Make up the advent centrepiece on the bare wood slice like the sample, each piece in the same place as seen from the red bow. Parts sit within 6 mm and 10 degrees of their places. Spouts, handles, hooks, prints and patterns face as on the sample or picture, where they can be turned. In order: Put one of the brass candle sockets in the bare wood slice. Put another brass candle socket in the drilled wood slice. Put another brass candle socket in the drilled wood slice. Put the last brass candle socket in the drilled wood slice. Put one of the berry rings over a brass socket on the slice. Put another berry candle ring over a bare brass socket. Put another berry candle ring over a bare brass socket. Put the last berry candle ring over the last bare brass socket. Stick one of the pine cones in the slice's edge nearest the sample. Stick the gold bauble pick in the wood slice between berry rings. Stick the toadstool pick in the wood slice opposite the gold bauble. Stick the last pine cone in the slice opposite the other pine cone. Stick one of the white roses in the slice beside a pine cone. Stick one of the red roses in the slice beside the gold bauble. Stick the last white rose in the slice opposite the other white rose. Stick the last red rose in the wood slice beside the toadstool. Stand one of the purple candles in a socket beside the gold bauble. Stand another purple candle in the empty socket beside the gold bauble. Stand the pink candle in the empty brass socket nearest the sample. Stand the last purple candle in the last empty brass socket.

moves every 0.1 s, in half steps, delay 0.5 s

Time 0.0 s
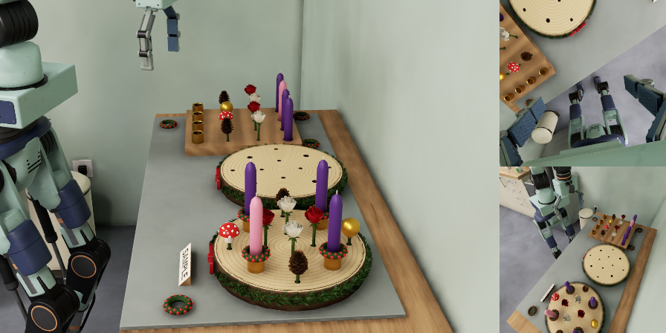C526 R450610603500600500474500403138e372509630

hold
B502498505
B507494518
B513489535
B519484551
B523480562
B525479566
B525480566
B522482558
B518485546
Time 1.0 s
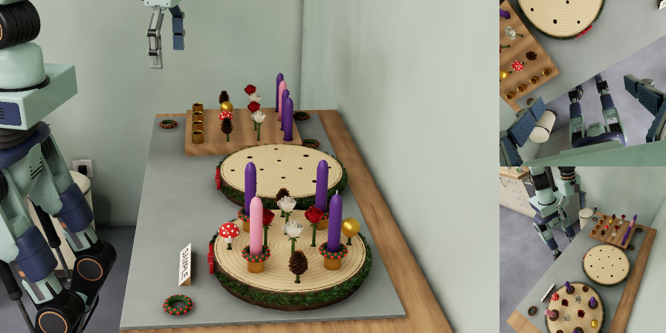C526 R457610608500600500483500401138e377509626

B512490531
B505496515
hold
hold
hold
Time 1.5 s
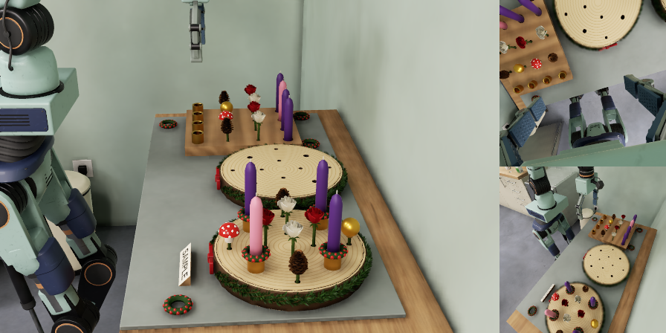C526 R471611619500600499504499400138e387509621

hold
hold
R496518505
R494542513501500498460
R492564521501500498460
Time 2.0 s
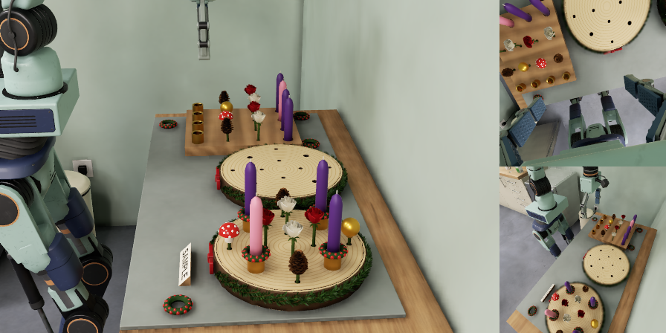C526 R473610622500600500508500400138e390509620

R489576526501500498460
R487590530499500496460
R487594530499500496460
R487592530501500496460
R486594529501500496463
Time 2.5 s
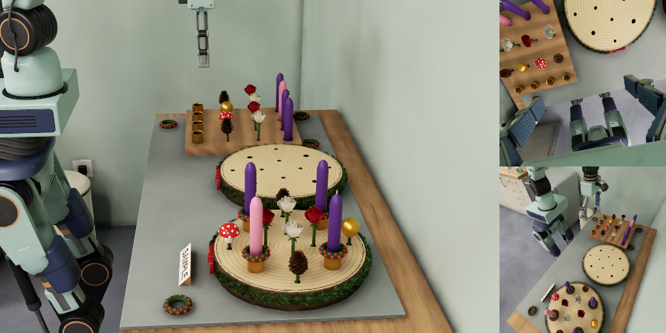C526 R472618624501600500508500400131e392509620

R486592527501500496500
R488590528501502496500
R489588526501502496500
R489580524501500496500
R491562518
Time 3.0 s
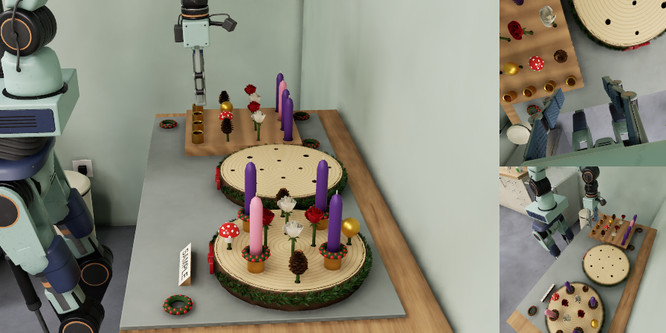C526 R468641632503600500508500400069e400512621

R494544513
R498524506501500498500
hold
hold
hold
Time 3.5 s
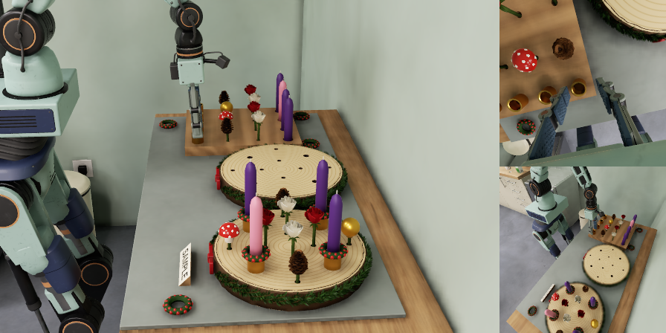C526 R465666639506600500508500400054e418520625

R501500502500500500492
R503498503500500500460
R501498502500500500460
R502500501500500500460
R500500500500500500466
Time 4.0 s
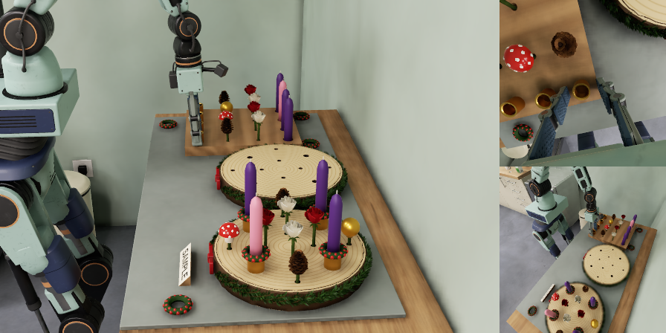C526 R465669640507600501508500400054e421521626

hold
hold
R500498500
R500478500
R500454500
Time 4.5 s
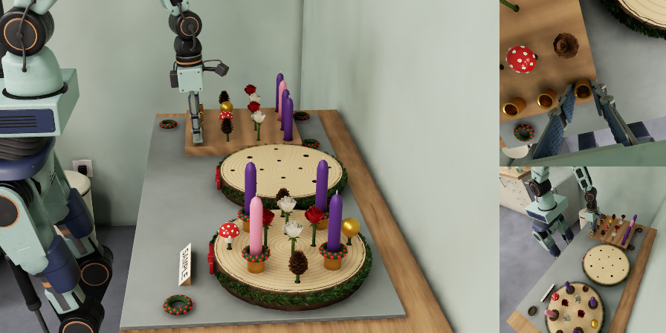C526 R465669640507600501508500400031e421521627

R501436498
R506430493
R528442475
R550458456
R568482442
R579494433
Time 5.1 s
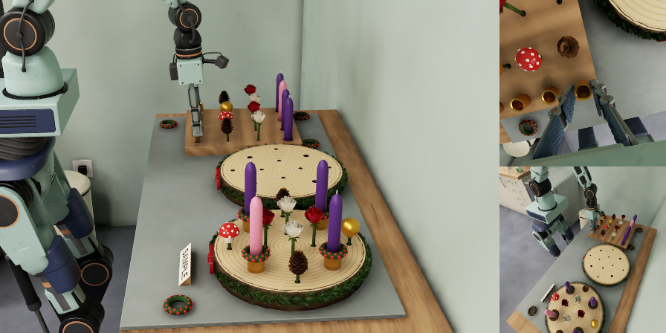C526 R465662640507600501508500400030e416519626

R582502430
R580506429
R580508429
R580506429
R580506429
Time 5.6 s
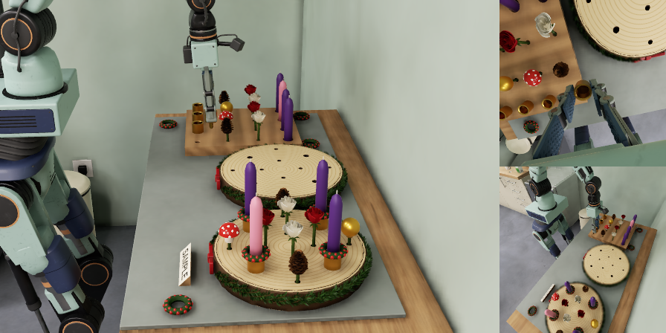C526 R479651628506600501508500400030e414518618

R580506431
R580506431
R582506430
R580506431
R580506429
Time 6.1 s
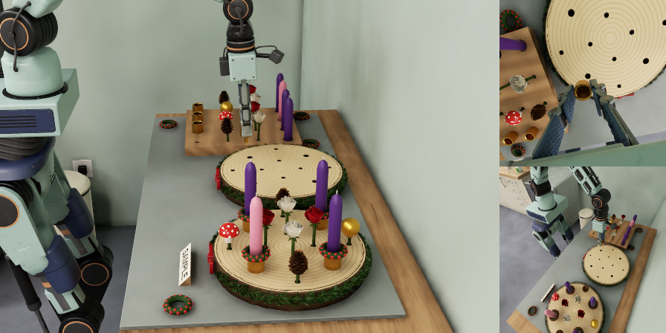C526 R499652610506600501508500400030e425525611

R577508432
R569510438
R555510453
R538512469
R519506485
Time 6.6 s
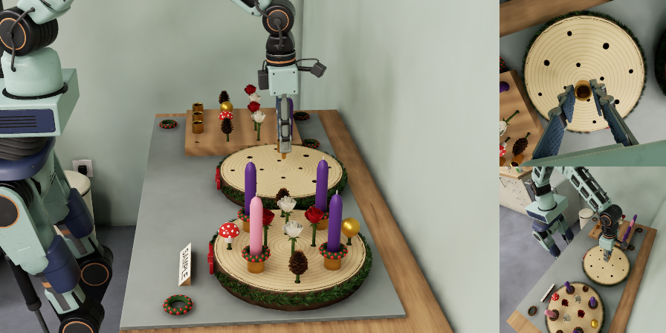C526 R521654591506600501508500400030e438540602

hold
hold
hold
R501506498
R499512498
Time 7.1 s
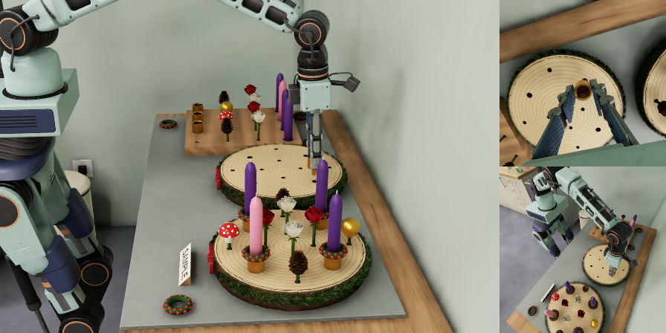C526 R535657578506600501507500400030e449558596

R499516498
R500516500
R500520500
R500522500
R500522500
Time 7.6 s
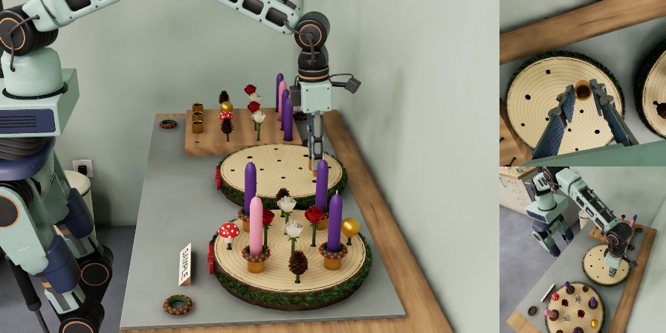C526 R535659578507600500507500400030e449559595

R498526499
R498530499
R498528499
hold
R498514499
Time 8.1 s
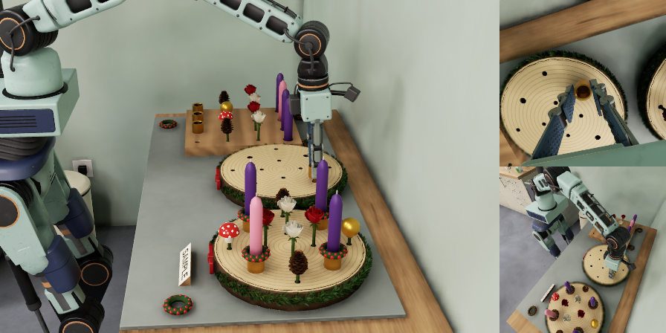C526 R535662578507600500508500400030e450561595

hold
hold
R498508499
R500502500499500502515
R500500500
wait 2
R498496499
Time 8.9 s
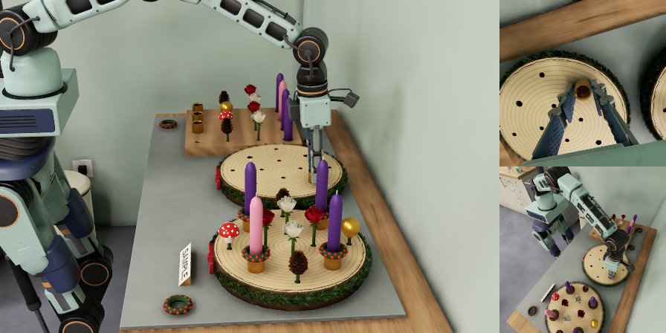C526 R535666578508600500507500400030e450562595

R500478500
R497456503501500498508
R487444515
R473444530e472442505
R454458552e463430514
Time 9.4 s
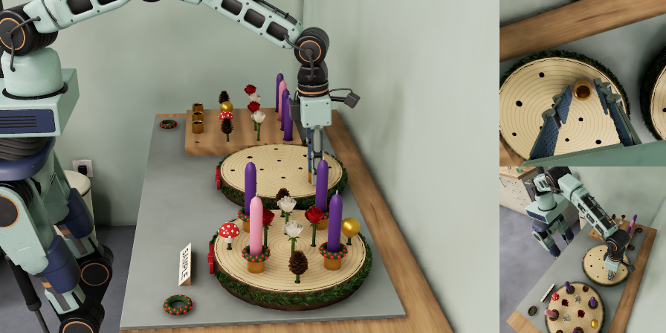C526 R535666578507600500507500400046e451562595

R437474568
R430488578
R427494581
R426498579
R426498579
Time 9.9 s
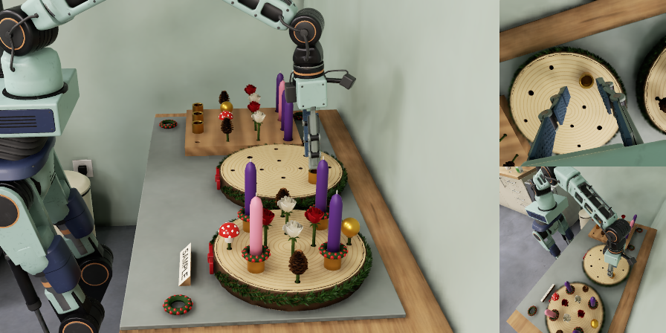C526 R531654582508600500507500400054e444549597

R425498581
R427498581
R430498580
R427498581501498502500
R425498581
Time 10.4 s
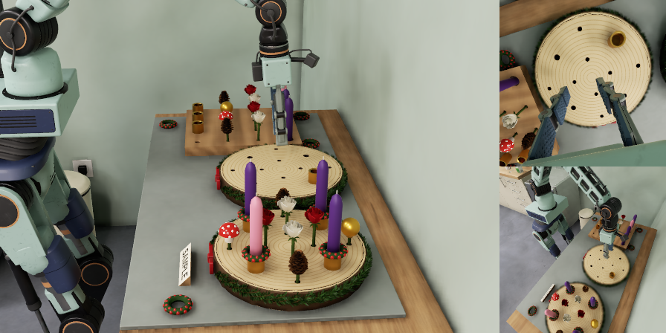C526 R514651601508600500507499400054e434534605

R428498577
R428500579499500502500
R428500579
R428502579
R431506576
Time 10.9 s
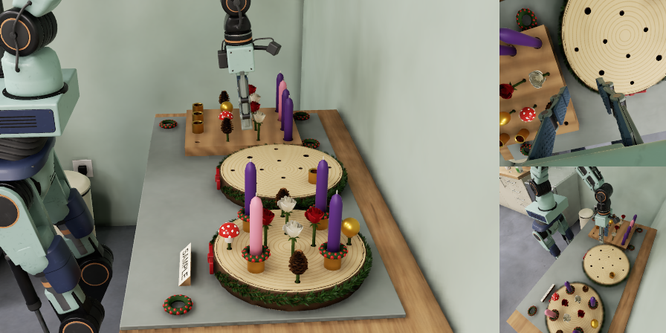C526 R492650625508600500508500400054e420521618

R437520569
R449538556
R470556533
R488570513
R499566504
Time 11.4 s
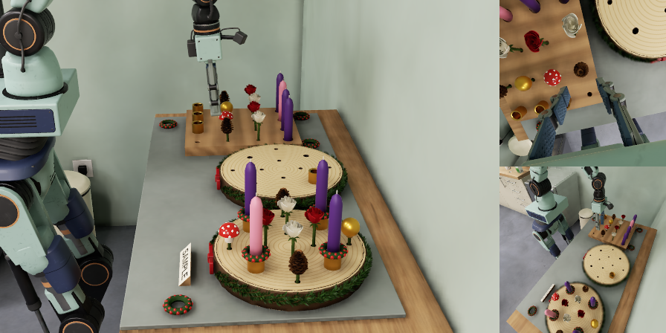C526 R473650647508600500508499400054e410516628

R500550500
R500526500
R501508498
hold
hold
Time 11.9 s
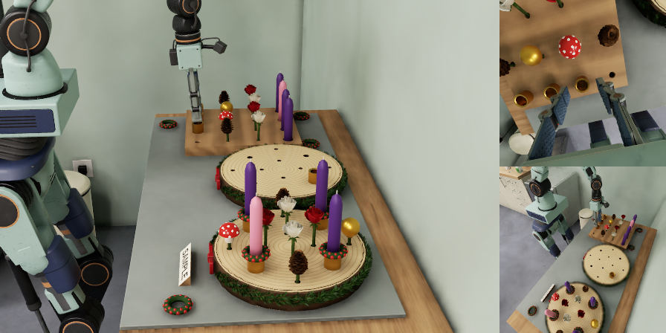C526 R464662657507600500508499400054e415519634

R500498500500500500460
R500500500500500500460
R500500500500500500460
R500500500500500500460
R500500500500500500468
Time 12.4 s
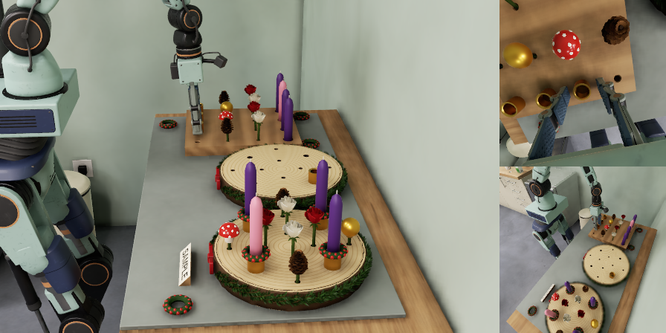C526 R464669657507600500508500400054e420522636

hold
R500496500
R500478500
R500458500
R501442496
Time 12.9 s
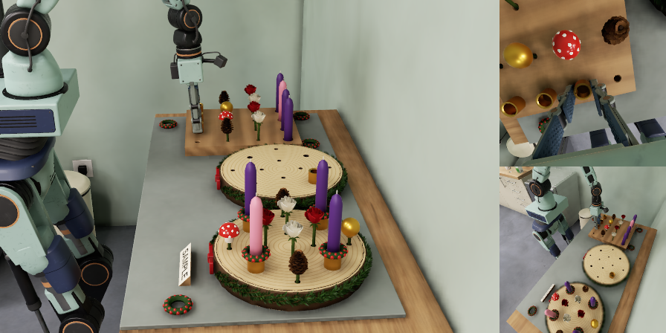C526 R464669657507600500508500400031e420522636

R506434487
R517446461
R530460438
R537480419
R543490408
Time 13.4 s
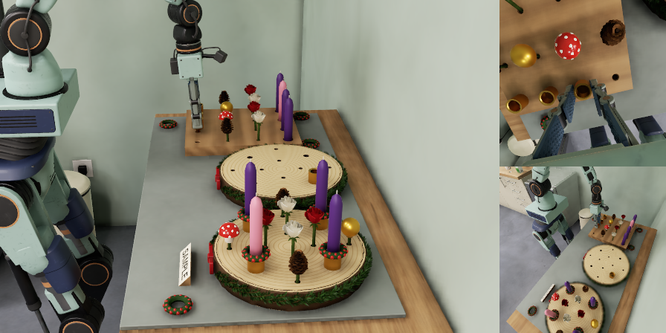C526 R464663657507600500508500400030e414518633

R543498406
R543500406
R544500404
R543500406e523514455
R543502408
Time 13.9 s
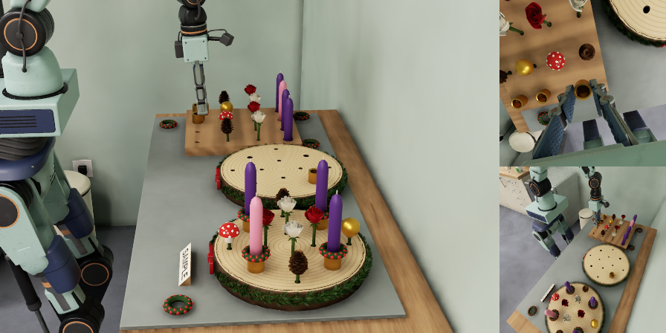C526 R470652642507600501508500400030e410516624

R543502408
R543500406
R543500408
R543500406
R543502406
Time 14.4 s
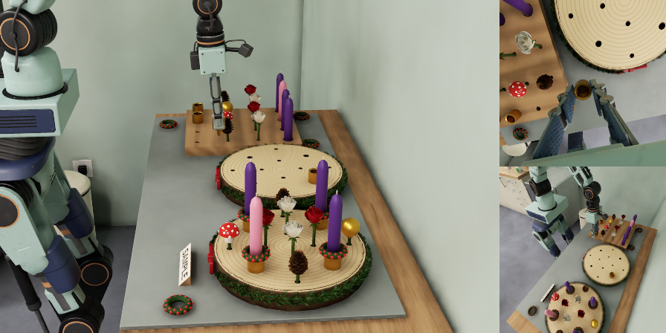C526 R482651616507600501508500400030e416519612

R541508414
R536516423
R526522445
R516524467
R508516488
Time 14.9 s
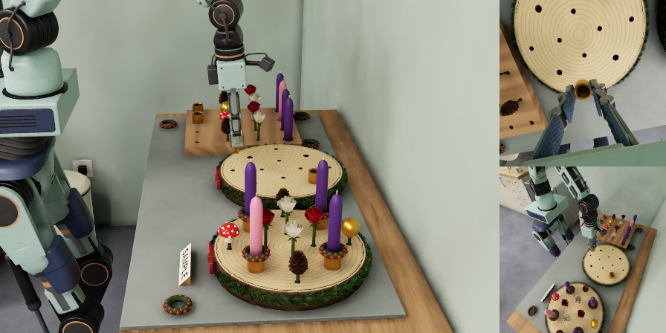C526 R493652593507600501508500400030e422524602

hold
hold
hold
hold
hold
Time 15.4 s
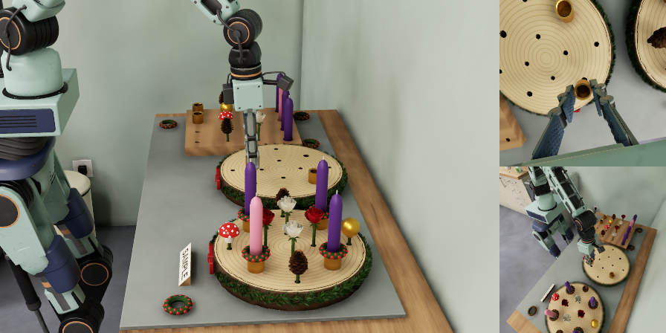C526 R501657575507600500508500400030e429533593

R499506502499500502500
R499512502
R499516502499500502500
R499516502
R500518500
R500520500
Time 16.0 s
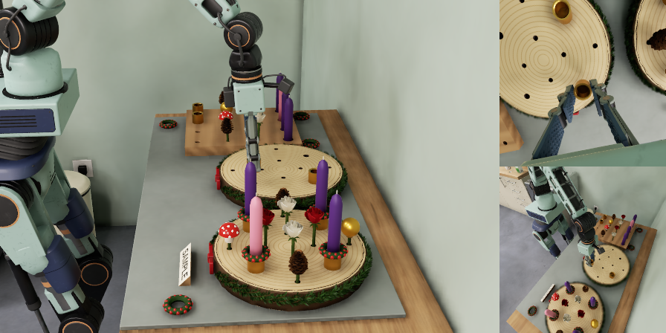C526 R501657575507600500508499400030e429533593

R500522500
R498526501
R498528501
R498526501
R498518501
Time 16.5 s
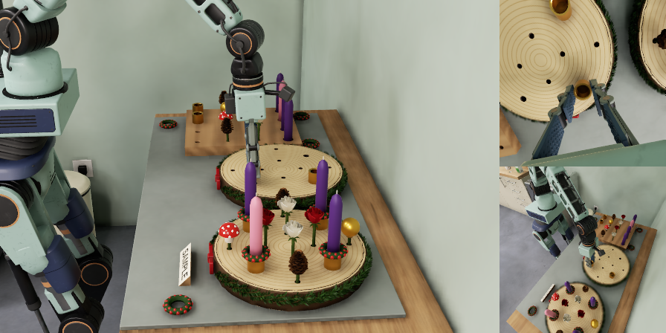C526 R501662575506600500508499400030e431535593

hold
R498514501
hold
hold
R498508501
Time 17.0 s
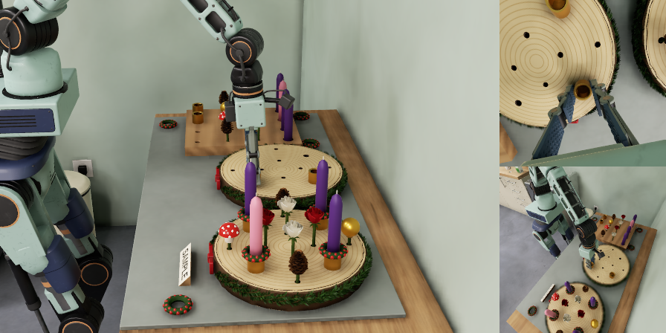C526 R501666575506600499508499400031e433537592

R498502501501500502515
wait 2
R500498500
R500494500
R500476500
R499458502500500500508
R493446517
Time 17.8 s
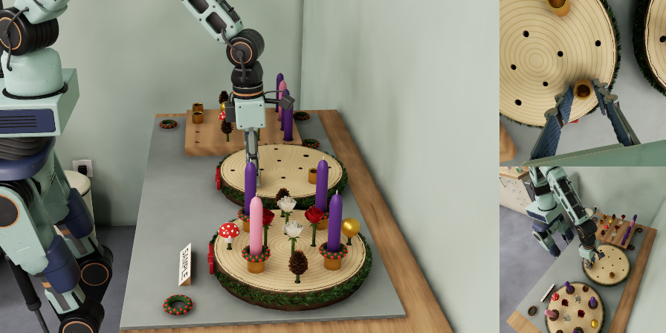C526 R501666575505600500508500400046e433538592

R486446535
R476458564500500500500
R465474586
R462486599
R462494599500500500500
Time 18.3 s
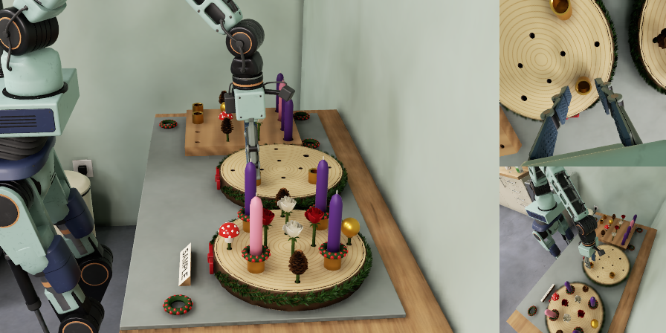C526 R500659576506600500508500400053e431535593

R460498599
R460500599
R462498599
R461498601
R459498601
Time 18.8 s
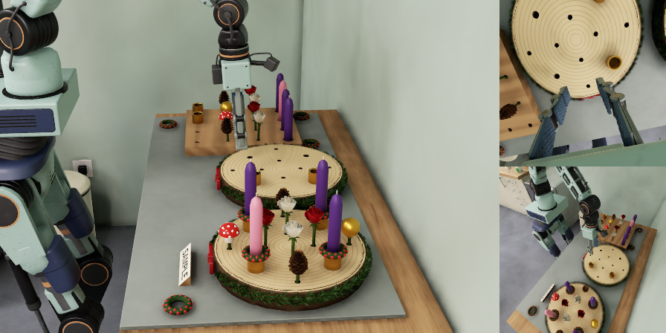C526 R492651599506600500508499400054e421523606

R459498601
R459498601
R462498597
R462498599
R460500599
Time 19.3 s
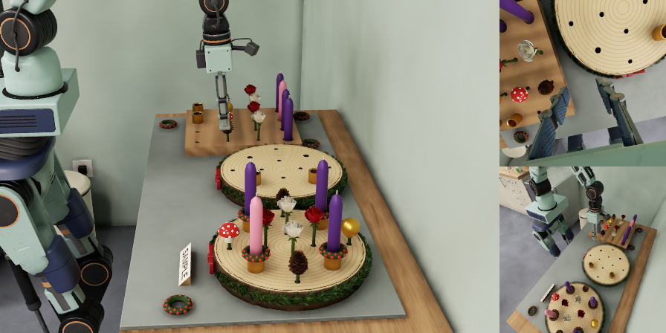C526 R482650623507600500508499400054e416519616

R462502597
R463508595502500499500
R465522586e508510531
R470538569
R487556540
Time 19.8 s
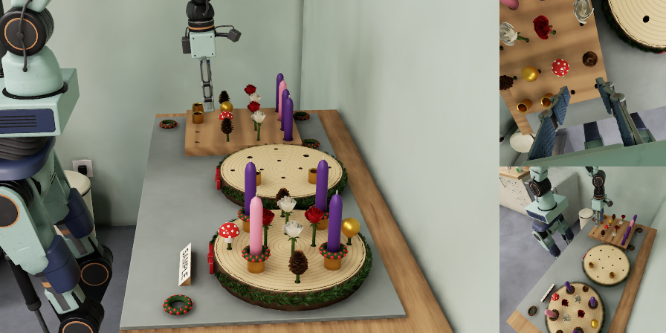C526 R471650651507600500508499400054e411516628

R495568517
R499564504
R501550498
R499528498
hold
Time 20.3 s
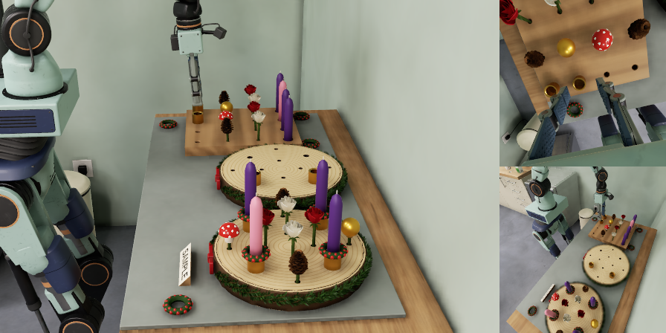C526 R463656673507600500508500400054e412518638

hold
hold
R502500501500500500460
R502500501500500500460
R500500500500500500460
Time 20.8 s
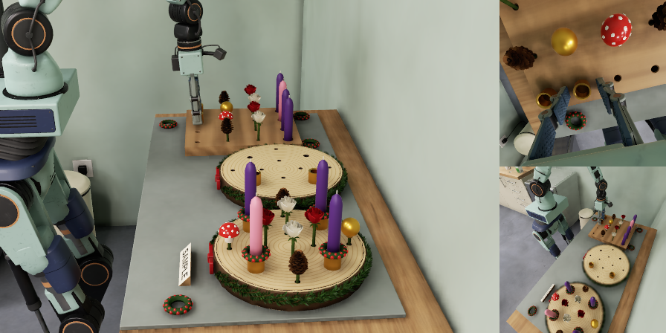C526 R462669674507600501508500400054e421524644

R500500500500500500460
R500500500500500500469
hold
R500496500
R500478500
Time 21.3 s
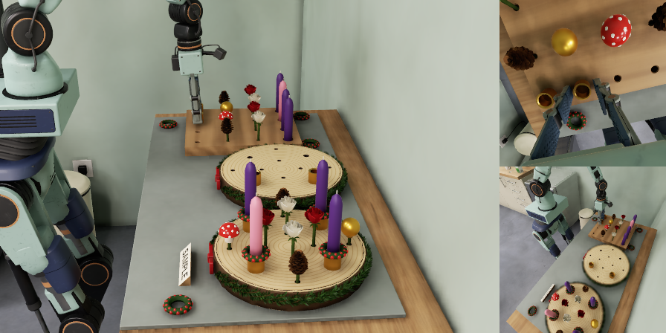C526 R462669674507600501508500400036e421524644

R498452499
R498424499
R500408500
R502402501
R503408497
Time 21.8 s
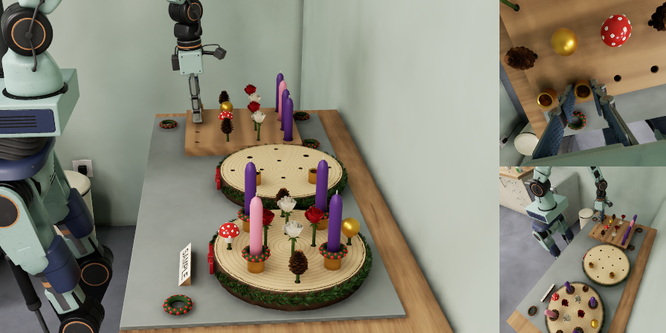C526 R463667674507600501508500400030e419523643

R520432481
R542454462
R565476446
R577492434
R583504428
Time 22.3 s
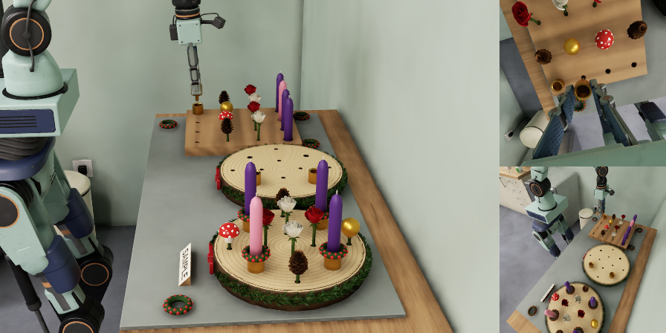C526 R463643674508600501508500400030e405514635

R583508426
R581510427
R582508430
R580508429
R580508429
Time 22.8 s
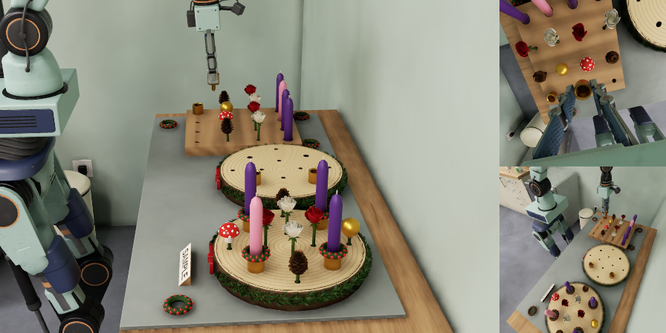C526 R477637661507600501508500400030e407514631

R583510428
R582510430
R580508429
R581510427
R578518430
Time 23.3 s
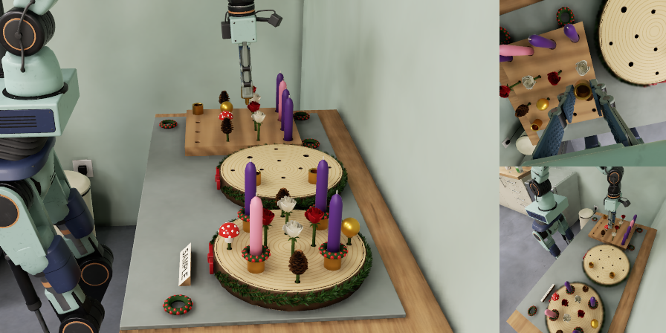C526 R501640639506600501508500400030e424523623

R575528434
R557542452
R538556469e535550479
R516558486
R505546495
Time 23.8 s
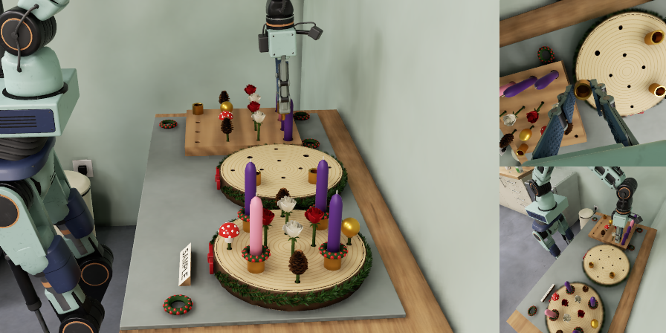C526 R521643621506600501508500400030e436533617

R499524502
R499508502
hold
hold
R500506500
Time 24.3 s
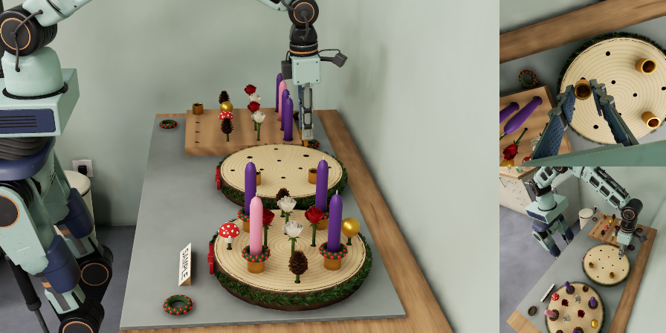C526 R532655611507600501508500400030e447548611

R500512500499500502500
R502514501
R502516501
R500518500
R498520499
R500522500
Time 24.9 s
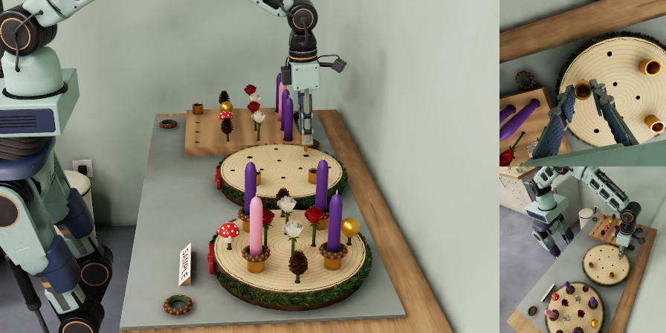C526 R532658611507600500508500400030e448550611

R498528499
R498532499499500502500
R498528499
R498520499
hold
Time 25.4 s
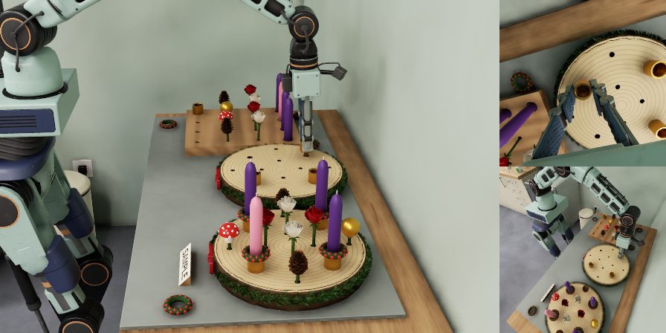C526 R532662612507600500508500400030e449552611

hold
R498508499
R498504501499500502515
R498502501
hold
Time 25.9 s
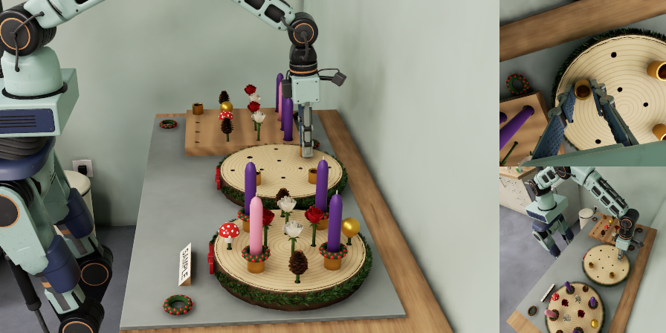C526 R532666612507600500508499400031e450554611

hold
R500496500
R500476500
R500454500
R498434499
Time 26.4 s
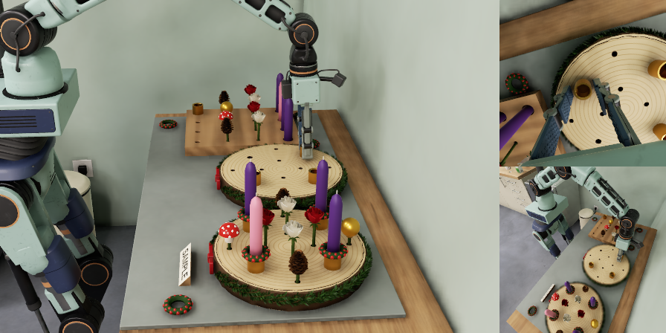C526 R532666612506600500508499400045e450554611

R495426505500500500508
R479434521
R463450544
R445470561
R433486575
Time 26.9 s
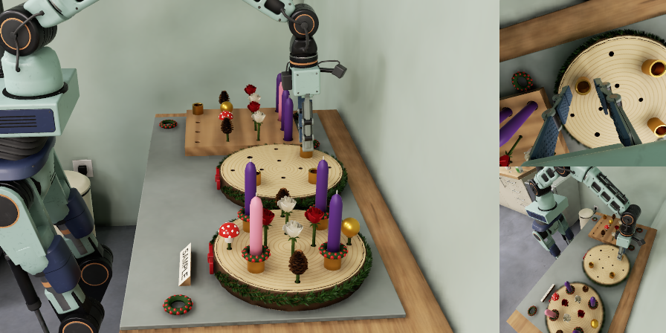C526 R532657612506600500508499400046e448550612

R428498577
R427502581
R428504579
R428504577
R428504579
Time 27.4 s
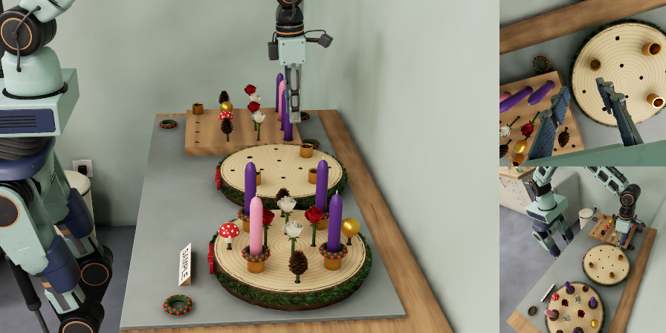C526 R521645624507600499508499400054e438536617

R430502578
R430504578
R428504577
R428504577
R428502579502500501500
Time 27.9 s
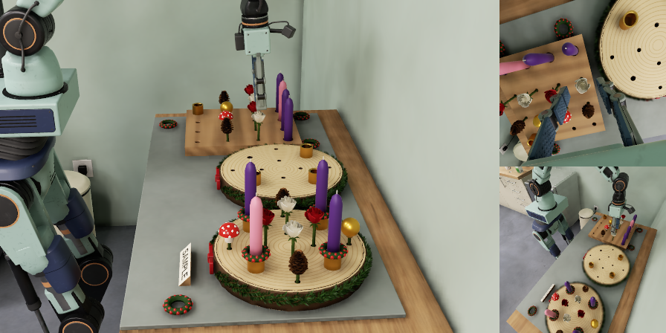C526 R501646646507600499508499400054e427526627

R430502580
R430504578
R428510579
R431516576
R443530563
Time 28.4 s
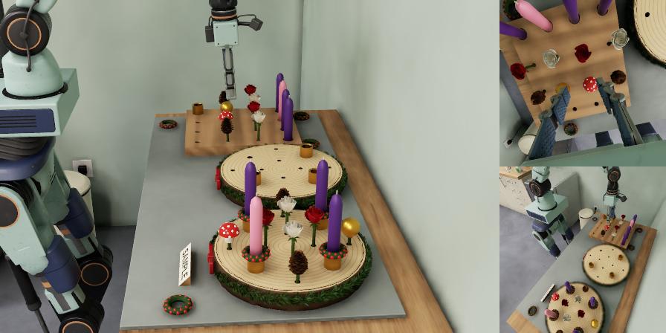C526 R484647665507600500508499400054e419521634

R458546546
R478566527
R493574509
R500568500
R501552498
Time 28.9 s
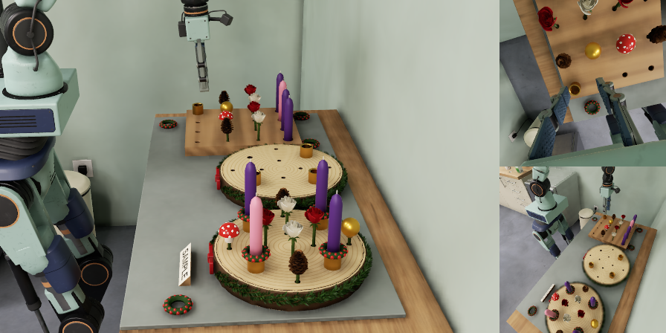C526 R464651688507600500508499400054e412520645

R500526500
hold
hold
hold
hold
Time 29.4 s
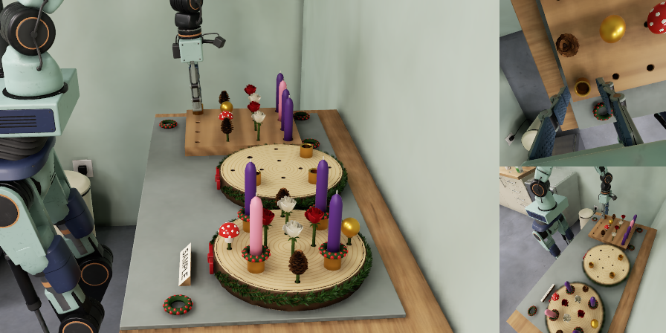C526 R461667691506600500508500400054e418526653

R500500500500500500460
R500500500500500500460
R500500500500500500460
R500500500500500500460
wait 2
R500488500e497494489
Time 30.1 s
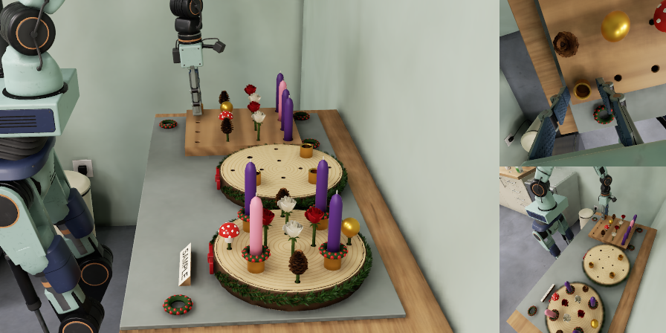C526 R461669691507600501508500400051e420528654

R500466500e487484480
R500438500e473470472
R500420500e462464466
R503418490e463466463
R509430476
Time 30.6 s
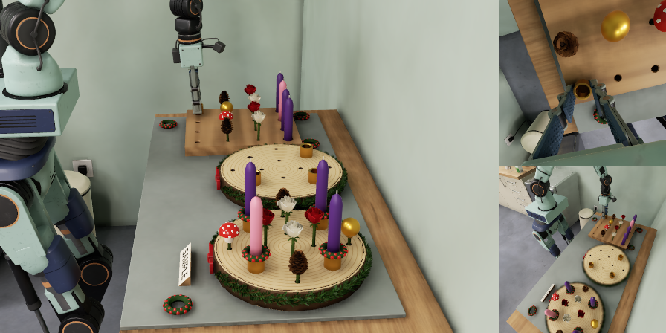C526 R461669691507600500508500400030e420527653

R522450450
R536468425
R543484408
R544492402
R544496402
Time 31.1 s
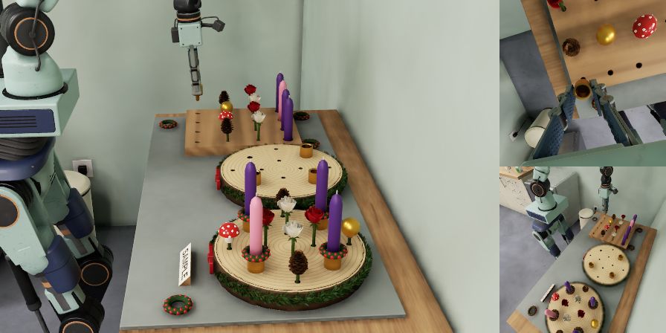C526 R462650690507600501508500400030e411519644

R544498404
R546500403
R546500403
R546498403
R545498400
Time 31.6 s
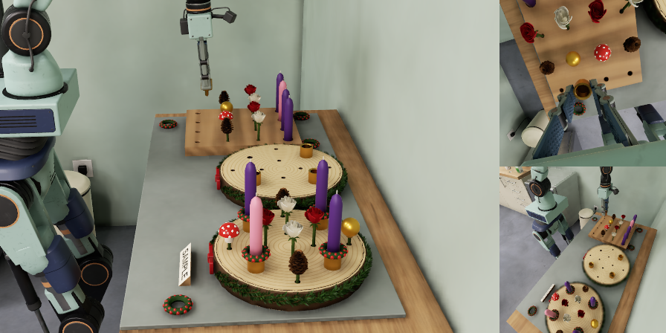C526 R472644667506600501508500400030e410516633

R545498400
R545500400
R544504404
R543512406
R537526421
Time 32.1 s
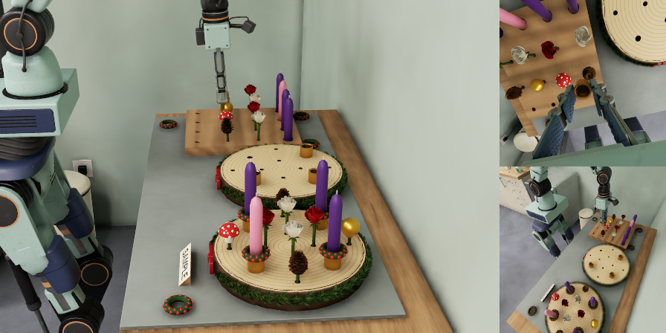C526 R482644644506600501508500400030e413517625

R526544445
R514554471
R505552489
R500536500
hold
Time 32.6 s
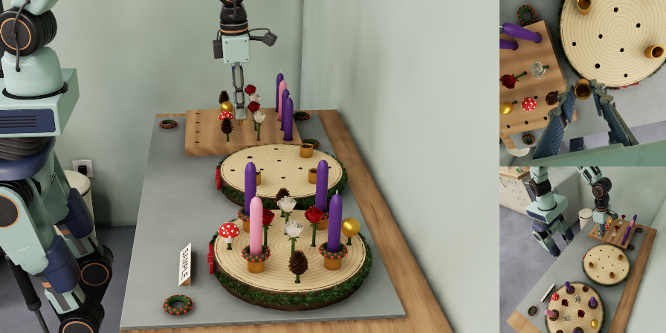C526 R495646615506600501508500400030e422523614

R499502502
R500498500
hold
R500502500
R502508501
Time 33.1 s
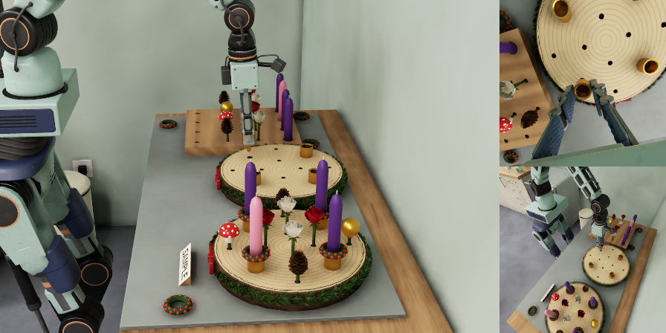C526 R498657609506600500508500400030e428528611

R502512501
R502514501
R499518502
R498520499
R500522500
R498522499
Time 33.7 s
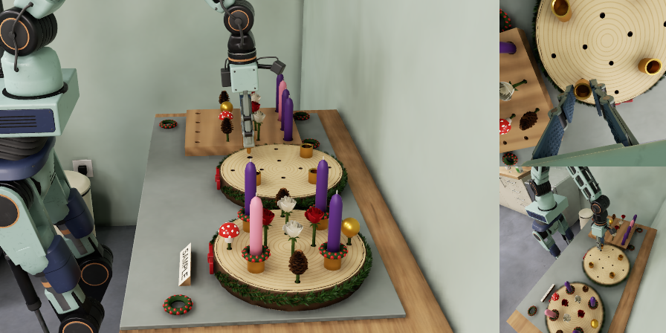C526 R498659609507600500508500400030e429528611

R498526499
R498528499
R498524501
hold
hold
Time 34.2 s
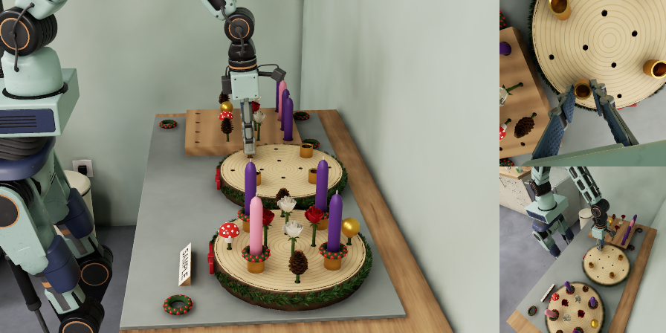C526 R498663609507600500508500400030e432530611

R498506499
R498502499499500502515
hold
hold
R500498500
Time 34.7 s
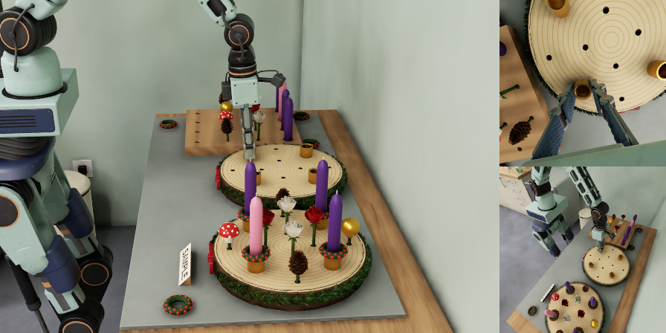C526 R498666609507600500508500400030e433532611

R500494500
R500476500
R500456500
R500434500
R497424503502500501523
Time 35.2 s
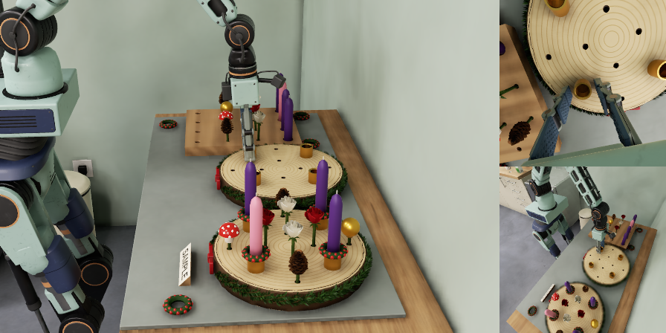C526 R498666609507600500508499400046e433532611

R487430515
R475452530500502500500
R460480553
R446498572500504500500
R438512578
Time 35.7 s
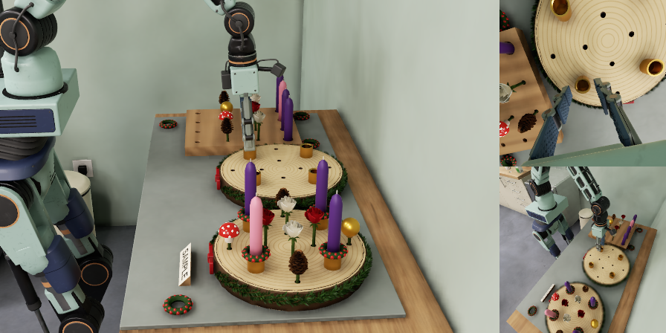C526 R498655609507600500508499400046e426526612

R436520580499504502500
R435524582499504502500
R437522582500504500500
R435522582502504501500
R436522580502504501500
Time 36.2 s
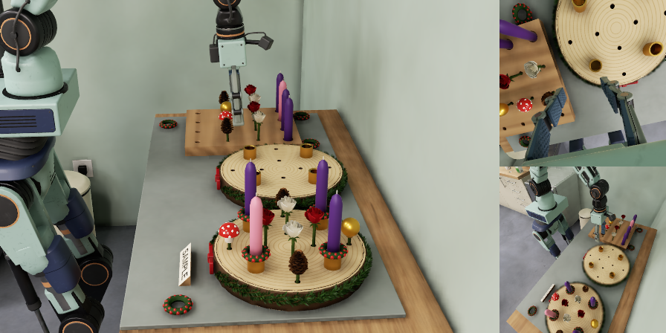C526 R488647622507600500506500400069e416518619

R436524580501504502500
R435524582499504502500
R438522580500504500500
R436522580502504501500
R438524580502504501500
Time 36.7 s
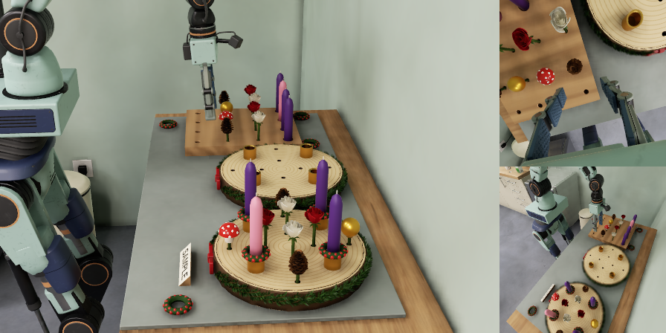C526 R471653644507600500502500400069e410516629

R438528580502504501500
R442534573502504501500
R451538563
R465542544499502502500
R481538524
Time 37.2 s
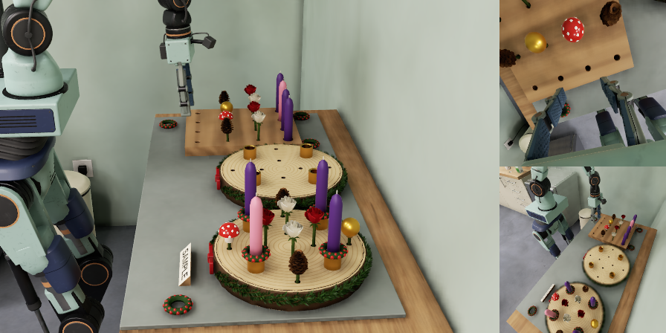C526 R454659666507600499498499400069e407516641

R493522509
R499506502
hold
hold
R501512498
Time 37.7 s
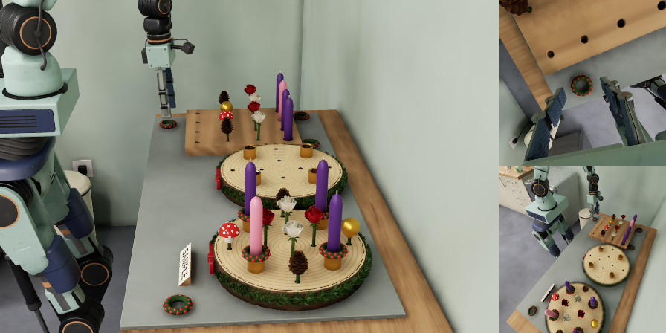C526 R441668682507600499495499400069e407520653

R501524496
R501526496
R501520498
R500510500
hold
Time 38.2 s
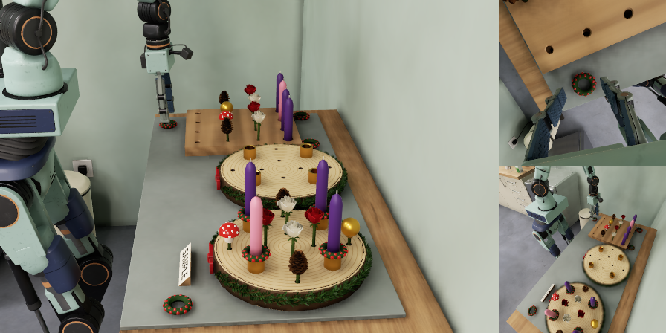C526 R441671683507600499495499400069e409522656

hold
R500500500500500500475
hold
hold
hold
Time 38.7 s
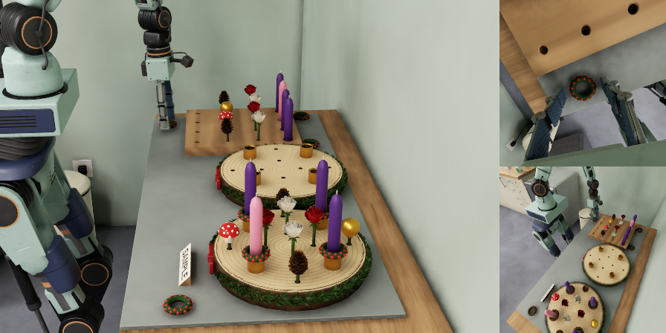C526 R441676683507600499495499400069e411525659

hold
hold
R501496498500500500495
R501478496
R505458489
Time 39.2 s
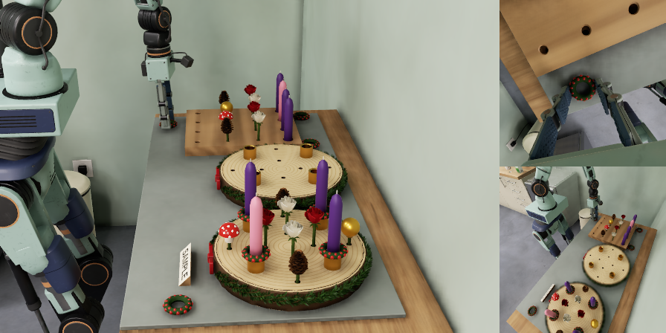C526 R441676683507600499495500400048e411525659

R519448464e488468439
R535454435500498500500
R549468416500496500500
R553480407500496500500
R554488403
R554490403500498500500
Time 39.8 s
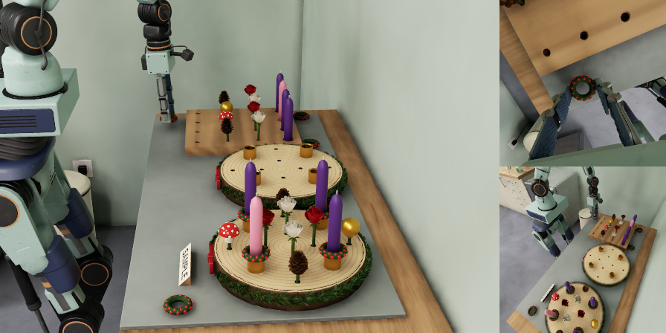C526 R442670681507600499495500400048e409522655

R556490406498496499500
R556490404498496499500
R557490402498496499500
R555492401
R555490401498498499500
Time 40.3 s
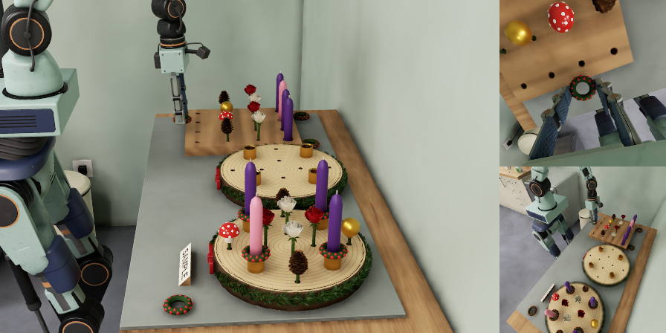C526 R456663654507600500498501400048e412517633

R557490402499496498500
R556490404
R554490405500496500500
R553490407
R554490405498498499500
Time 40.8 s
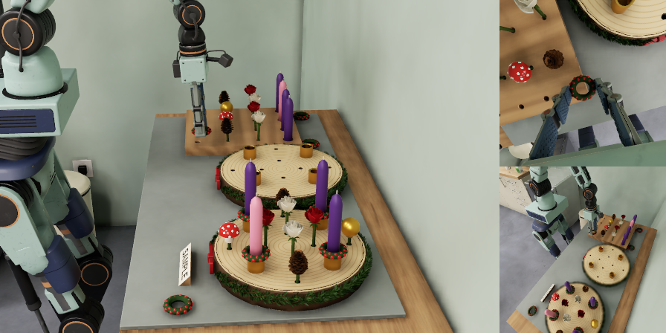C526 R471660628506600500501500400048e416518619

R554492403499496498500
R556490404
R553492407498498499500e520532450
R549494414498498499500
R537502434
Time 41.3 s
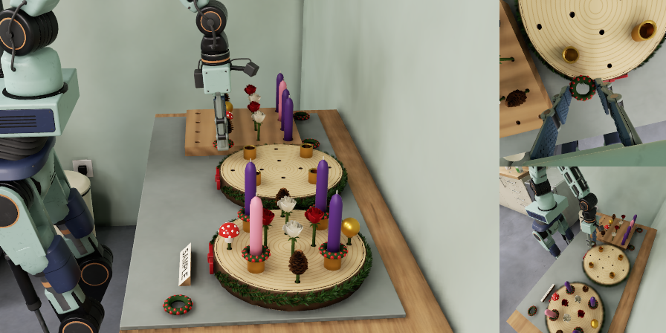C526 R486657602506600501505500400048e421523606

R525506455499498498500
R513504477
hold
hold
hold
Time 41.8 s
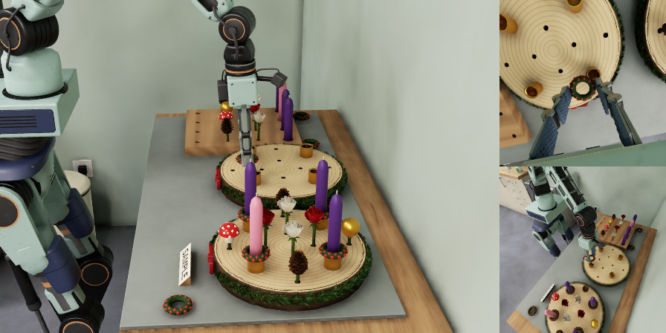C526 R499656578506600501507500400048e426532593

R502506501
R504514501
R502514501
R499510502500500500514
R499506502
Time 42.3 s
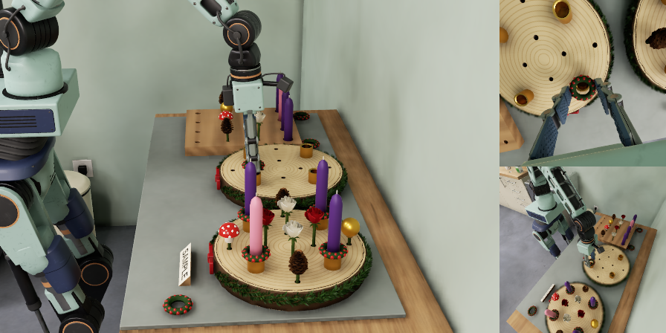C526 R500656575507600500508499400048e427533592

hold
hold
R500496500
R500478500
R500454500
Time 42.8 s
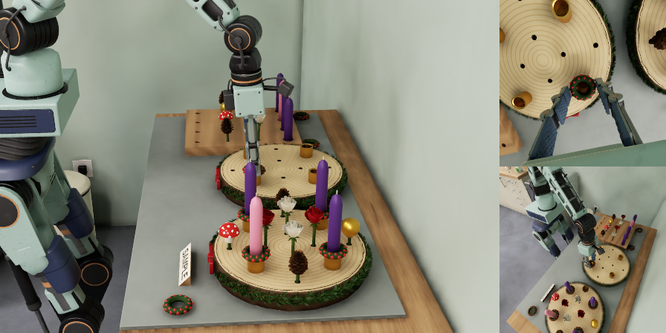C526 R501659575507600500508499400060e429534591

R498426499
R498406499
R500396500
R500400500
R498414493
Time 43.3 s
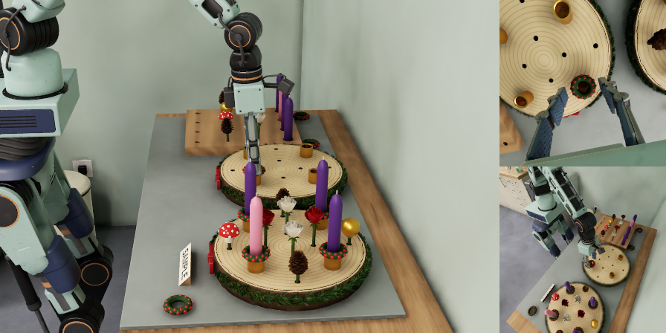C526 R501654575507600500508499400062e427532592

R494430484502500501506
R485456456
R477480427501500498500
R470502406501500496500
R468514400501500496500
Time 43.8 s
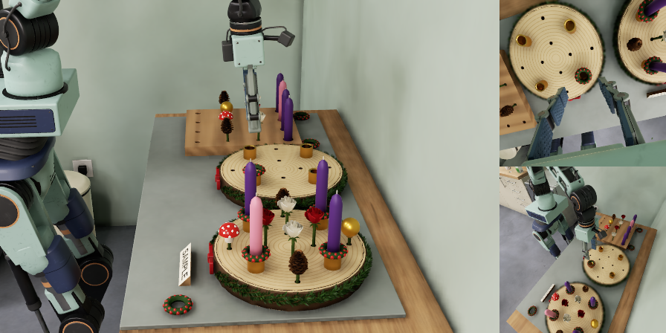C526 R501628575507600500508499400062e417524597

R468522400499500496500
R468524400499500496500
R466524399499500496500
R467524397499500496500
R466524399499500496500
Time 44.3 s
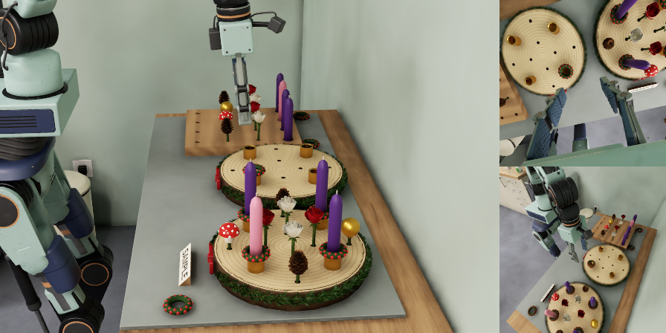C526 R494624555510600501508500400068e413523590

R467522401499500496500
R468522400499500496500
R468524400499500496500e486540440
R467524401501500496500e486544440
R466522399499500496500
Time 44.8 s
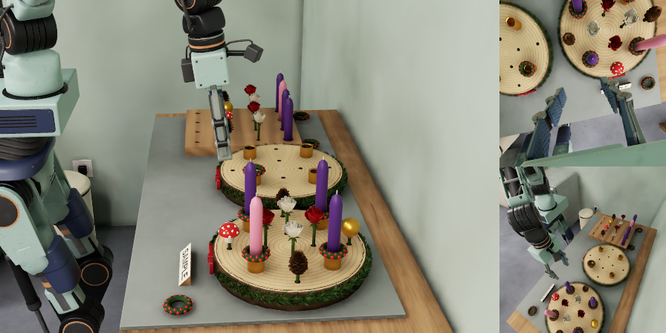C526 R485630528513599501508500400068e410529578

R468524400499500496500
R467530401499502496500
R470540406499502496500
R476552423499500496500
R483570450
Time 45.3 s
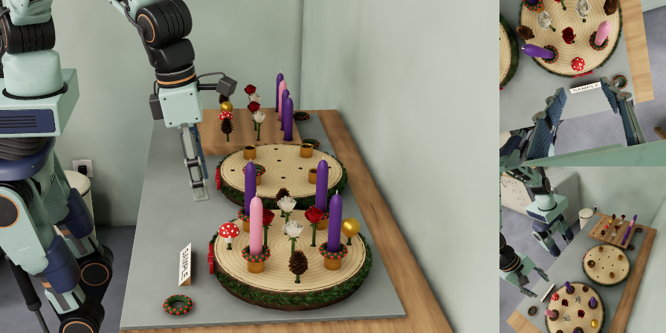C526 R476636501517599502509500400068e408540562

R494582477
R499588496
R500592500
R500578500
R500554500
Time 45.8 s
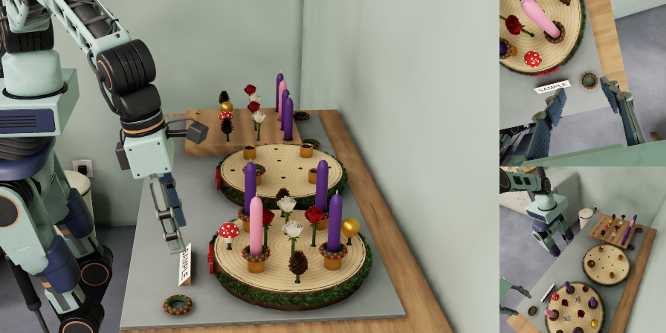C526 R468649479520598503508501400068e407559548

R502526501
hold
hold
hold
hold
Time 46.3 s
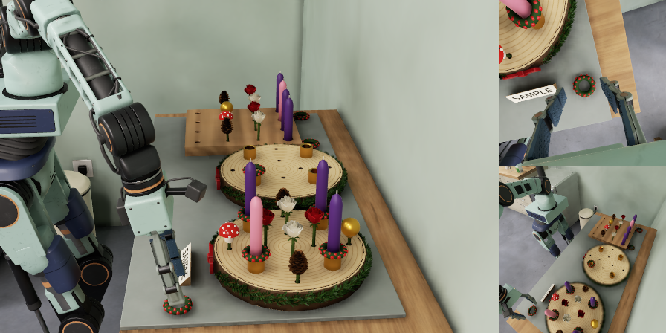C526 R468670478520598502508501400068e408569545

R496512499
R494524498
R494528498
R498520499
R500510500
hold
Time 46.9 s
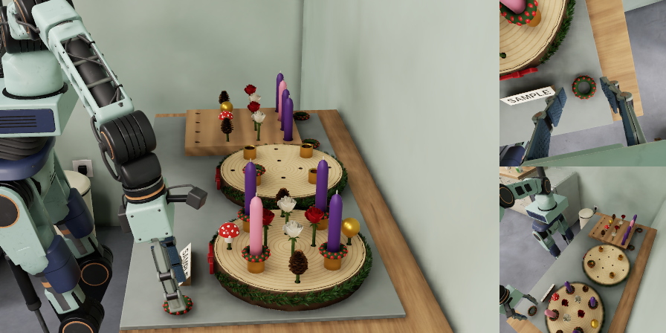C526 R468671478520598502508500400068e408570545

hold
R500498500500500500476
hold
R500500500
hold
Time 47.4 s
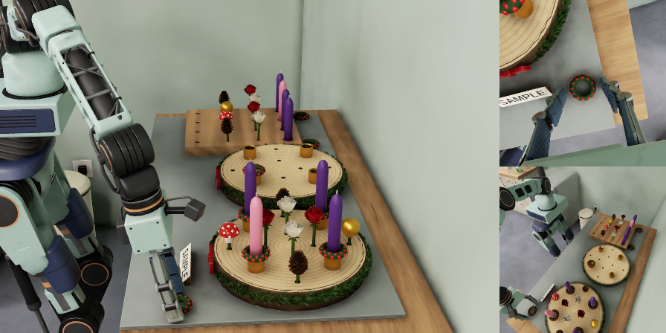C526 R467677478520598502508500400068e408572544

hold
hold
R500488500500500500492
R500466500
R500434500
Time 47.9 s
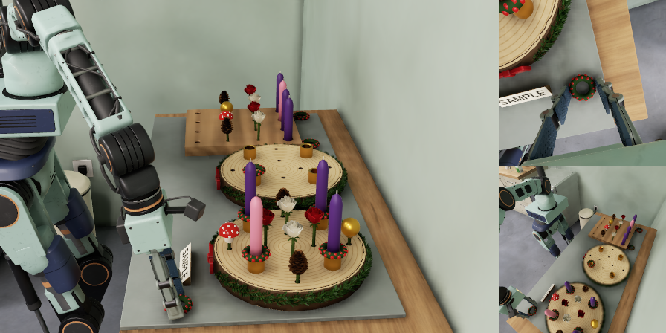C526 R467676478520598502508500400050e408572544

R499412502
R500396500
R500390500
R500390500
R500392500
R503398505
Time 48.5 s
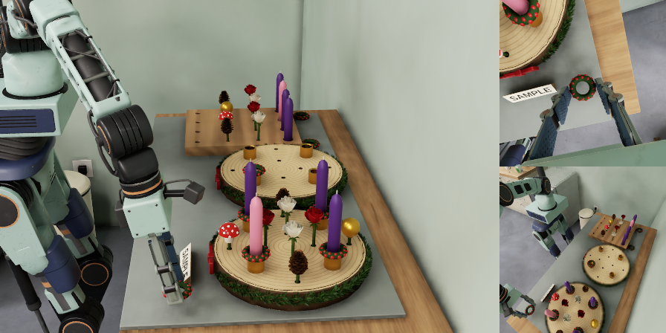C526 R467666478520598502508500400050e408567545

R508416515
R524436534
R543458562
R554480582
R559492592
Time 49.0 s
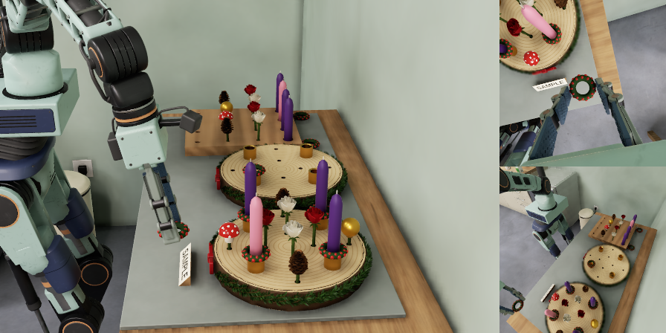C526 R467634478520598502508500400050e406554551

R559498592
R559500592
R563500595
R563500595
R561502592
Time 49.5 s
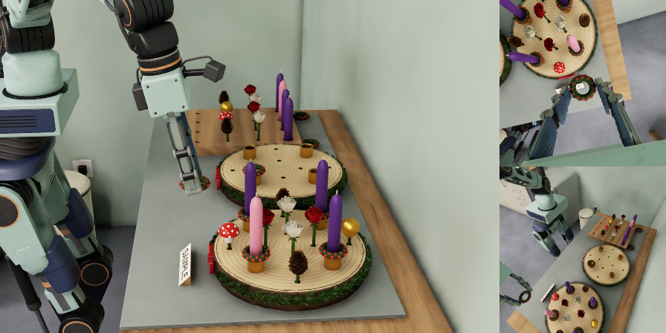C526 R479624495520598501508500400050e409542561

R557502591
R559500592e520492531
R563500595
R563502595
R559500592
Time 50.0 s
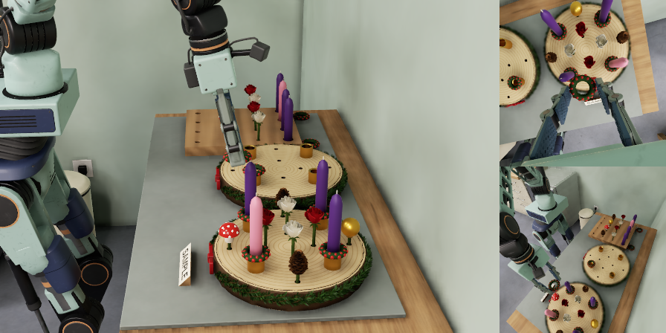C526 R494624518520598501508500400050e413536571

R561500594
R562500590
R561504592
R561506594
R557516585
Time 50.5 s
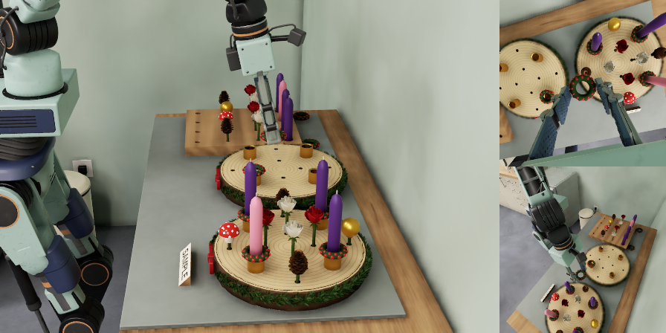C526 R513624546520598502508500400050e422534583

R550530574
R535552552
R518574526
R505590505
R500594500
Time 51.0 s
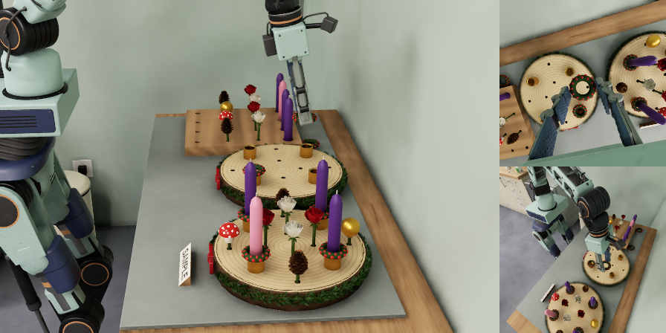C526 R529626571520598501508500400050e432537593

R500590500
R502568501
R500538500
R498516499
hold
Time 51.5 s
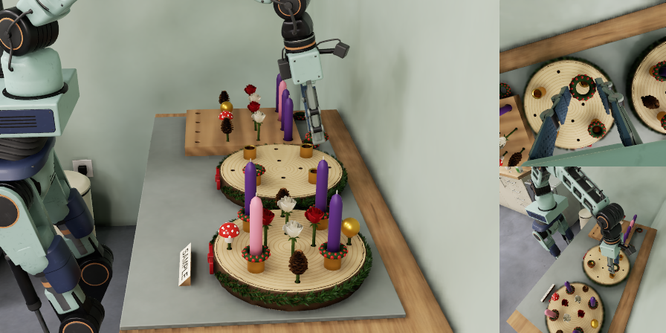C526 R534646578520598502508500400050e440545594

hold
hold
R498508499501500498500
R498514499501500496500
R498516499
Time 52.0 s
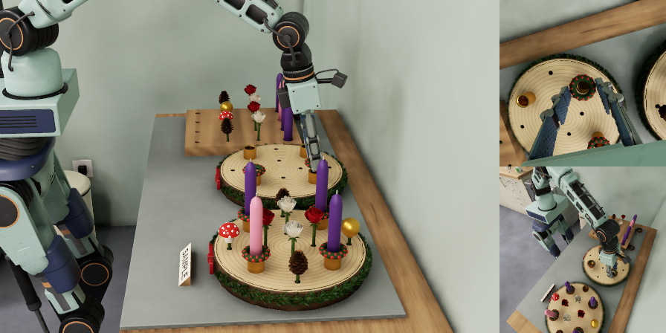C526 R534656578521598502508500400050e442549593

R500510500501500498512
R500508500
R500502500
hold
R500496500
R499480502
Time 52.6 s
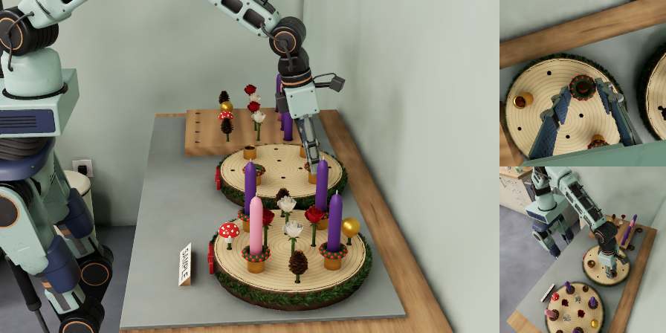C526 R534659578523597502508500400052e442549592

R501464511499500502506
R500460535
R504470561499500504500
R504488582498500506500
R506502595500500506500
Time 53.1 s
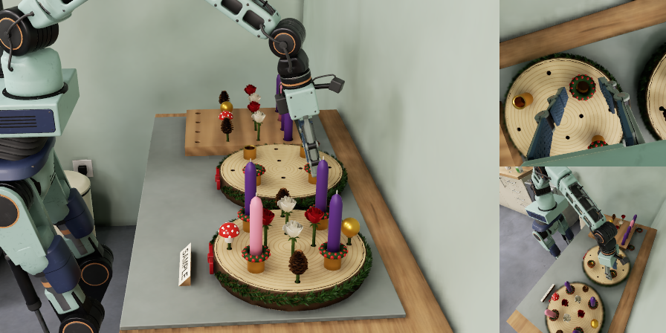C526 R534658578523597502508500400062e441548592

R507512602500500506500
R506514605500500508500
R506516605500500508500
R507516602498500506500
R507516602498500506500
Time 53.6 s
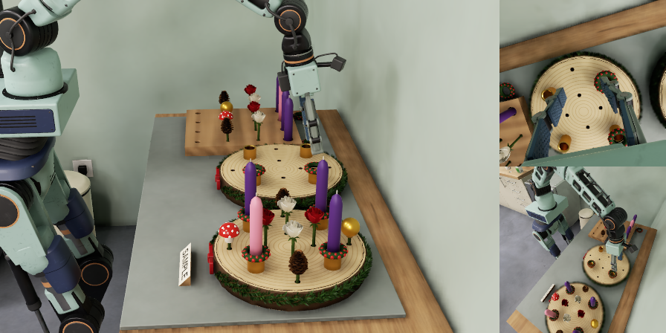C526 R535652595519598502508500400068e442545602

R504518603500500506500
R506520604500500506500
R505526599500500506500
R507538587501500504500
R505548570501500504500
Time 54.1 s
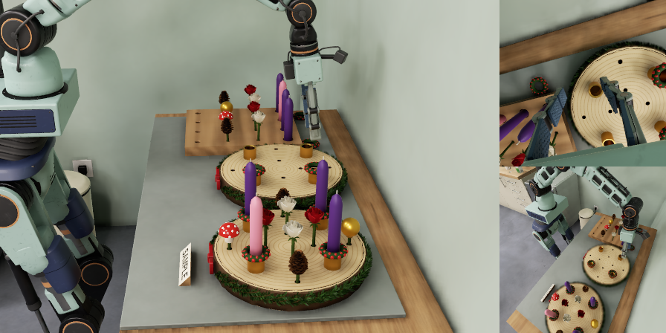C526 R536656620513599501508500400068e447548614

R503550540
R501544517
R499524502
R500508500
hold
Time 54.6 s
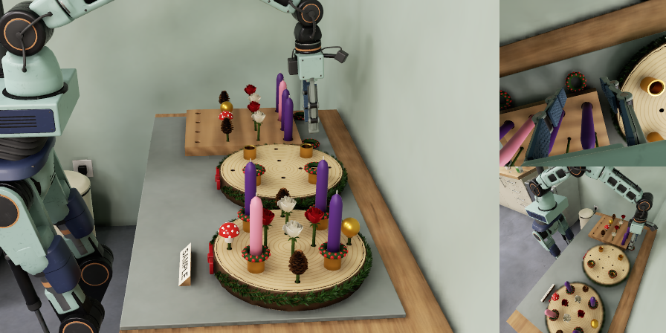C526 R538665647507600500508500400068e454560631

hold
R499512498
R497524495
R497528495
R499520498
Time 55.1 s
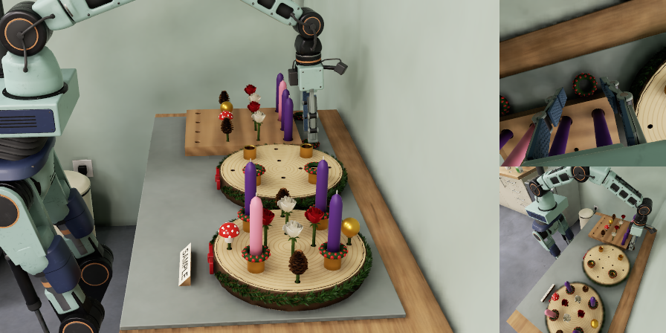C526 R538671649507600501508500400068e455564632

R498510499
hold
hold
R500500500500500500476
hold
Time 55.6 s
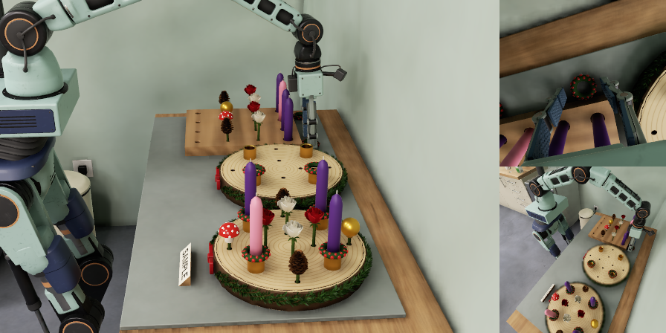C526 R538676649507600501508500400068e456566632

hold
hold
hold
hold
R500496500
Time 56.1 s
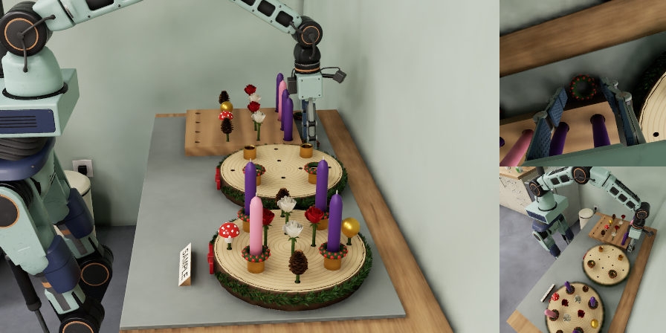C526 R538676649507600501508500400056e456566632

R500476500500500500490
R501452498
R500432494e487466488
R498424485e484460483
R494432455e481456472
R488444426e481456457
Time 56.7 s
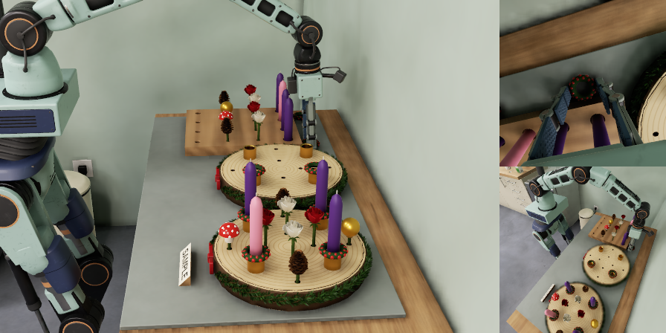C526 R538674649507600501508500400051e456565632

R485464404
R486478396
R486490394
R486498403
R489510428
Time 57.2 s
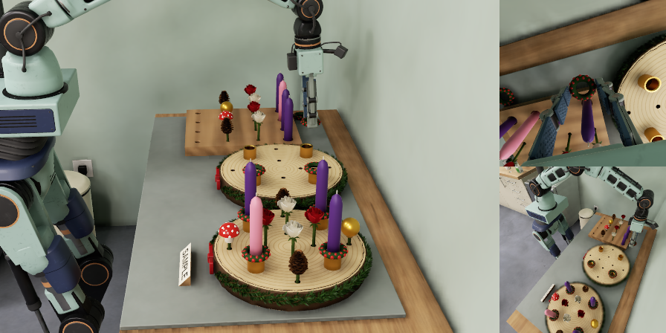C526 R536656639507600501508500400051e451553625

R494520457
R497516481
R501506496
hold
hold
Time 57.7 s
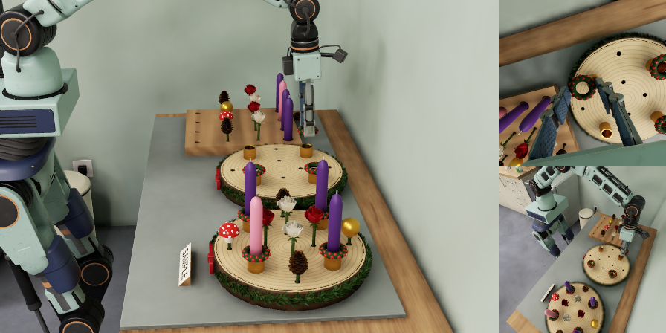C526 R533654614507600501508501400051e447549612

R500508500
R500514500
R500516500
R500512500500500500511
hold
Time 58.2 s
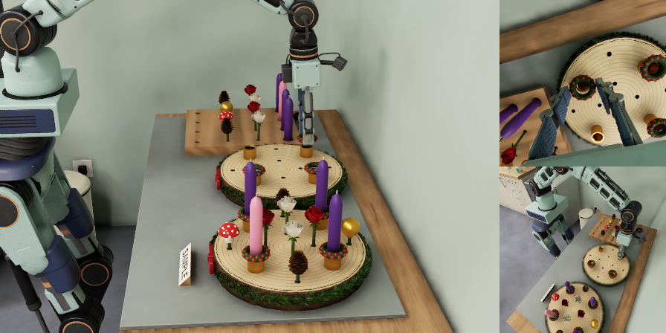C526 R532656612507600501508500400051e448549611

R500502500
hold
R500496500
R500478500
R499454502
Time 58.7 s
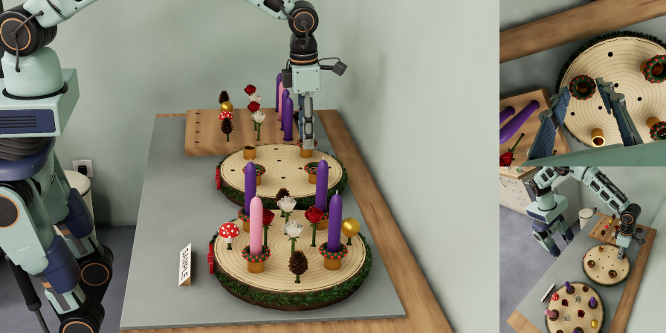C526 R532659611507600501508500400058e448551611

R498428501
R500410500
R500414506
R500436516500500500506
R502464544
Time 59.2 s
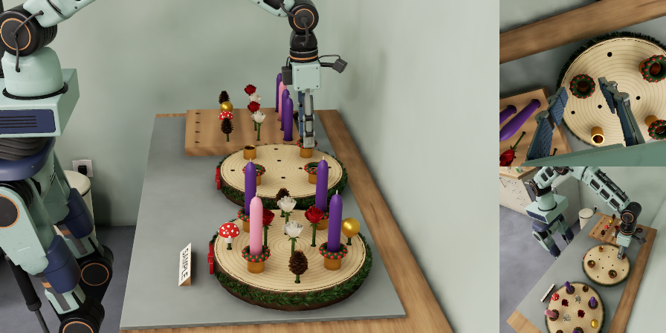C526 R532655612507600501508500400062e447549611

R501492571
R501516592501500498500
R501530600
R503534599499500498500
R503538601
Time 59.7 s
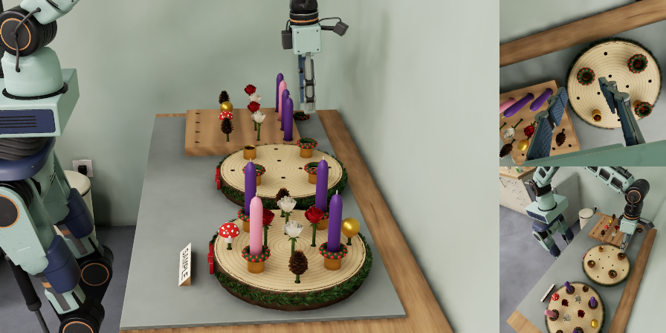C526 R532636616508600501508500400068e442542614

R503538601501500498500
R502536602501500496500
R501536600
R501536598501498496500
R503538601
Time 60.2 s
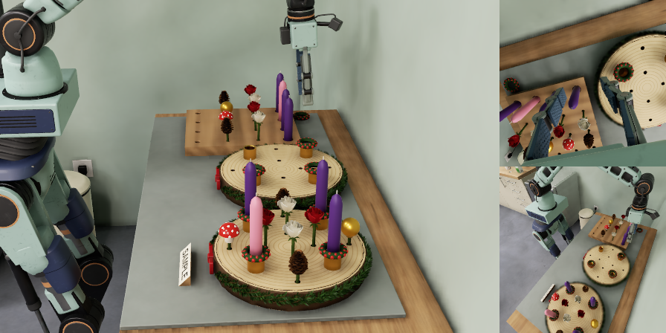C526 R533642640509600500508499400068e444543624

R503538599
R501538598501500496500
R501542600
R501546594
R503552580501500498500
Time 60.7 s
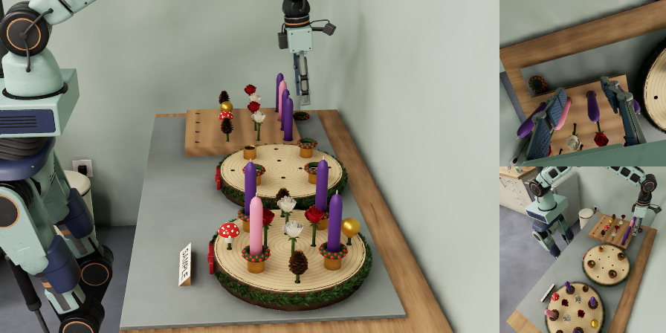C526 R534652667511599500508499400068e447551638

R503550555
R501542527
R502524509
R501506502
hold
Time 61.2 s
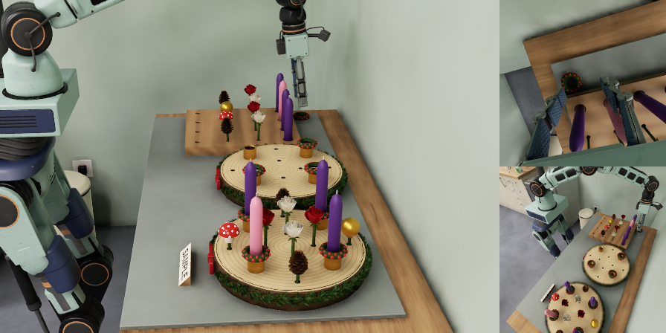C526 R534665695513599500508499400068e451569656

hold
R501514498
R501526496
R501528498
R500518500
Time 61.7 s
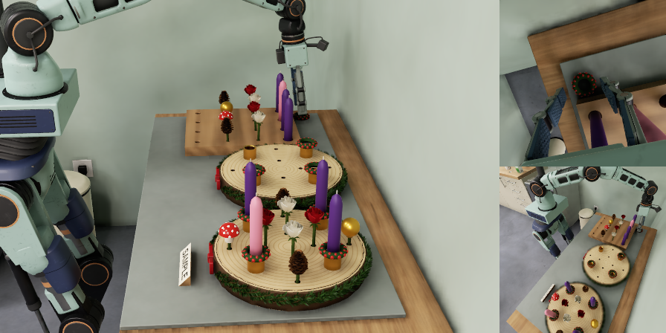C526 R534671699514599501508499400068e451574659

R500510500
hold
hold
R500498500501500498475
hold
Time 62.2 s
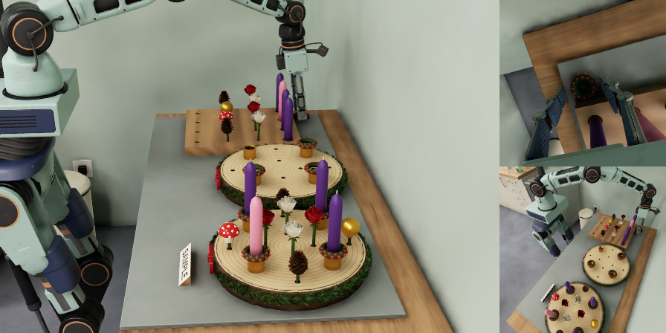C526 R535676699514599501508500400068e452577659

hold
hold
hold
hold
R500498500499500502494
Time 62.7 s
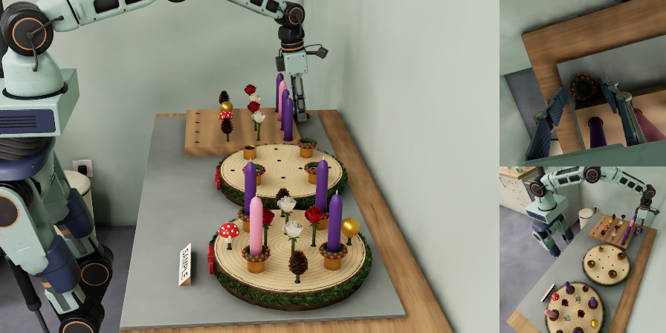C526 R535676698515599501508500400056e452576659

R498478499
R500454500
R500426500
R498408499
R498398499
R498398499
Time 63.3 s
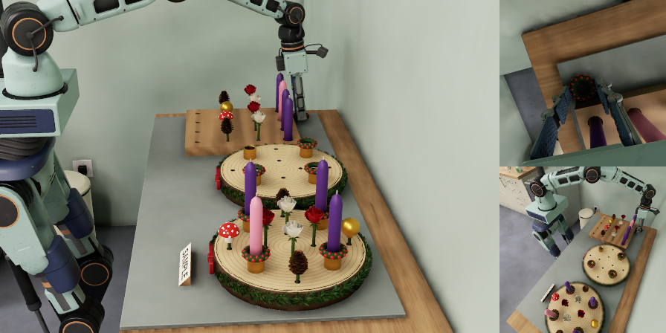C526 R535676698514599501508499400048e452576659

R501404498
R498410493
R487434471
R477450448e478424454
R470474423
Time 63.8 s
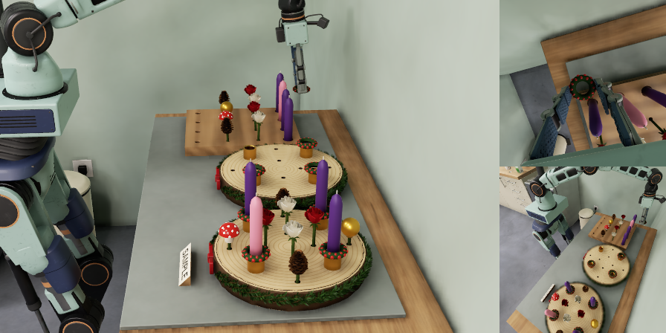C526 R534650698514599501508500400048e448564657

R463490409
R461500404
R459502401
R459506401
R460508399
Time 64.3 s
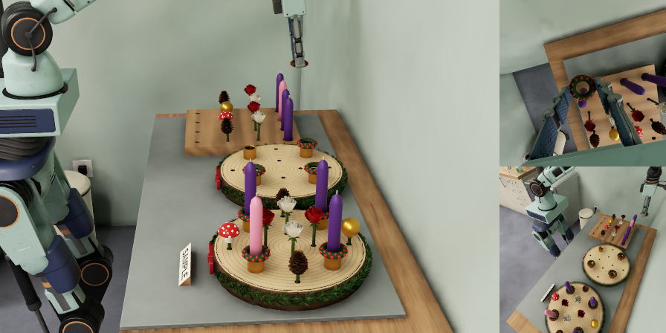C526 R531634690514599501508500400048e444552652

R461506402
R461506402
R461504402
R462506400
R459506401
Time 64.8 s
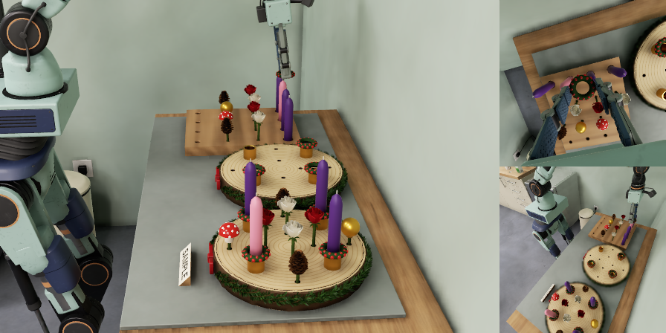C526 R520634664514599501508500400048e434533636

R459506401
R461508404
R463514402
R469528419
R475544435
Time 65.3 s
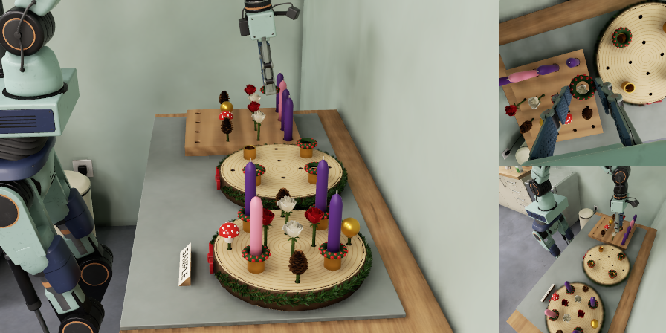C526 R509636637514599501508500400048e425524624

R484562460
R494570486
R501564498
R502548501
R500526500
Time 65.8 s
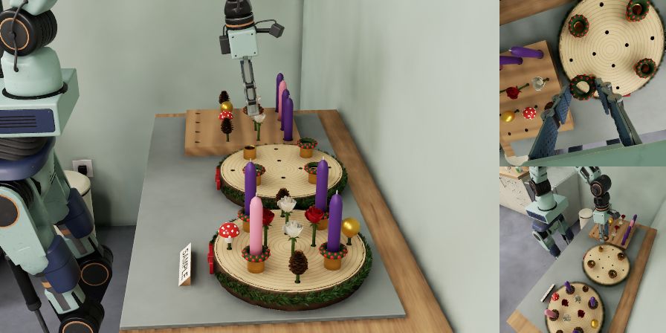C526 R499642611514599501508500400048e418520613

hold
hold
hold
R500506500
R502514501
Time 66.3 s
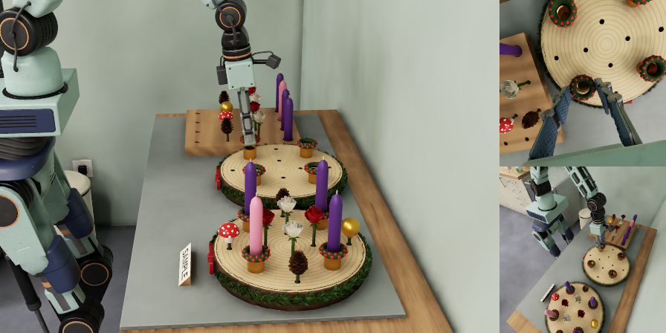C526 R498657609513599501508500400048e425525611

R502514501
R502510501500500500514
R500506500
hold
hold
R500496500
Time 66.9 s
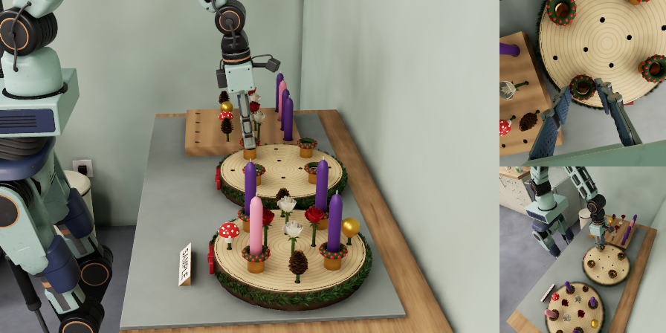C526 R498658609513599501508500400048e427526611

R499480502
R496462507501498498493
R490454522501490498500
R480454540501482496500
R475464558502474494500
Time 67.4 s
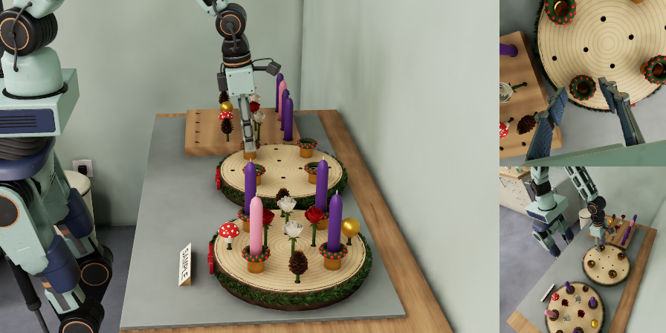C526 R498659609513599501508500400062e427527611

R469476564502470494500
R468486568504468495500
R470490570504468495500
R470496569502466494500
R468506568502468494500
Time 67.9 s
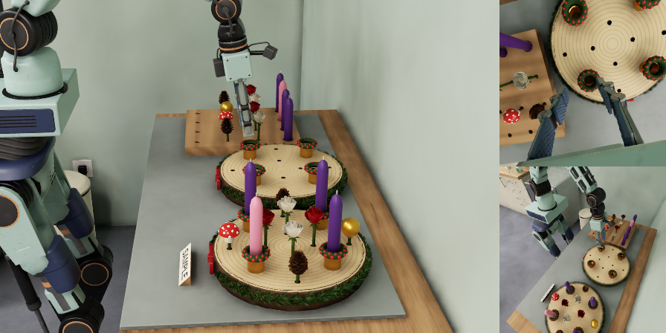C526 R495649615516599503518500402055e418520613

R475520553504474495500
R483536539503482497500
R492554521502490499500
R497566510
R500560500
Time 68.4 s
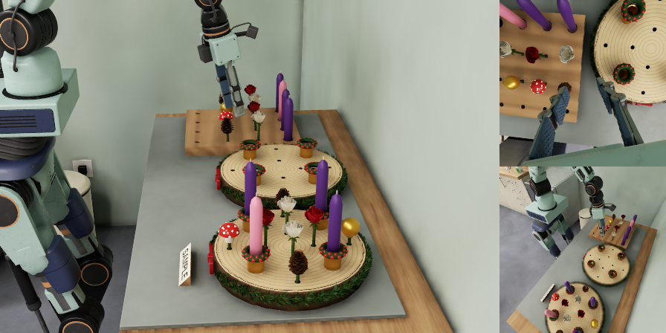C526 R487646634520598510547499412055e411516616

R500546500
R500524500
R500508500
hold
hold
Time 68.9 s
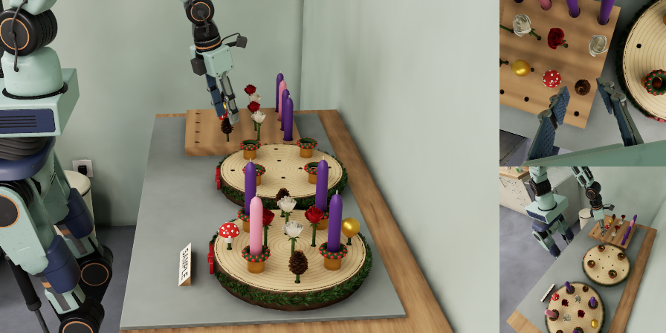C526 R484657641520597514557500418055e418520616

R500500500500500500474
hold
hold
hold
hold
hold
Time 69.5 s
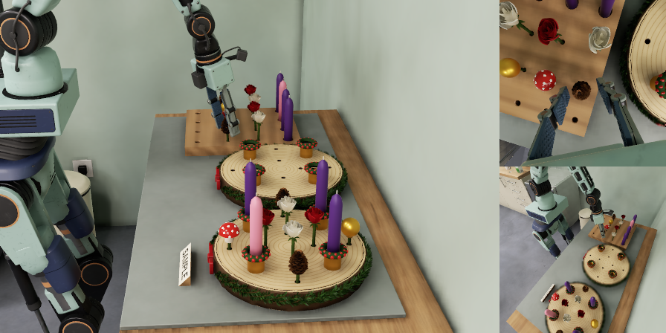C526 R484664641521597514557500418055e423523616

R500488500
R500466500
R500442500
R500422500
R504418493
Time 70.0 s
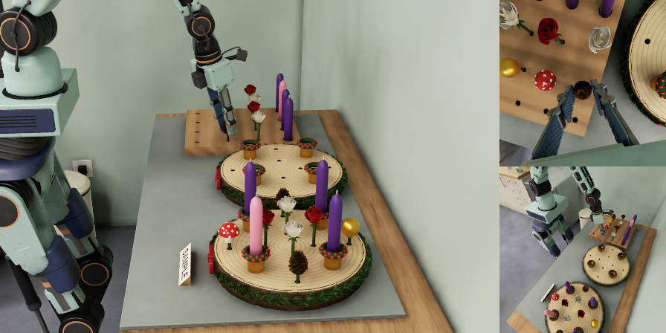C526 R484664641520597514557500418033e423523616

R508428477499502502500
R521450456499508502500
R534470431500510500500
R542484410500514500500
R544496402500514500500
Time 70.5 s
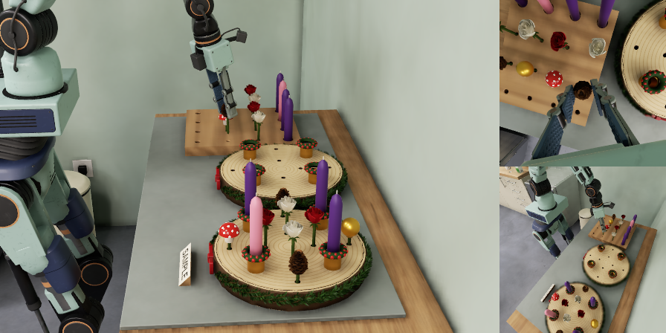C526 R484647641521597514557499418033e411516616

R546500403500514500500
R546502405500514500500
R544502404501514498500
R544502404499514498500e524524459
R544502402498516499500
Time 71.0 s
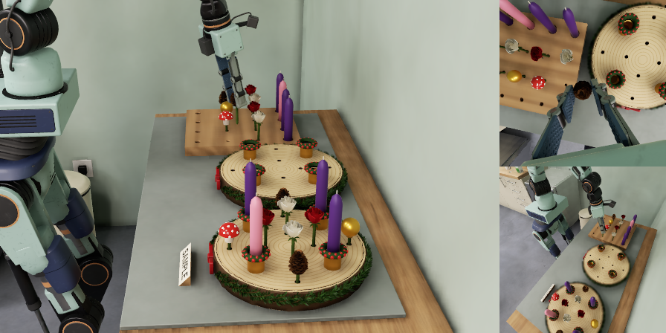C526 R491639624521597512549500413033e408515612

R546502403498516499500
R546504405499514498500
R543506406499514498500
R543514408500514500500
R540526416500512500500
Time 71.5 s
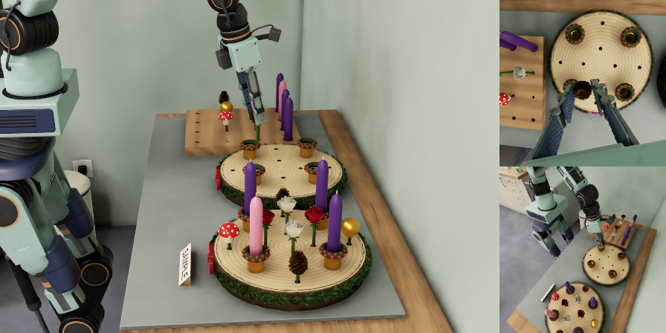C526 R503640598522597509537500407033e415521601

R529536440499510498500
R514538466
R506528487
R503514497
hold
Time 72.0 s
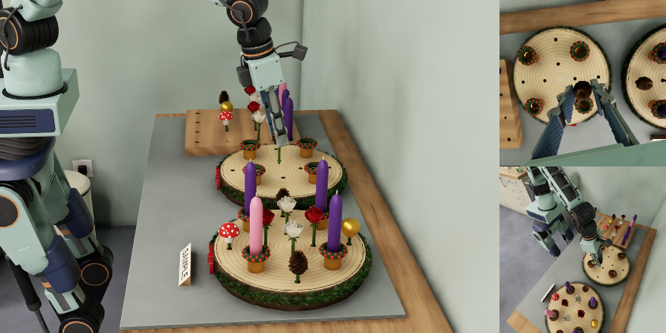C526 R515643572523597507525501403033e424531590

hold
hold
hold
R498508501501500502500
R496516501
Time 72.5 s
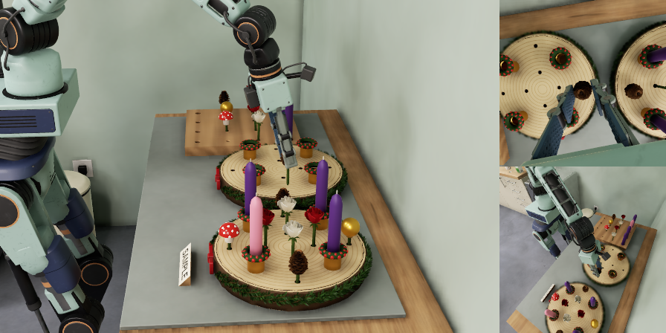C526 R518650565524597505522500402033e429538586

R498522499
R498522499
R500524500
R500526500
R500526500
R500524500
R500516500
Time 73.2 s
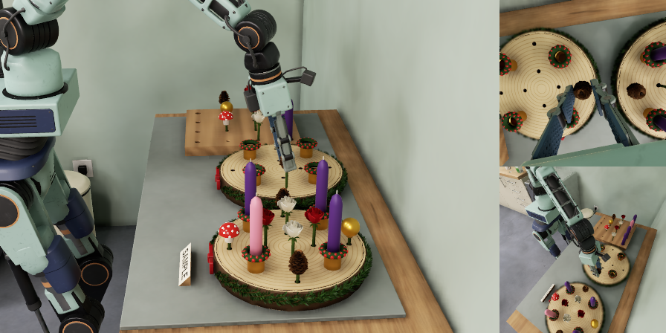C526 R518653565523597506522501402033e430539585

R500508500500500500515
R500504500
hold
hold
R500496500
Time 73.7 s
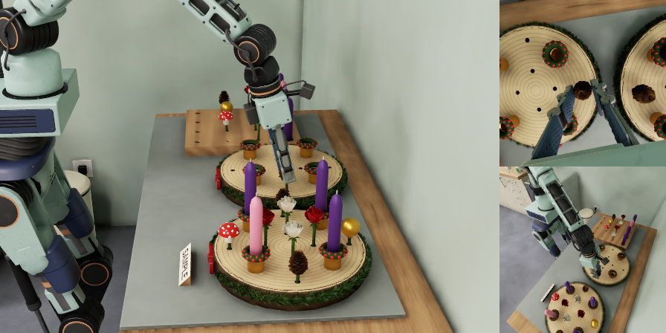C526 R518660565523597506522501402033e432542584

R500476500
R500454500
R499436504
R497430512500498500508
R487440538500494500500
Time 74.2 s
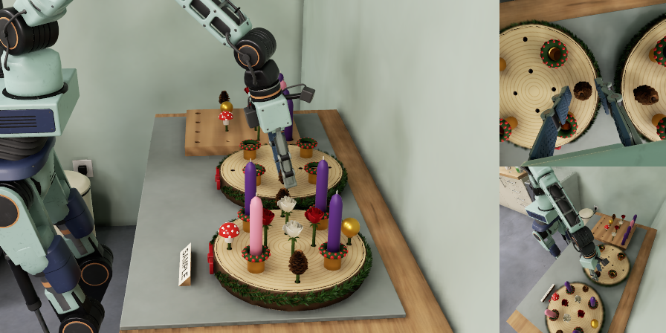C526 R518661565523597506522501402048e432542584

R477458566500488500500
R471478589500484500500
R467494601499482502500
R465502602499482502500
R466504605502482501500
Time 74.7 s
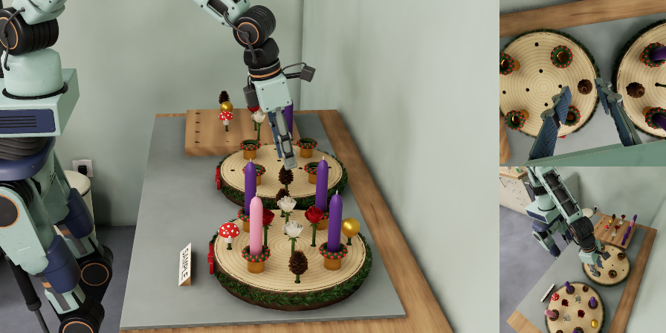C526 R518648566523597506522500402048e428537587

R465504602502484501500
R465506602500484500500
R465506602500482500500
R465504600501482502500
R465504602501482502500
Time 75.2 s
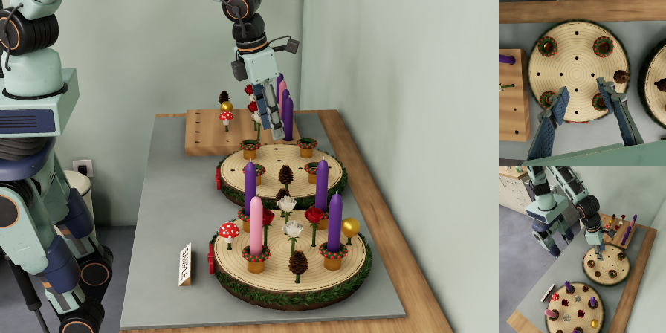C526 R510642590522597508535500406056e421526596

R465506600500482500500
R465506602500482500500
R464504604500482500500
R466504605502482501500
R467504603502482501500
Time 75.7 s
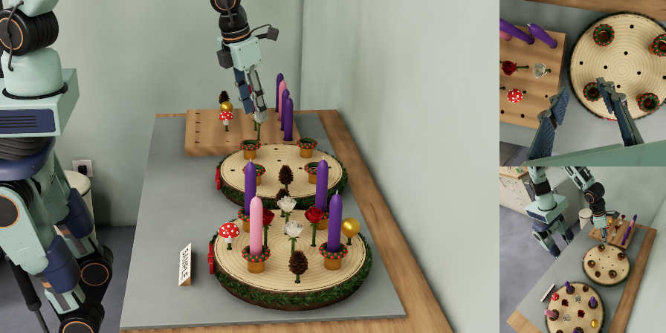C526 R500644621520597512551500414056e417520608

R465506602500482500500
R465510600500484500500
R469522597500484500500
R472536584502486501500
R480554555502490501500
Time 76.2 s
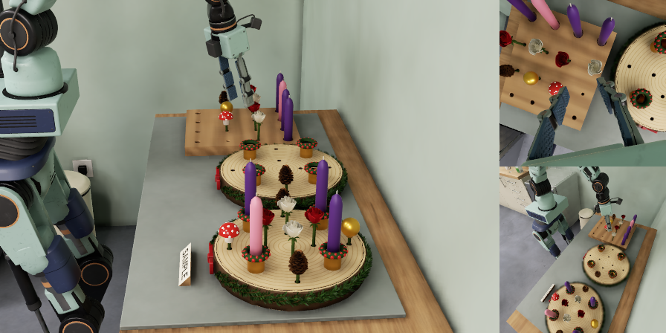C526 R491645646519597515564500423056e415518616

R492564523
R498564506
R500550500
R500528500
hold
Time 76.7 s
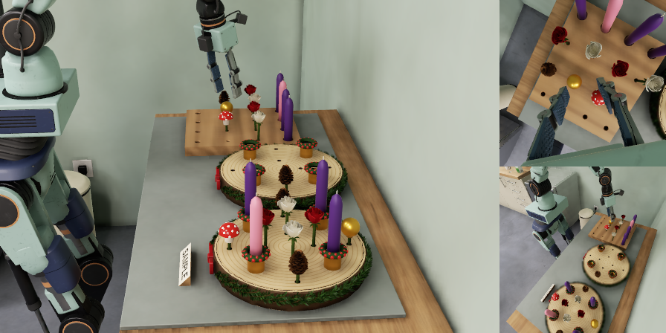C526 R482651674516597518575500434056e420521628

hold
hold
R500500500500500500475
hold
hold
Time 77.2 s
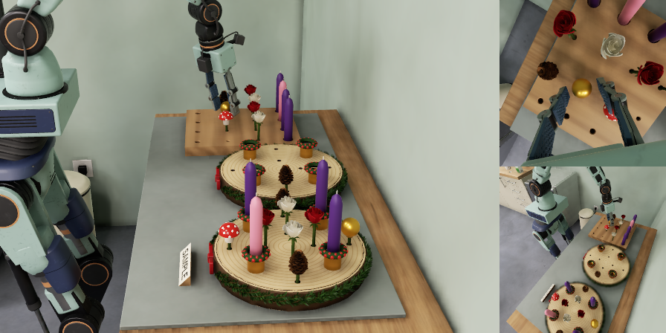C526 R482664675516597518576500435056e427526631

hold
hold
hold
R500496500
R500476500
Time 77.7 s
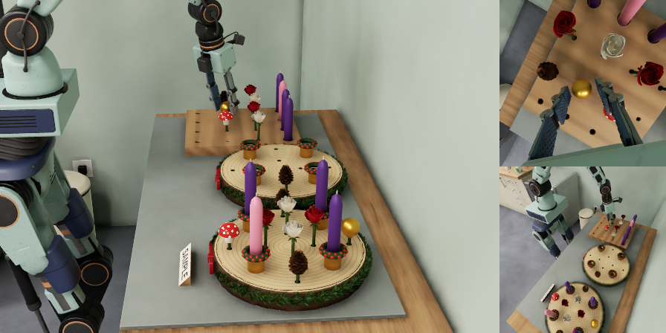C526 R482664675516597518576500435045e427526631

R501450498
R501422498
R498404499
R499400502
R503408497
R518426480500502500500
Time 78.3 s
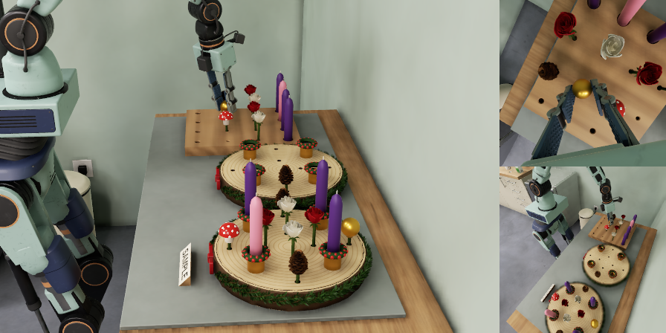C526 R482662675516597518576500435033e425525630

R533448457500508500500
R552474434500512500500
R564494420502514501500
R569508411502516499500
R569512411501518498500e534518466
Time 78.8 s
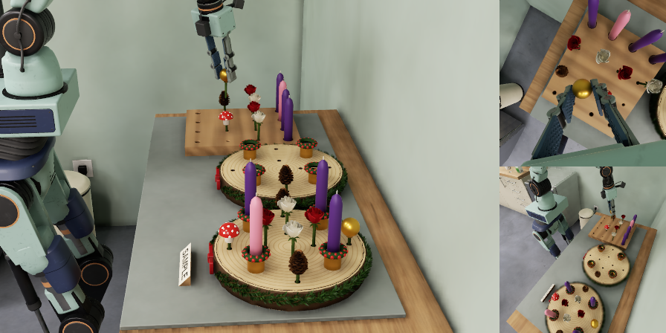C526 R482638675516597518576500435033e411516626

R568512413501518498500
R568512413501516498500
R569512411501516496500
R569512411501516496500
R569512411501518498500
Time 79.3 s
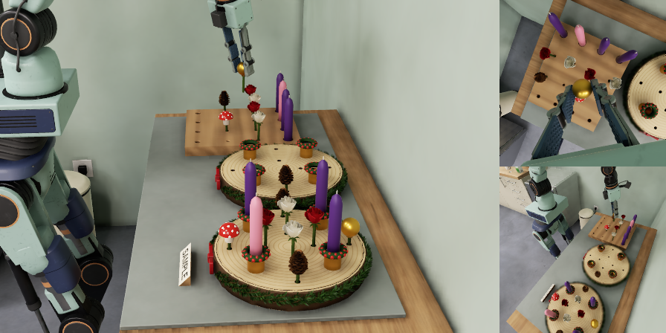C526 R496631657518597517568500427033e412517620

R571512412501518498500
R570510414499516496500
R569510411499516496500
R568514413501516498500
R568520415501518498500
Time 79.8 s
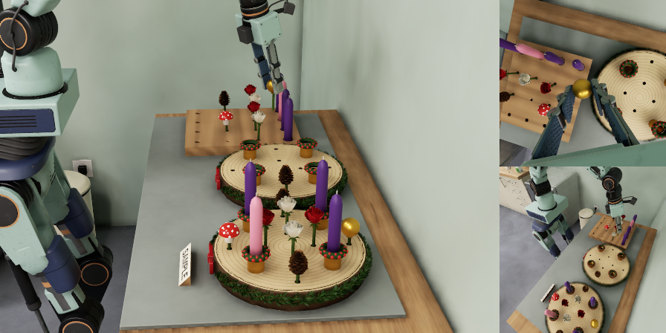C526 R514634633522596515556500417033e423523610

R559532423501516496500
R548544439501512496500
R529548463
R513546485499504498500
R503526497
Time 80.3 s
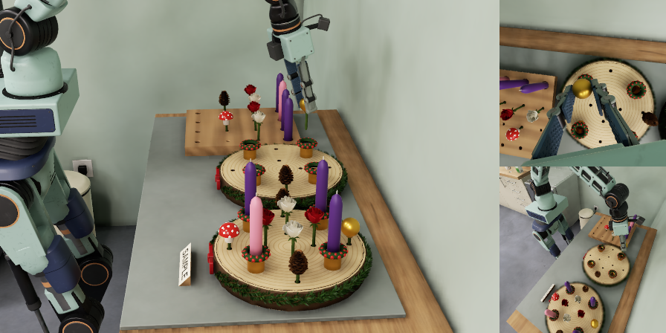C526 R535638606526596512541500409033e437538601

hold
hold
hold
hold
R499508502498500501500
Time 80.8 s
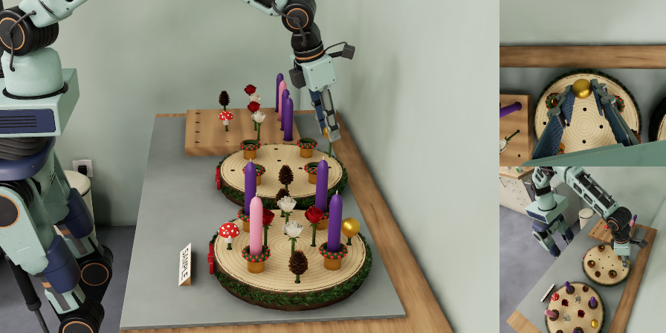C526 R543649595528596510534500406033e443548597

R499518502496500505500
R501522502
R500520500
R498524499
R498528499
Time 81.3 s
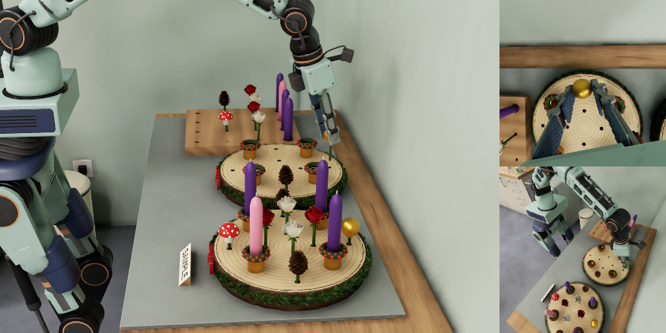C526 R543650595528596509533499406033e443548598

R500528500500500500497
R500524500
R500516500
R500508500500500500516
hold
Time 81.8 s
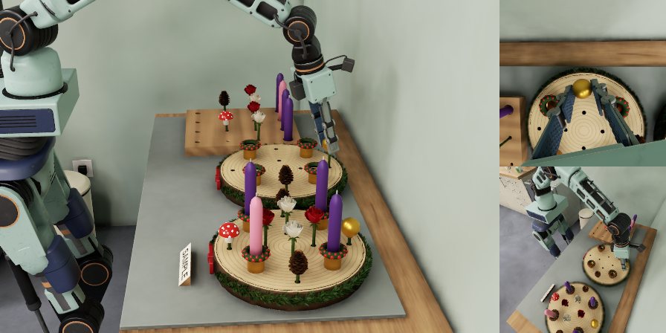C526 R543657595526596508533499406033e446551598

hold
hold
R502496501
R500478500
R500458500
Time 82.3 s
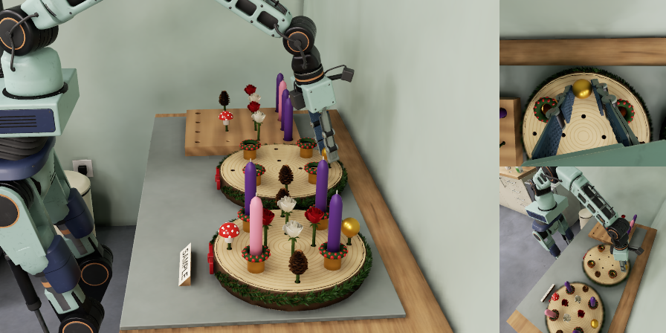C526 R543661595526596508533499406046e447553598

R495442503
R489436511500500500508
R470446531500504500500
R450466552499506502500
R435480567499508502500
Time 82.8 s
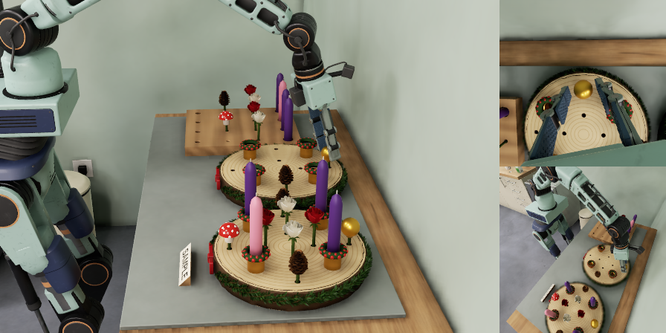C526 R543657595526596508533499406049e446552598

R430492572499508502500
R427502575501508502500
R427504575501508502500
R429504574499510502500
R426504577499510504500
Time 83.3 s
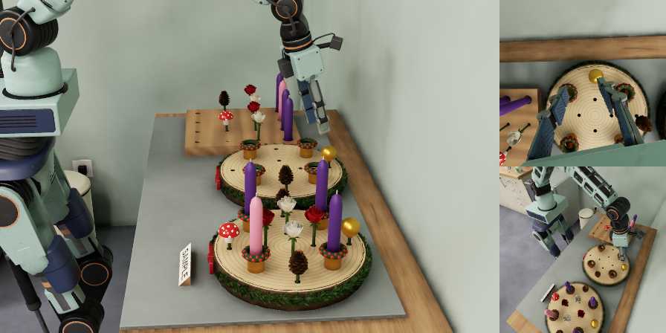C526 R534644605527596507529499404057e436537604

R426504577501508504500
R427504573501508502500
R430504572499508502500
R427506575499508504500
R429508574501508504500
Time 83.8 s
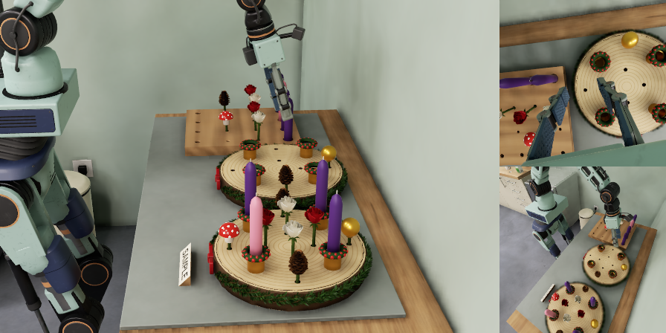C526 R516645624527596505522499402057e427526614

R430510570501508502500
R435522567499508502500
R444538557499506502500
R467554534499504502500
R485564515
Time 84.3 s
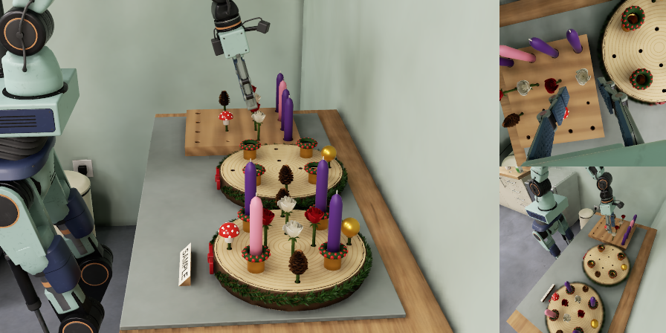C526 R494646646525597503513499401057e415518629

R496560505
R499546502502500501500
R498526499
hold
hold
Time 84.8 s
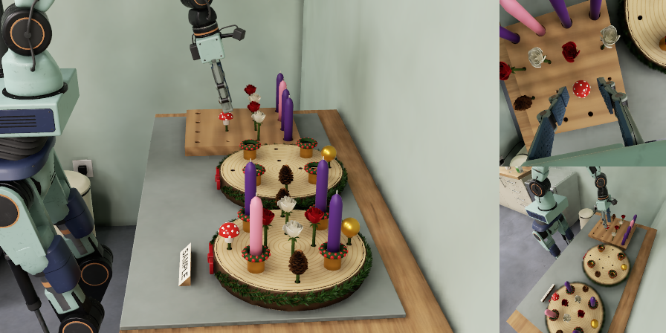C526 R483657658524597501508499400057e415520639

hold
R500500500500500500477
hold
hold
hold
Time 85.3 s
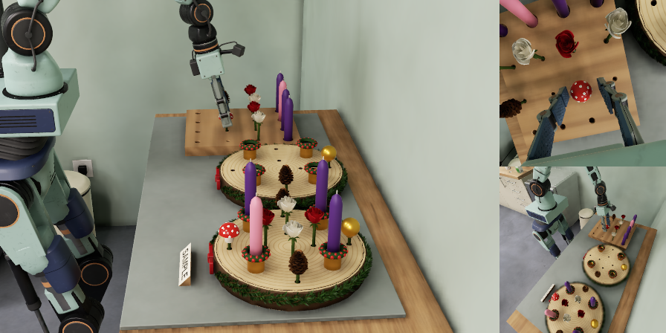C526 R482664658524597502508500400057e419523641

hold
hold
R500496500
R500478500500500500497
R500458500
R501440498
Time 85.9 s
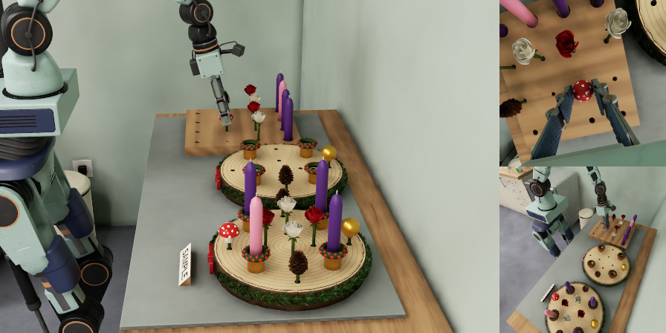C526 R482664658524597502508500400037e419523641

R500432492
R503442468
R506460441
R509478417499500502500
R511492403
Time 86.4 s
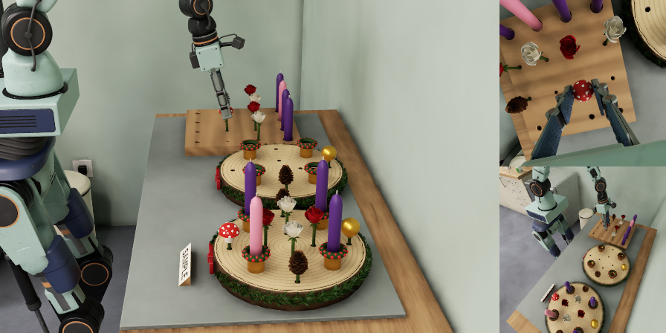C526 R482658658524597502508500400037e416520639

R510504397
R510508399
R508508396499500502500
R510508397
R512508397
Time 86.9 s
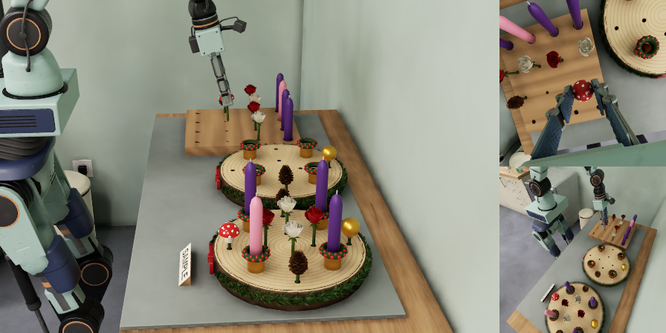C526 R484646644524597502508500400037e408515630

R510508397
R508506405
R508508413498502501500
R507506429
R505504452
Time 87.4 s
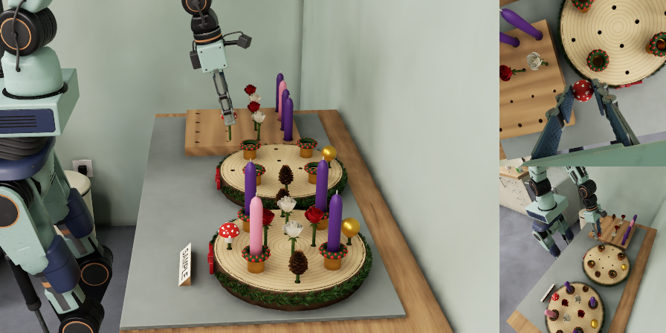C526 R486648616522597502509500400037e410515618

R503500476
R500500494
hold
R500500500
R500502500
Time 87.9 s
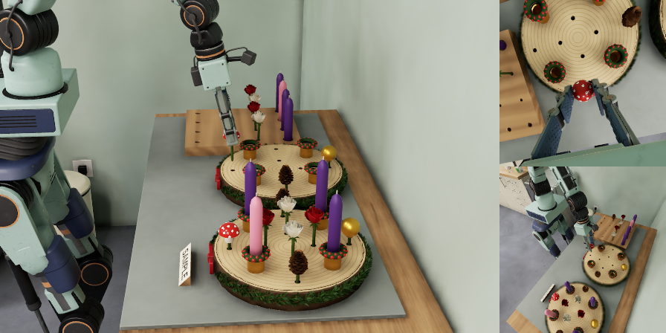C526 R488650593522598501508500400037e413518607

R499510502496500501500
R499518504493500502500
R499522504494500500500
R500522500
R500524500500500500500
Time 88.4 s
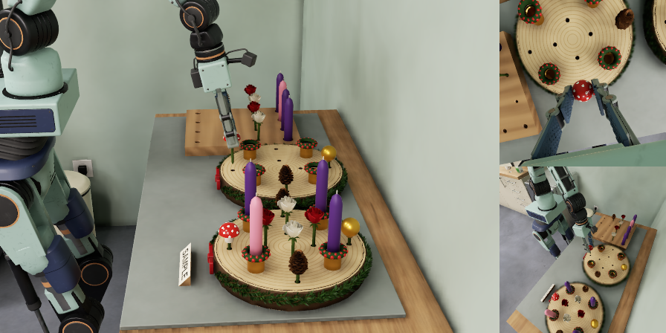C526 R488650591522598501508499400037e413519605

R501526498
R501526498
R500522500
R500516500
R500510500500500500515
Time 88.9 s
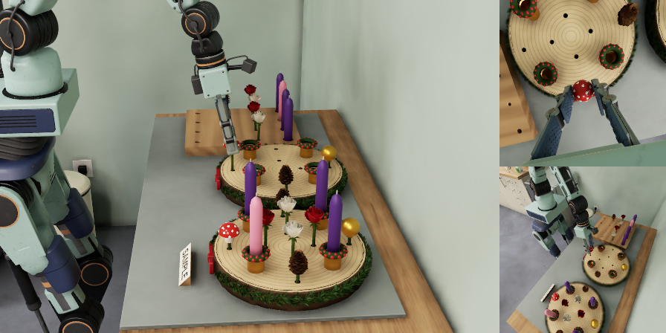C526 R488656592521598497508496400037e417521607

hold
hold
hold
R500496500
R500478500
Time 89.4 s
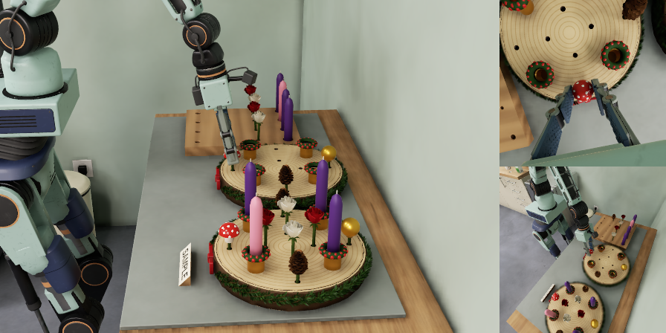C526 R488661592521598497508496400037e421523606

R500454500
R499436504
R499428512500500500504
R497440541
R493458569
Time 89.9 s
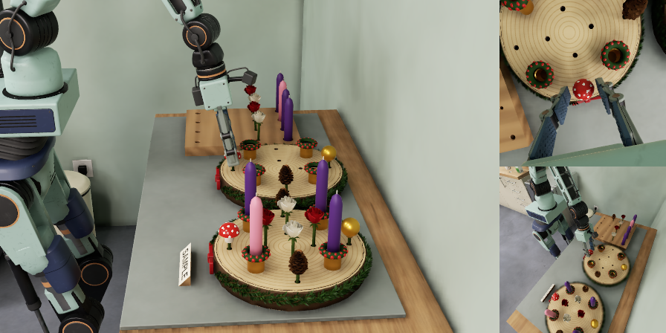C526 R488659592521598498508496400052e419522606

R491480591502500501500
R492492602
R490500609
R491502607502498499500
R491504607
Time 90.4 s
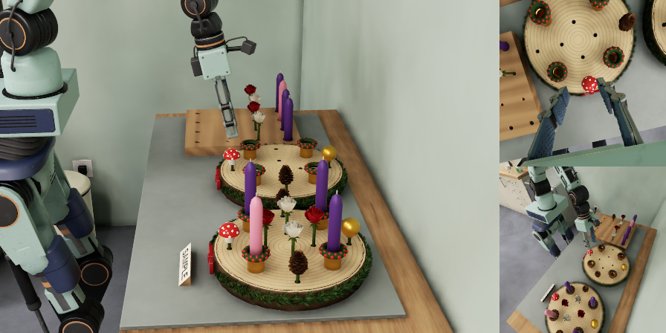C526 R488643600521598497508496400056e409515613

R491504606
R490504609
R491504607502500499500
R490504609
R490502609502500499500
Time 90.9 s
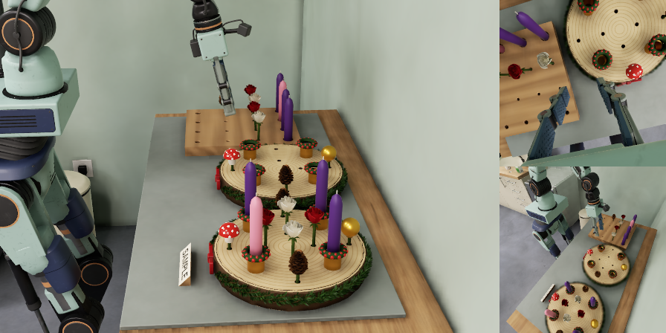C526 R485642628522597499508497400056e406514623

R491502607e509510534
R491504607502500499500
R489506605
R489510605504498499500
R492524595
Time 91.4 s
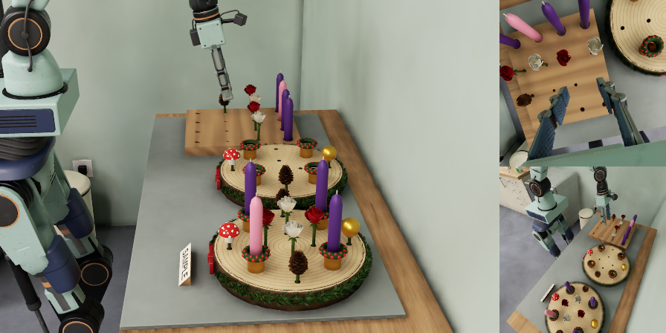C526 R483643658523597499508498400056e407515634

R495542576
R497560547
R499570518
R499562502
R501550498
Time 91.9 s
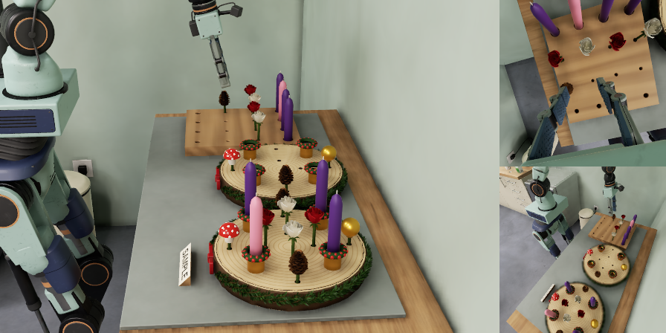C526 R480646686524597501509499400056e411519646

R500528500
hold
hold
hold
R500500500500500500474
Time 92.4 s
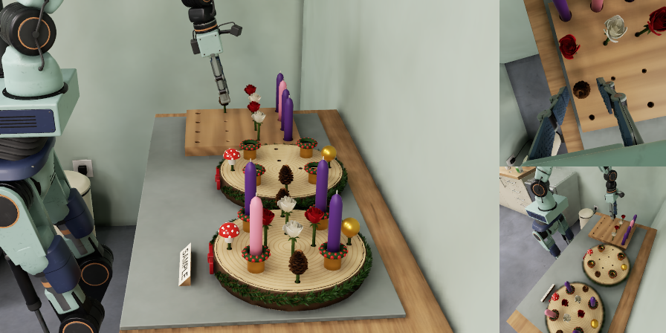C526 R480662692524597502509500400056e418527656

hold
hold
hold
hold
hold
R500496500
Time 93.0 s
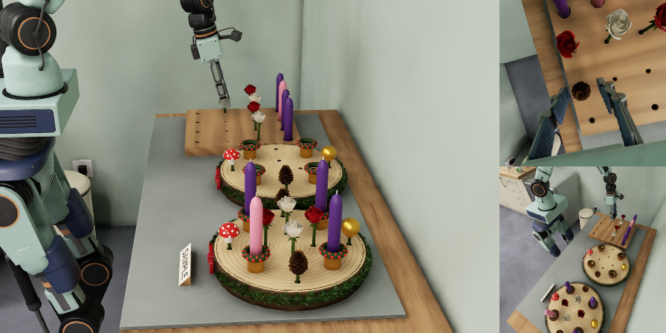C526 R480664692524597502509500400053e419528656

R500478500500500500496
R500454500
R498426499
R500408500
R502412494
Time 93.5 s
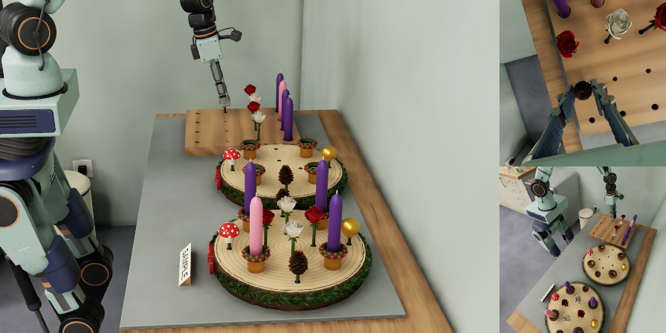C526 R480664692524597502509500400033e419528656

R506420487
R519440462
R532458436
R542476416
R547488407
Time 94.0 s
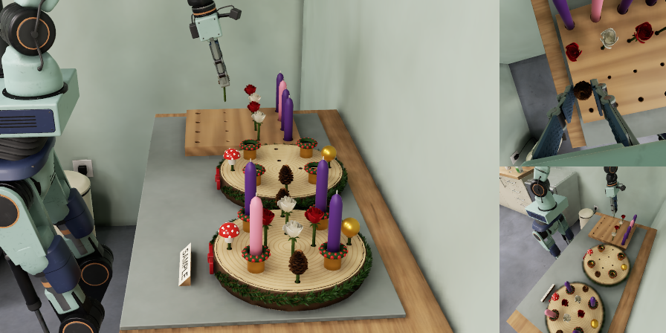C526 R480644692524597502509500400033e410520648

R547496405499500502500
R547496405
R547498405
R549498401498502499500
R548498403
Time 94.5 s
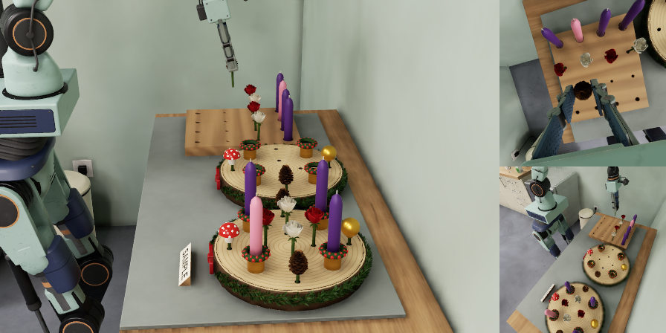C526 R489633674524597502509500400033e408516638

R548498403499500502500
R547500405499500502500
R547504407
R541516412
R535530427
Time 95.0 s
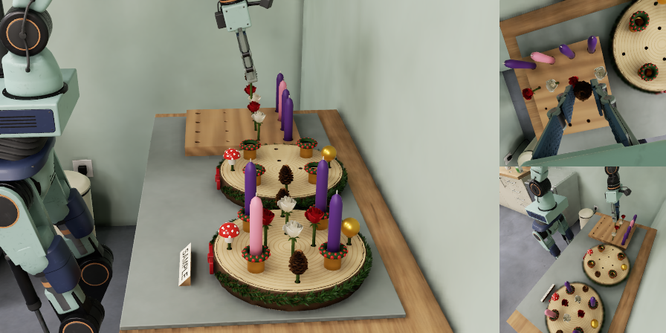C526 R500633651523597502508500400033e412517631

R524550453
R512564480
R503562497
R500548500500500500500
R498526499
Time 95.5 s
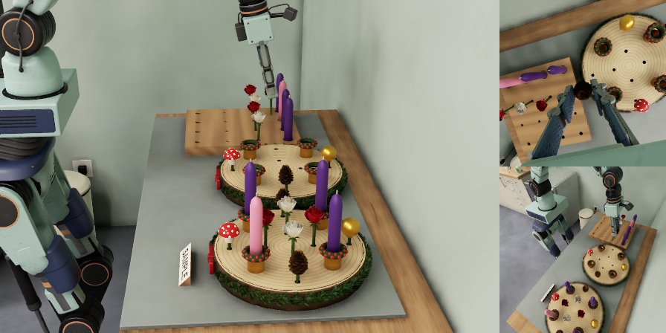C526 R513636624521598502508500400033e422523620

hold
hold
hold
R502508501498500501500
R501516502496500501500
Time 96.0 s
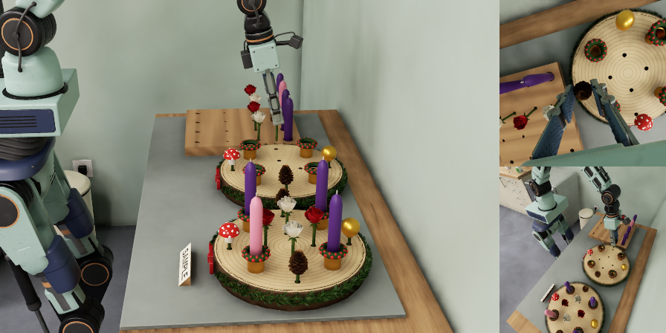C526 R514650621521598502508500400033e429528618

R499520502
R498522499
R500524500
R500528500
R500526500
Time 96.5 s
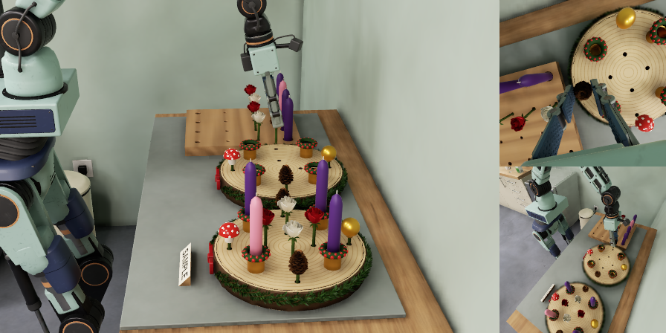C526 R515651621521598501508499400033e430528619

R500524500
R500516500
R500510500500500500515
hold
hold
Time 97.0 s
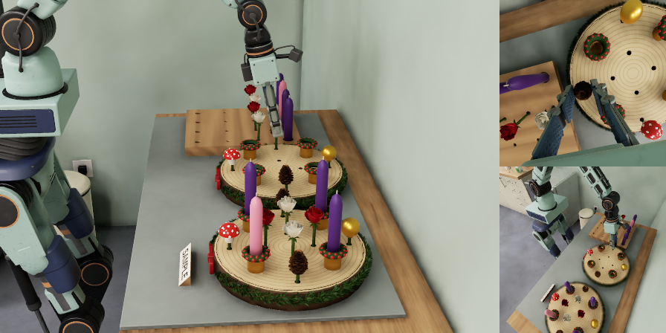C526 R514658621521598500508498400033e433531620

hold
R500496500
R500480500
R499460502
R499438502
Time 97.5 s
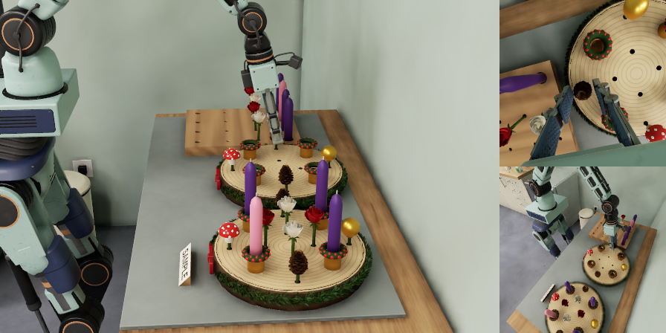C526 R514660621521598500508498400046e435533620

R496428507500498500508
R487434523501496498500
R477448543502492494500
R465470565503488490500
R460490576503488490500
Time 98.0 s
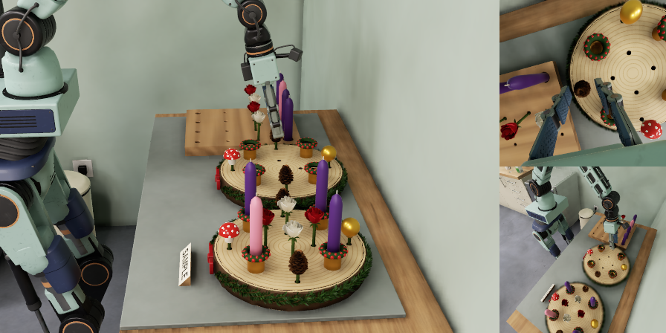C526 R514652622521598500508498400048e431529620

R461512572503488490500
R470532556502490492500
R483554532503494497500
R494566513
R499560502
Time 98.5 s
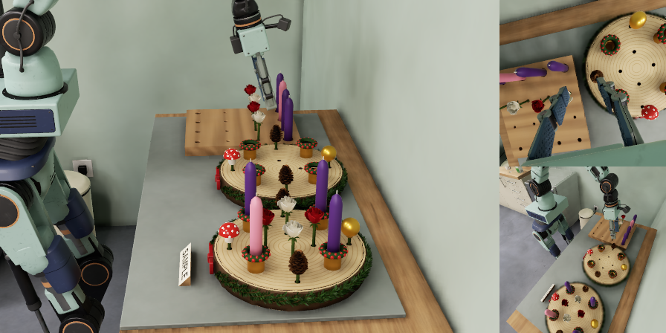C526 R507641635527596503516499401056e419520623

R500542500
R500522500
hold
hold
hold
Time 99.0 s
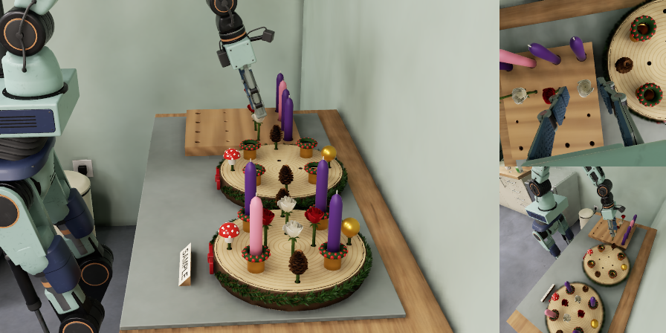C526 R503654643530595506521500402056e423523627

R504500501500500500495
R508502500500500500474
hold
hold
hold
R500496500
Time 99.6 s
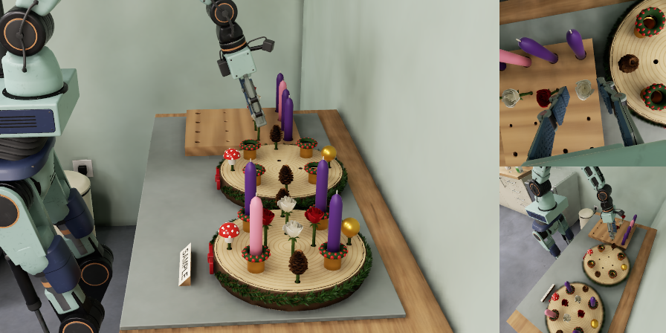C526 R503657643530595506521500402056e425524627

R500478500
R500452500
R500424500
R499408502
R500404500
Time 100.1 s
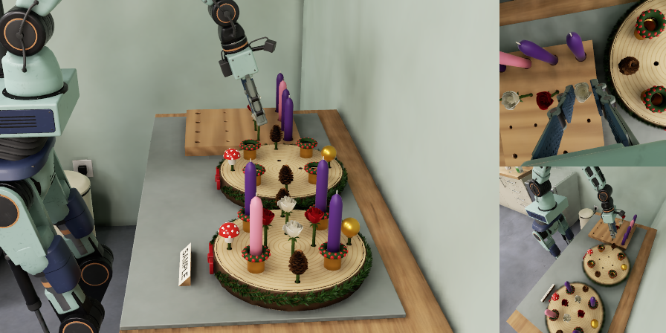C526 R504657643530595506521500402032e426525627

R500410494
R506432473500500500500
R513454447500502500500
R518480420500504500500
R521498402501506498500
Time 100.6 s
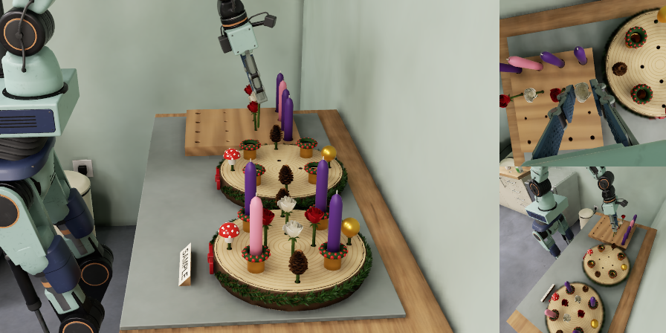C526 R504637643530595506521500402031e414518625

R523510394501508498500
R523514394501508498500
R523514396499506498500
R523514396499506498500
R523518396501506498500e524520451
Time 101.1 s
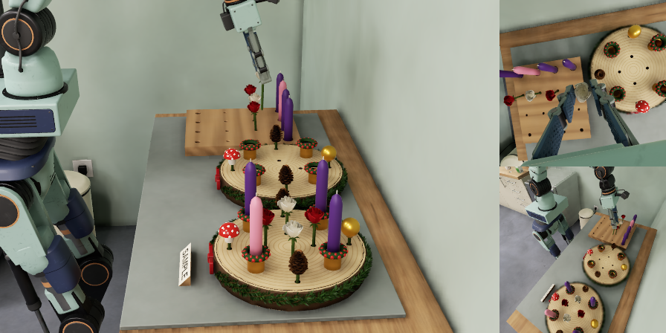C526 R507627630531595505519500402031e409515621

R522524398501506498500e525524449
R520536408499506498500e528526454
R517548426499506498500
R509548459
R503544482
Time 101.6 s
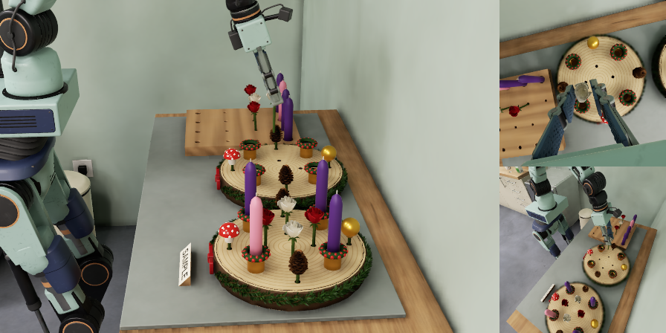C526 R513630601532595504512500401031e415519611

R501524498
hold
R500500500
hold
R500502500
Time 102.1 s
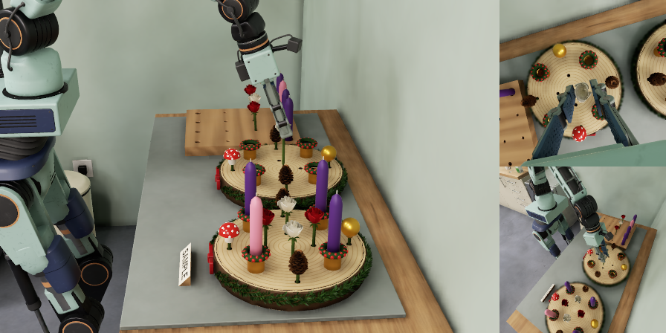C526 R517641582533594503509500400031e422526599

R500510500
R498518499
R498520499
R498520499
R500524500
R500528500
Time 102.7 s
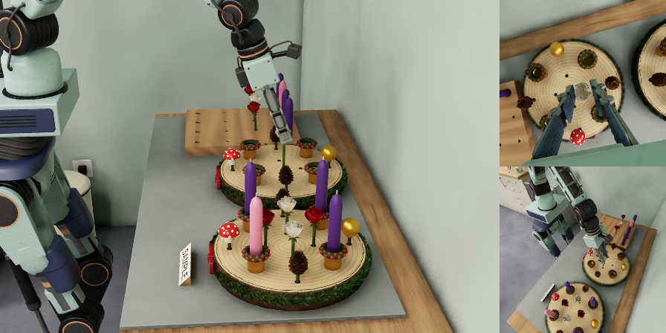C526 R517644582534594502508500400031e423527599

R500528500
R500522500
R500516500
R500508500500500500519
hold
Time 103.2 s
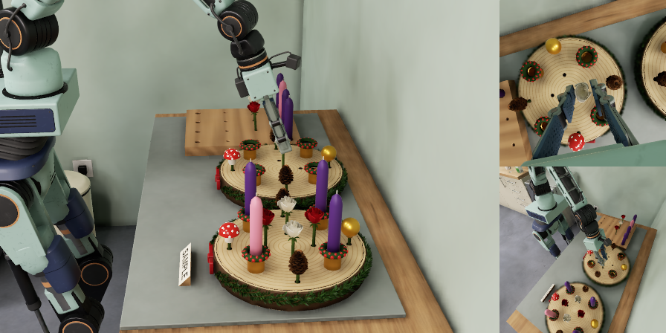C526 R517650582534594502508500400031e426529597

R500500500
hold
hold
hold
R500496500
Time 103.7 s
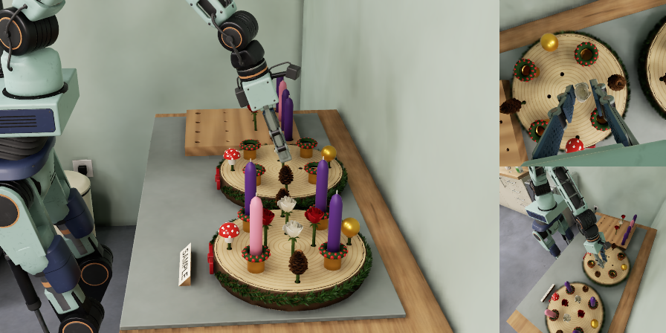C526 R517654582534594503508500400034e428531596

R500476500
R500454500
R499436504
R498430514500500500506
R492440542500498500500
R486458571499496502500
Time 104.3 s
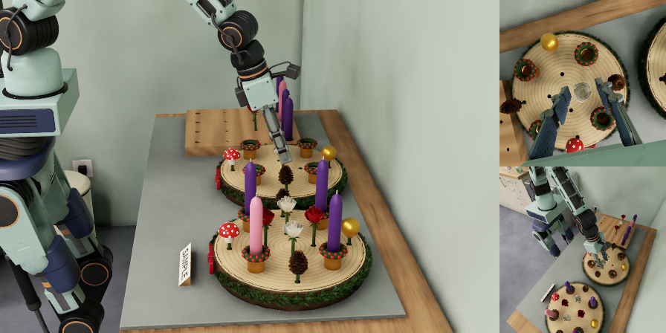C526 R517653582534594502508500400050e427530597

R482480593499496502500
R480496602499496502500
R478502606499494502500
R478504608499494502500
R478506606501496502500
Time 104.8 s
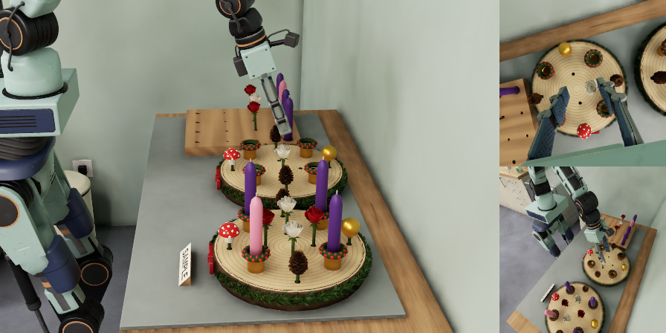C526 R515637590534594503510499400056e419523604

R480506609501494502500
R480504607
R478504606500494500500
R478506606500494500500
R479512604501494502500
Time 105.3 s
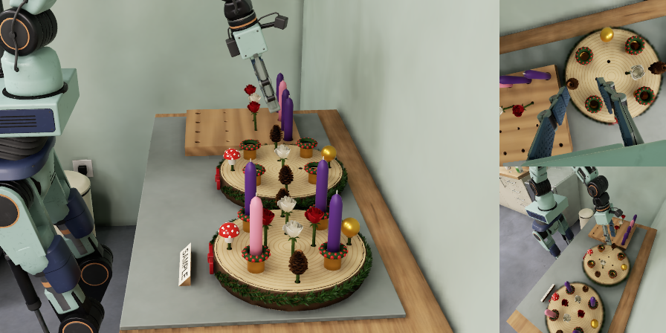C526 R510637619532595504514499401056e416518617

R481526597501496502500
R486542579499496502500
R490560549
R497570518
R499568502
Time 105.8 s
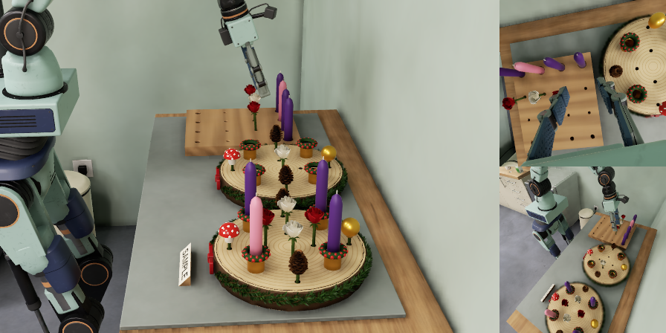C526 R505638645532595505519499402056e414518626

R500552500
R500526500
R500508500
hold
hold
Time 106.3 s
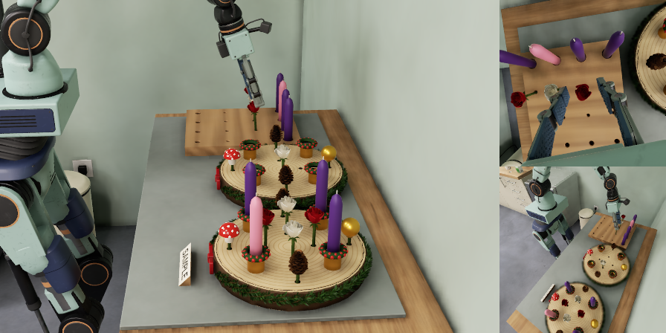C526 R502654660530595505521499402056e423524637

R501498498500500500474
hold
R500500500
hold
hold
hold
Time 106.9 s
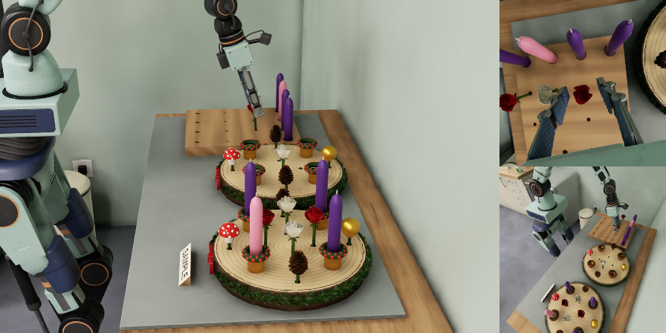C526 R502658660530595506521499402056e425526638

R500488500
R500466500
R500438500
R500416500
R501406498
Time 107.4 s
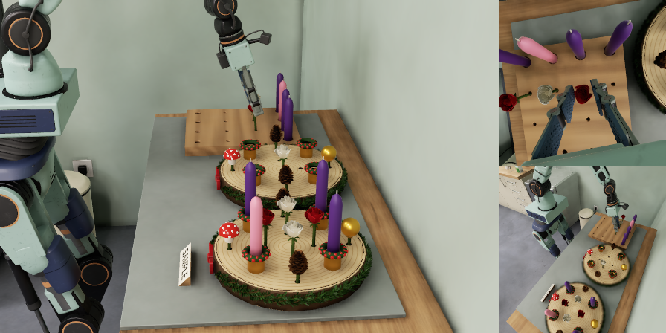C526 R502658660530595505521499402033e425525638

R502414492
R511432474
R524450444
R533470420501500502500
R539484405
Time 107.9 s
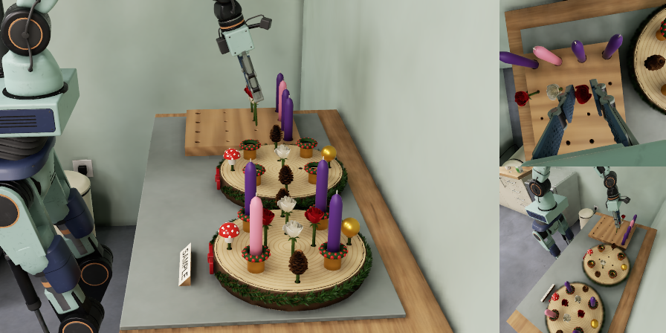C526 R502645660531595506521499402031e418520635

R541496399499500502500
R541500399
R541502399
R543500398498500501500
R541500399
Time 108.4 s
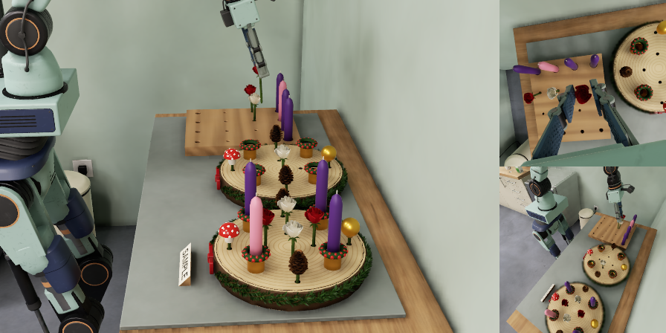C526 R506628649530595506521499402031e412516628

R541502399
R540508401500500500500
R539520407
R530536430
R518554457498502499500
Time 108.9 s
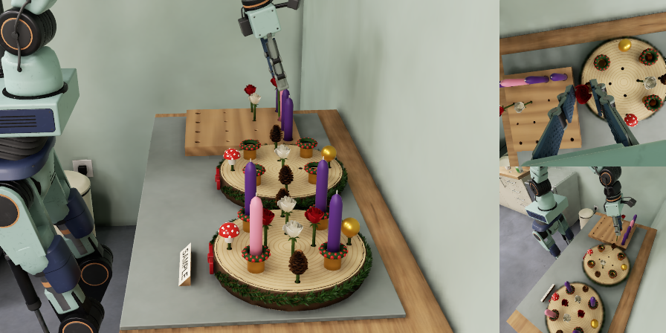C526 R517628621528596505521499402031e419520618

R507558481
R502554494
R500536500
R499516502
hold
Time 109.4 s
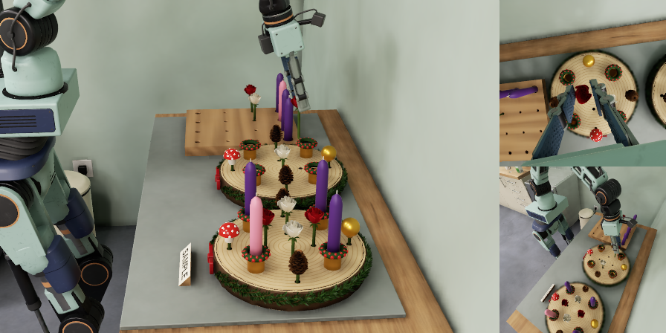C526 R528634595527596506521500402031e431531605

R500500500
hold
R500504500499500502500
R499512502499500504500
R499520502499500504500
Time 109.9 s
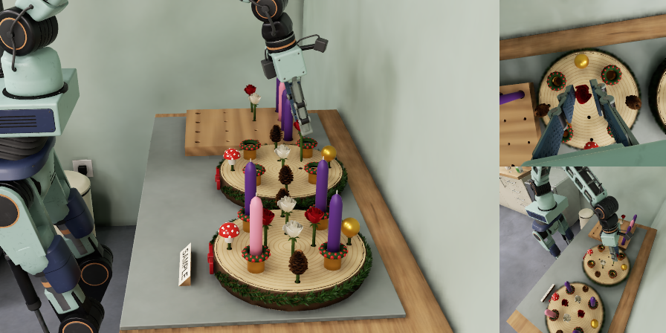C526 R528644594527596505521499402031e433533605

R500522500
R501522498
R501526498
R500528500
R500526500
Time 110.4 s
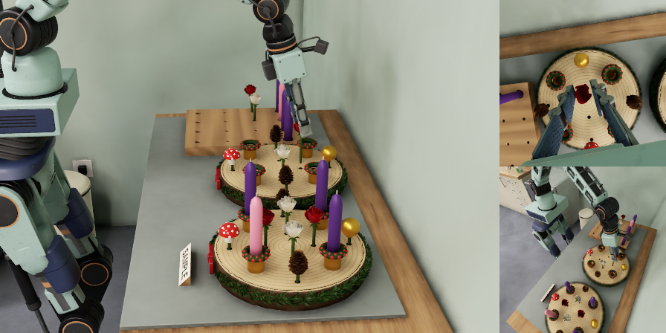C526 R528646594526597504521499402031e434534605

R500518500
R500512500
R500508500500500500519
hold
hold
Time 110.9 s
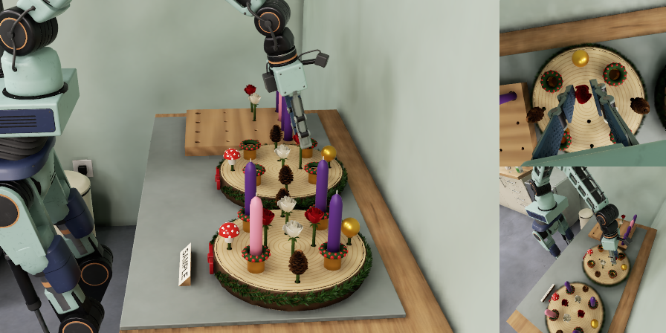C526 R528653594525597504521499402031e437538604

hold
hold
hold
R500488500
R500466500
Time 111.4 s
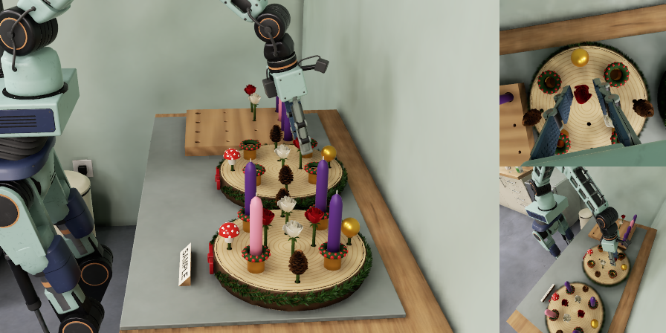C526 R528655594525597504521499402050e438539604

R499446502
R499432504
R492434521500500500506
R485448546
R476470572
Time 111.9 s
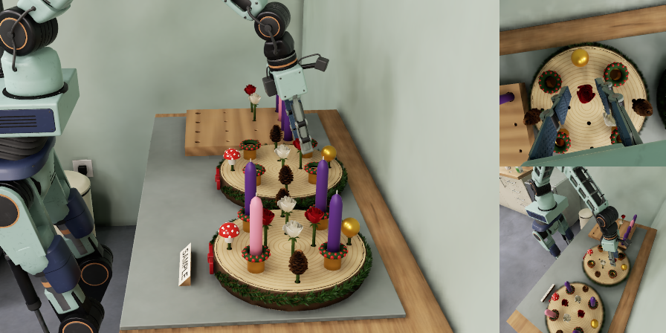C526 R528653594525597504521499402050e438538604

R469486589500500500500
R467498597501500498500
R465502600
R465506600502500499500
R466506598
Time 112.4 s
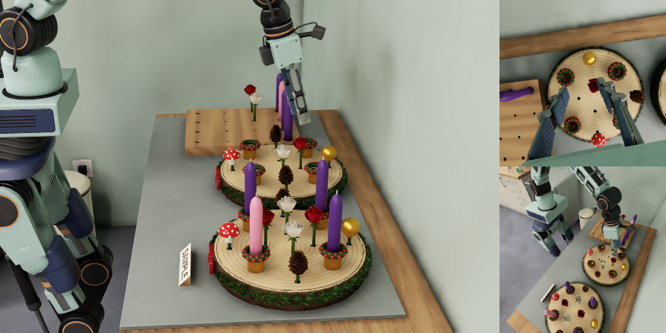C526 R526637601526597504521498402056e431531608

R465506600
R466506598501498498500
R465506600
R466506598502500499500
R468506599
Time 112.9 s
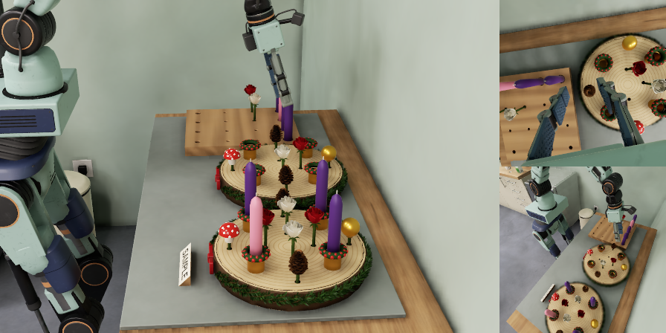C526 R517637627527596505520499402056e424523620

R466508598
R467518595501500498500
R470532585
R478546562
R491560533
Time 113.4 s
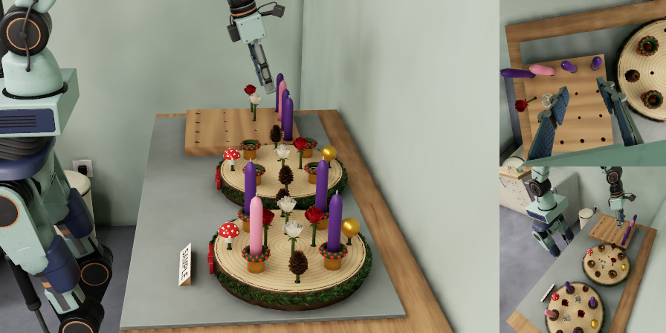C526 R507639657529595505521499402056e418520634

R497564512
R499556502
R498538499
hold
R500502500
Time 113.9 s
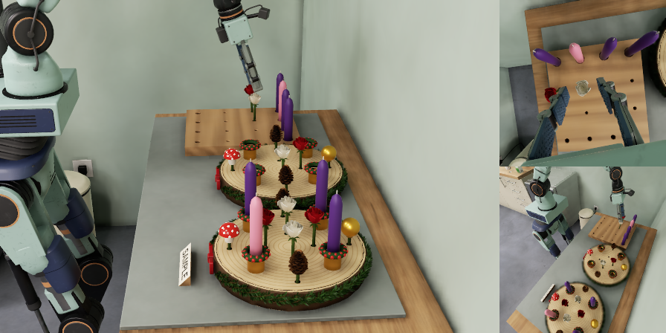C526 R501649676530595505521499402056e419524646

hold
hold
R506500500500500500495
R510500501500500500474
hold
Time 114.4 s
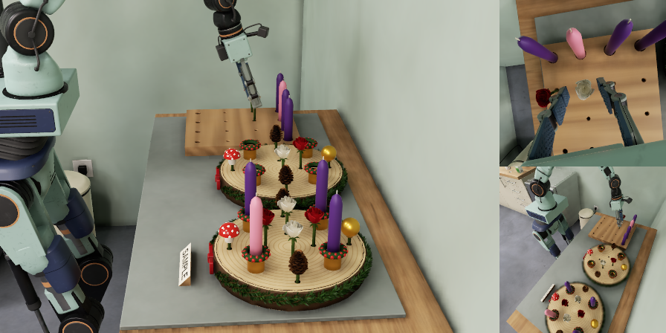C526 R501658677530595506521499402056e423528648

hold
R500500500
R500496500
R500478500
R500454500
R501432498
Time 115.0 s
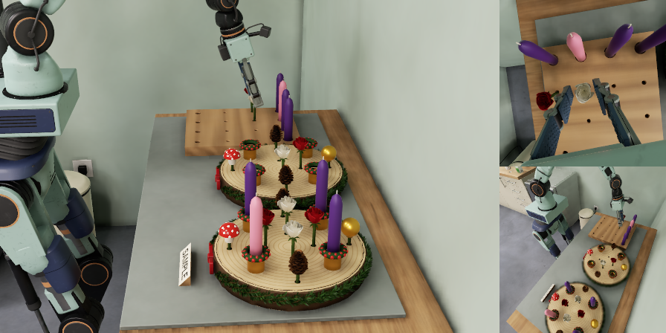C526 R502658677530595506521499402035e424528648

R500420492
R505428468
R512442441501502498500
R518458416501506498500
R519468402
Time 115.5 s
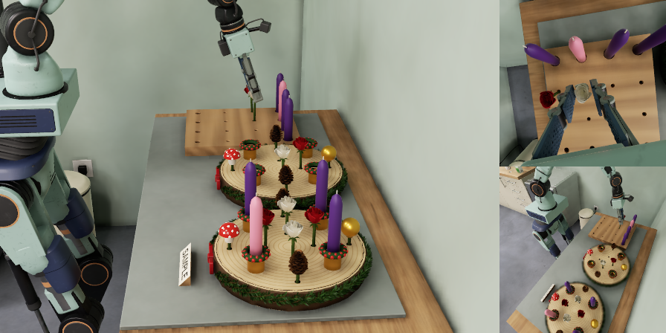C526 R502651677530595506521499402031e420524646

R521478396500506500500
R521482396500506500500
R519484395501506498500
R519482397501506498500
R520482398499506498500
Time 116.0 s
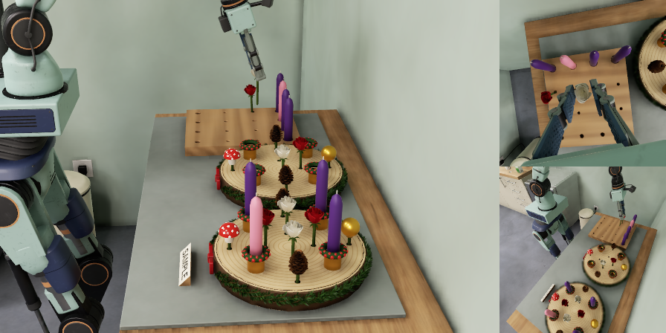C526 R504635665531595505519499402031e414519637

R521482396499506498500
R522486394
R520494398500506500500
R519510410
R513530433499504498500
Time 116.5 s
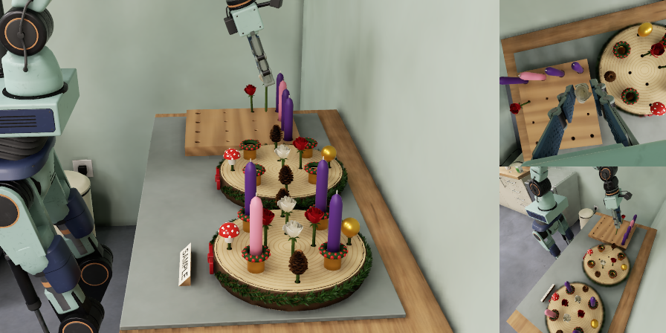C526 R510629634533594504513500401031e412516624

R509552461
R502568484
R501562498
R499546502500500500500
R499526502
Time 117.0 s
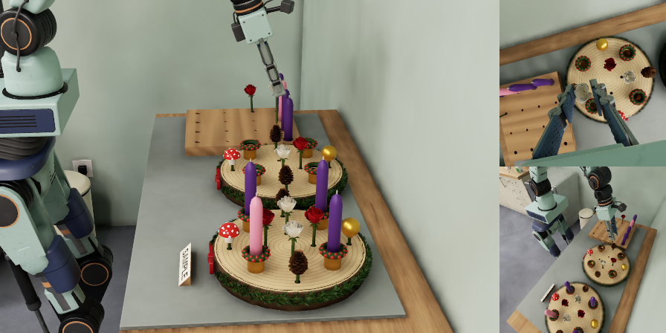C526 R515628610533594503509500400031e415518616

R500508500
hold
hold
R500508500499500502500
R500516500497500503500
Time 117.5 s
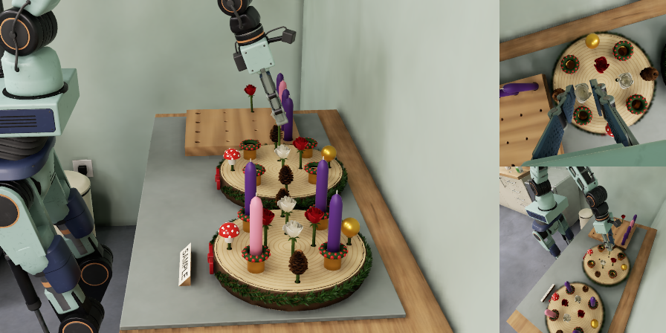C526 R515643604534594502508500400031e422523613

R500520500
R502520501
R500526500
R500528500
R500526500
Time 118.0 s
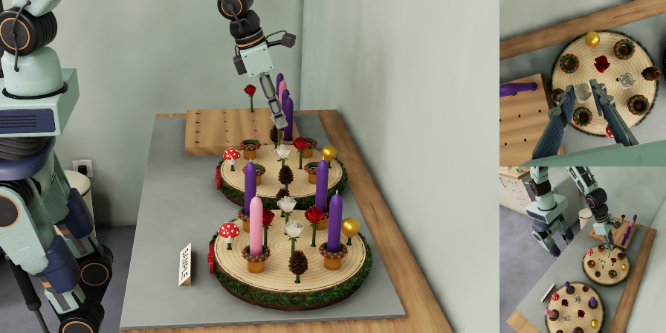C526 R515644604534594502508499400031e423524613

R500522500
R500516500
R500510500500500500519
hold
hold
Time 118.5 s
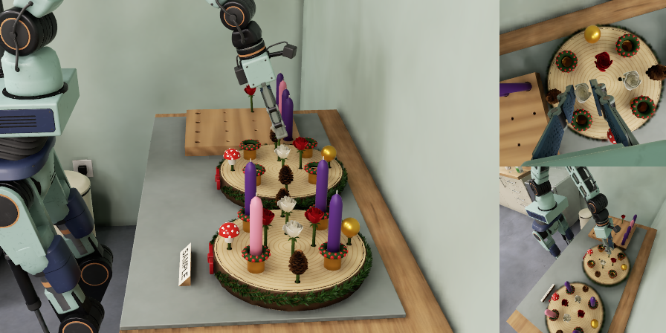C526 R516651604533594501508498400031e427526613

R500500500
hold
hold
R500496500
R500476500
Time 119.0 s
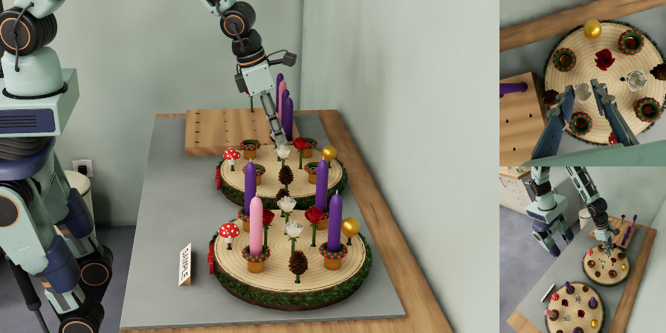C526 R516655604533594501508498400039e429528612

R500454500
R499434504
R497430512502500501506
R493440540
R486458571499500502500
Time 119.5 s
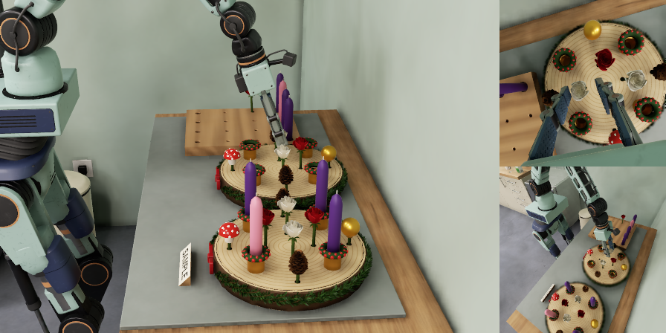C526 R516654604533594501508498400050e429528612

R482480593499500504500
R483492605499500504500
R480502607501500504500
R480504607501500504500
R481504605
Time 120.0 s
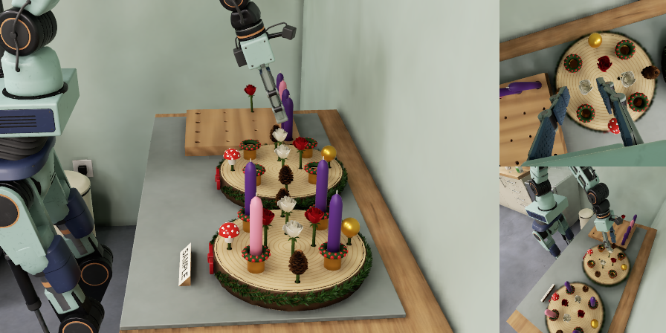C526 R515639608533594502508499400056e420521615

R481504605499500504500
R480504607501500504500
R480504609
R479504604501500502500
R480504607501500504500
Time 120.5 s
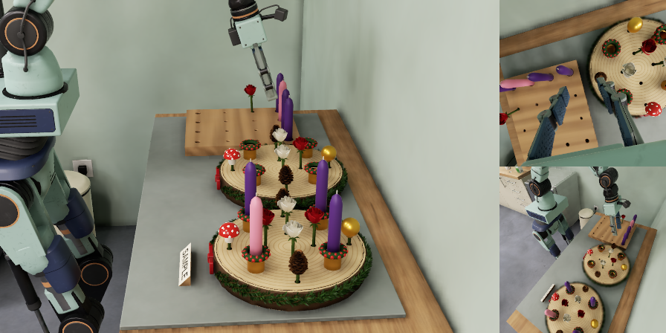C526 R510636636530595502508499400056e417519628

R480506609
R481512603501500502500
R482524595501500502500
R486540579
R493558546
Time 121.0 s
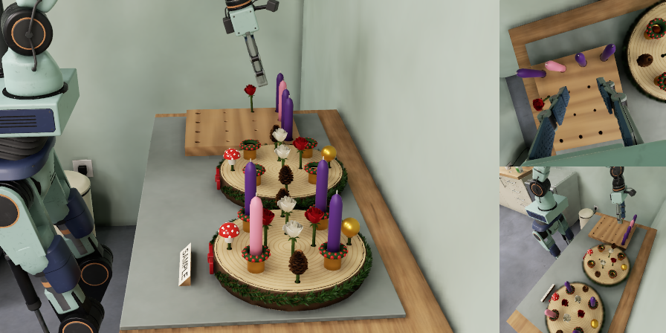C526 R504637668527596502508499400056e416522644

R497572520
R501564502
R500552500
R501528498
R501510498
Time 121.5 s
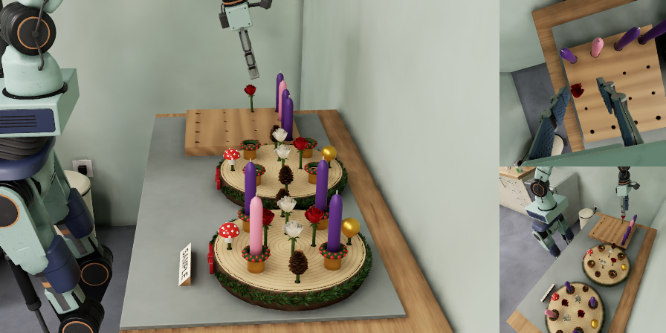C526 R500643691525597501508499400056e418527654

hold
hold
R500500500499500502474
hold
R500500500
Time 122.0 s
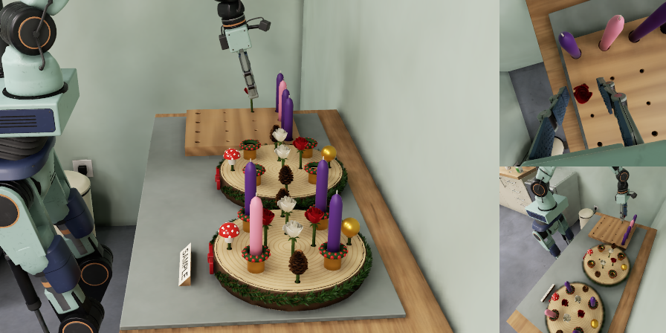C526 R500658694525597502508500400056e423533659

hold
hold
hold
R500496500
R500476500
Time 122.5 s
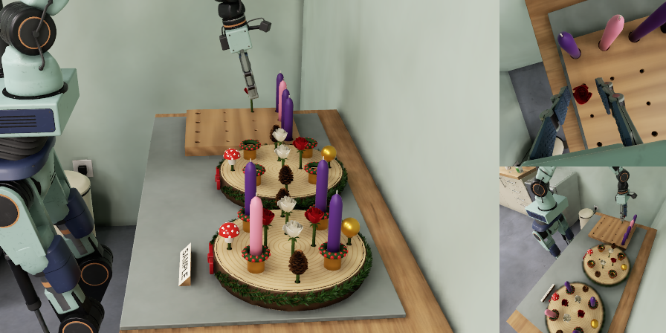C526 R500658694524597502508500400046e424533659

R500452500
R500428500
R500418494
R502426471
R504442443
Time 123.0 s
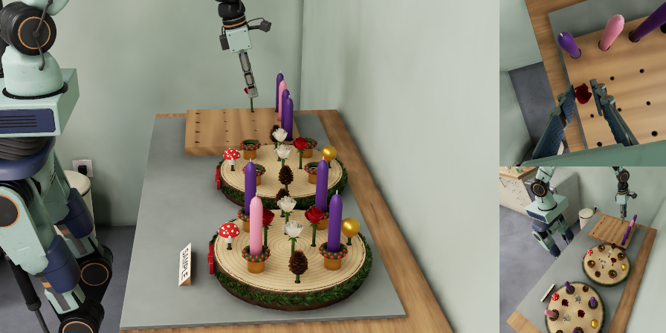C526 R500657694524597502508500400031e424533659

R507468417
R508482396
R508492392
R506496390499500502500
R506498390
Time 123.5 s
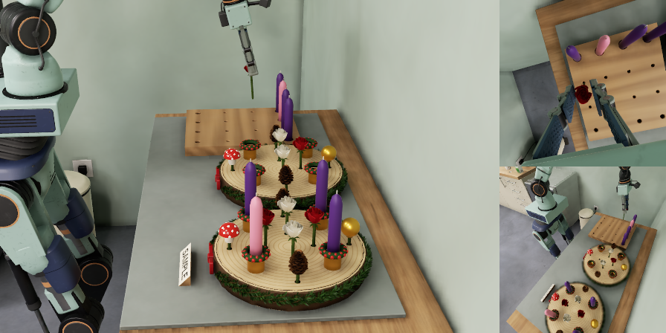C526 R500639691524597502508500400031e417525653

R509498388
R509498388
R508498390
R508498392499500502500
R508498392
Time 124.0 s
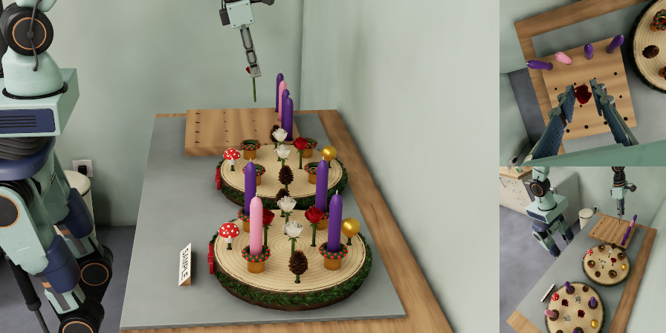C526 R501634664524597502508500400031e414519640

R508498390
R509500386
R509502388498500501500
R508506392
R507520402
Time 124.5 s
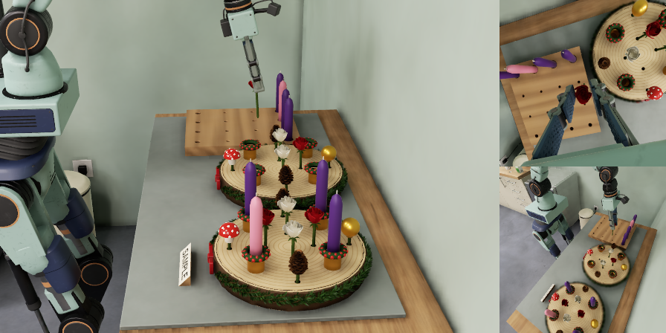C526 R503633634523597502508500400031e414517627

R504536420
R505542454
R503540482
R499526498
R498510499
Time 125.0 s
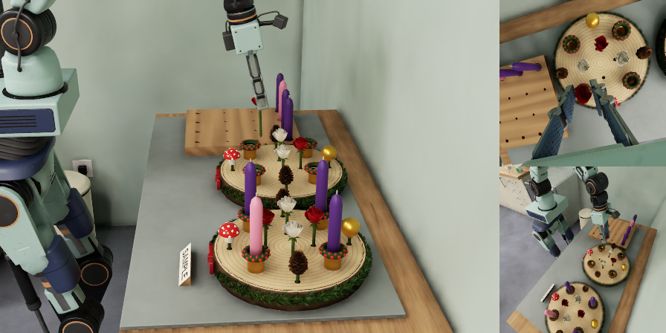C526 R506634601522598501508500400031e418520614

hold
hold
R502508501499500504500
R504518501496500507500
R504522501496500507500
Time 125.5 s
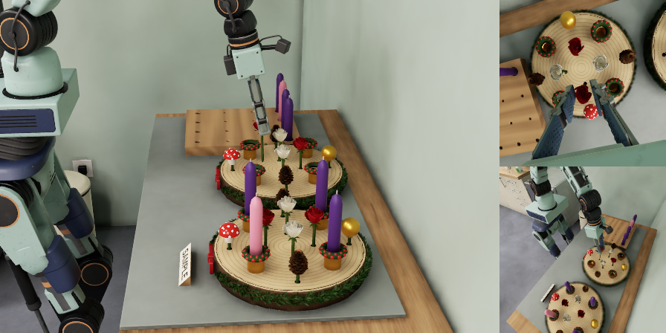C526 R506643592522598501508499400031e422523611

R501522502
R498524499
R500528500
R500526500
R500522500
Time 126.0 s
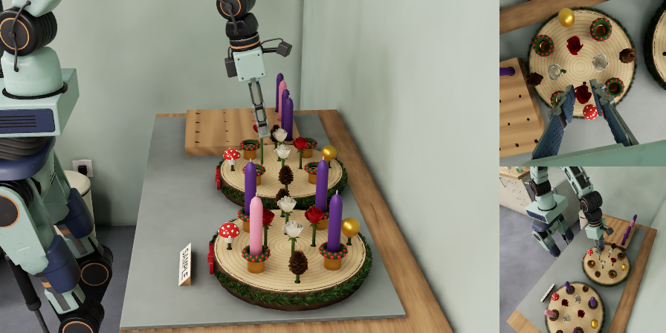C526 R506645592519598500508498400031e424524611

R500516500
R500510500500500500519
hold
hold
hold
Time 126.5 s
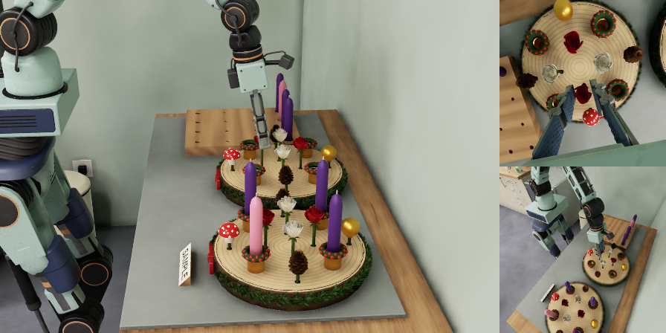C526 R506652593518598499508498400031e428527611

R500496500
R500480500
R500458500
R500436500
R501424504500500500494
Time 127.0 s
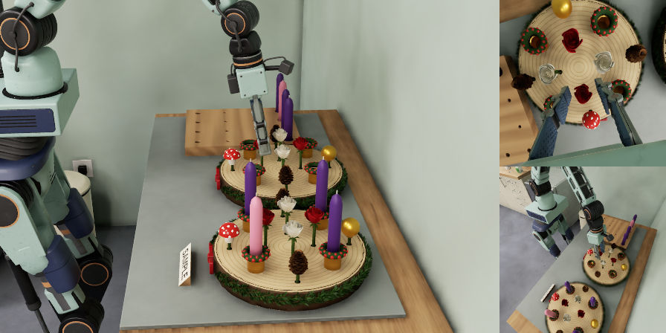C526 R506654593518598499508498400050e429528611

R508432523502500499500
R516448548
R523468573501500498500
R528478591
R529490595501500496500
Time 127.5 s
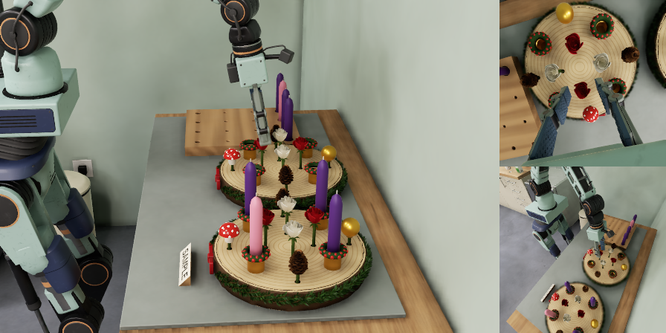C526 R506644593518598499508498400050e423524612

R531498596
R531500598501500496500
R530502600501500496500
R529508595501500496500
R529518589503500497500
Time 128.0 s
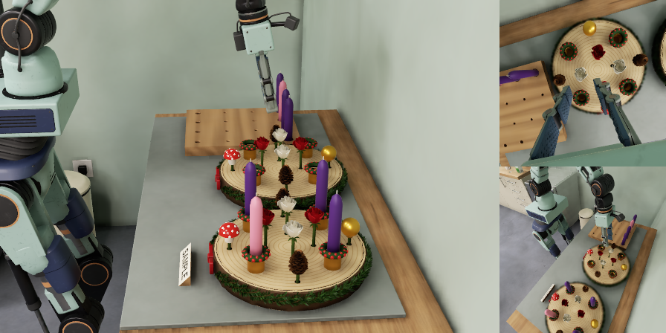C526 R512633610520598500508498400044e422522621

R522536569
R513552543
R507568519501500496500
R503576505
R500568500
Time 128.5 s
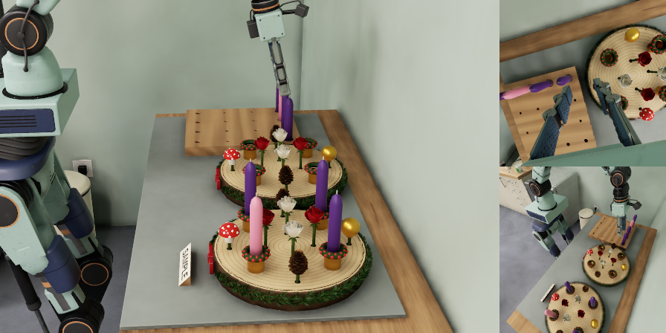C526 R519634634523597500508498400044e425525629

R499548498
R498526499
hold
hold
hold
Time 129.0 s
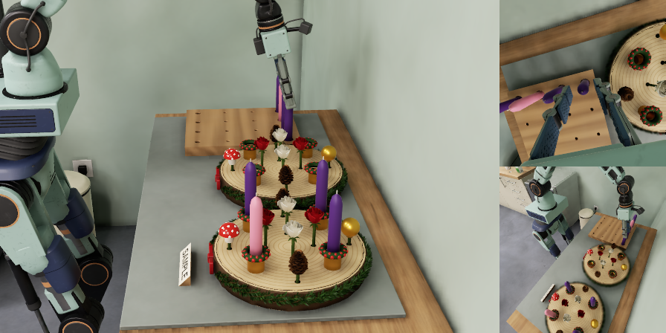C526 R523651644524597501508499400044e434533635

R500500500500500500468
hold
hold
hold
hold
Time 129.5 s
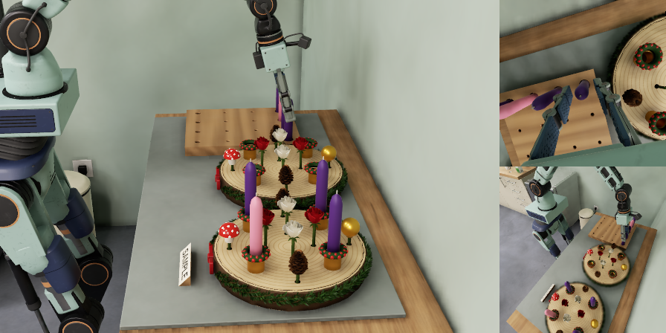C526 R523655644525597502508500400044e436534635

hold
R500496500
R500478500
R500456500
R500432500
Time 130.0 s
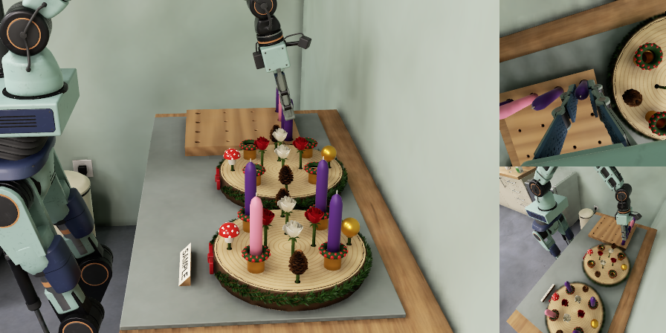C526 R523655644525597501508500400021e436534635

R501418498
R502420486
R505428468
R510444441
R517456418
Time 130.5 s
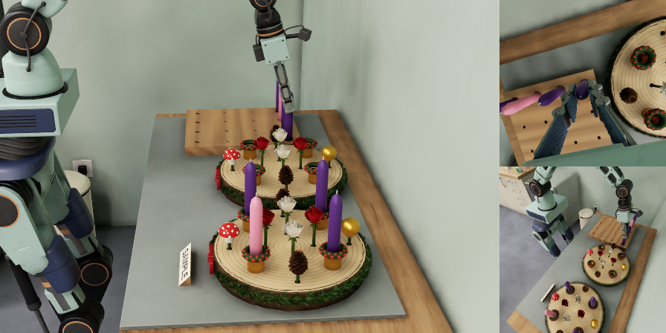C526 R523646644525597502508500400021e432531634

R518470405
R517476403
R517480403
R519480402
R518480399
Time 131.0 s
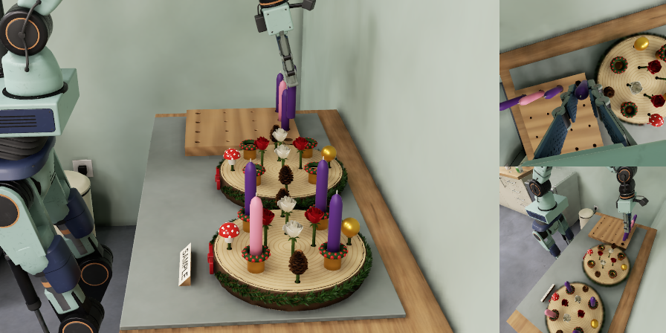C526 R525629632525597502508500400021e427526628

R517482401
R519482402
R519486403
R517500409
R514516421
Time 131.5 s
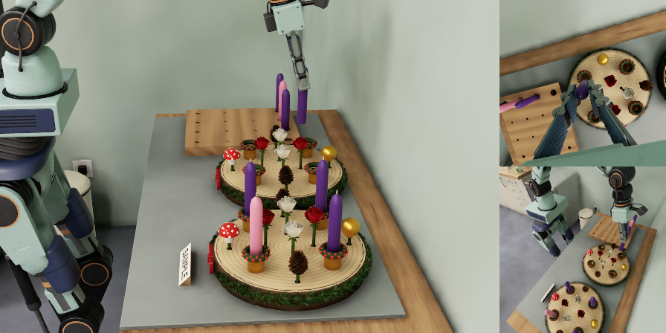C526 R530623605524597502508500400021e429528616

R508536450
R505550476
R502552494
R501544498
R500524500
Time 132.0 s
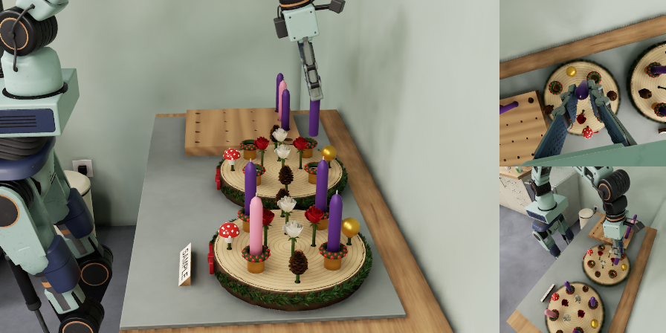C526 R534621582524597502508500400021e434533607

hold
hold
hold
R500506500
R499514502
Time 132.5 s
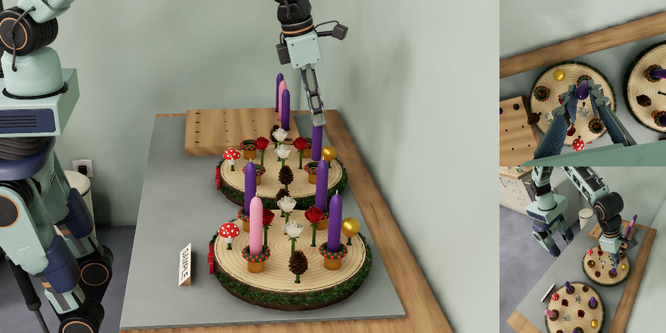C526 R535633577524597501508500400021e437538603

R499518502
R502520501
R502520501
R500520500
R498520499
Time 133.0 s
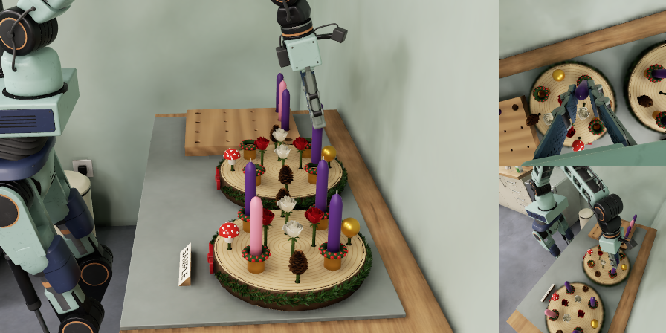C526 R534634578524597501508499400021e438538603

R499524498
R500526500502498501500
R500532500
R501532502
R501528502
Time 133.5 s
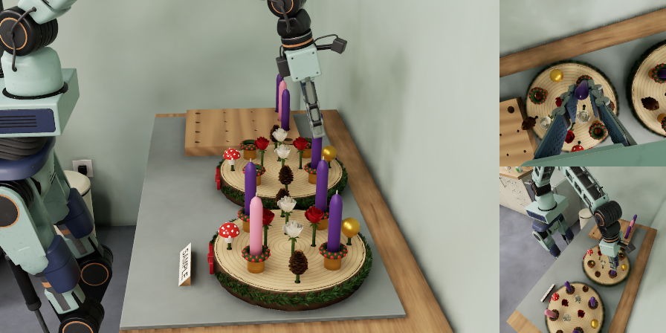C526 R534640578525597501508499400021e439540602

R499518502
hold
hold
R499510502
R500504500501500502517
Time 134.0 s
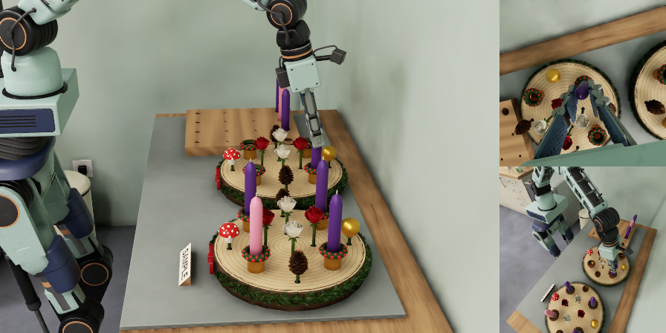C526 R535644577525597502508500400021e440542601

R498502499
R500498500
hold
R500496500
R500478500
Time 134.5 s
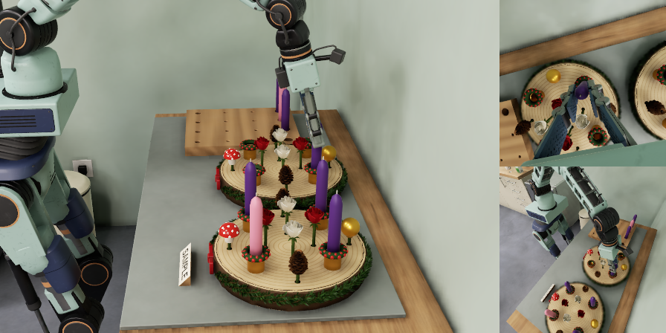C526 R534645577525597502508500400024e440542601

R500454500
R500430500
R499422502499500502506
R498424514
R495442532500500500500
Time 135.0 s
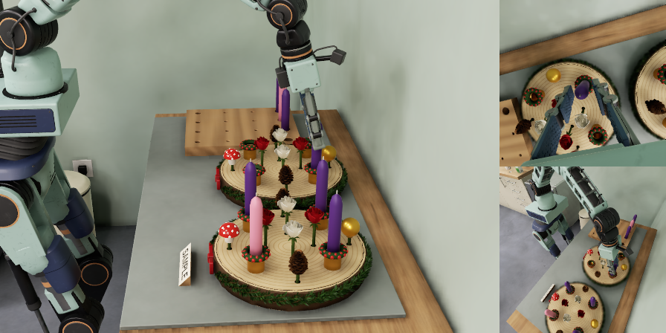C526 R534643577524597502508500400038e440541601

R491462560
R486484585
R484500601
R484510601
R482514601
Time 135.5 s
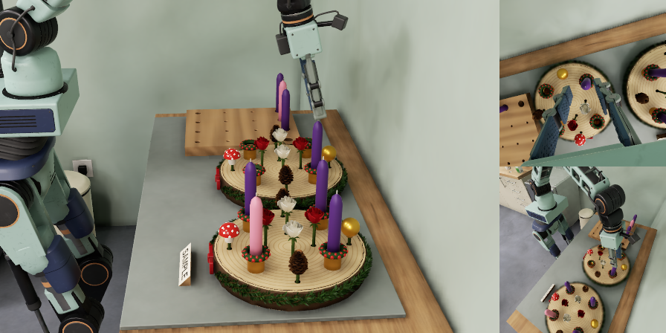C526 R534624581524597502508500400044e435535604

R482514601
R484512601
R483512603
R483514603499500502500
R483514603
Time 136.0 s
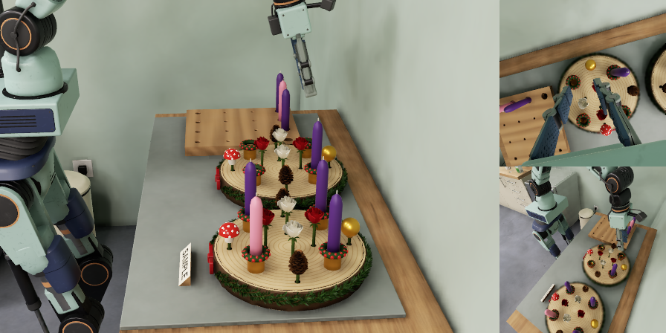C526 R530623604525597502508500400044e431529614

R483514603
R482516601
R482524601
R486534594
R489550568
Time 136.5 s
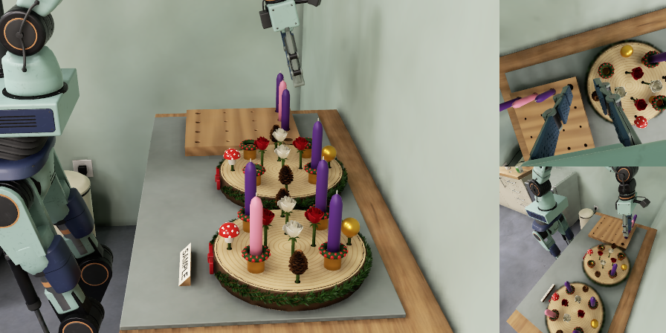C526 R526627634524597501508499400044e427526628

R493562540
R498576516
R501584504
R500572500
R501552498
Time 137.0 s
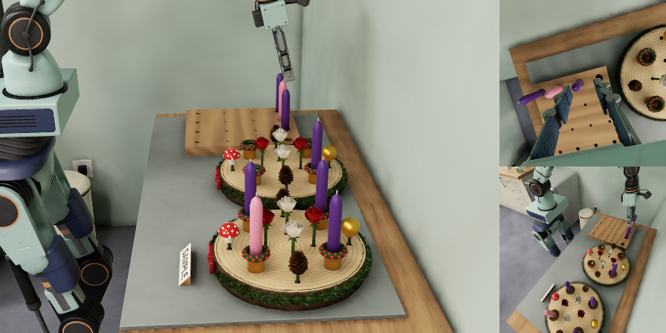C526 R522635659524597501508499400044e428529640

R500526500
R500508500
hold
hold
R500498500500500500469
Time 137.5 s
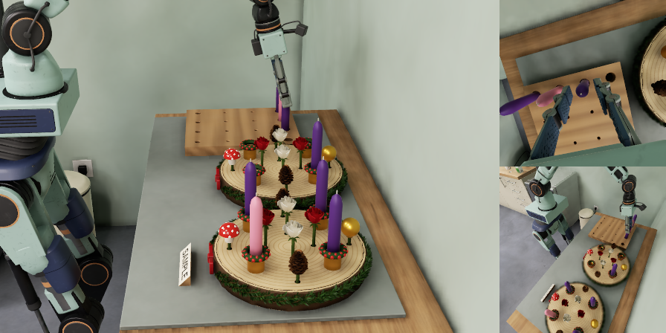C526 R521654661524597502508500400044e435536643

hold
hold
hold
hold
hold
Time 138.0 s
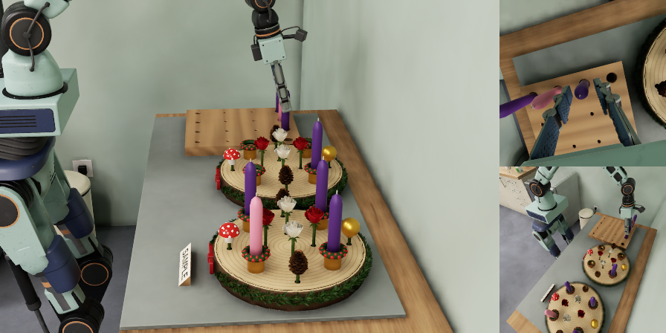C526 R521655661524597502508500400044e435536643

R500498500
R500480500
R501458498
R501438498
R502430492
R506436473
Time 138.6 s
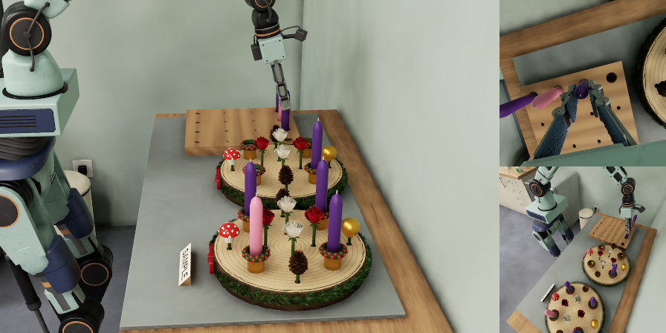C526 R521655661524597502508500400021e435536643

R511446447
R517460426
R521470412
R520480408
R520482406
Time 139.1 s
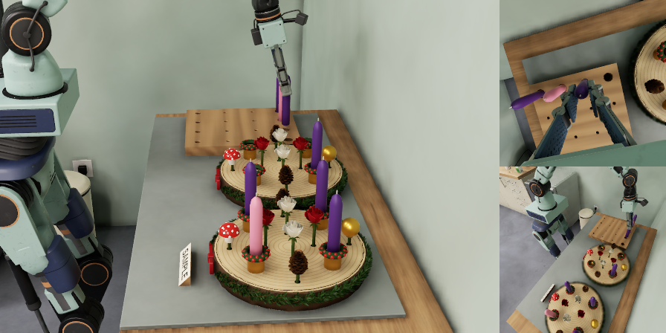C526 R522643661524597502508500400021e431531641

R521484404
R521488404
R519494412
R516502421
R512512441
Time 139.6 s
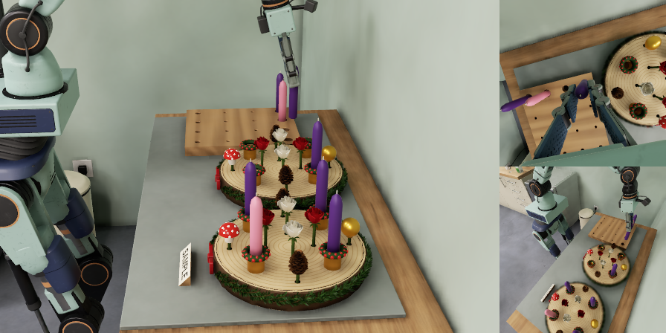C526 R526632638524597502508500400021e430528628

R507520467
R503516488
hold
R500498500
hold
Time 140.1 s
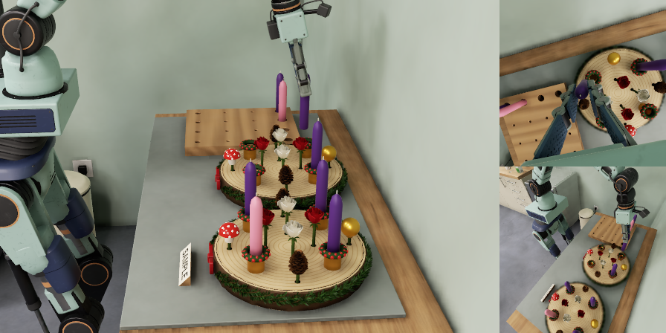C526 R531630616524597502508500400021e432530620

R500500500
R500506500
R501514502
R501518502
R499520502
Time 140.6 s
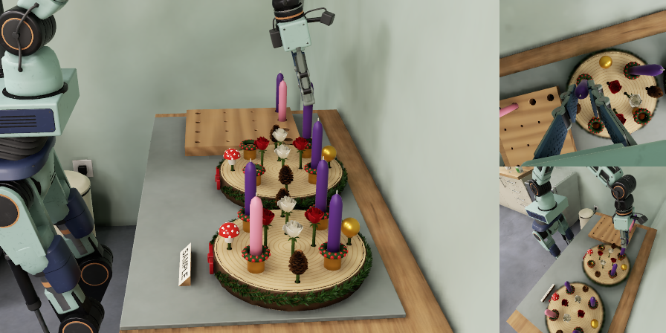C526 R532633611524597502508500400021e434532618

R500522500
R501522498
R501522498
R500522500
R499526502
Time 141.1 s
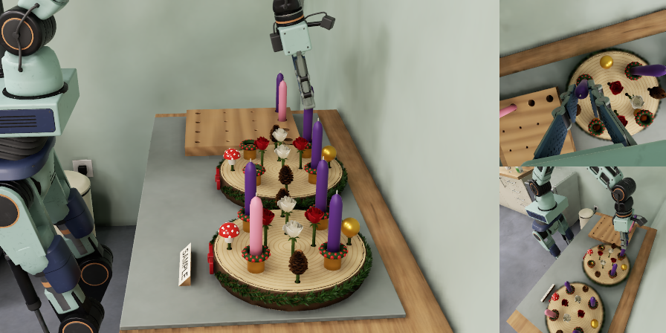C526 R532637612524597502508500400021e435533618

R500532500
R500532500
R498528499
R498520501
hold
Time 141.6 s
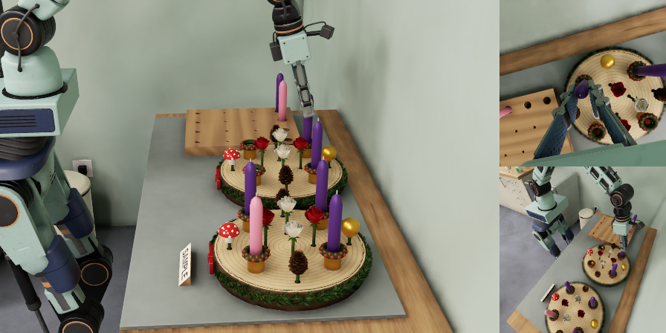C526 R532641611524597502508499400021e437534618

hold
R498510499
R498502499501500504517
hold
hold
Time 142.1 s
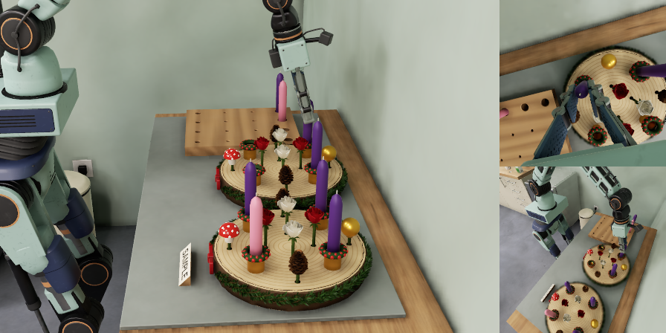C526 R532644611525597502508499400021e437535617

R500498500
R500494500
R500476500
R500452500
R500428500
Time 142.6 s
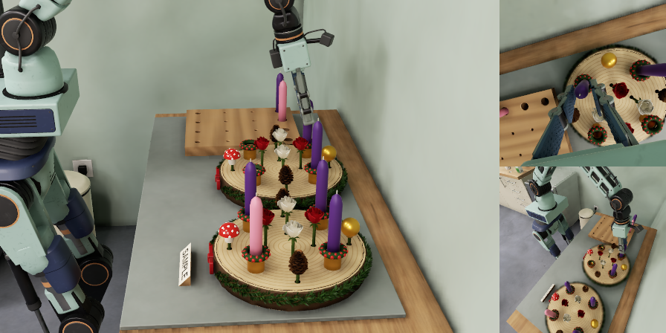C526 R532645611523597502508500400038e438535617

R499418502500500500506
R498428516
R494446538
R487472567
R483492591
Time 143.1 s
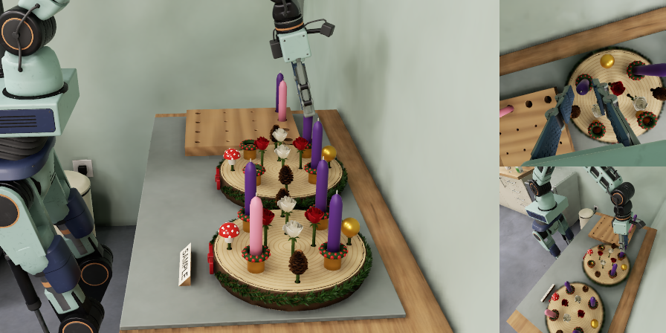C526 R532637611524597502508500400038e436534617

R481508603
R483516605
R481520605
R480522602
R480520607
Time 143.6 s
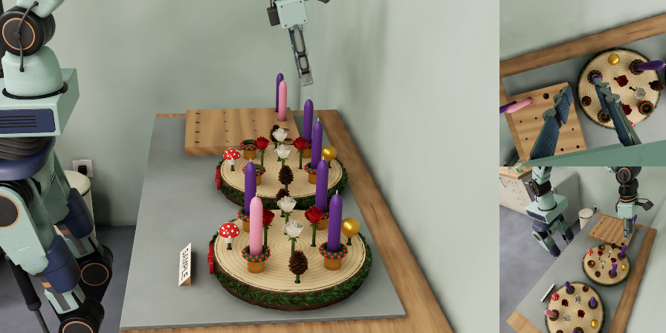C526 R530623622524597502508500400044e430528621

R481522605e496508553
R482526601
R483532597
R486546579
R490560559501500498500
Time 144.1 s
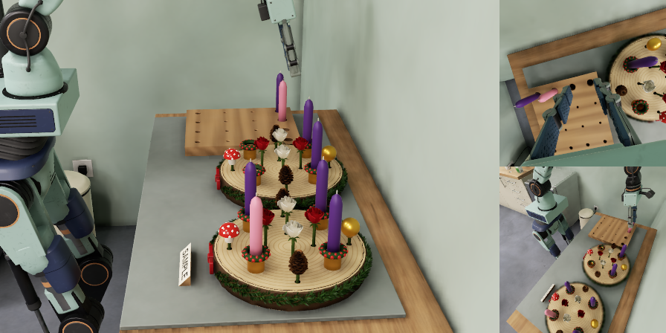C526 R525627651524597502508500400044e428527633

R496576530
R499582510
R500572500
R500554500
R500528500
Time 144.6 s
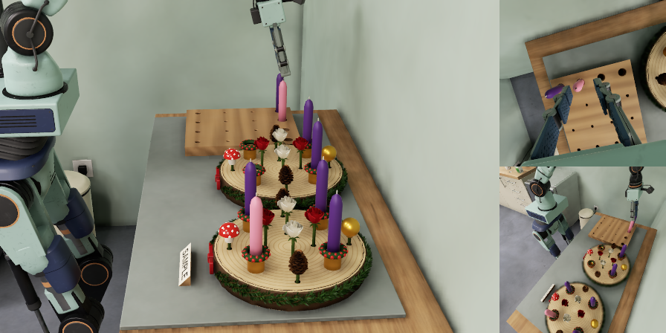C526 R520639677524597501508499400044e429532649

hold
hold
hold
R498500499500500500469
hold
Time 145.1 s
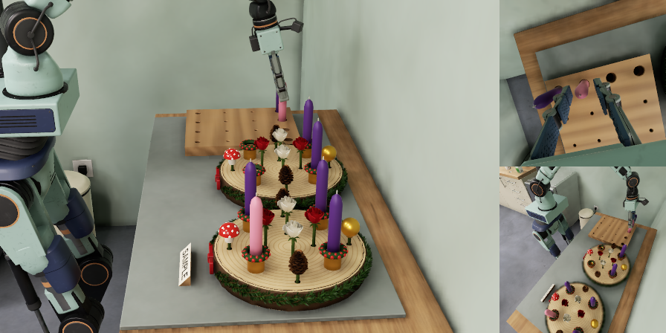C526 R520655678524597502508500400044e434539652

hold
hold
hold
hold
R500496500
R500476500
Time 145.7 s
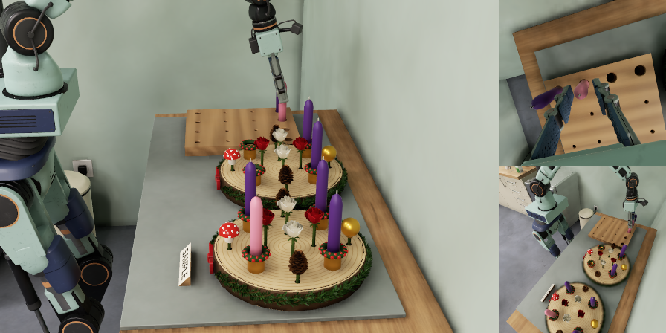C526 R520655678525597502508500400035e434538652

R500452500
R501430498
R498420491
R493426465
R487440434
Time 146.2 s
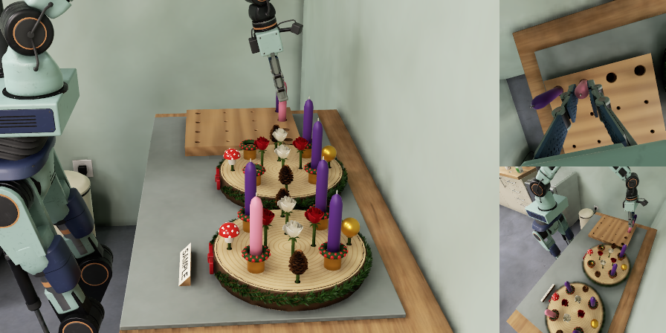C526 R520655678525597502508500400021e434538652

R484458410
R483472400
R482478393
R480480393
R479482390
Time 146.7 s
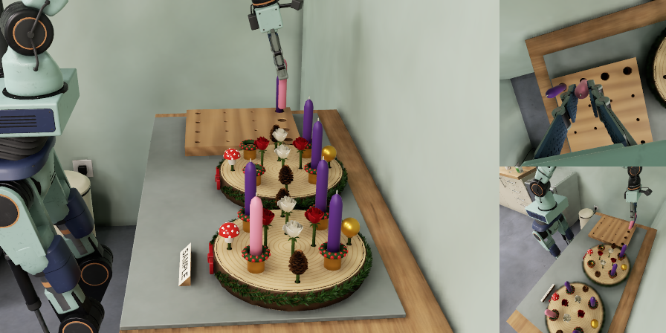C526 R519636673525597502508500400021e426528645

R478484392
R480484393
R480482393
R480482395
R480482393
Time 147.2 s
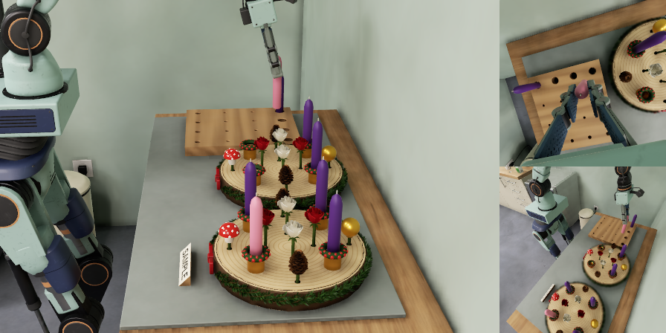C526 R514629648525597502508500400021e419521634

R481482391
R480482393
R480484395
R480486393498500499500
R482496395
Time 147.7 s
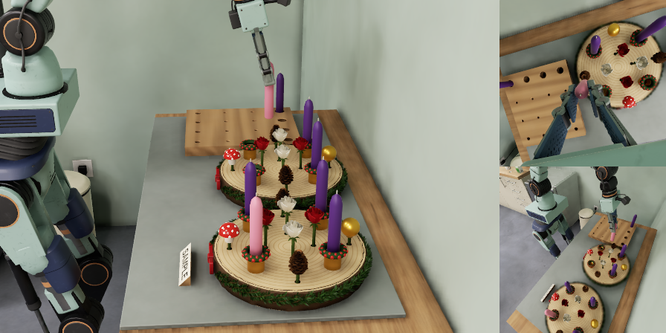C526 R509624619525597502508500400021e413517622

R484510410
R488534439
R495554467
R499556489
R499546498
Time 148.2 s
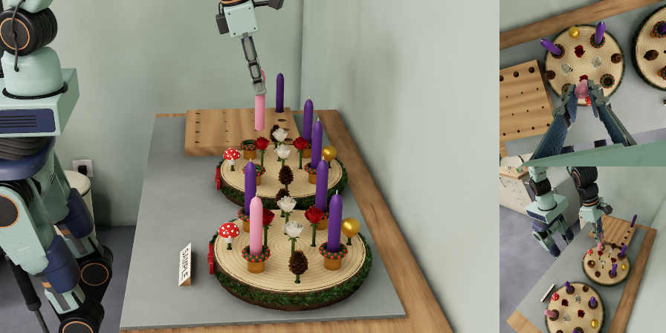C526 R502620587525597502508500400021e409516611

R498524499
R500508500
hold
R500500500
hold
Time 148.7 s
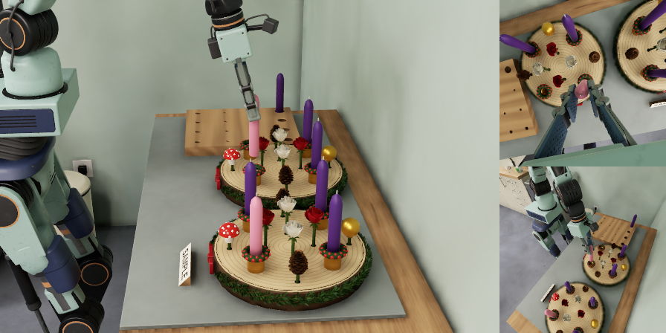C526 R500630575524597502508500400021e413519607

R500506500
R499514502
R499520502
R500520500
R501520498
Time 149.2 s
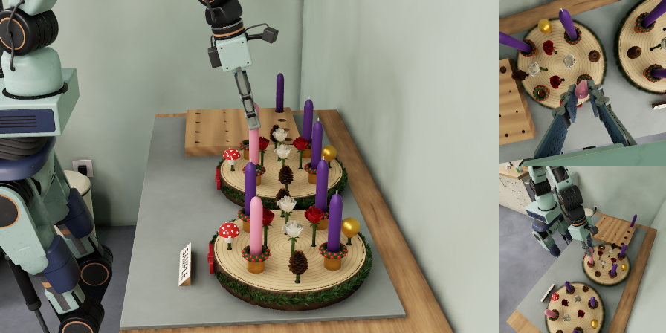C526 R500633575524597501508499400021e415519606

R500520500
R498522501
R498524499
R500526500
R500530500
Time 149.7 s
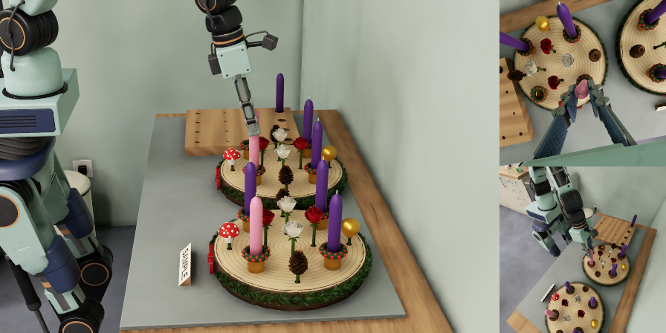C526 R500638575524597502508499400021e417521605

R499530502
R499526502
R499518502
hold
hold
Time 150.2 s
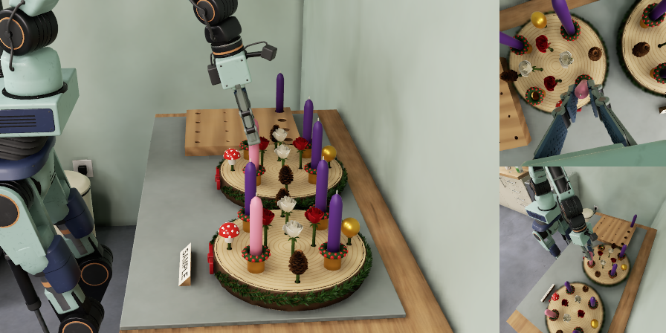C526 R500643575525597501508499400021e419522604

R498510499
R498504499501500502517
R498502501
R500500500499500502500
R500498500
R500496500
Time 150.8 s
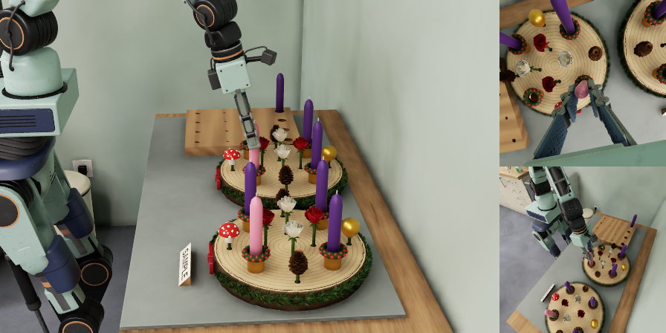C526 R500644575525597501508499400021e419523604

R500478500
R499454502
R499428502
R501416502500500500506
R502426515
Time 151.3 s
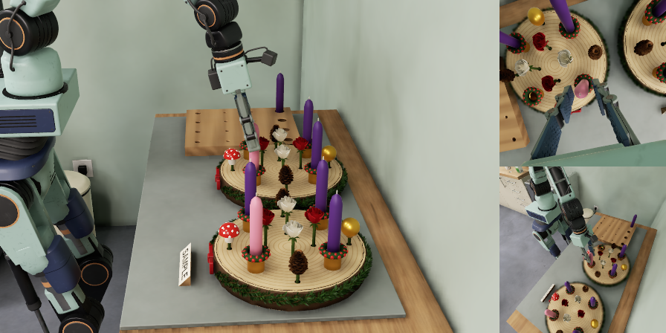C526 R500644575524597501508499400038e419523604

R505440533
R509464563
R515484587
R515498602
R516506604
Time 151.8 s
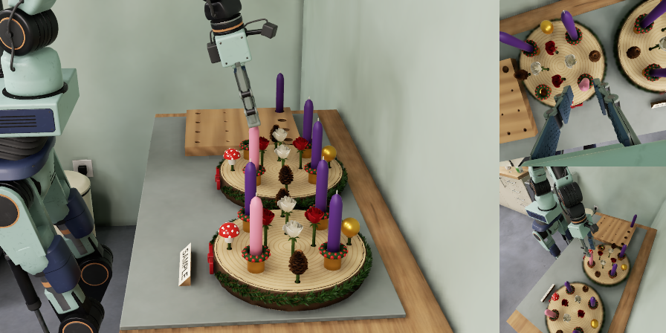C526 R500627576525597501508499400044e412517608

R515510602
R514510604
R516510606
R516510604
R516510604
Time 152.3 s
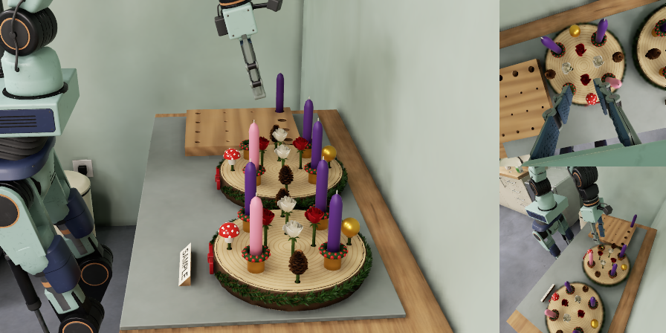C526 R503622597524597501508499400044e409515615

R516510606
R516510604
R515510602
R514510604
R516510606
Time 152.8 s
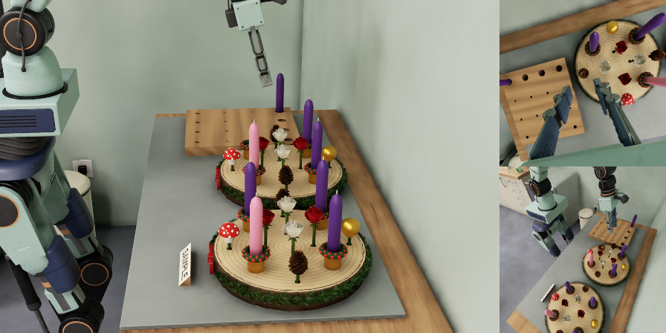C526 R508624625525597501508499400044e412516623

R516508604
R516510604
R517510602
R515512602502500501500
R514520604
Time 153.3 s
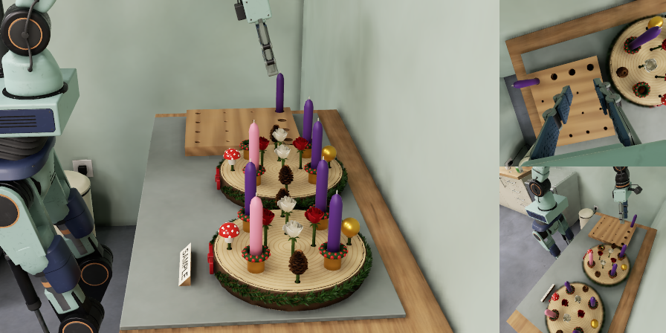C526 R513627656525597501508499400044e418521636

R515530596
R511546572
R507560541
R503576518
R501584504
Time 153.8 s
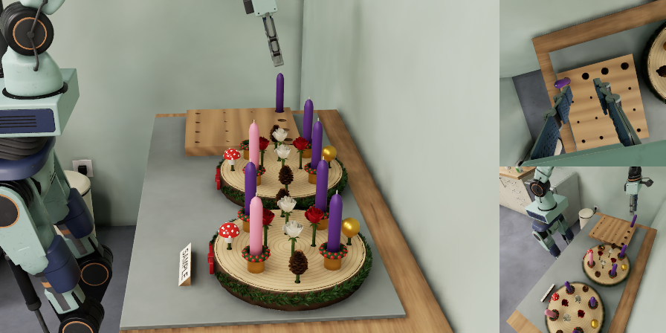C526 R517630682524597501508499400044e424528647

R501572498
R501550498
R501526498
R500510500
hold
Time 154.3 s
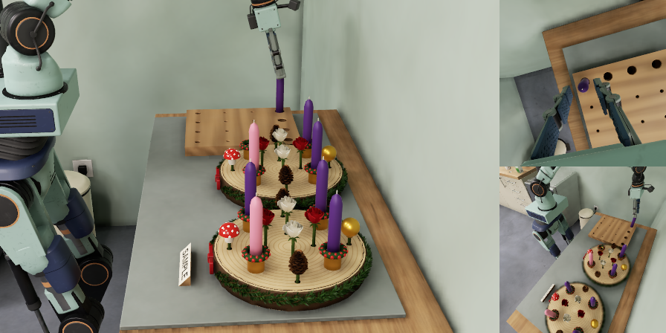C526 R519646695524597501508499400044e431539657

hold
R500498500500500500469
hold
R500500500
hold
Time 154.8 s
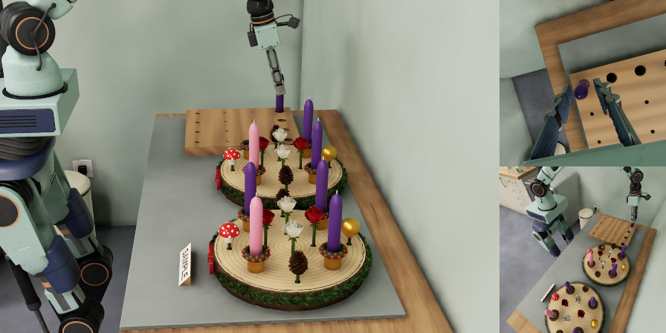C526 R519656695524597502508500400044e434543659

hold
hold
R500498500
R500480500
R500456500
R499436498
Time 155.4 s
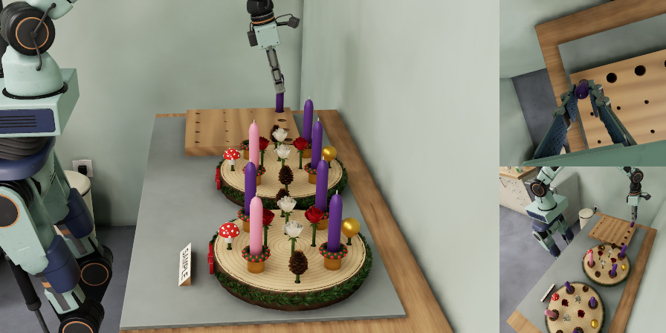C526 R519655695524597502508500400021e434543659

R496428491
R491436466
R486450440
R481466420
R478478407
R478488402
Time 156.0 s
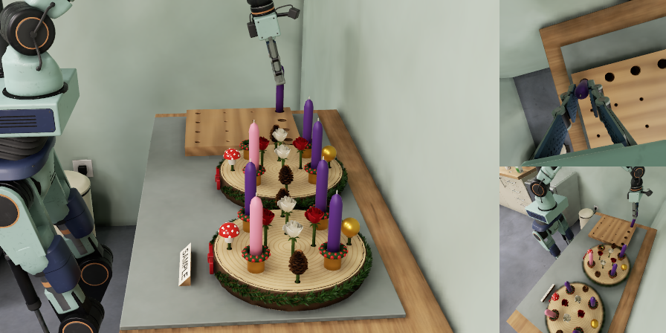C526 R519647695525597502508500400021e432539658

R476492402
R476492402
R474492399
R475492397
R476492400
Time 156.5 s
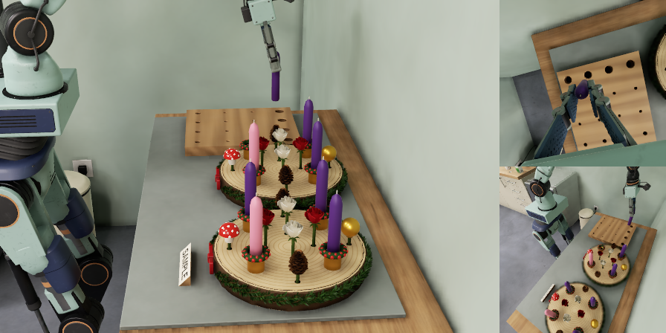C526 R515635678525597502508500400021e424528647

R478492402
R476494400
R476494402
R476492400
R478496407
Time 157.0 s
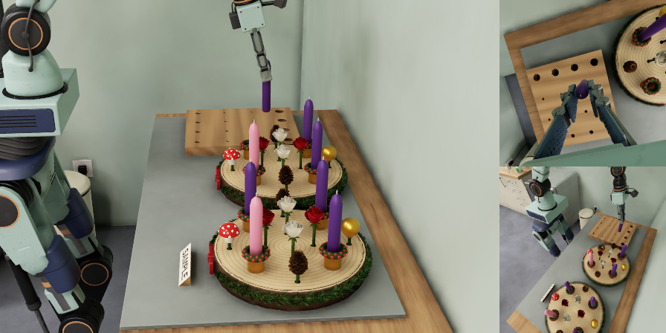C526 R507632648525597502508500400021e415518631

R481502414
R485510435
R489516457
R495512482
hold
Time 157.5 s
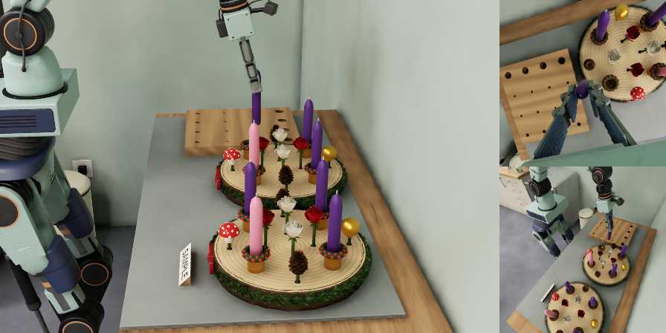C526 R501631624525597502508500400021e410515623

hold
hold
R502506501
R503514503
R503518503
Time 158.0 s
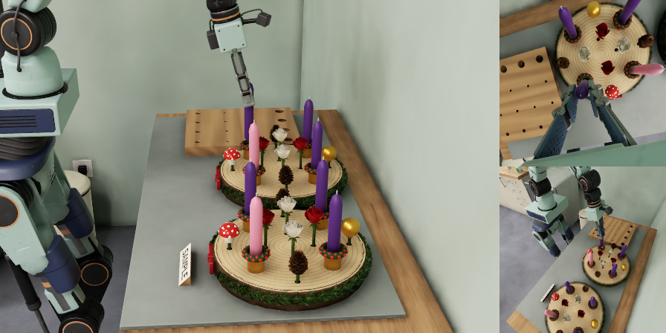C526 R497633609524597502508500400021e409515618

R502520501
R500520500
R498522499
R498522499
R500522500
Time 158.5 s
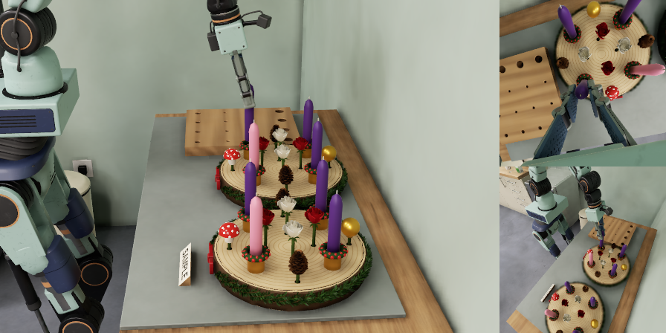C526 R498635609524597502508500400021e410516618

R499526502
R499532502
R499530502
R499526502
hold
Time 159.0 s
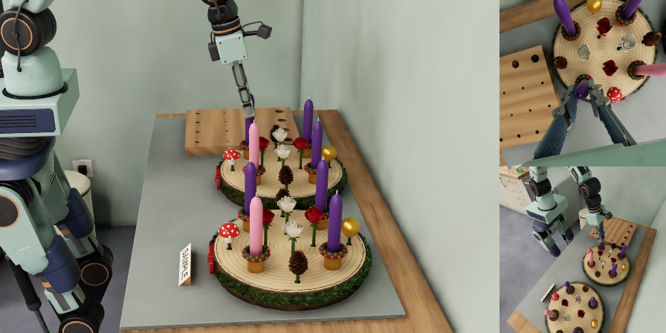C526 R498640609524597502508500400021e413517618

hold
R498510499
R498502499501500502517
hold
R500500500
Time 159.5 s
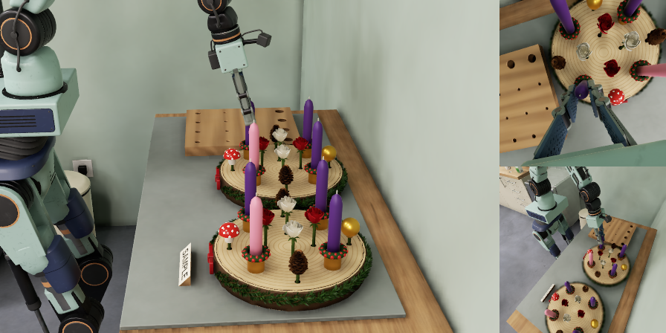C526 R498644609525597501508499400021e415518617

R500498500
R500494500
R500480500
R498460499
R494436500
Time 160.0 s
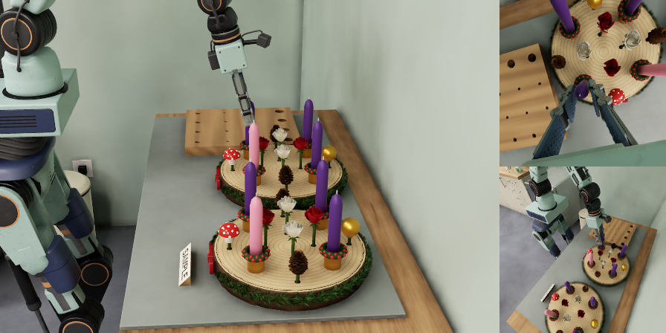C526 R498645609524597502508500400031e415518617

R485422500500500500540
R468418497499500502540
R452422495499500502540
R443430496500500500535
R441442496
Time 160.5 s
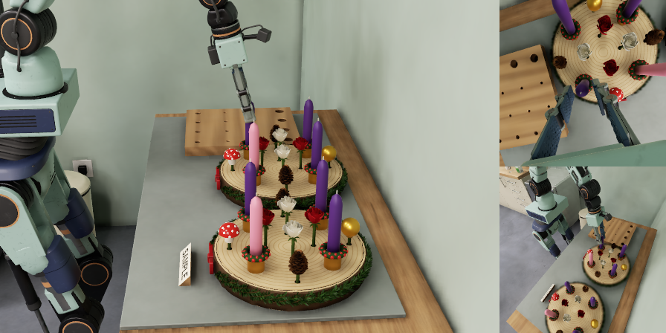C526 R498640609524597502508500400038e413517617

R452456495
R468470497
R484484498
hold
hold
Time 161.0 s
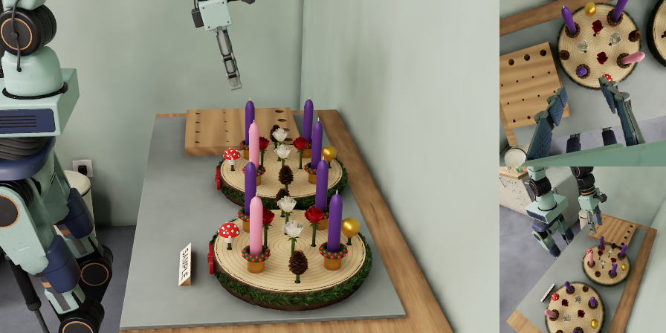C526 R486617608525597502508500400077e390509620

hold
hold
hold
hold
hold
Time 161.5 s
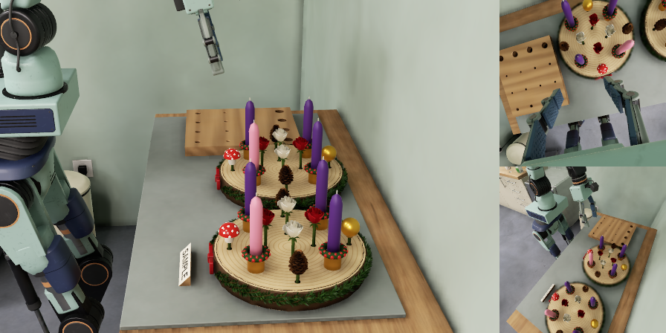C526 R480612608524597502508500400080e384508620

hold
hold
hold
hold
hold
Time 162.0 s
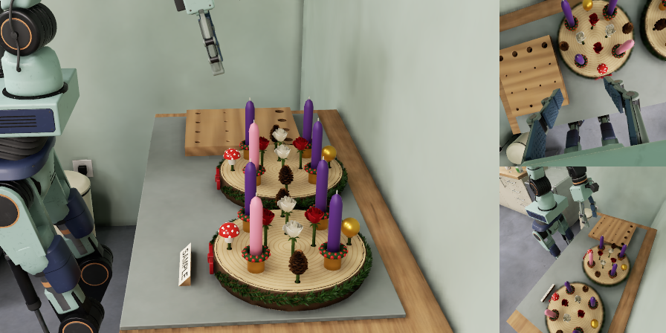C526 R480612608524597502508500400080e384508620

hold
hold
hold
hold
hold
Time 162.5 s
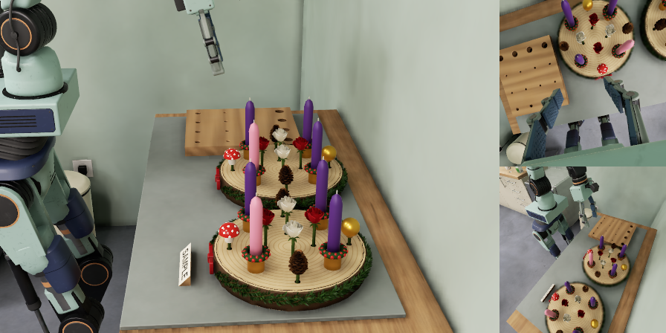C526 R480612608524597502508500400080e384508620

done
